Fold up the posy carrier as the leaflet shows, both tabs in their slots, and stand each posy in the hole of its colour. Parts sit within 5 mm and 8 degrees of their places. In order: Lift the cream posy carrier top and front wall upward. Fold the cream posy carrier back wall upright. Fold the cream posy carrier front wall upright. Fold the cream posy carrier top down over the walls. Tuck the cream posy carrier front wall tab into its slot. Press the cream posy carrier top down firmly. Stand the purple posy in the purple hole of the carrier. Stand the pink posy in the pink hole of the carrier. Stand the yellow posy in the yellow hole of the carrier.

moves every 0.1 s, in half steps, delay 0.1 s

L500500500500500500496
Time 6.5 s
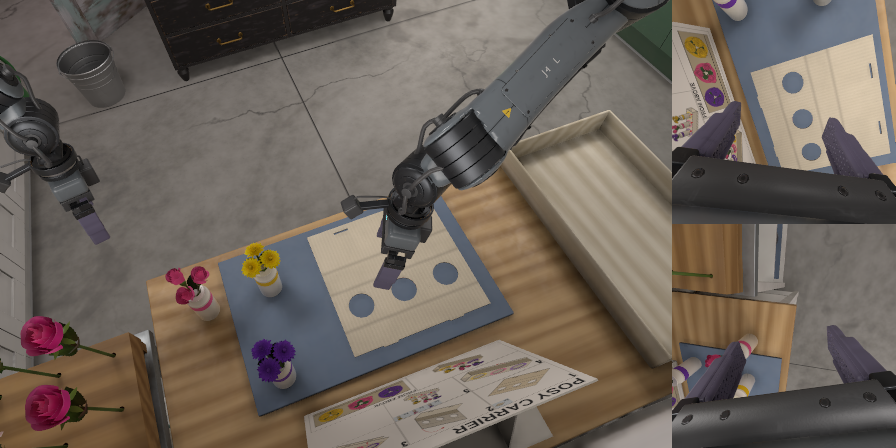C558 R375679366497599483441512580094e355537371 L508684344476597491511512599094e583591389

R516500495 L506498505499492498500
R541498488500504497500 L519496513498480497489
R567496480500506493500 L535494524496468495500
R589496472498506491500 L544490532495458494492
R601496468500508490500 L548488534494452495500
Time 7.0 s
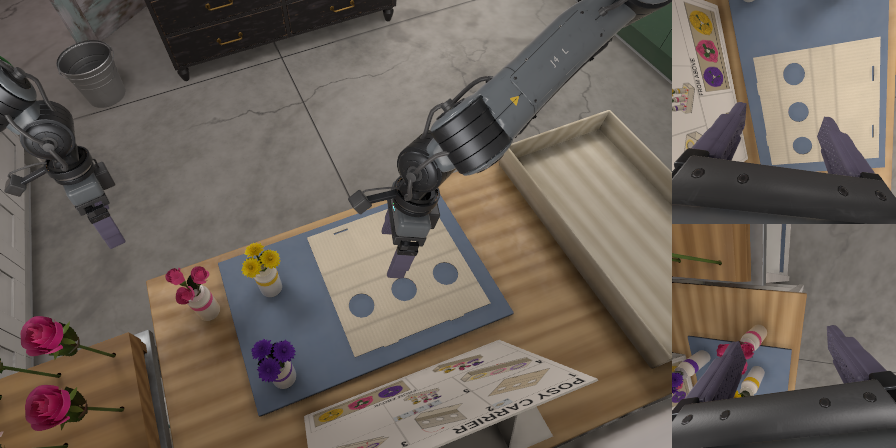C558 R388678362501598483445515582094e354540372 L515682349482597484488514598077e590593395

R605494467500508490500 L549488533492450496493
R602494467501508492500 L550490535490450497500
R602494467501508492500 L549490536489450498494
R604494469500508490500 L549488536487450499500
R605494467500508490500 L549486536486450501493
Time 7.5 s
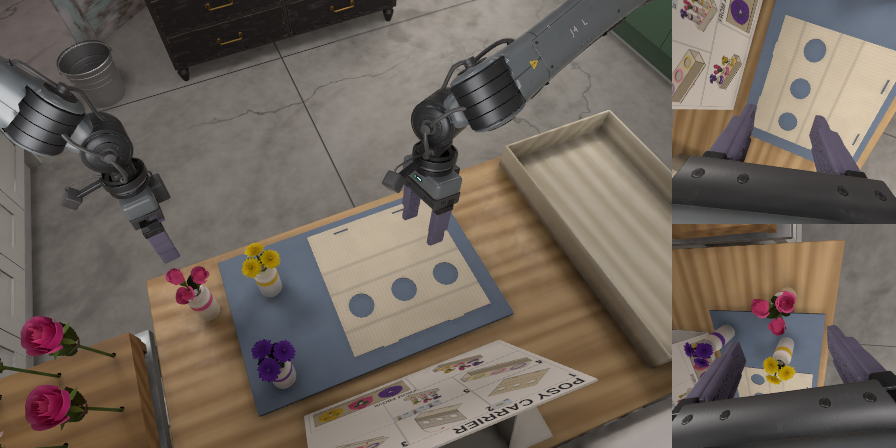C558 R414677354508598483452519586094e353553375 L527679358494595470448523582064e599595406

R605494467500508490500 L550488535484452502500
R602494467501508492500 L550488535484452505493
R601496468501508492500 L549488536484454505500
R602496467500508490500 L549488536482454506494
R599494469501508492500 L546486533480456507500
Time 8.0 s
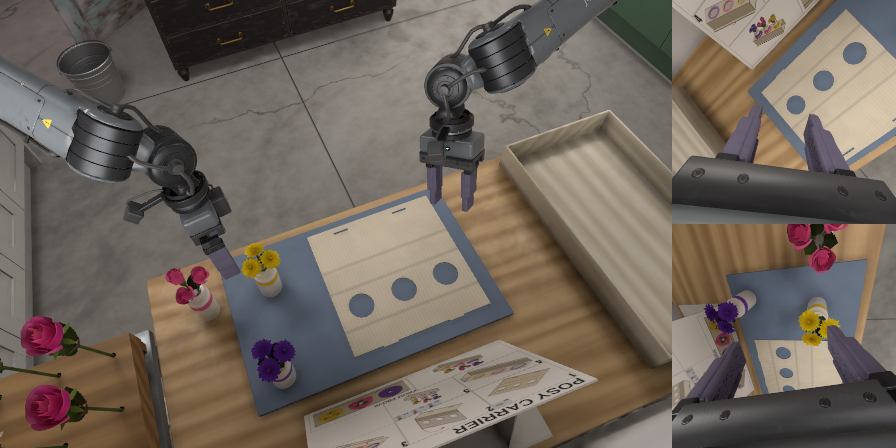C558 R443675345515597482461522589094e361580376 L541676368508590456416530546044e610594423

R591494473502506493500 L541486529480462507500
R578496475500504493500 L536488526482466506496
R562498479501504494500 L533490521485472506500
R543498488502504496500 L523496515489480505500
R520498493 L512498506
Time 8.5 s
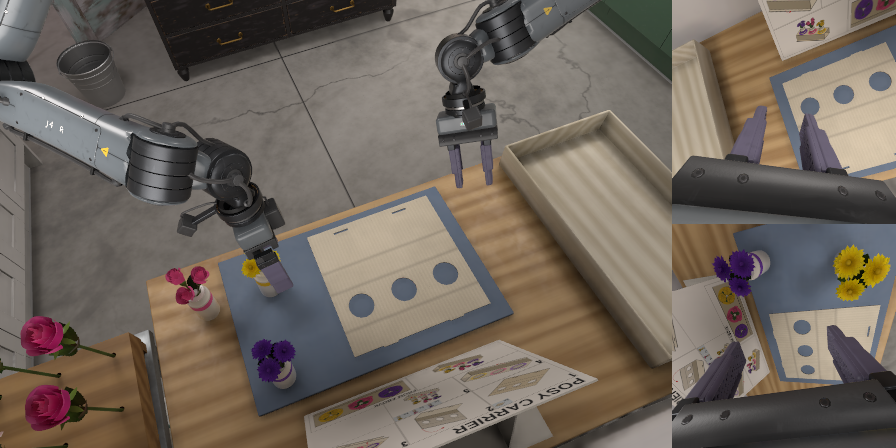C558 R466674338521596483468524592094e379600370 L553672375520582446405529509040e616577414

R502500499
R498500501
hold
B501503500
B504512500
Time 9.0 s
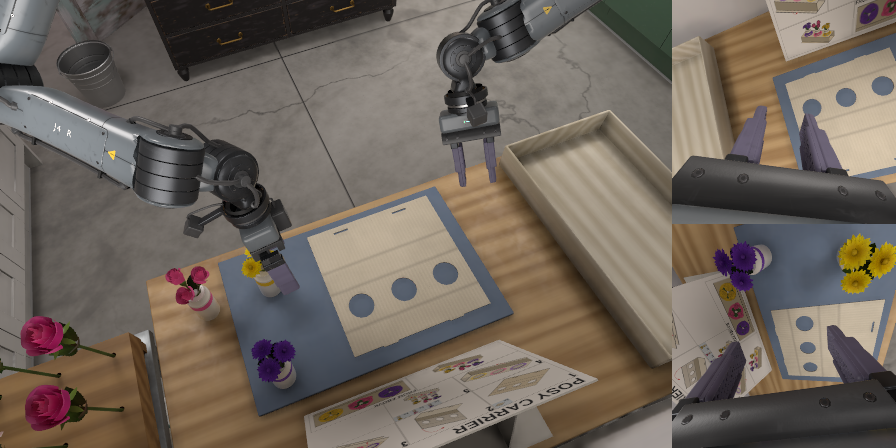C558 R467674338521596483468523592094e380600370 L553673376520582446405529509040e616577413

B508525500
B512538500
B515548500
B517554500
L503500500 B518555499
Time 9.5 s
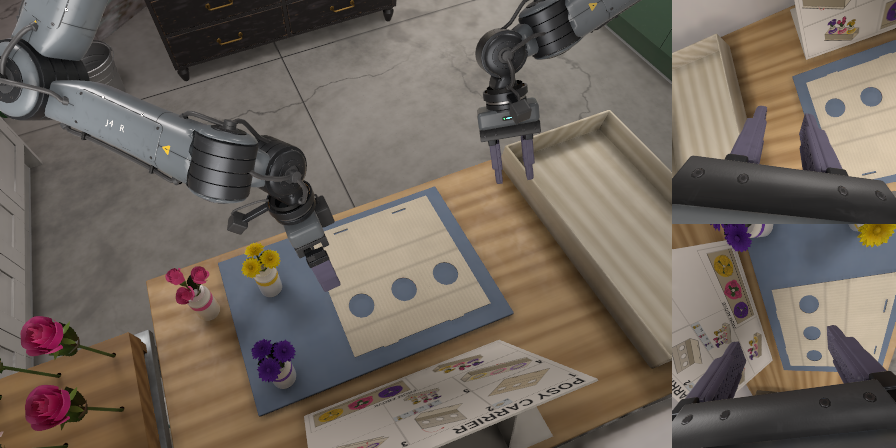C558 R490674339521596483468524592094e402600371 L576673377520582446405529509040e639577414

B517553499
B515547500
B512538500
B508526500
B504512500
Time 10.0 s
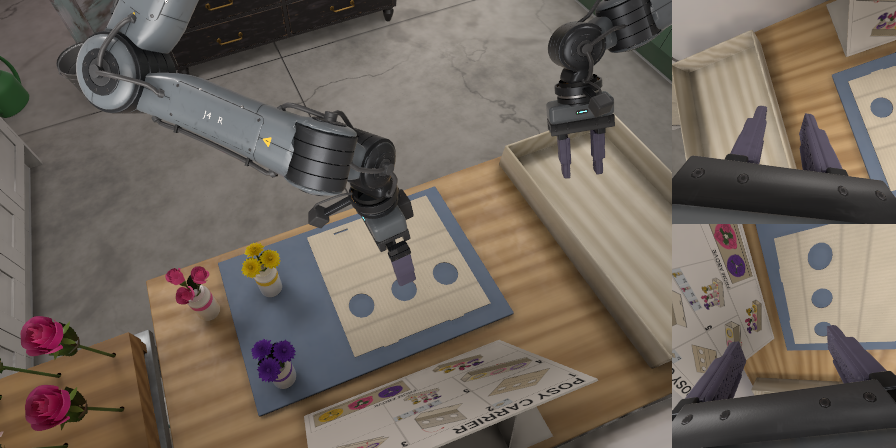C558 R514674340521596483468524592094e425600372 L600673378520582446405529509040e661577415

hold
hold
hold
hold
hold
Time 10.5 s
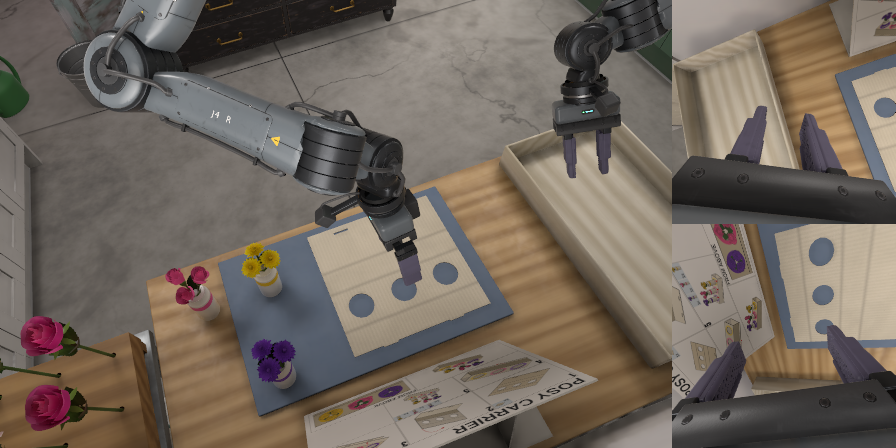C558 R515674340521596483468524592094e428600373 L601673378520582446405529509040e664577415

hold
R500506500e500506500 L500506500e500506500
R500522500e500522500 L500522500e500522500
R500538500e500536500 L500538500e500536500
R500544500e500542500 L500544500e499542498
R500542500e500542500 L500540500e499540498
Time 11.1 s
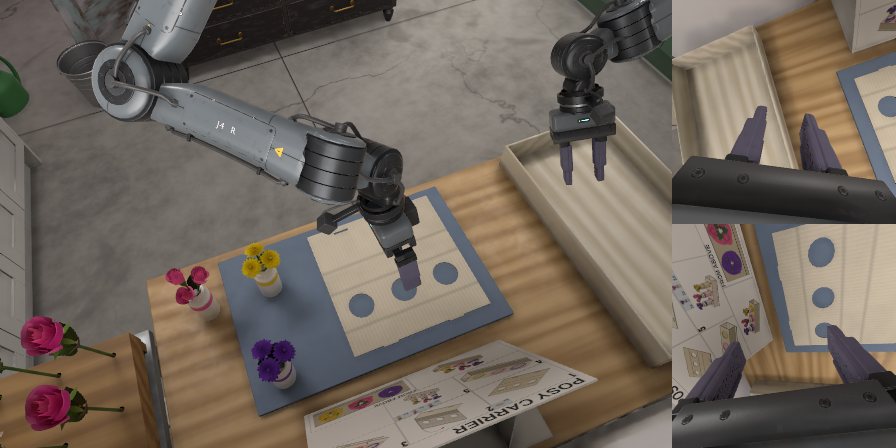C558 R515681340521596483468523592094e428607373 L601680378520582446405529509040e664584415

R500532500e499536498 L500532500e502536503
R500516500e499520498 L500516500e502520503
Le501504502
hold
hold
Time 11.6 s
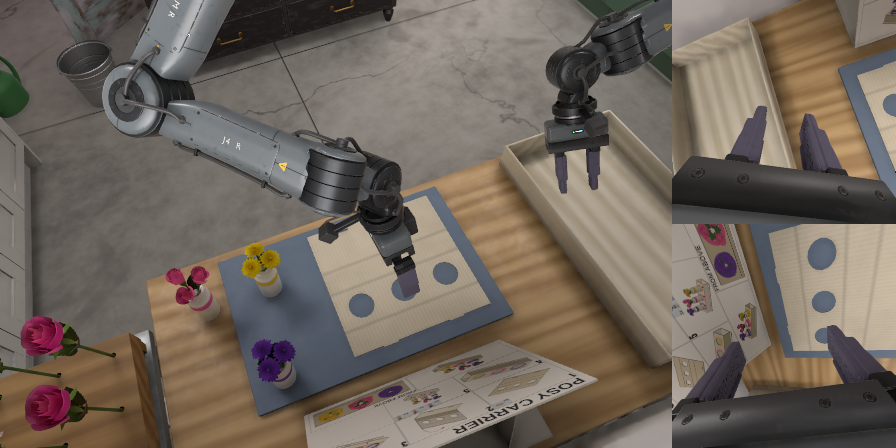C558 R515685340521596483468524592094e428612373 L601684378520582446405529509040e665588415

hold
R506516501501500502500 L479516505502510516500e508498511
R510534503501500504500 L457532509506520535500e519504543
R516550505502500506500 L441544514508530551500e527516577
R519562506503500508500 L424552518510538565500e521524586
R520568503502502509500 L419552522512540571500e507526557
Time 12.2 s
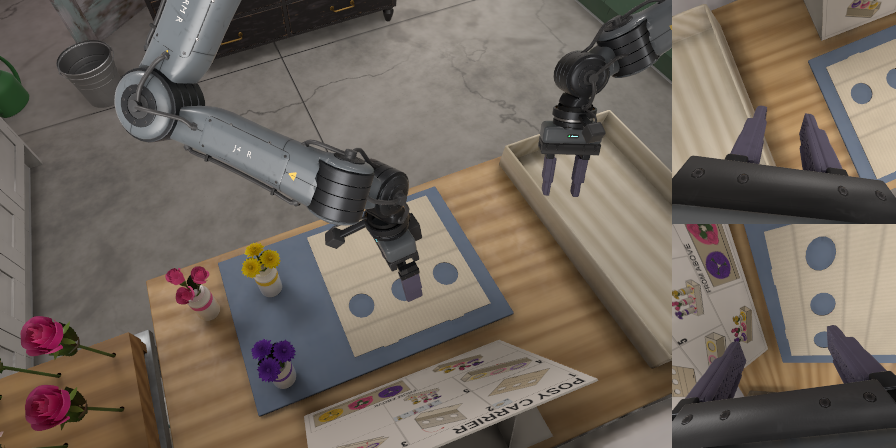C558 R518694340518597484467521592094e434618373 L590692380485585450404499527040e669592428

R521566502502502509500 L419550522512540571500
R520566503502500509500 L421548524512542571500
R518564501502500509500 L423544524515542571500
R518564504502500509500 L429540525514540569500
R517558503500500507500 L436536525512536563500
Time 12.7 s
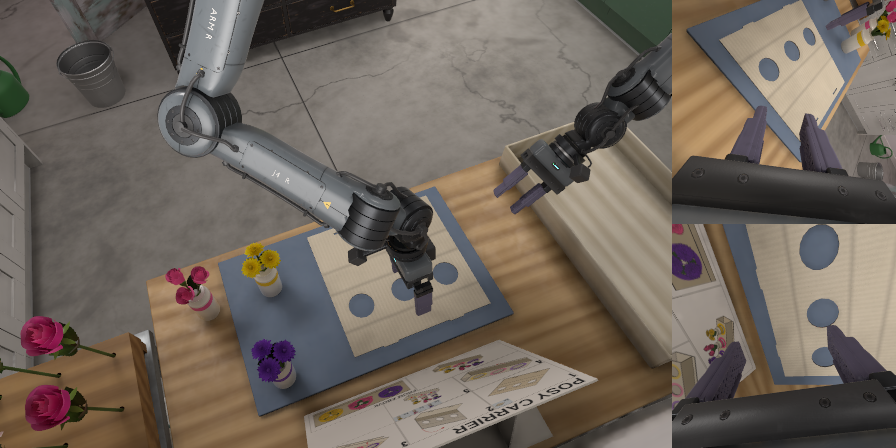C558 R523713341509599486466516593094e446625373 L569706386421557478442439554040e659605424

R512548503501500504500 L448528521509530550500
R510534503501500504500 L461520514507522537500
R507518500 L480510507504512519500
L495502504502504506500
hold
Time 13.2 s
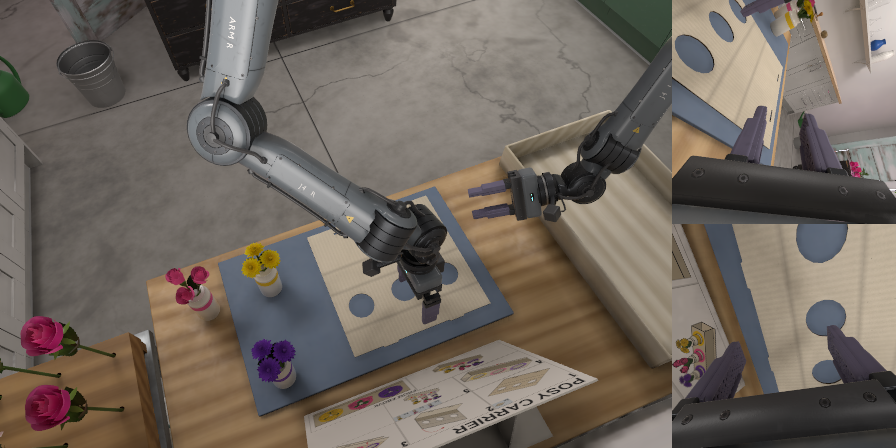C558 R526723342505599487465514593094e452627373 L558711390404526500478421558040e644617419

hold
hold
hold
R502516496507500502500 L499504498
R501534492514500505500 L496506498
R505546489516502505500 L493508498
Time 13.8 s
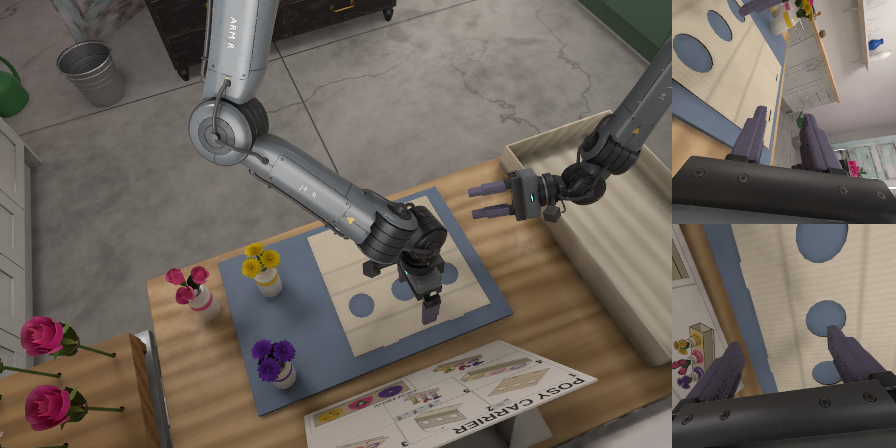C558 R526725341504599490465510593094e456628372 L558712390403526500479421557040e643618419

R503552490516502505500 L492510499
R501546494511500505500 L490510500
R499538496 L492510499
R497530500 L492510499
R500520500 L493508500
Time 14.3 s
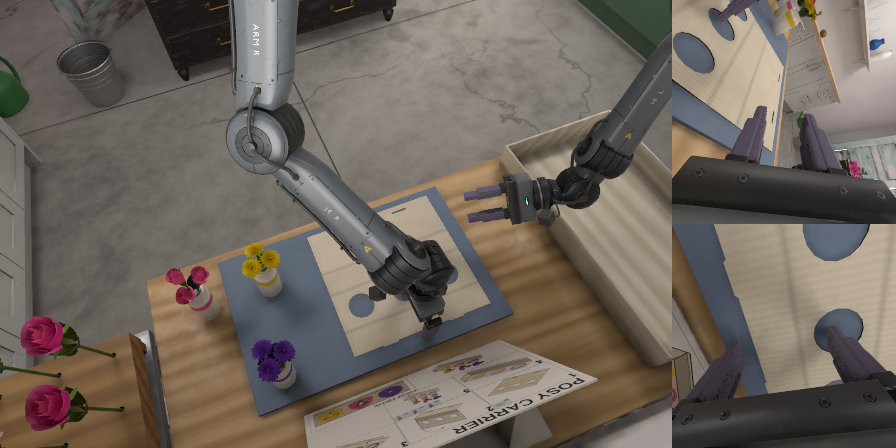C558 R527738339500600500466500594094e467630370 L556714390403526500479421557040e640621419

hold
R500508500
R498508501500500500474
R500508503
hold
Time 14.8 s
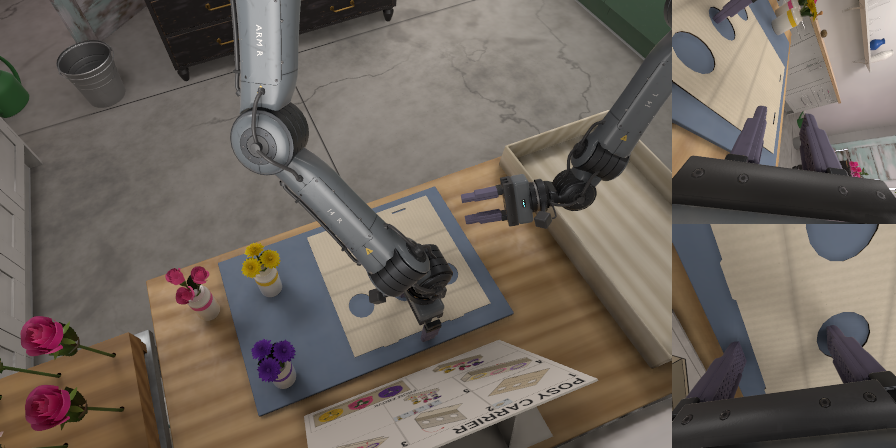C558 R527738339500600500465500594093e467630370 L555715389403526500479421558040e639621419

hold
hold
hold
hold
hold
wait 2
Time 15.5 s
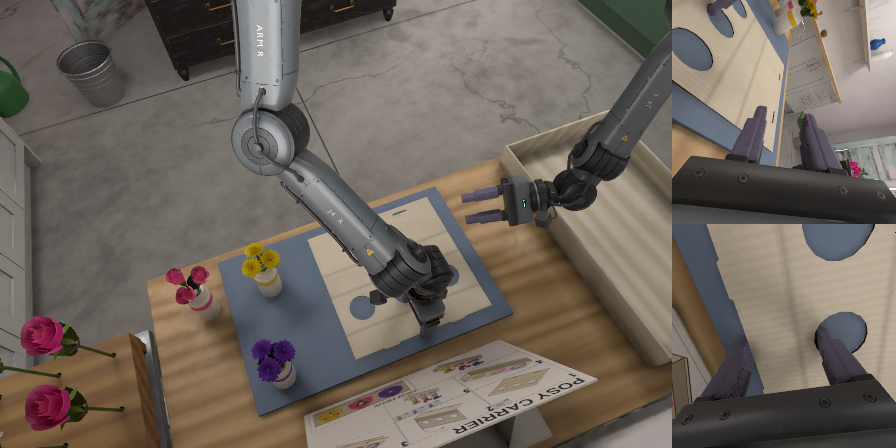C558 R527738338500600500465500594073e467630370 L555715389403526500479421558040e639621419

L500500503
hold
L500500503
hold
L500500503
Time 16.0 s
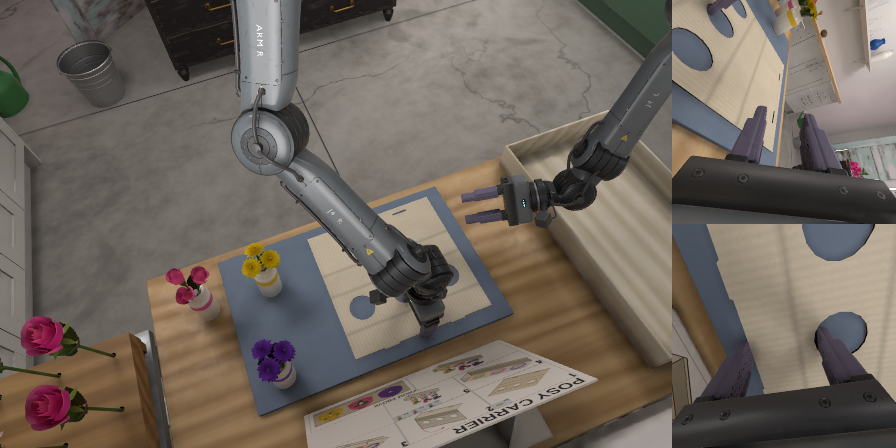C558 R527738339500600500465500594073e467630370 L555715389403526500479421558040e639621419

R496504505
R498486507493500498500
R496460508484500495500
R495438506474500492500
R496426508469500488500
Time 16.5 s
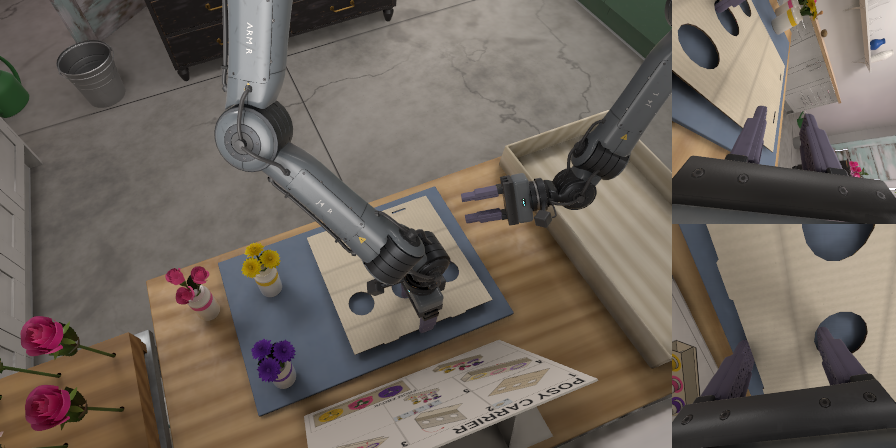C558 R526731340504599488466512593073e456629372 L555715390403526500479421558040e639621419

R495422514468500486500
R494422519469500488500
R493426525469500488500
R493432528469500488500
R490440527473500490500
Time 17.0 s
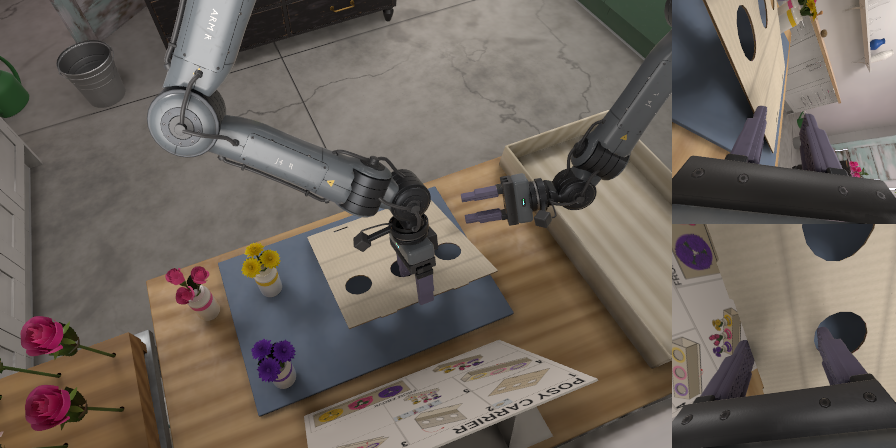C558 R525711345514591462469540586073e439620372 L555715390403526500479421558040e639621419

R489448525476500491500
R491454524477500492500e516482458
R489462523481500494500e532494462
R492470516485500496500
R494484509
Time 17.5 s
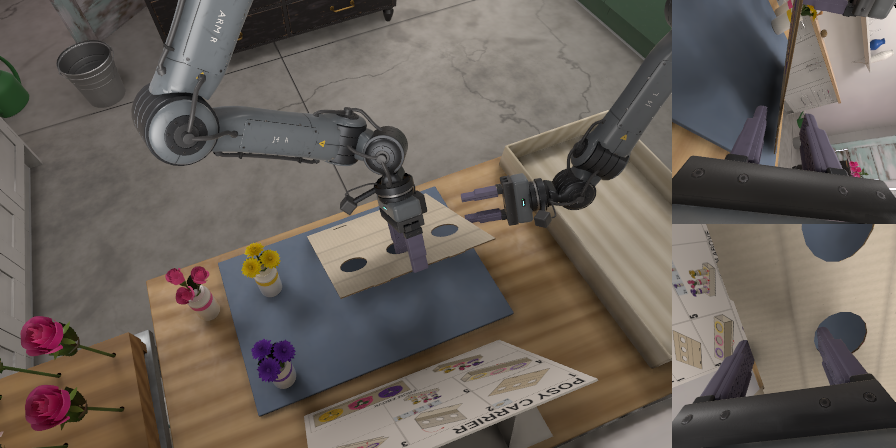C558 R522698352521581445472559576073e438614363 L555715390403526500479421558040e639621419

R500496503497500500500
hold
hold
L483504500
L466510500
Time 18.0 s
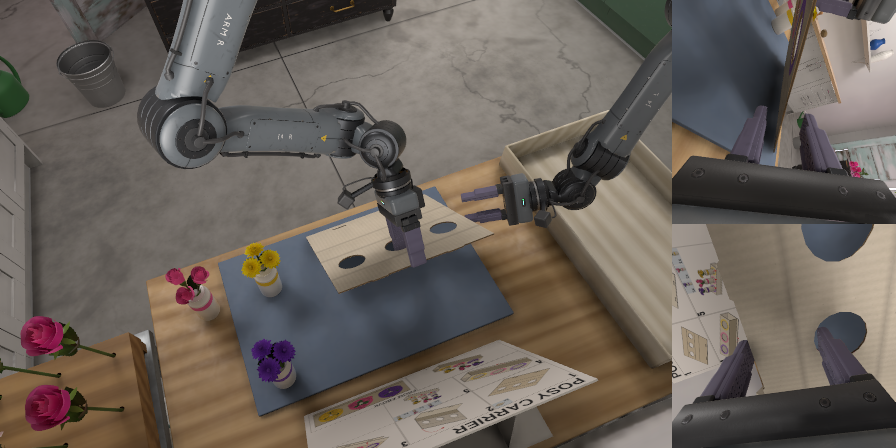C558 R522697353521579443473561574073e440615362 L555715390403526500478421558040e639621419

L448514501
L444516501
L452512498
L464510499
L482506499
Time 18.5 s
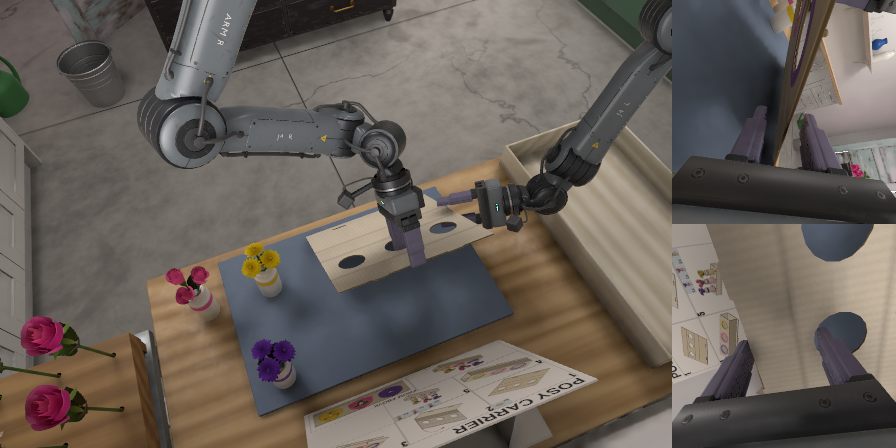C558 R522697353521579443473561574073e440615362 L541719390403526500479421557040e629626418

hold
L500500500
L501500502500500500460
hold
L500500500
hold
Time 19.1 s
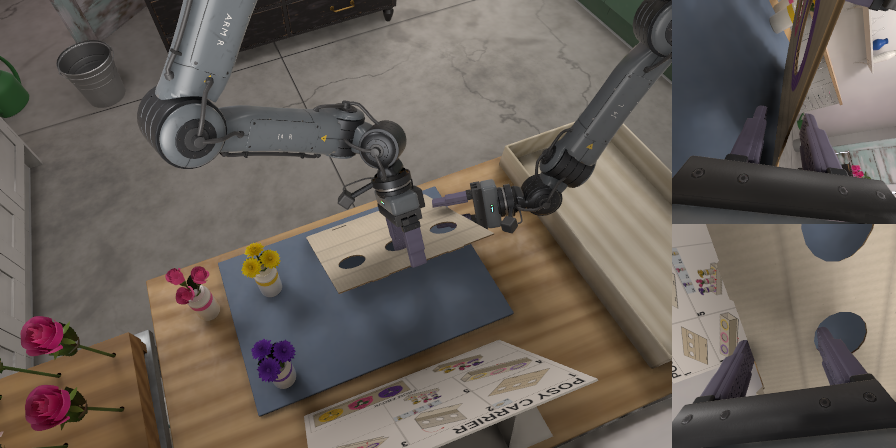C558 R522697353521579443473561574073e440615362 L540719390403526500479421558033e629626418

hold
hold
hold
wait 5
L500500497
hold
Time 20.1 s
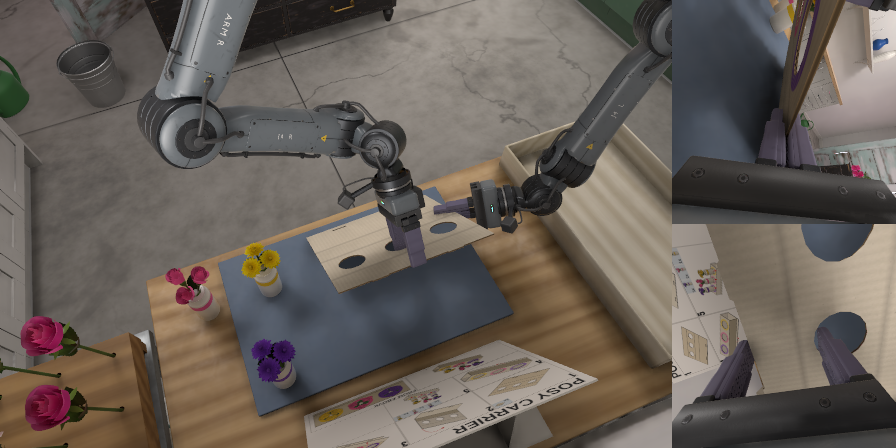C558 R522697353521579443473561574073e440615362 L540719390403526500479421557006e629626418

R500500500
R500500500500500500500
hold
R500500500500500500521
hold
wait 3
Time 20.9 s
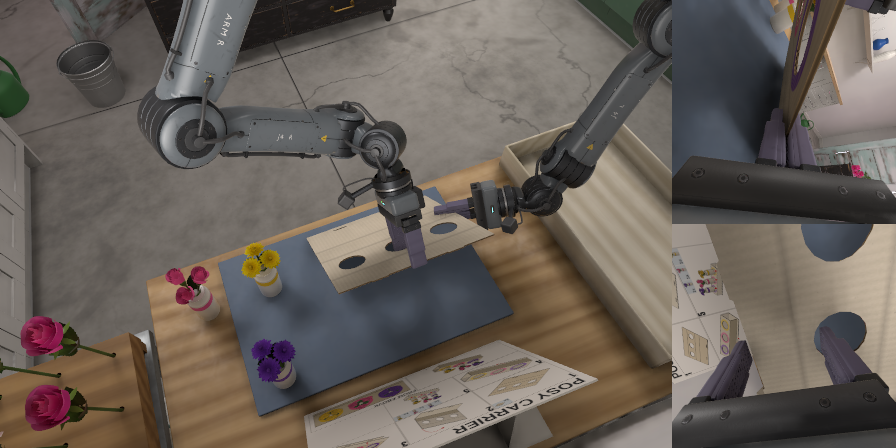C558 R522697352521579442473561574093e440615362 L540719389403526500479421557006e628626418

hold
L500500500497500500500
R500494503504498499500 L500502500493500498500
R499488508512496499500 L502506496486500495500
R499484513517496500500 L502510493480502493500
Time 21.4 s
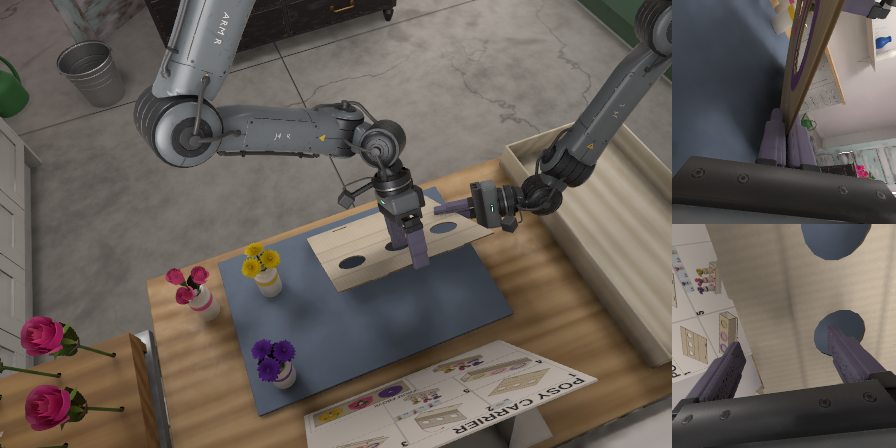C558 R522696353522580445472560575094e439614362 L540719389404527499477423560006e629626418

R503480520522494499500 L502514493473502490500
R514480529523494498500 L502516493470500490500
R523484538525494497500 L502516493470500490500
R532490544525494497500 L504516495469500488500
R536494546524494499500 L502520496469500488500
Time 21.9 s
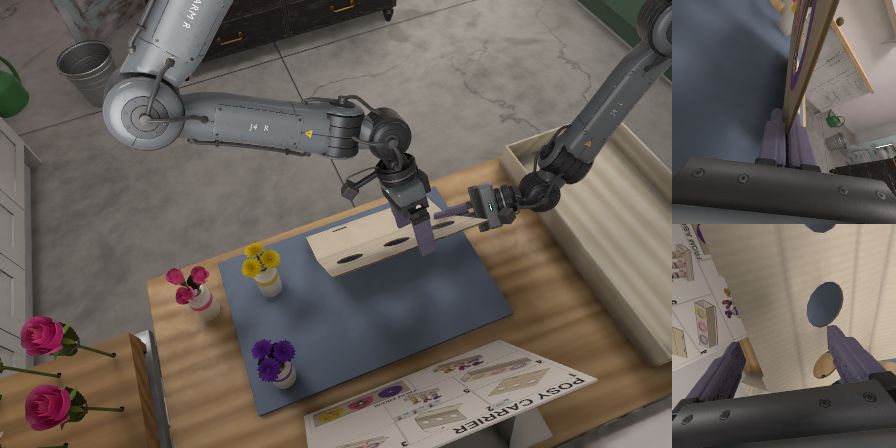C558 R526692361526590464469543585094e429608365 L541723388406534492472441576007e629626417

R542498551526496498500e525538521 L503520498467500489500
R545502554525496497490 L502520499467500489500
R542506554525496497500 L502520499469500488500
R540510555526496498460 L500520500470500490500
R535514551524496499500 L501522502470500490500
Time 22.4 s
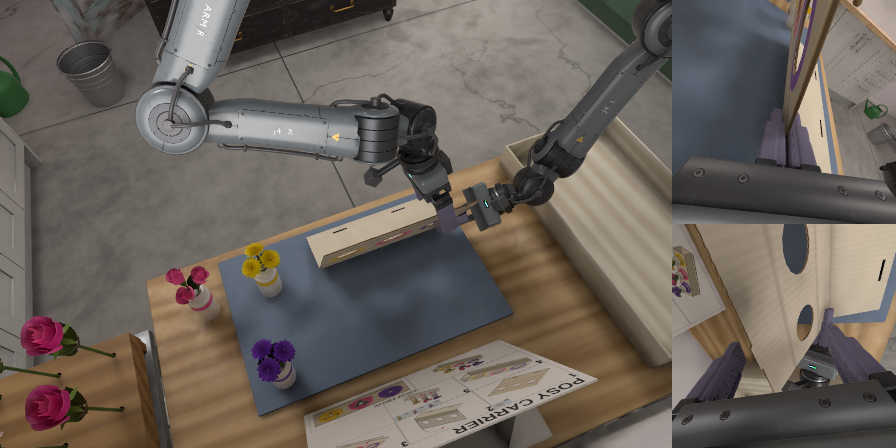C558 R537692374529595486467524591094e436618371 L541728387410540482468467589007e628627419

R528516549523498498460 L500522503469500488500
R518518541523498498460 L500520503472500489500
R509518536522498496463 L498518504473500490500
R500516527518500497500 L498516504477500492500e488516524
R494512519513500498500 L500514503484500495500
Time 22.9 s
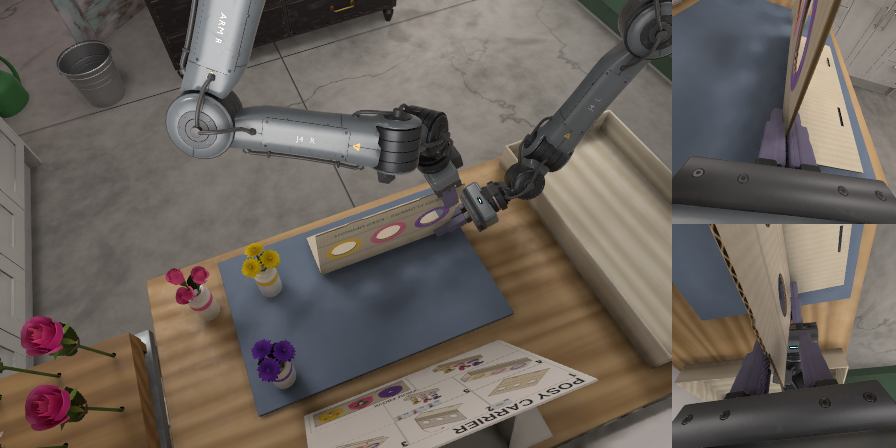C558 R542697387532594509466503594026e443625375 L541733387414542471466495594007e624631424

R497506510507500500500 L501508502490500497500
hold
hold
R500500500500500500474
hold
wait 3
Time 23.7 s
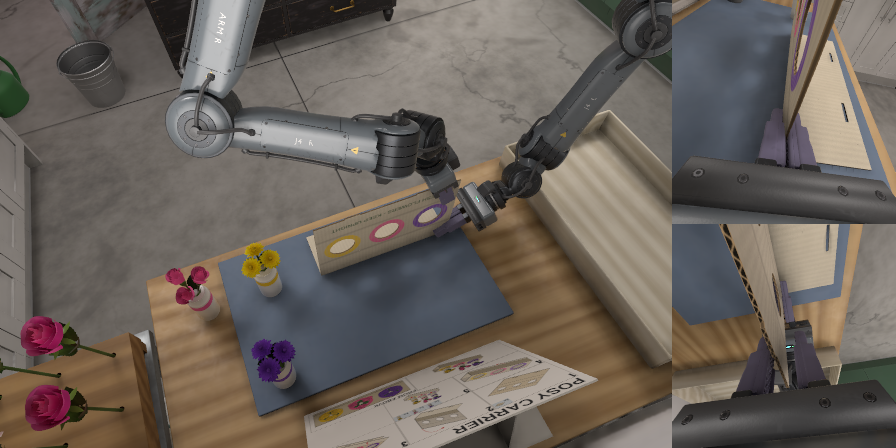C558 R542698388532594512466500594026e443625375 L541734387415542469466499594007e624632425

hold
hold
hold
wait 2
R500500500492500496500 L501502502500500500500
R501500502482500493500 L500502500503500500500
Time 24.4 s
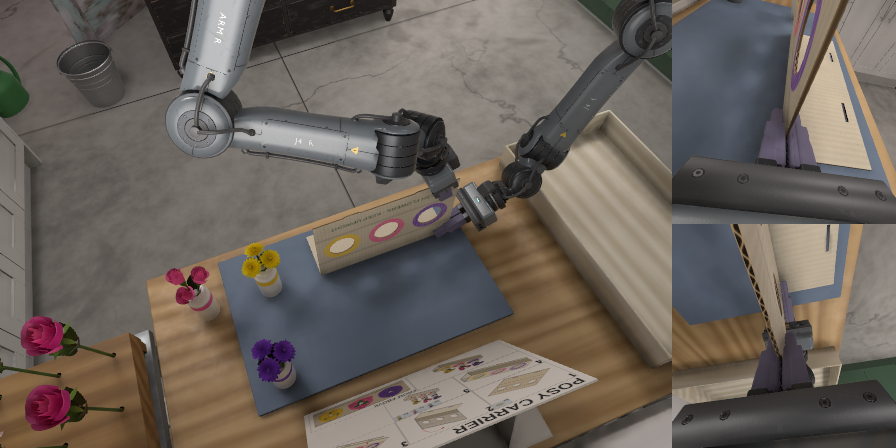C558 R542698388532594511466501594006e443625375 L541734387415542469466499594007e624632425

R501498504476500491500 L500500500504500502500
R502498503472500489500 L502500499507500502500
R502496503472500489500 L500498500507500502500
R501496502473500487500 L499498498507500502500
R502496499471500487500 L499498498508500501500
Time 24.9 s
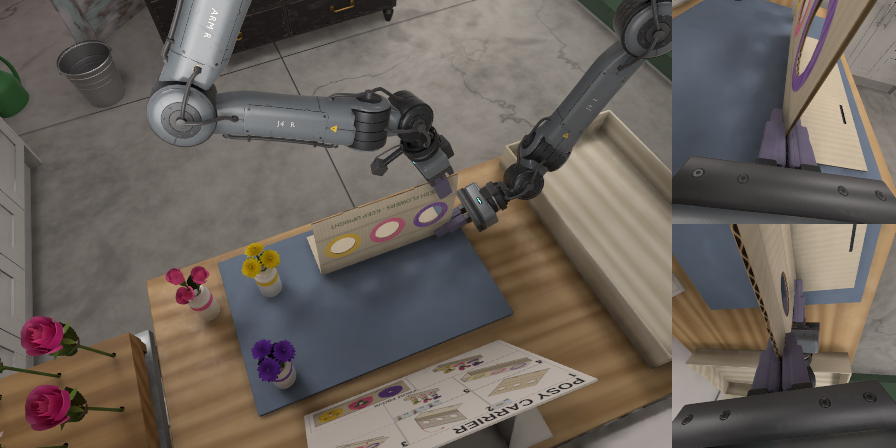C558 R542697389540591490466525591006e435622379 L541733387414542471466493594006e624631425

R502496493467500485500e504512519 L499496498510500503500
R503498490465500486500e510522537 L499496498512500503500
R505500486462500486500 L497496500514500505500
R505500484462502486500 L497496500514500505500
R507500482462502486500 L499494498516500505500
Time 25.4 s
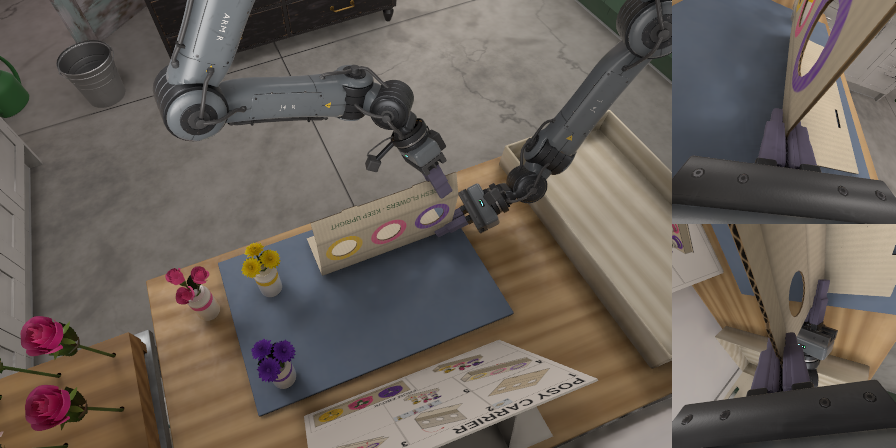C558 R542697388550579465470554579007e436625385 L541732387412541475466483592006e625630424

R507502482462502486500 L500494500516500505500
R508504484462500486500 L500494500514500505500
R507504485463500487500 L499494498514500505500
R507504485463502487500 L499492498514500505500
R507504485463502487500 L499494498514500505500
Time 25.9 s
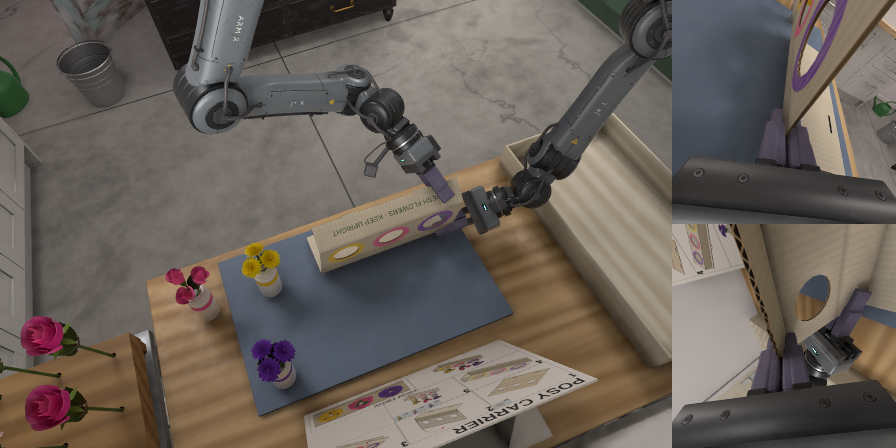C558 R544697383559554440480582554007e443631395 L541731386410540482468467589006e625629421

R508506484465500486500 L502494499514500505500
R508506484465500486500e528518544 L500494500514500505500
R508506484463500487500e527518554 L499494498514500505500
R506508488465500489500e535518554 L500494500514500505500
R507508485466502488500e543518552 L499494498514500505500
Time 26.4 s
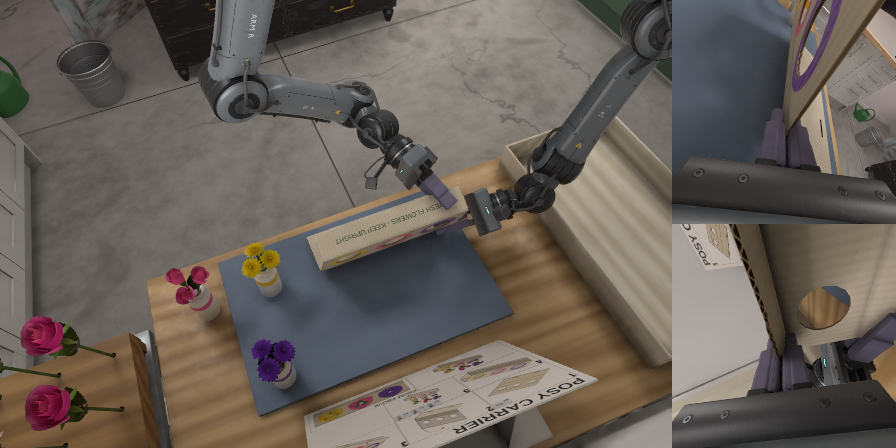C558 R545698379564524427491597524006e450636406 L541729386408538487470454584006e625629420

R507508485466502488500e552518554 L500496497514500505500
R508508487466500488500e560516555 L502496499514498505500
R508508487469500488500e569514554 L500496500512498503500
R506506491476502491500e569510544 L500496500510500503500
R502504496486502495532e547504530 L500498500505500504500
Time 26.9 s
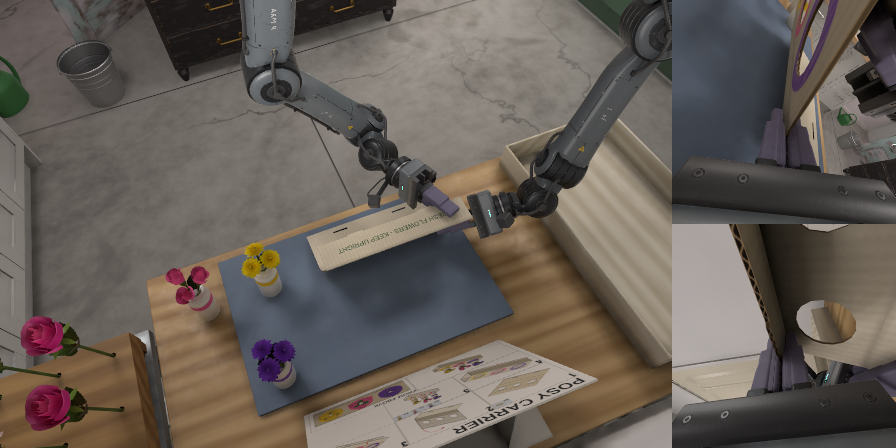C558 R546700376565495424502600495006e466640419 L542728386407535492472444578006e624629419

R501500502503500500500 L497500500498498501500
R496498508516500505540e447490499 L497502500493498498500
R494494512526502508540e424482501 L497504500486500495500
R496494518531502512540e424480494 L500504500484500495500
R497492520534500512540e432480485 L502504499484500495500
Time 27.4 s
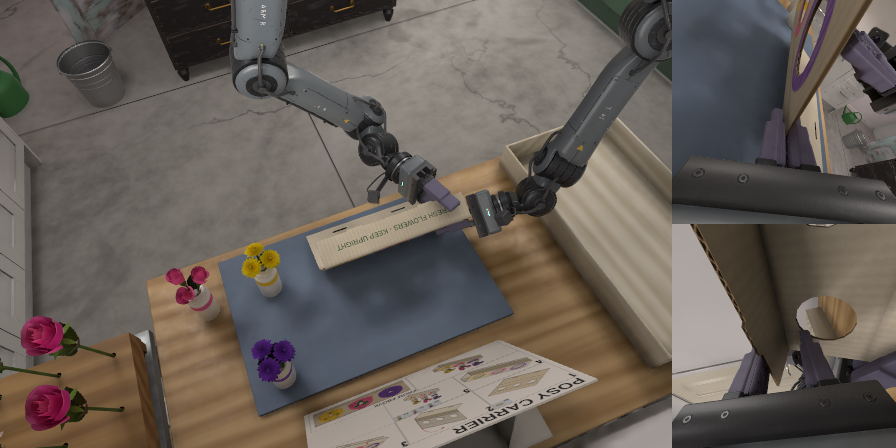C558 R546699378564512424496599511051e453636419 L541729386408537488470452582006e625629420

R496492518534500512540 L502506499484500495500
R495494516534502512529 L501506502482500493500
R496496518532504514500 L500508503482500493500
R497496520531508515500 L500508503484500495500
R494496519530510518500 L500506503484500495500
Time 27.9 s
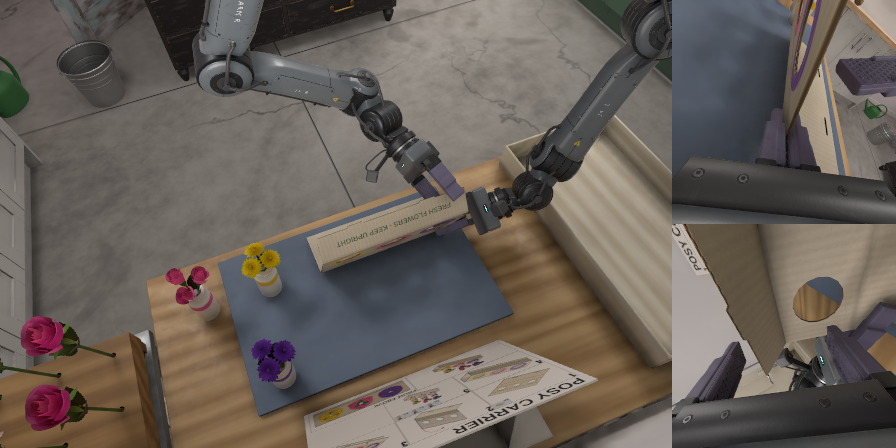C558 R545698383558543431484589542094e442632418 L541731386410540482468467589006e625629421

R494498522529512519500 L500506503482500493500
R492502523527512520500 L500506503484500495500
R493504525527514520500 L500506503484500495500
R492506526525514521500 L500506503484500495500
R493512528525512521500 L500506503484500495500
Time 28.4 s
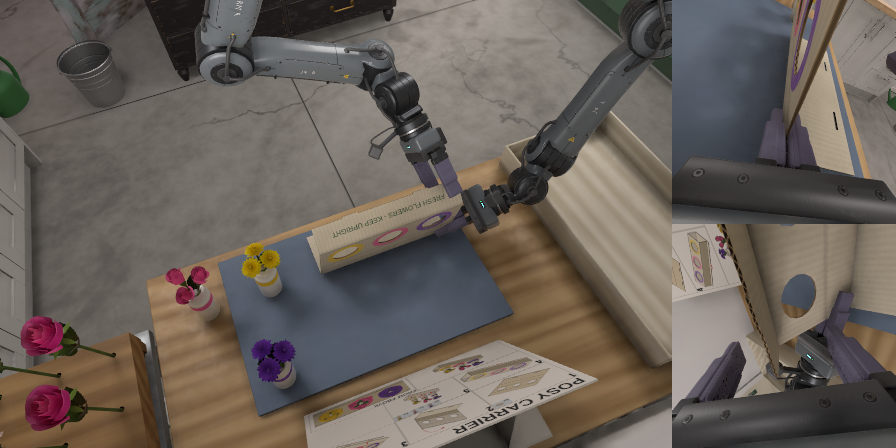C558 R542698390539570440475571566094e444632425 L541732387412542476466482592006e625630423

R493520528527510523500 L500506503484500495500
R492528526527508523500 L498506501484500495500
R493536525528508521500e537510513 L498506501484500495500
R494538519530506520500e537512503 L498506501485500496500
R495534514529504519500 L500506500488500497500
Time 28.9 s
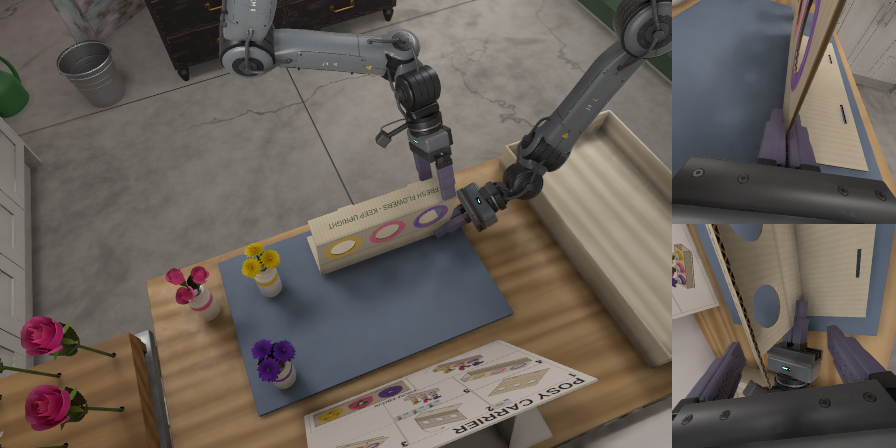C558 R541707397518590459469544584094e454635430 L541733387414542470466497594006e624631425

R495528511532502516500 L500506500
R497524512531500515500
R489520525519500509500
R483518545511500505500
R480522547510500503500
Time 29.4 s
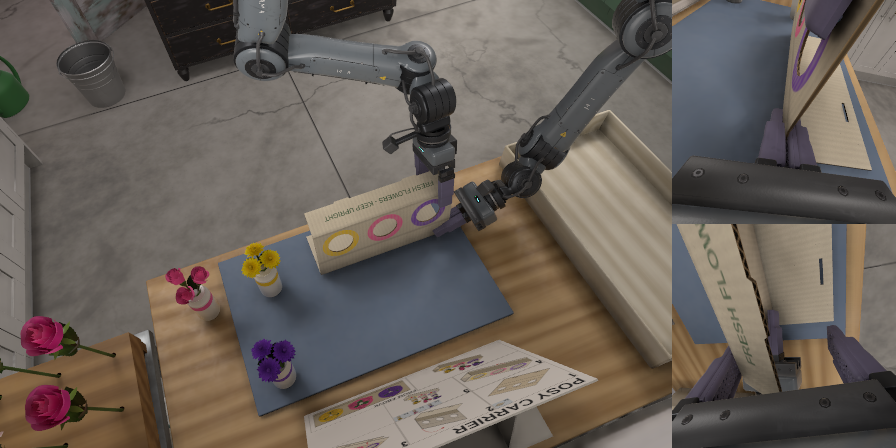C558 R539711402509597477467524591094e458636430 L541733388415543469466500594006e624632425

R484528539511500505500
R486530532
R489532525508498504500
R491530519508498504500
R495526511507500502460
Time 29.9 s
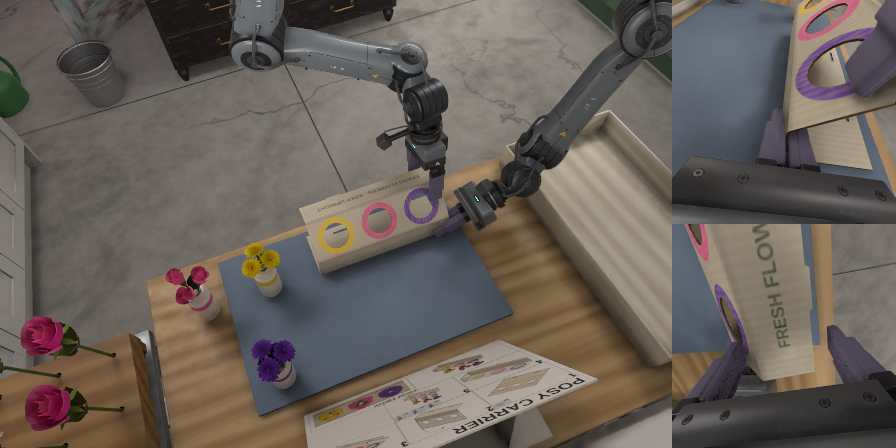C558 R536718410506598483466518592094e456634435 L541734388415543469466501594006e624632425

R496516505506500501460
R497508502503500500460
R496504505502500503464
hold
R492510516
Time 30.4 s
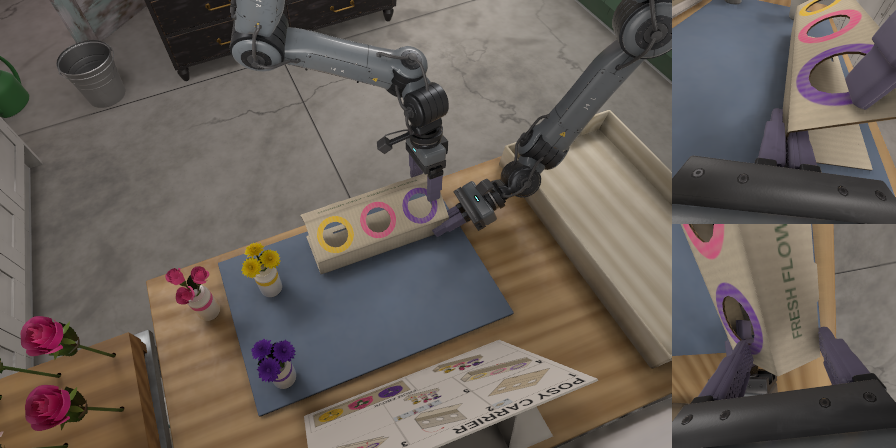C558 R537719408507598482467520592075e457634435 L540733388415542469466501594007e624632426

hold
hold
R491512519511498505500
R490512520511498505500
R490514520504498502500
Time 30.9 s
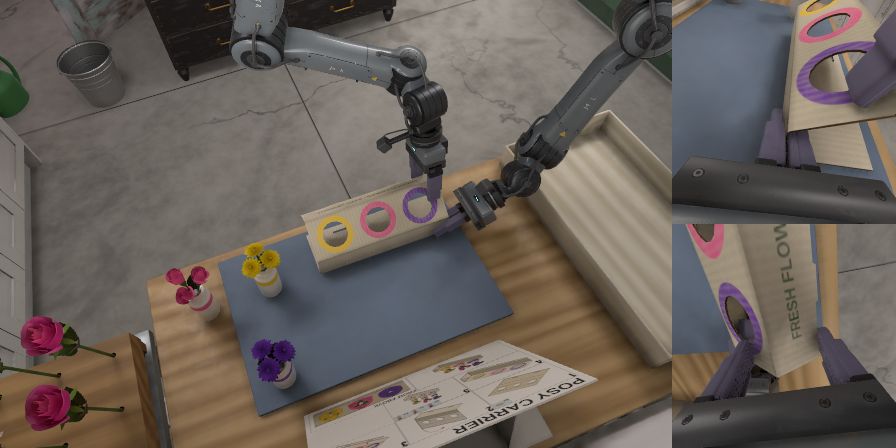C558 R537719408508598480467521592074e456634435 L540734388415543469466502594007e624632425

R490516520496498501500
R489516523489498498500
R489516523485498496500
R488516524481498494500
R489516523479498495500
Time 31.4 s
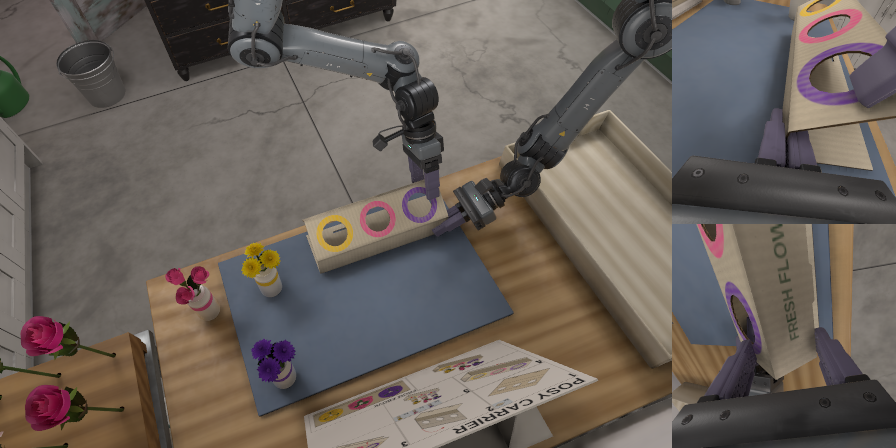C558 R537720408514592462470540586067e455633436 L540734388415542469467502594007e624632426

R491516519479498495500
R492516513479498495500
R495518506482498496500
R498520501488498497500
R499522498492498499500
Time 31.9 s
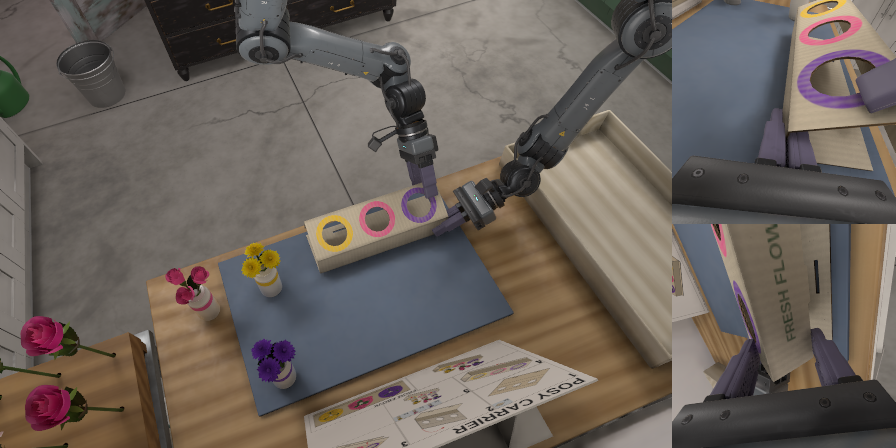C558 R537723406522576439475565572060e459634438 L540734388415542469466501594007e624632426

R499524498494498499491
R497526500494498499500
R497528500494498499500
R498528497496500501500
R500526493500500503500
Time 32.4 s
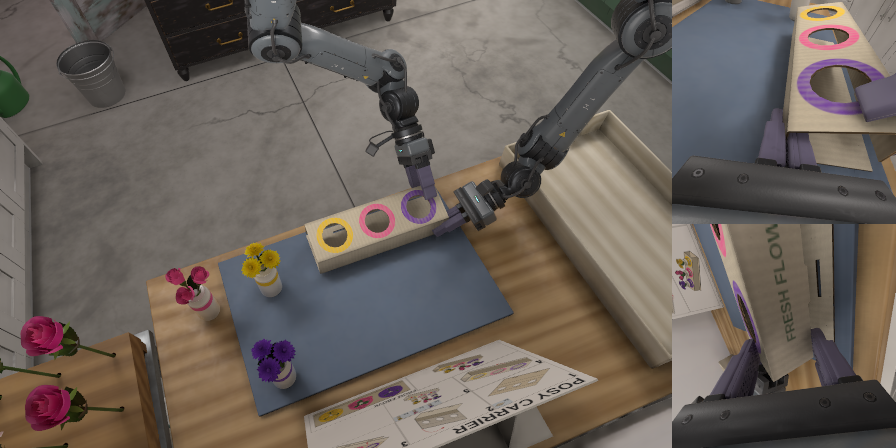C558 R538726406526567430478575563060e463634439 L540733388415542469466500594006e624632425

R502522489505500504500
R504520485
R504518482
R506518481
R506518481
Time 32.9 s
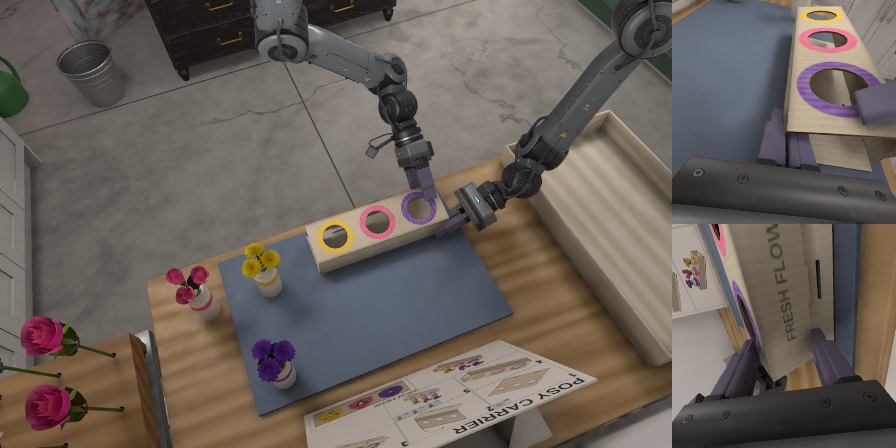C558 R538727405527564428478577560060e466635440 L541734387415542470466498594007e624632425

R506516481
R506516481511500505500
hold
hold
hold
R503520490
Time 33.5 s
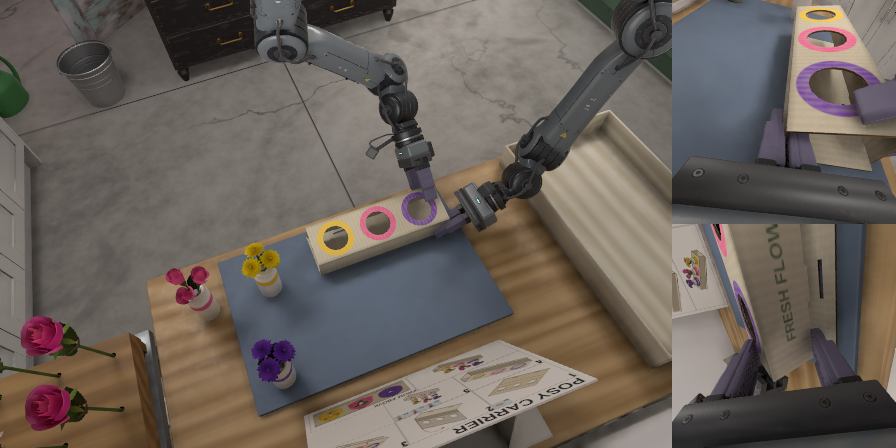C558 R538727405527564428478577560060e466635439 L541734387415542470466498594007e624632425

R502522496
R500526500
R500530503
R498532501
R498528501
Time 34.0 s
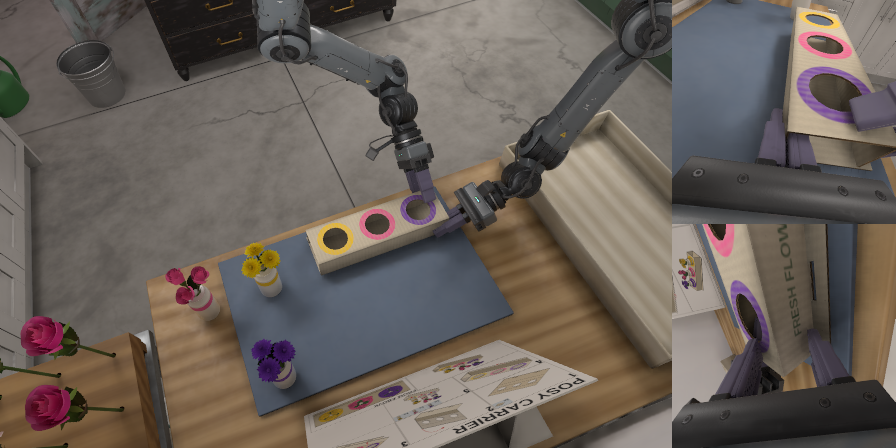C558 R538729405526565428478576561054e468635440 L541734387415542469466499594007e624632425

R498528501
R498528501510498503497
R498526501511498505500
hold
hold
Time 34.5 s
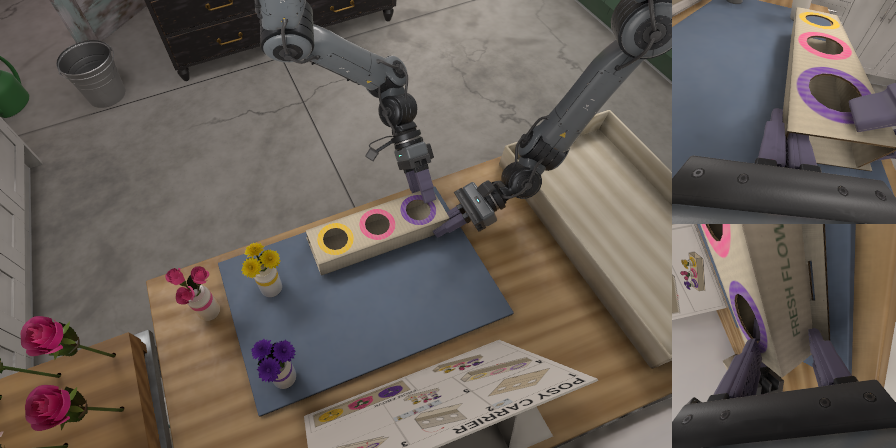C558 R538729406526563427479577560056e469635440 L541734387415542469466499594007e624632425

hold
R498526501
hold
R498526501511498505505
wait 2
R498516501
R498506501
R498500501
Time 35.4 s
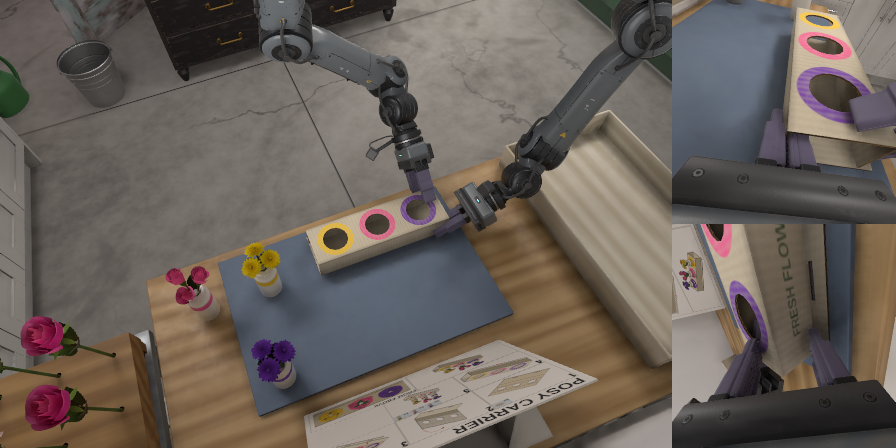C558 R538729406526565429478576561053e467635440 L541734387415542469466500594007e624632425

R498498501
R498498501
hold
hold
R500500497500500500490
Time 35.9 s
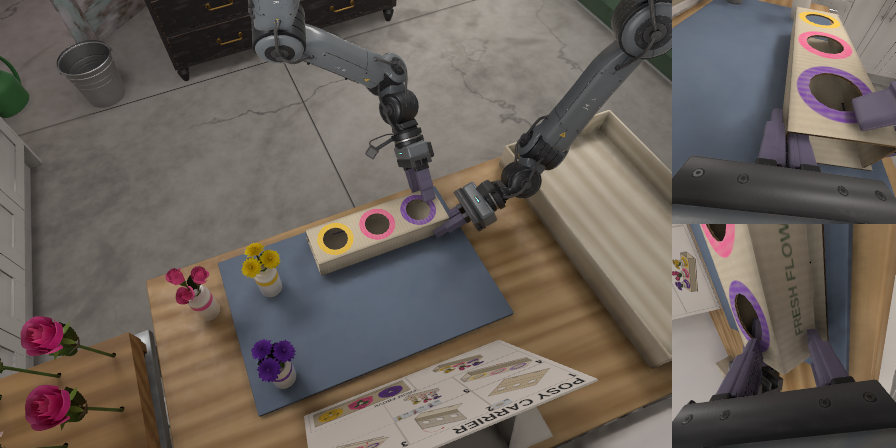C558 R537728406525568431477574563052e465635440 L541734387415542469466500594006e624632425

hold
L501504502
hold
R502502496499500498508
hold
hold
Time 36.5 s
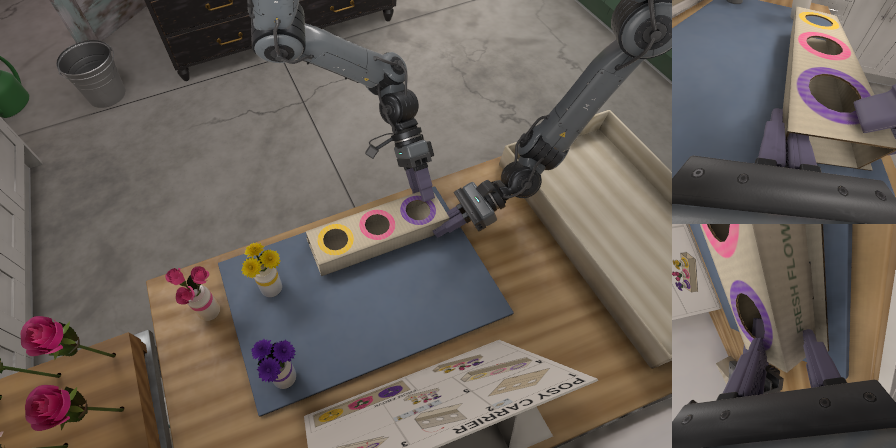C558 R537728406525568431477574564043e465635440 L541734387415542469466500594006e624632425

R500500500500500500500 L500500500
hold
hold
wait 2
R500502497
R502502496
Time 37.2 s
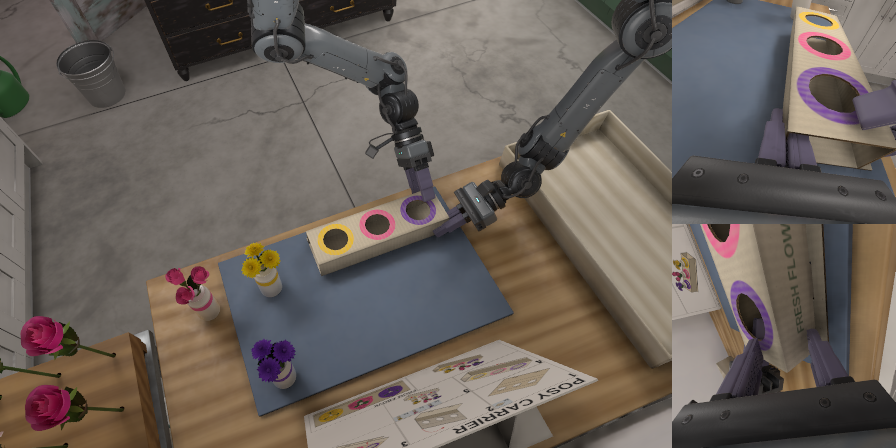C558 R537728406525568431477574564052e465635440 L541734387415542469466500594006e624632425

hold
hold
hold
R500508500
R500516500
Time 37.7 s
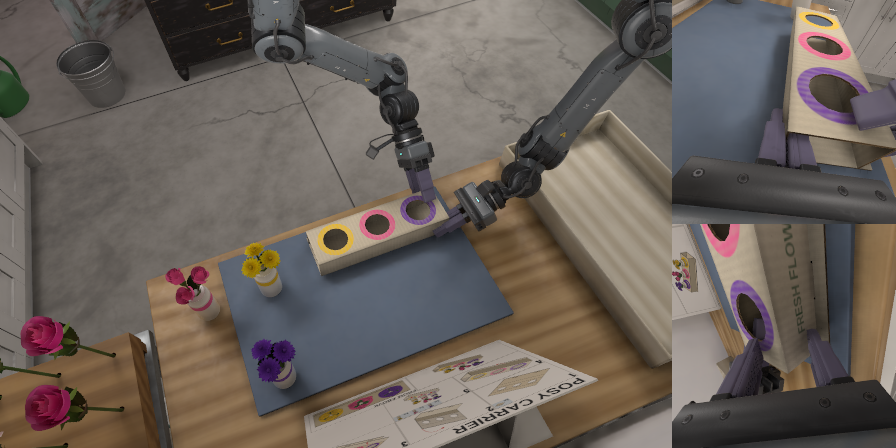C558 R537729406525568431477574564052e465635439 L541734387415542469466500594006e624632425

R500520500
R500524500
R499524498502498503500
R499524498505498504500
R500522500
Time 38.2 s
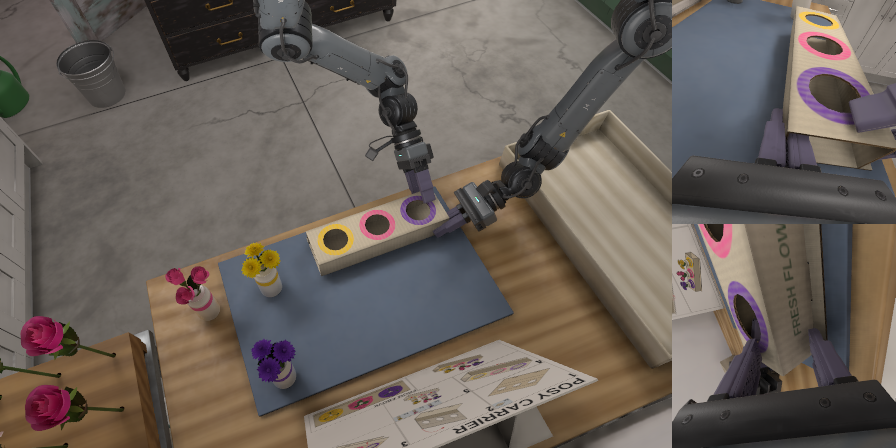C558 R537730406526564428478577560055e468635440 L541734387415542469466500594006e623632425

R500522500510498503507
R498518501510498503511 L500500500500500500511
R496500508
R490474510508500504500
R475448513506500508500
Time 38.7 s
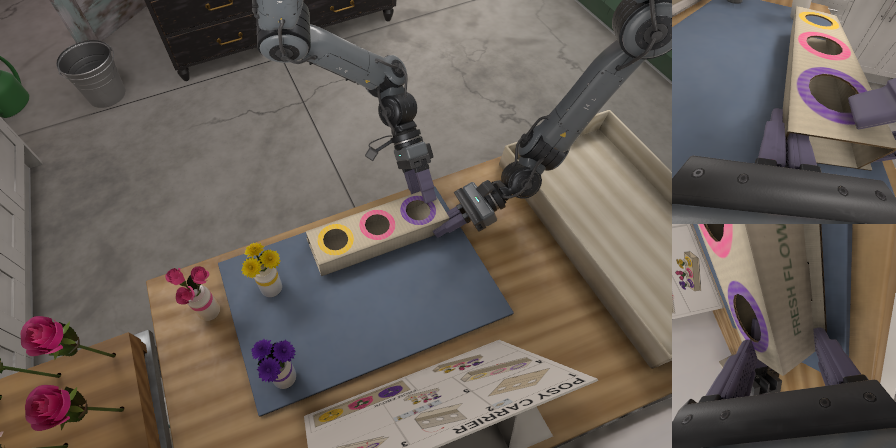C558 R536727407526566429477575562066e465634441 L541734387415542469466500594010e624632425

R467436502502498513500
R452446478500498520500
R439458458499498528503e453480510
R432466441496496535500e461476521
R428472436496496535504e472478523 L504500502
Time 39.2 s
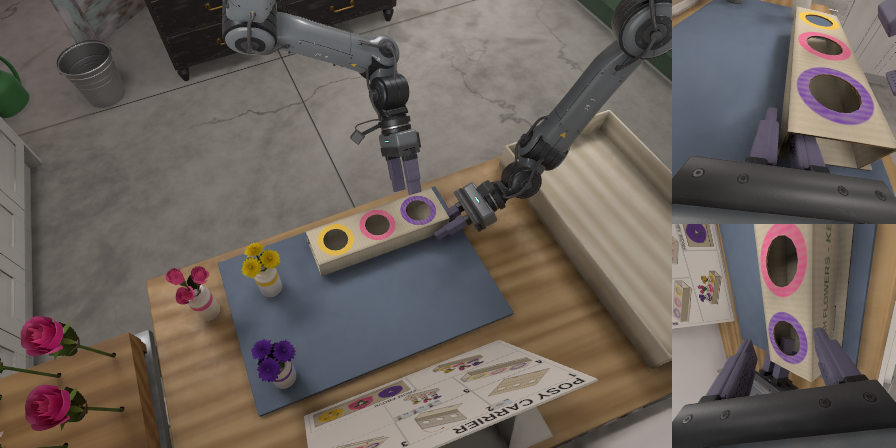C558 R524714401514570430462569562066e452630441 L541734387415542469466500594017e624632425

R429480430496496535500e483484517 L516496505
R434488427496496535506e493492508 L530490510500500500503
R440496422495498534500e500504493 L545482517
R442502418495498534500e510508493 L553474521498500501510
R443504415496496535500e512512486 L552458524
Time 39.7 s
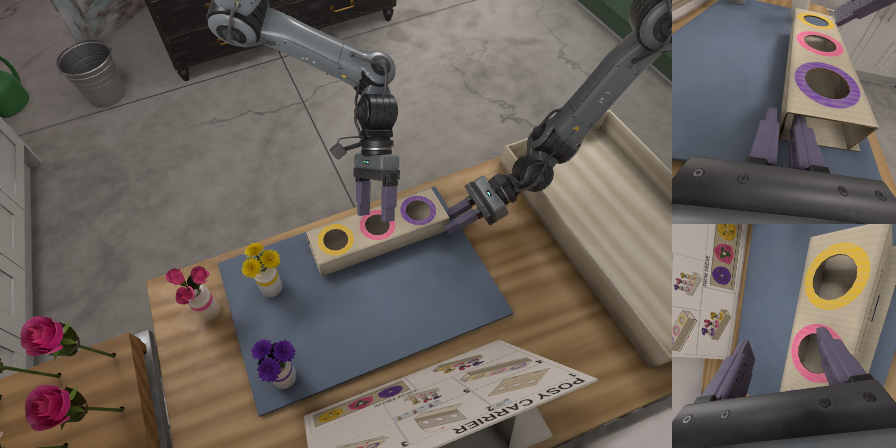C558 R504711378491568427437553557072e448628444 L550730391415542469466500594017e634628426

R444504420498496534500 L543444525500500503522
R444504417496498532500 L537430523
R443504415496498532504e519516476 L531420525500500503511e576446519
R446504416496496532500e521516477 L528420524e569446526
R445504421496496532505e514518462 L525426524500500503506
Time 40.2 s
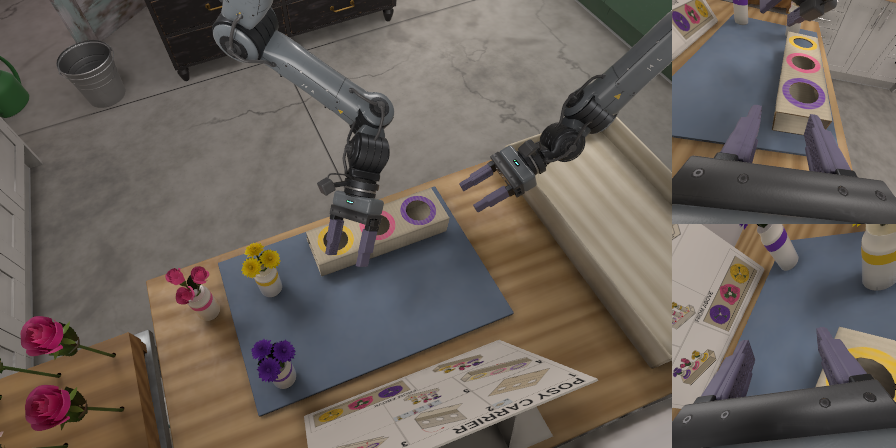C558 R490712357474561425423533554072e451631437 L559712397414541468465500594051e650616429

R444502417495498534500 L519440516
R443502415496498532500 L514456512500502503500e531470519
R446502420498496531500 L508476507
R451502427498496531500 L501492502500500503500
R461500440498498524500
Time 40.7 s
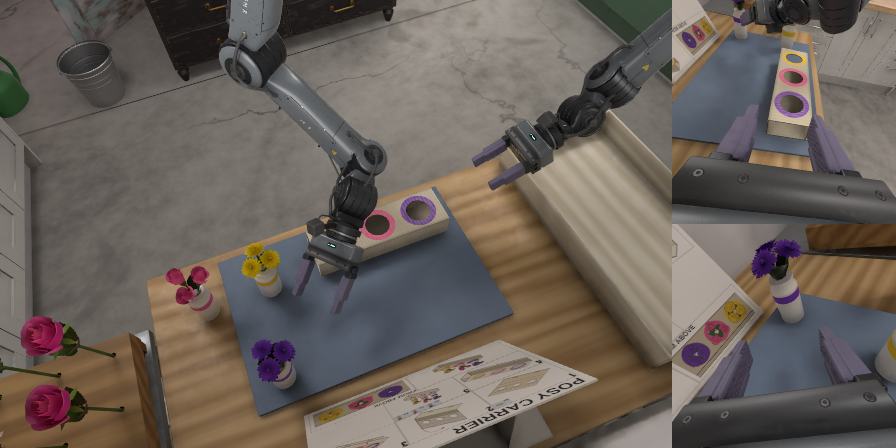C558 R473713332458546422414507550077e455637422 L563699401414539468465500594057e662606434

R472500456497500517500
R485500479500500510500
R496500495
hold
hold
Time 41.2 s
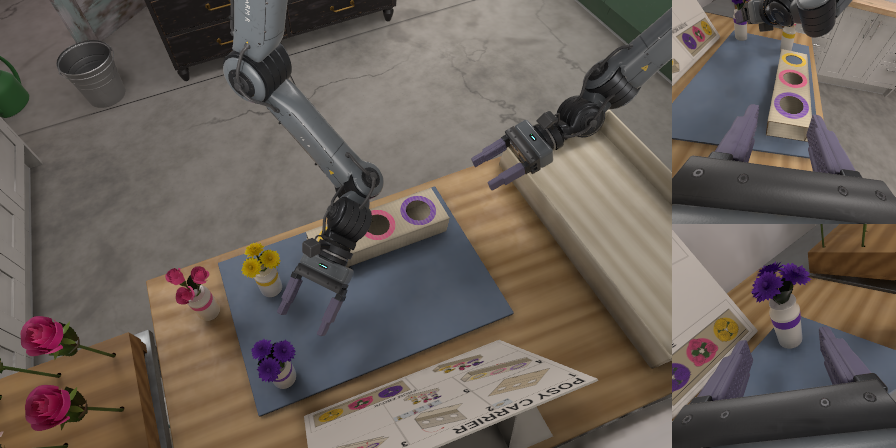C558 R469713327455542422413500550077e456638418 L563700401413539468465500594057e662606434

R491510484
R478520467
R468524449
R463524443
R467518445
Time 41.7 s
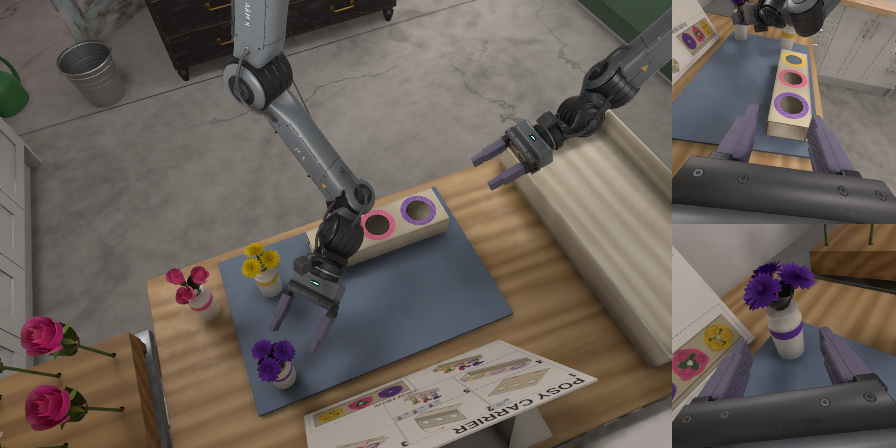C558 R463718316455542421413500550077e457638411 L563700401413539468465500594057e662606434

R471514450500500500487
R479510461
R484508472
R489504485
hold
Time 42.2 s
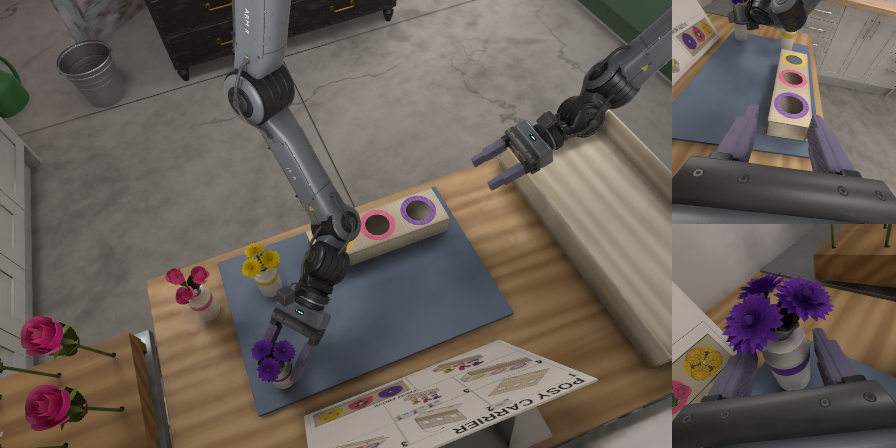C558 R457720307455542421413500550064e458638404 L563700401413539468465500594057e662606434

hold
R501500502500500500477
hold
hold
hold
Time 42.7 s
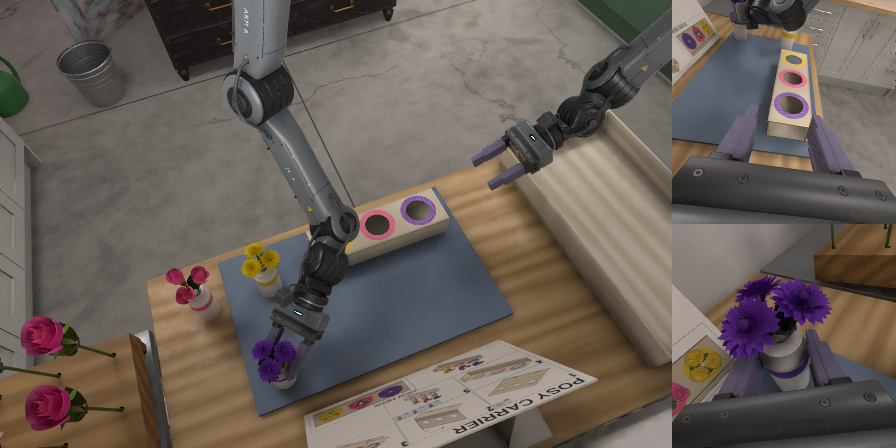C558 R457720307455542421413500550049e458638404 L563700401413539468465500594057e662606434

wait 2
R502478499
R503452500
R500428503500498500500
R506418508500496500500
R519432523498492501500
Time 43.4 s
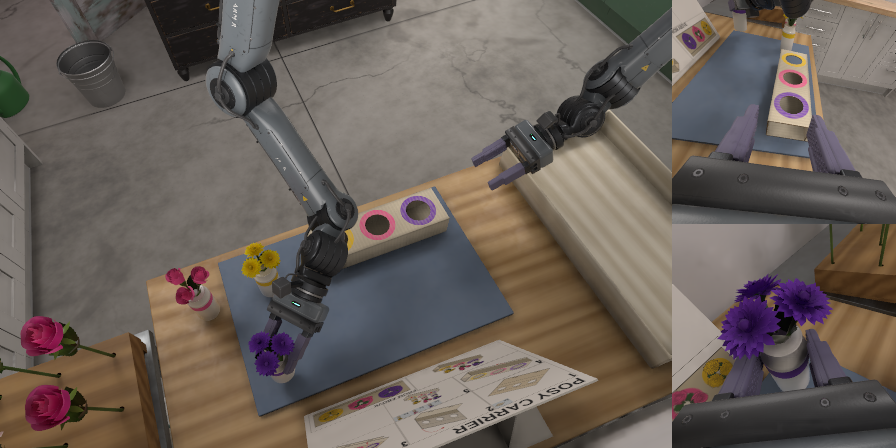C558 R458708307456543421413500549049e451636407 L563700401413539468465500594057e662606434

R536454538497486500500
R551478557497480500500
R563494568498476501500
R566502573500474500500
R567502575500472500500
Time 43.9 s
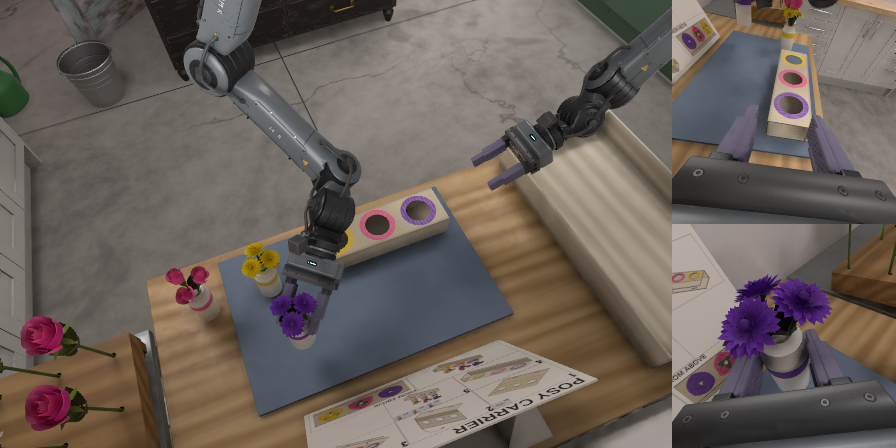C558 R473700324472543414405500531049e440631419 L563700401413539468465500594057e662606434

R567502575500472500500
R567502575500474500500
R567502575500474500500
R567502575500472500500
R567502577499472498500
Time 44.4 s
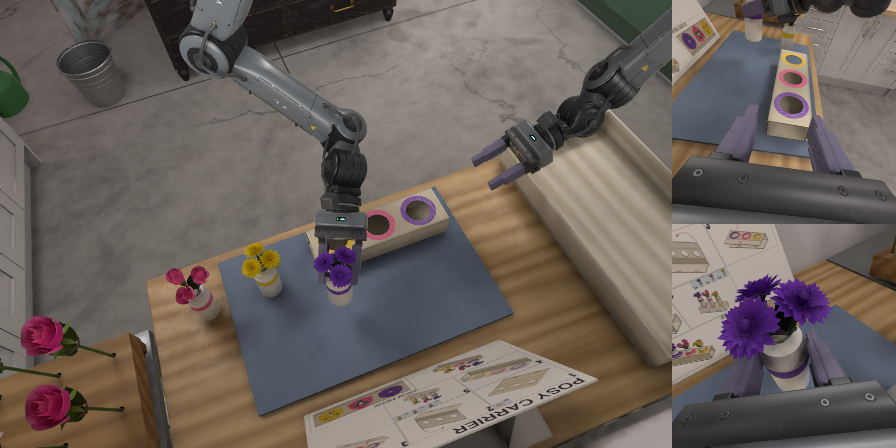C558 R491700345496543410400500505049e438628427 L563700401413539468465500594057e662606434

R567502577499474498500
R568502576500474500500
R568500576498474501500
R567502577500474500500
R567502577500472500500e506500508
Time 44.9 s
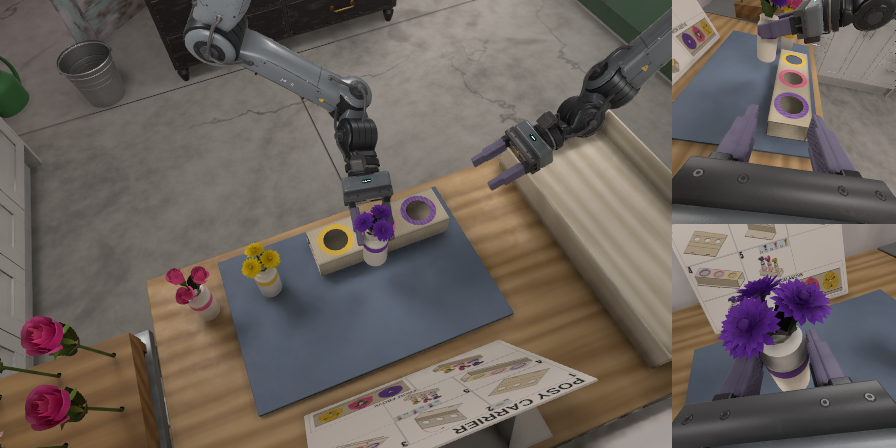C558 R510701367518543411402500480049e439627433 L563700401413539468465500594057e662606434

R566500576500472500500e508502507
R566500576500474500500e510502510
R564502577500474500500
R559502571500476500500
R549502556500480500500
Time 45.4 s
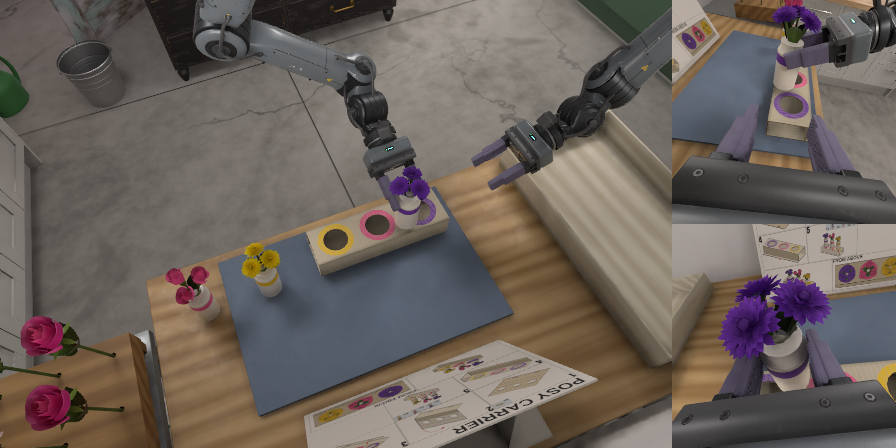C558 R528701388540542419410500456049e442628436 L563700401413539468465500594057e662606434

R536500543500486500500
R519500523500492500500
hold
hold
hold
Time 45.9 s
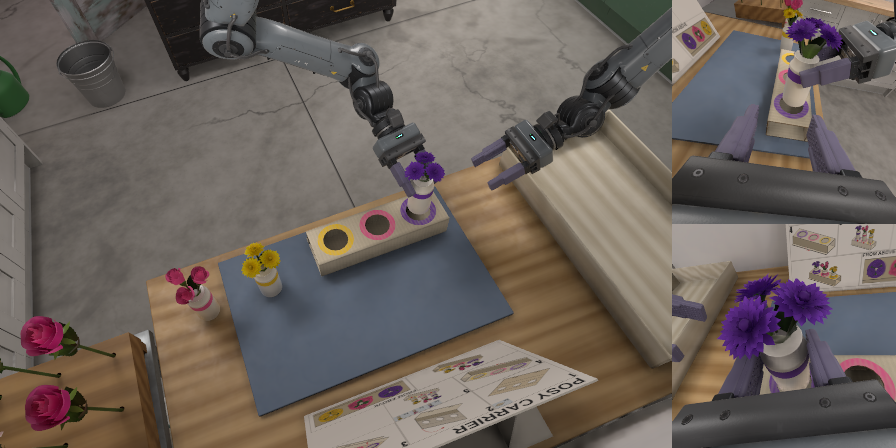C558 R533702394545543422414500450049e443628436 L563700401413539468465500594057e662606434

R500504500
R499510498
R500518497
R502528499
R500540500
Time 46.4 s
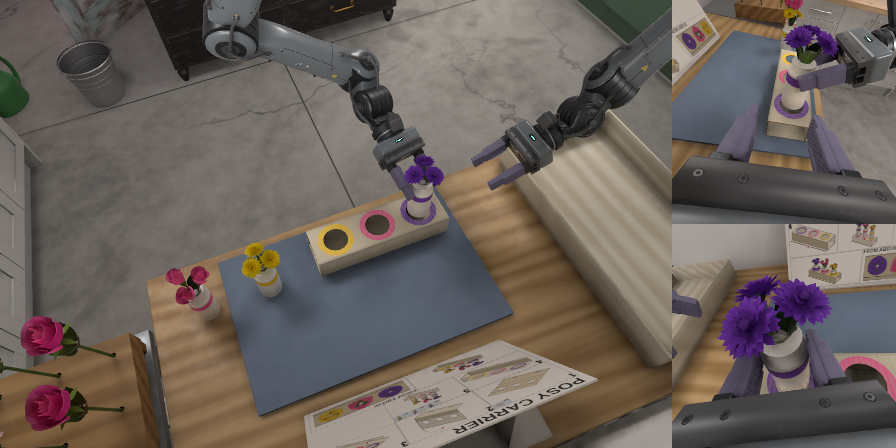C558 R533706394545542422414500450049e446630437 L563700401413539468465500594057e662606434

R498548501
R500550500
R500548500
R500534500
R500520500
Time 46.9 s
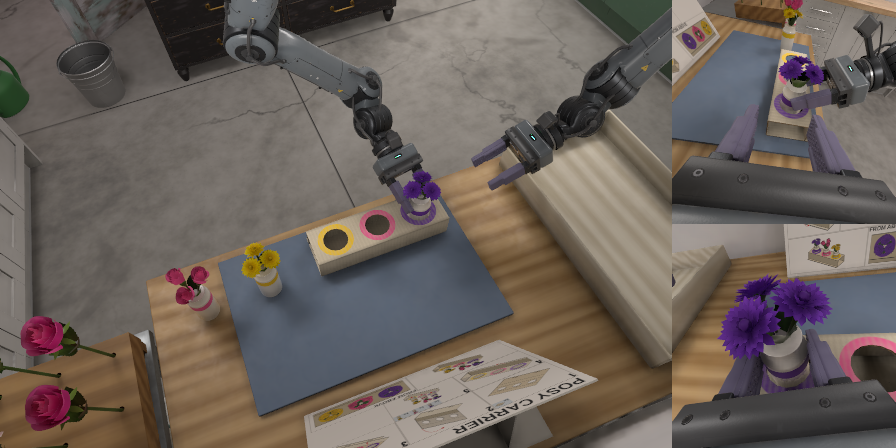C558 R533718394545542422413500450049e453632437 L563700401413539468465500594057e662606434

R500510500
R500502500
hold
hold
R500502500500500500515
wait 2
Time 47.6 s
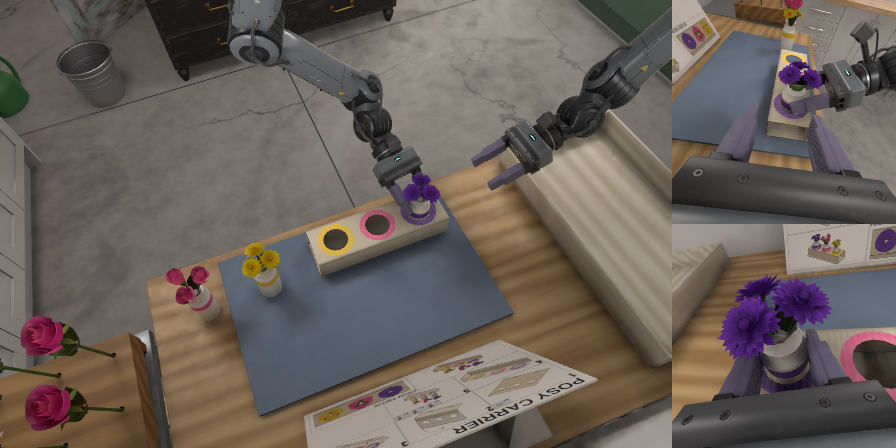C558 R533719394546542422413500450049e455633437 L563700401413539468465500594057e661606434

hold
hold
hold
R494498509
R485494526
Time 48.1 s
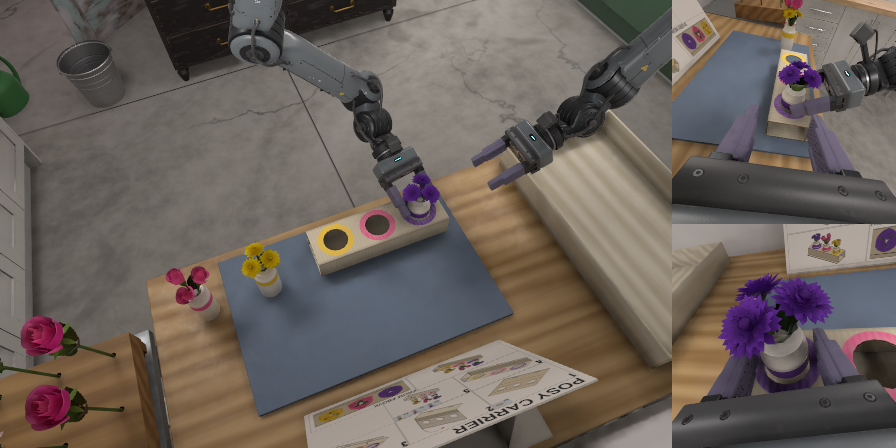C558 R533719394545542421413500450064e455633437 L563700401413539468465500594057e662606434

R470490547
R458486561
R446488552500504500500
R432490530500506500500
R416494504500508500503 L500500500
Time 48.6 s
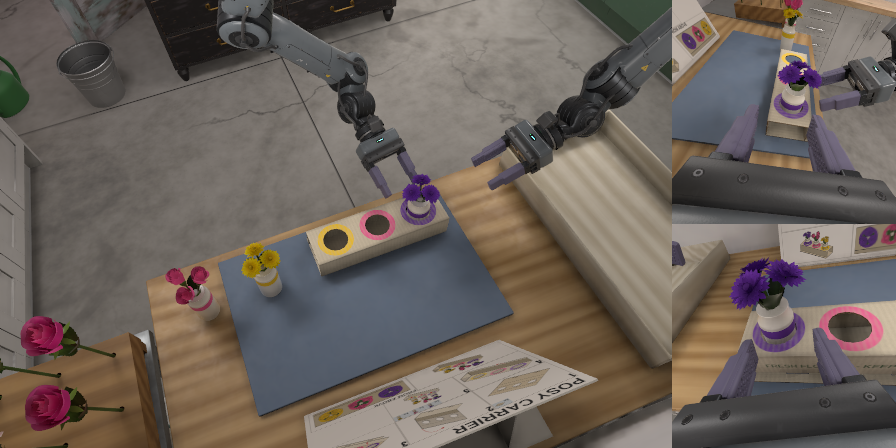C558 R520716407544543421412500452064e448627444 L563700401413539468465500594057e662606434

R404496484500512500500
R399498475500514500504
R400500472500514500500
R400500472500514500505
R399498470498514501500
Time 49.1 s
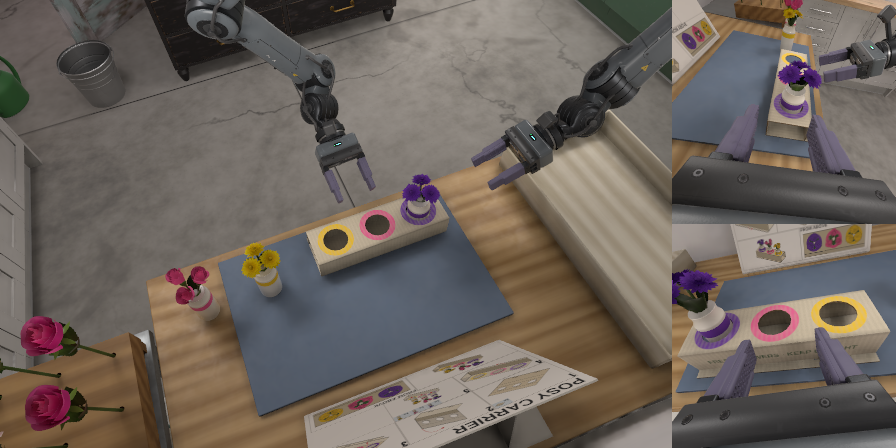C558 R492716400534543416407500463069e436621443 L563700401413539468465500594057e662606434

R398498473498514501500
R400498472500514500500
R400498469500514500503
R401500463500514500500
R403500459500514500500
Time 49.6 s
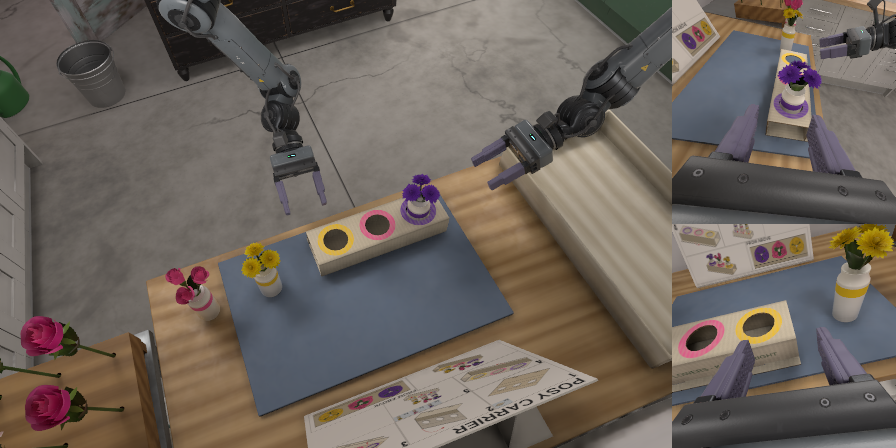C558 R467715393524542412403500474072e429617441 L563700401413539468465500594057e662606434

R405500455500512500500
R408498453500512500503
R407498451500514500500
R406500453500514500500
R407500454500514500500
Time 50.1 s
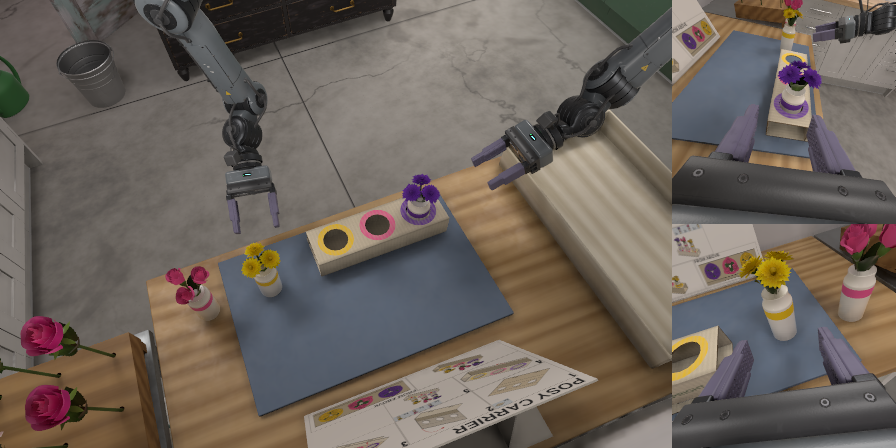C558 R440715380513542410401501486075e422613437 L563700401413539468465500594057e662606434

R410498455500514500503
R414498457501512502500
R424500461501512502500
R440500469498510501500
R464500482500506500500
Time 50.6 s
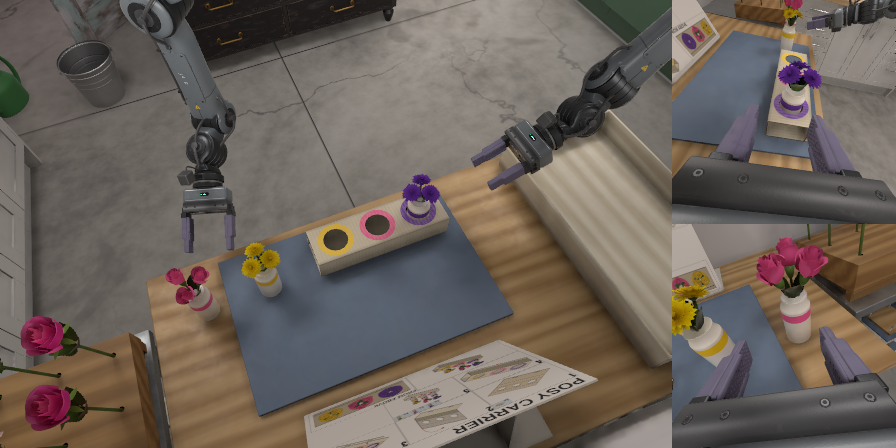C558 R416715367501542409400500499078e419612431 L563700401413539468465500594057e662606434

R485500493
hold
hold
hold
hold
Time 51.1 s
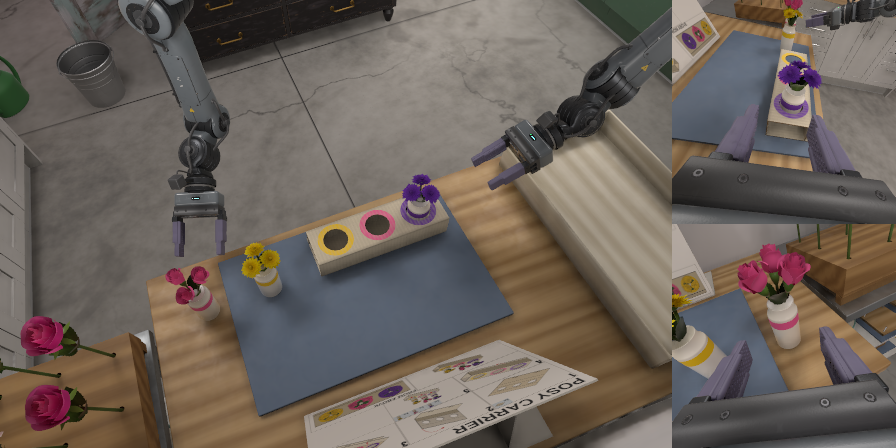C558 R414715367500542409400500500078e419611431 L563700401413539468465500594057e662606434

R500510480
R502520459
R503522440
R501524434
R500520436
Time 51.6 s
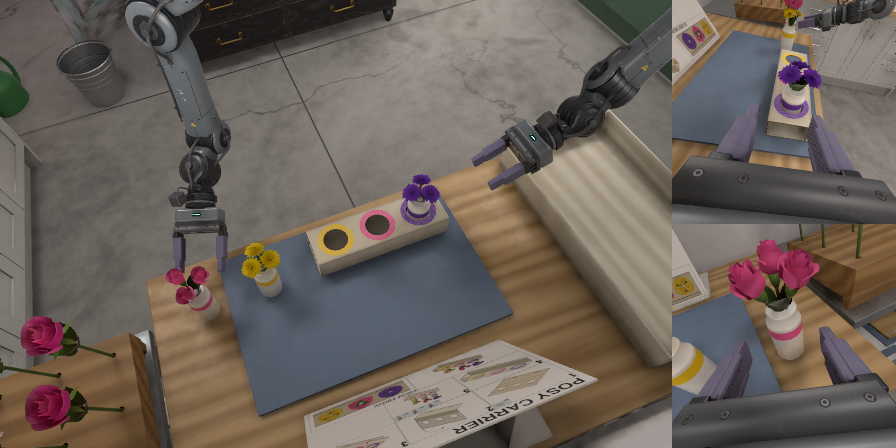C558 R414719357501542409400500500078e421615427 L563700401413539468465500594057e662606434

R499514441500500500486
R498508454
R501506467
R498504484
R499502496
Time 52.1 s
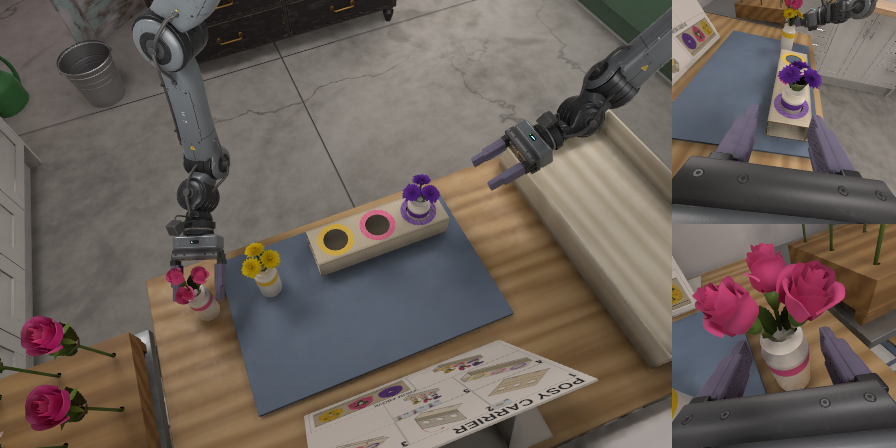C558 R414722344501542409400500499071e424619420 L563700401413539468465500594057e662606434

R500500500
R500500500500500500477
hold
hold
hold
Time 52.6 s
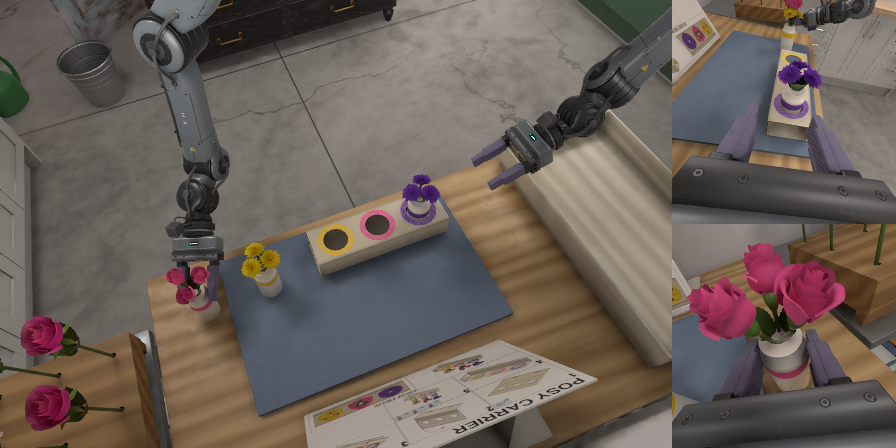C558 R414722344501542409400500499049e424620419 L563700401413539468465500594057e662606434

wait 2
R500474500500500500490
R501448502
R496426505
R501416514
R506432535498496501500e453436497
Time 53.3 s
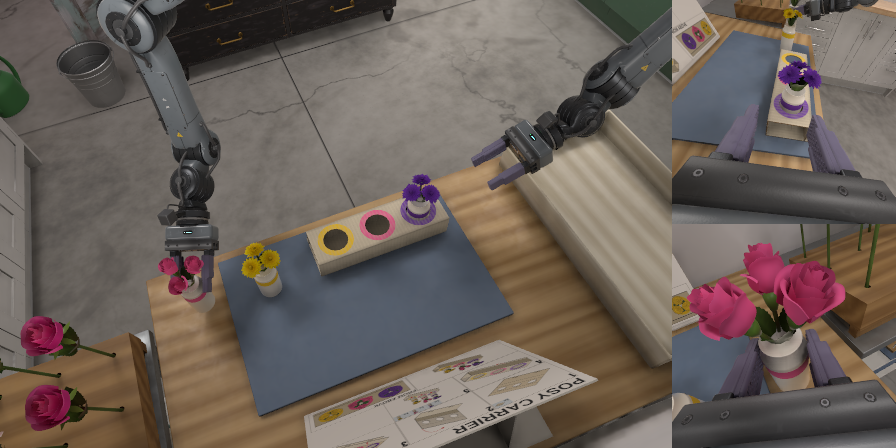C558 R414708345500543410400500500049e410605419 L563700401413539468465500594057e662606434

R509456560498494501500
R516480580499494498500
R525494588499492498500
R546500580497490500500
R566500566498488501500
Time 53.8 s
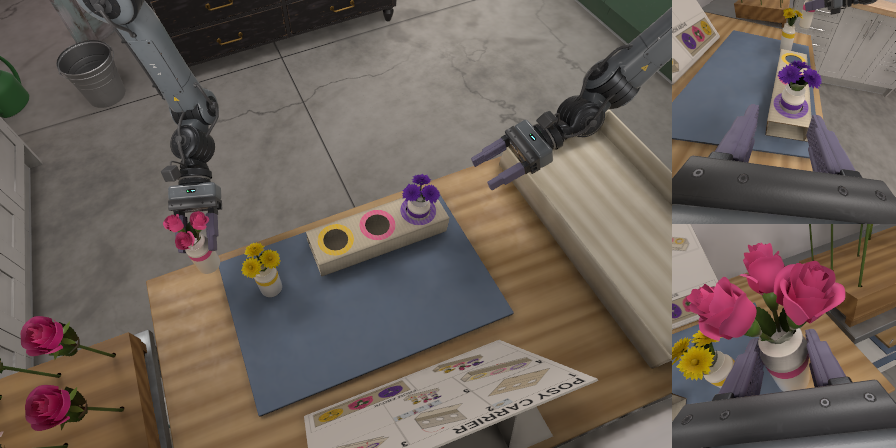C558 R419702364506543410400500494049e407599424 L563700401413539468465500594057e662606434

R583500553500486500500
R593500546500484500500
R598500542500484500500
R600498541499484498500
R600498541499484498500
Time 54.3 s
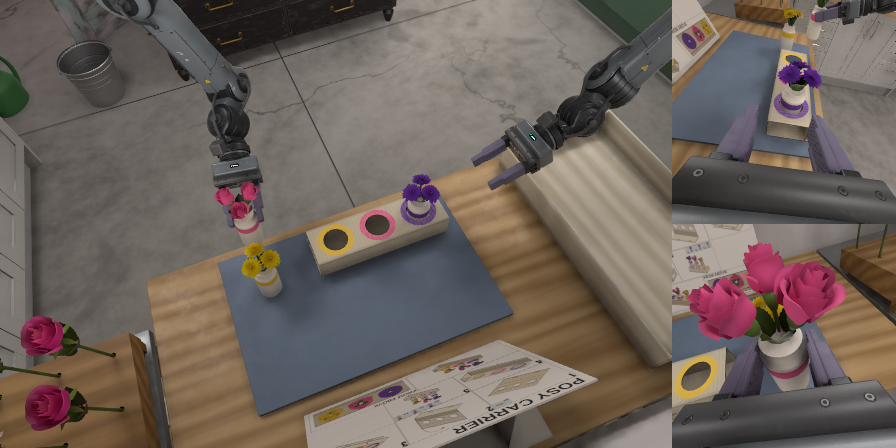C558 R444702378518542411402500480049e411602431 L563700401413539468465500594057e662606434

R598500542500484500500
R598500542500484500500
R599500537500484500500
R601498525500484500500
R601498513500486500500
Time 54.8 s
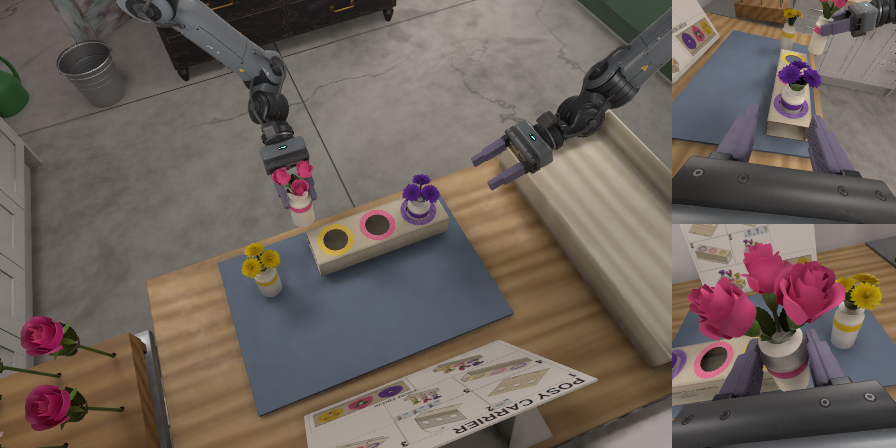C558 R474702390532542415407499464049e417608435 L563700401413539468465500594057e662606434

R602500497502486499500
R604500486502486499500
R599498482499486498500
R593498484499488498500
R576500489500490500500
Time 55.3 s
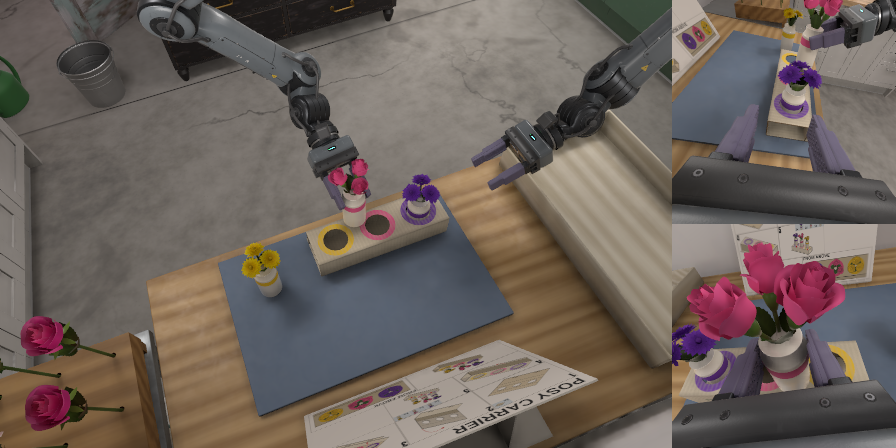C558 R502702387543542420412500453049e424617433 L563700401413539468465500594057e662606434

R556500491500492500500
R529498496
hold
hold
hold
R499504498
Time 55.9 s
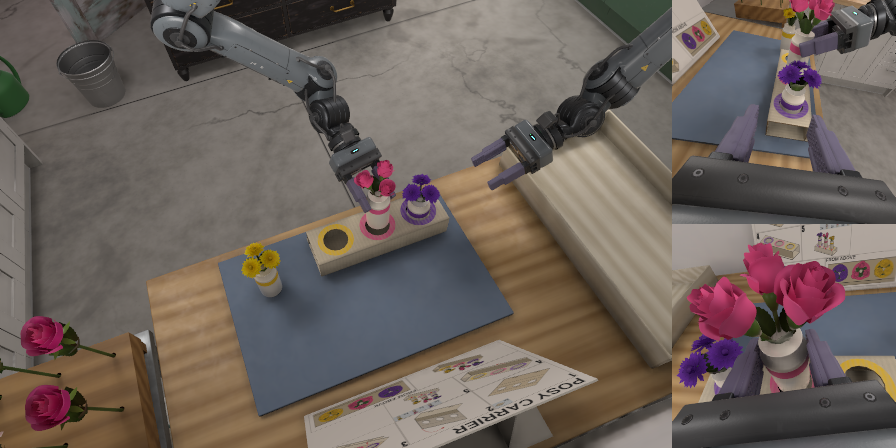C558 R510702386546542422413500450049e427619432 L563700401413539468465500594057e662606434

R499512498
R499520498
R498528501
R498538501
R500548500
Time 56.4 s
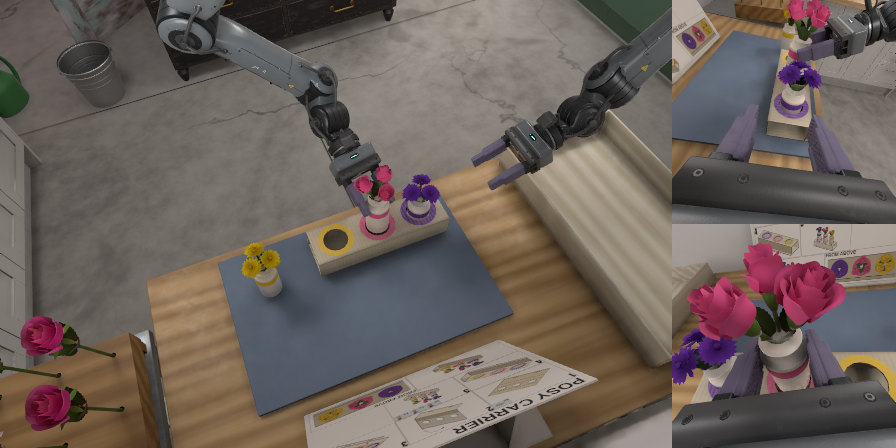C558 R510706385545542421413500450049e429621432 L563700401413539468465500594057e662606434

R502550499
R500548500
R498534501
R500520500
R500508500
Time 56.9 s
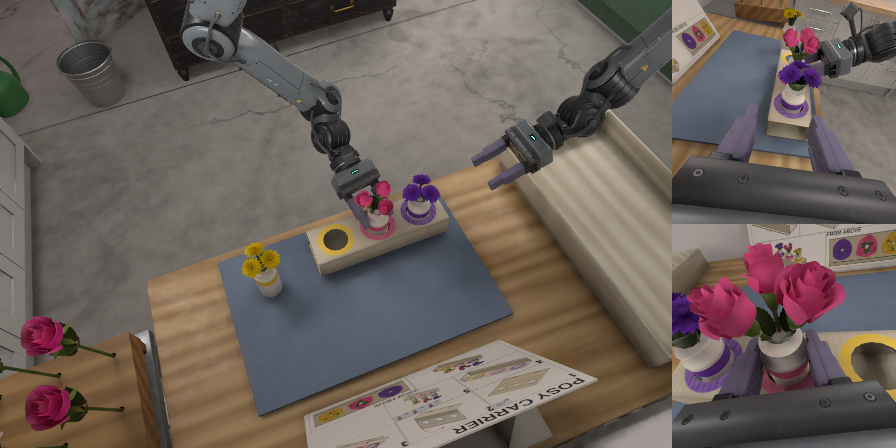C558 R510719385545542421413500450049e438627434 L563700401413539468465500594057e662606434

hold
hold
R498502501500500500515
hold
hold
hold
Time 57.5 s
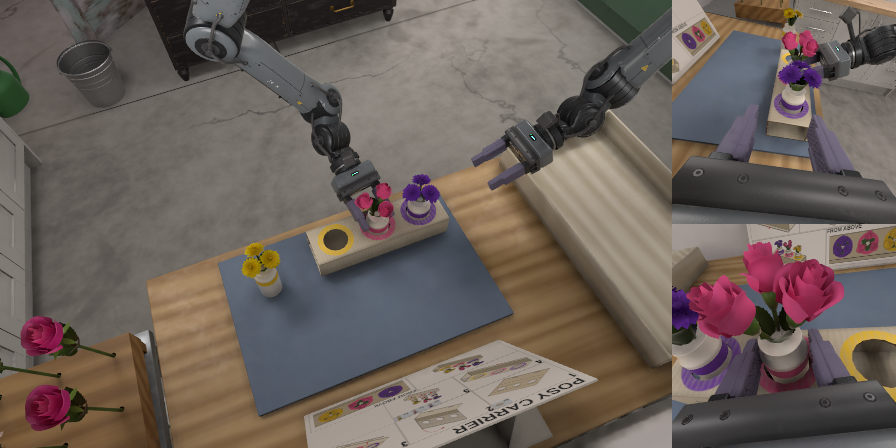C558 R509720385546542422413500450064e439627434 L563700401413539468465500594057e662606434

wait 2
R496498508
R486494525
R472490546
R458486558
R446486552500504500503
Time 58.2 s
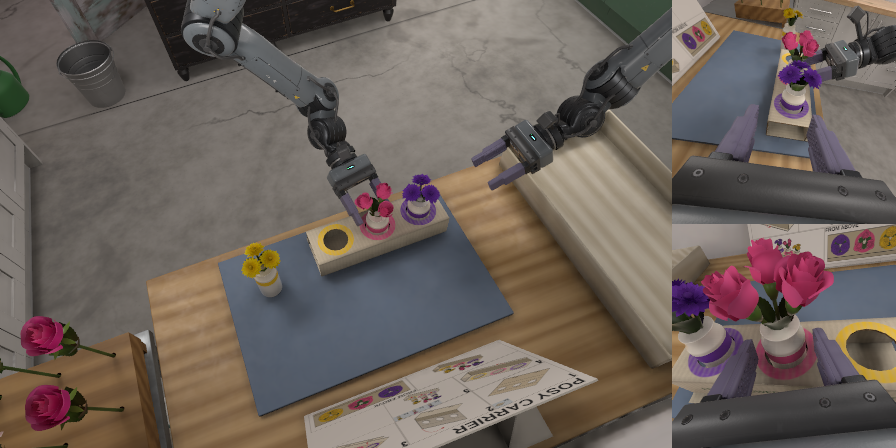C558 R505718392546542422413500450064e436623438 L563700401413539468465500594057e662606434

R433488534500512500500
R421490514500518500505
R408492493500522500500
R399494477498526501503
R400494469498528501500
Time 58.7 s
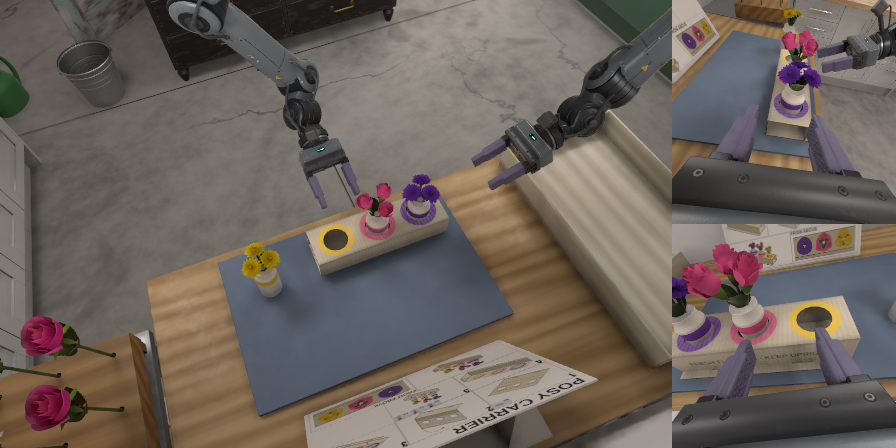C558 R483715397533542416407500463072e431617444 L563700401413539468465500594057e662606434

R406494463500528500503
R408494453500528500500
R414494447500526500500
R420494445500524500500e480492480
R432494451500522500504
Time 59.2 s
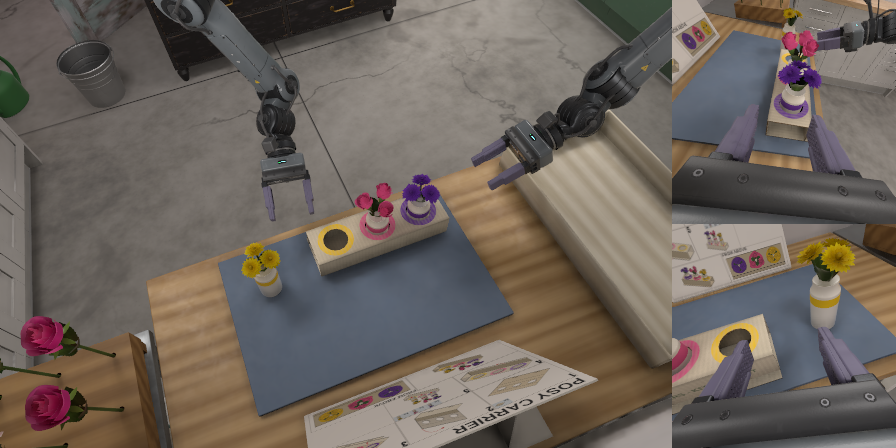C558 R458713385511542410401500488075e426614442 L563700401413539468465500594057e662606434

R447496462500518500500
R466498478501512502500
R486498491
hold
hold
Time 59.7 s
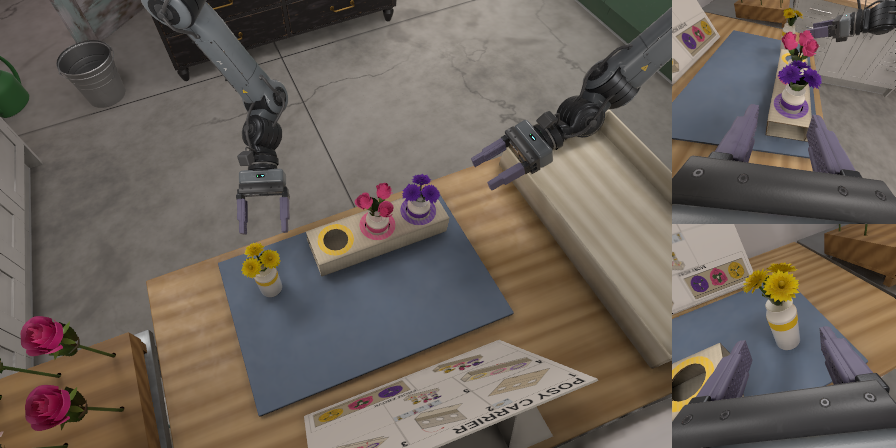C558 R447713378500543410400500500079e424613440 L563700401413539468465500594057e662606434

R504510482
R504520462
R505524442
R504524438
R502520439500500500500
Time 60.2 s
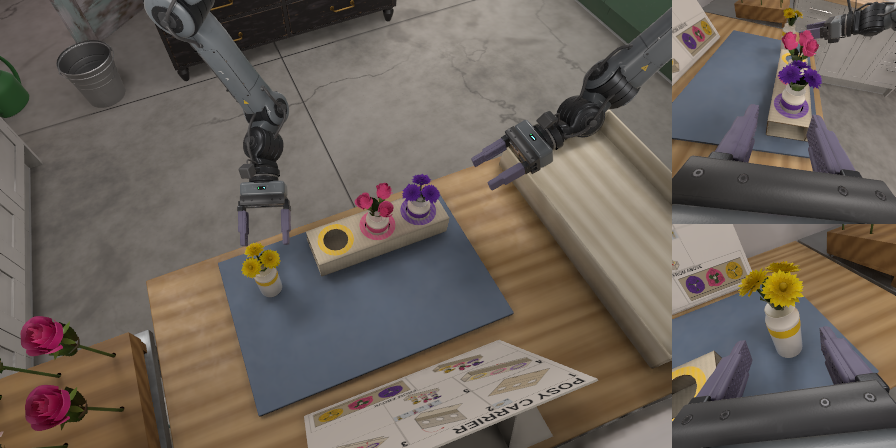C558 R448716370500542409400500500079e426616437 L563700401413539468465500594057e662606434

R501514444500500500485
R498510454
R500506466
R500504483
hold
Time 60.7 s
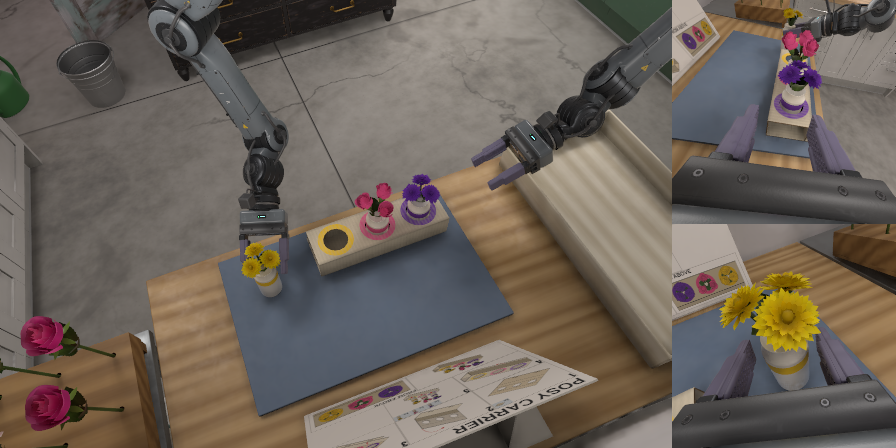C558 R448720356500542409400500500064e428620430 L563700401413539468465500594057e662606434

hold
R500500503500500500477
hold
hold
hold
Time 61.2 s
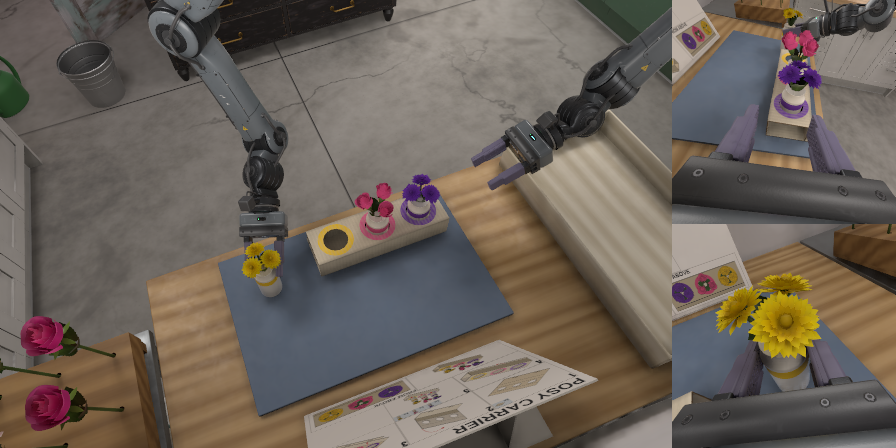C558 R448720355500542409400500500049e428620430 L563700401413539468465500594057e662606434

R500500500
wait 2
R500478500
R501454502
R503432500
R508422504499498498500
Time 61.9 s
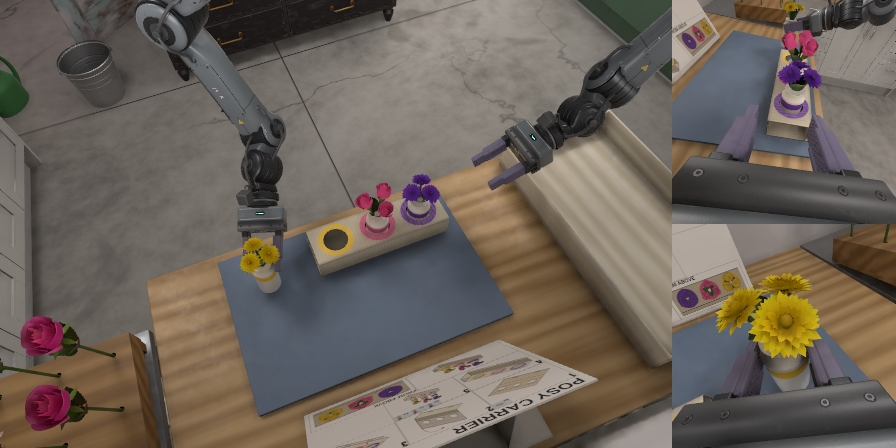C558 R449711356500543410400500500049e421614430 L563700401413539468465500594057e662606434

R523432511499492498500
R540452520498488501500
R561476532498484501500
R576494543499480498500
R584502547499478498500
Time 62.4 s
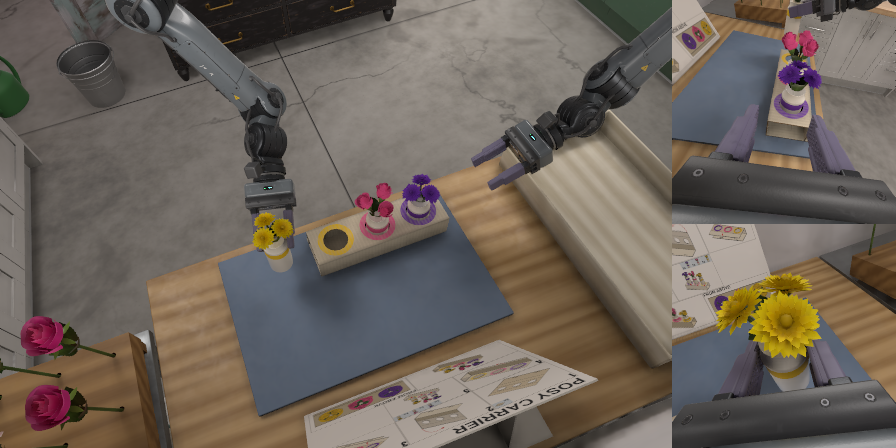C558 R462700363512543410401500487049e416608430 L563700401413539468465500594057e662606434

R584504547500478500500
R580504545500478500500
R575504542500478500500
R562502534500482500500
R545502524499488498500
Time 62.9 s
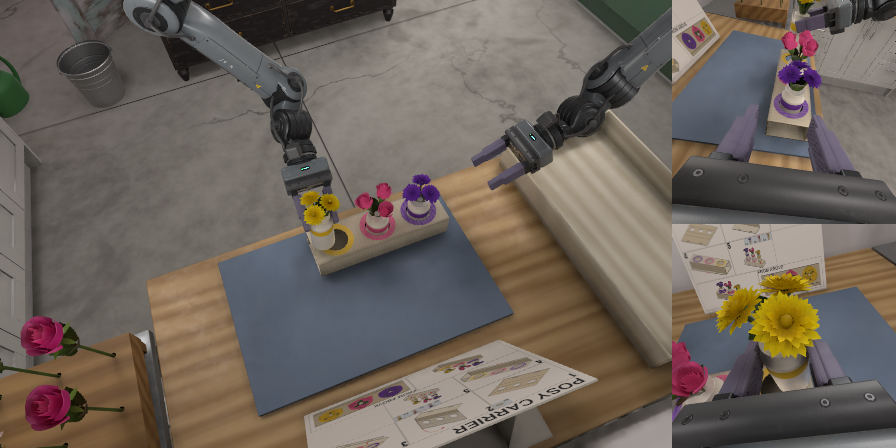C558 R483701375529543414405500468049e420612433 L563700401413539468465500594057e662606434

R523502515
R505500504500498500500
hold
hold
R500504500
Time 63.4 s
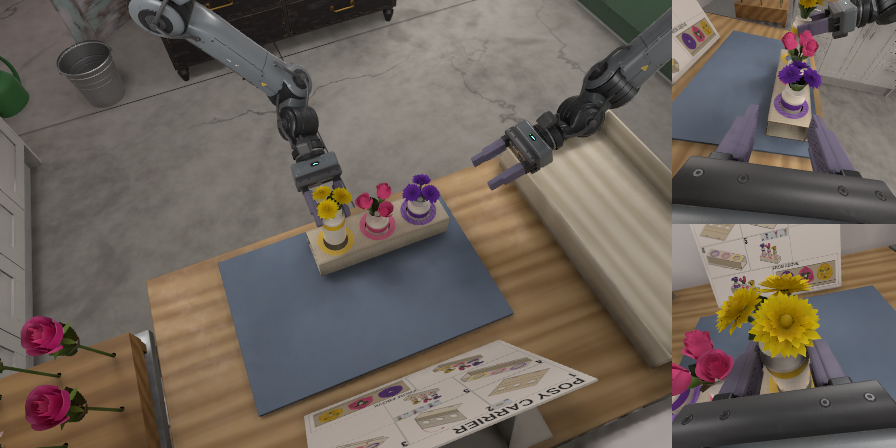C558 R486702377532542415406500465049e420612433 L563700401413539468465500594057e662606434

R500512500
R500520500
R500528500
R500538500
R500548500
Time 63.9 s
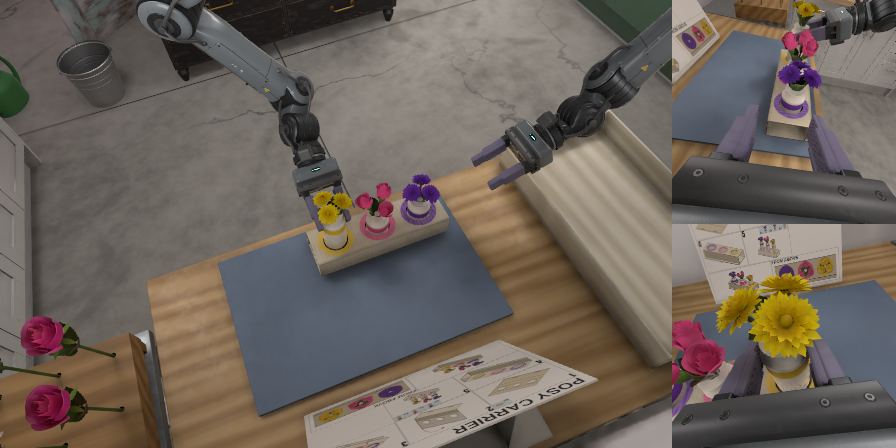C558 R486707377532542415406500465049e423615434 L563700401413539468465500594057e662606434

R500550500
R500548500
R500534500
R500520500
R498508501
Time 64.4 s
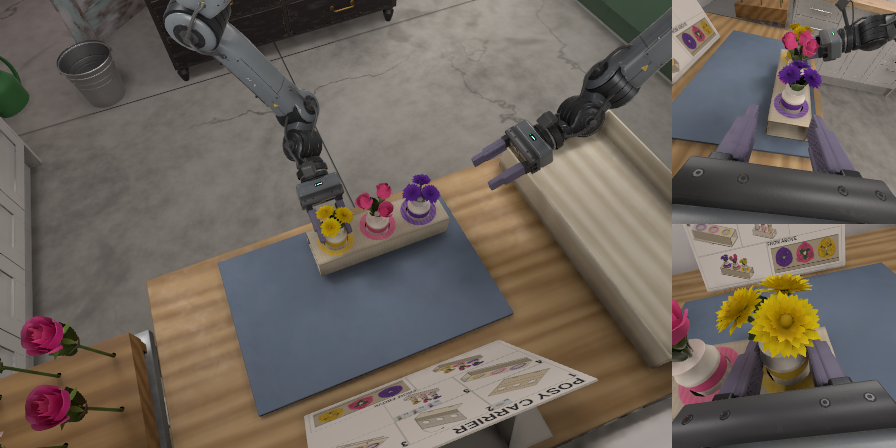C558 R486719377532542415406500465049e432622435 L563700401413539468465500594057e662606434

hold
hold
hold
R500502500501500502515
hold
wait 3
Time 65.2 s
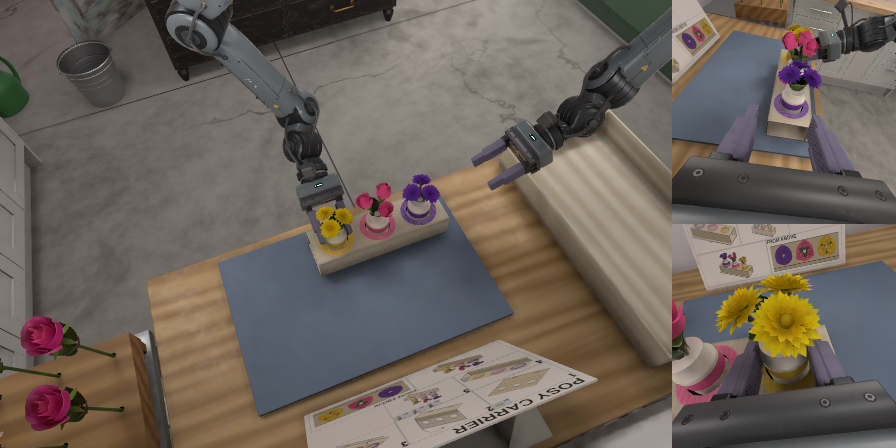C558 R486720377531542415406500465064e433622435 L563700401413539468465500594057e661606434

hold
R495498511
R490494530
R481488551
R474482569503500500500
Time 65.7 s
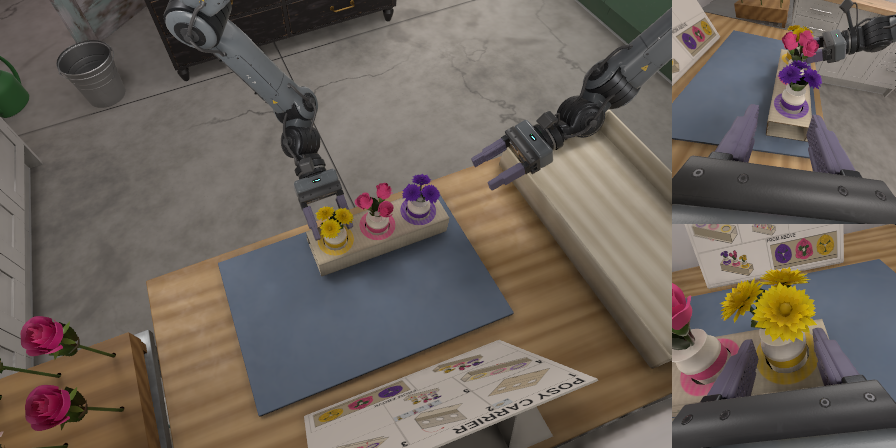C558 R484719381531543415406500465064e432621436 L563700401413539468465500594057e662606434

R473470572507500502507
R474456566514500505500
R477444557520500507516
R481436549525500511500
R486438538527500510518
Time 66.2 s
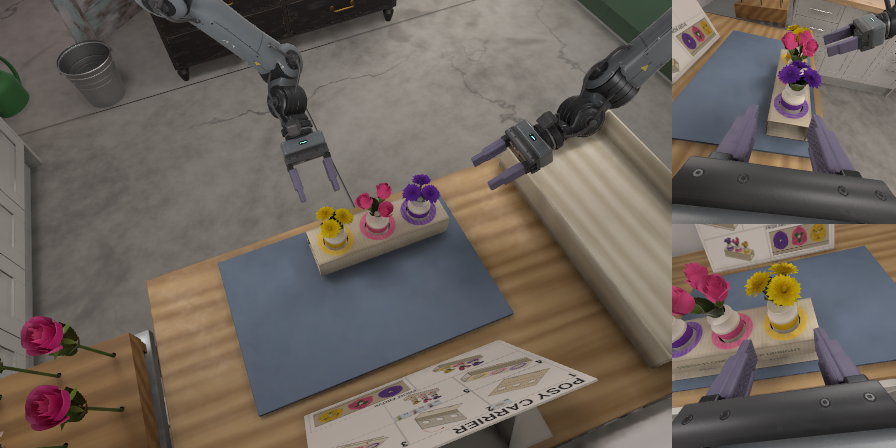C558 R477705400528558423406500465080e417605440 L563700401413539468465500594057e662606434

R491450529522500506500e453452470
R496468518514500505500e474476475
R498488507e491492487
hold
hold
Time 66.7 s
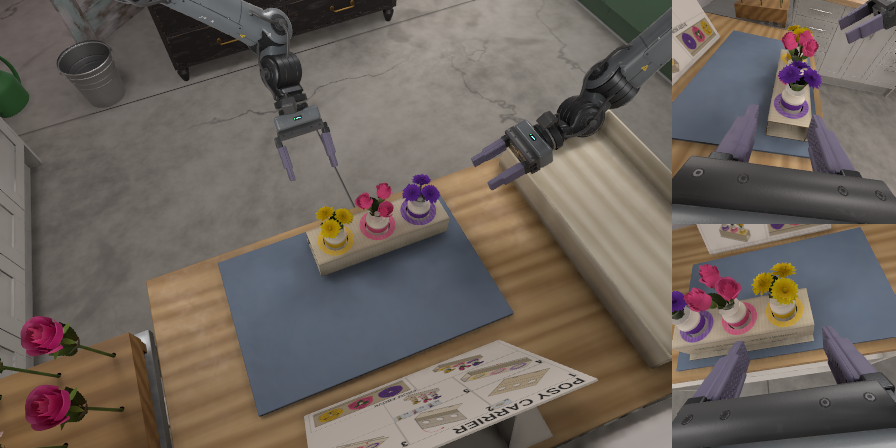C558 R476698405526567431406500465084e410598435 L563700401413539468465500594057e662606434

hold
hold
hold
hold
hold
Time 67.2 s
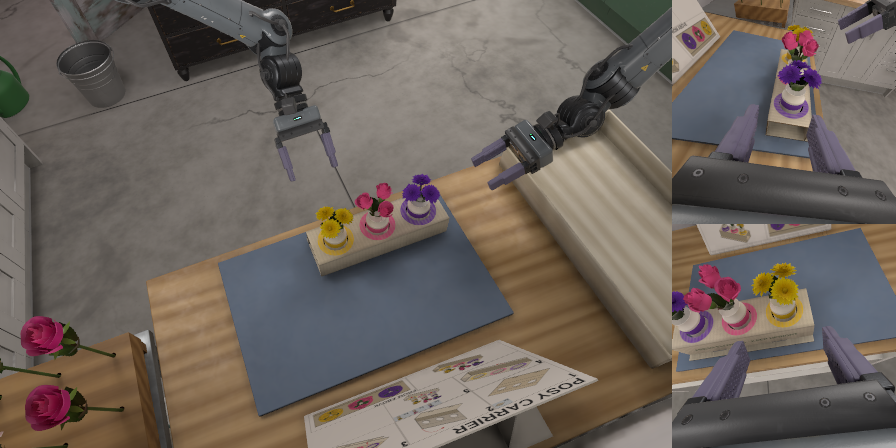C558 R476698405526567430406500465084e410598435 L563700401413539468465500594057e662606434

hold
hold
hold
hold
hold
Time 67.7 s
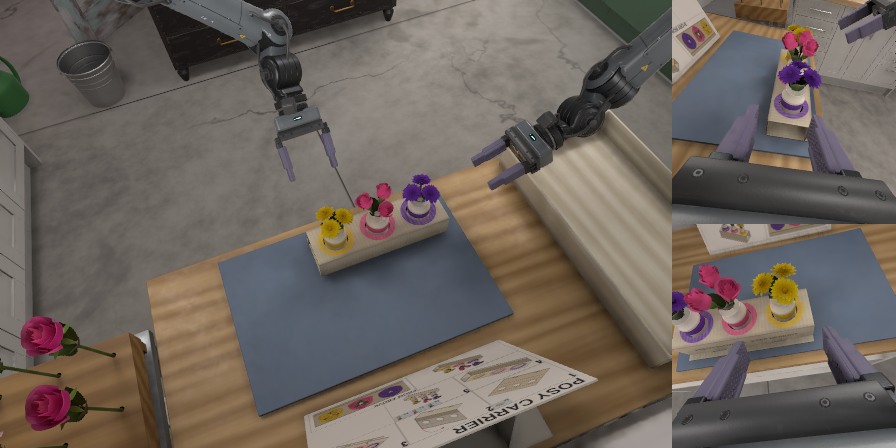C558 R476698405526567430406500465084e410598435 L563700401413539468465500594057e662606434

done
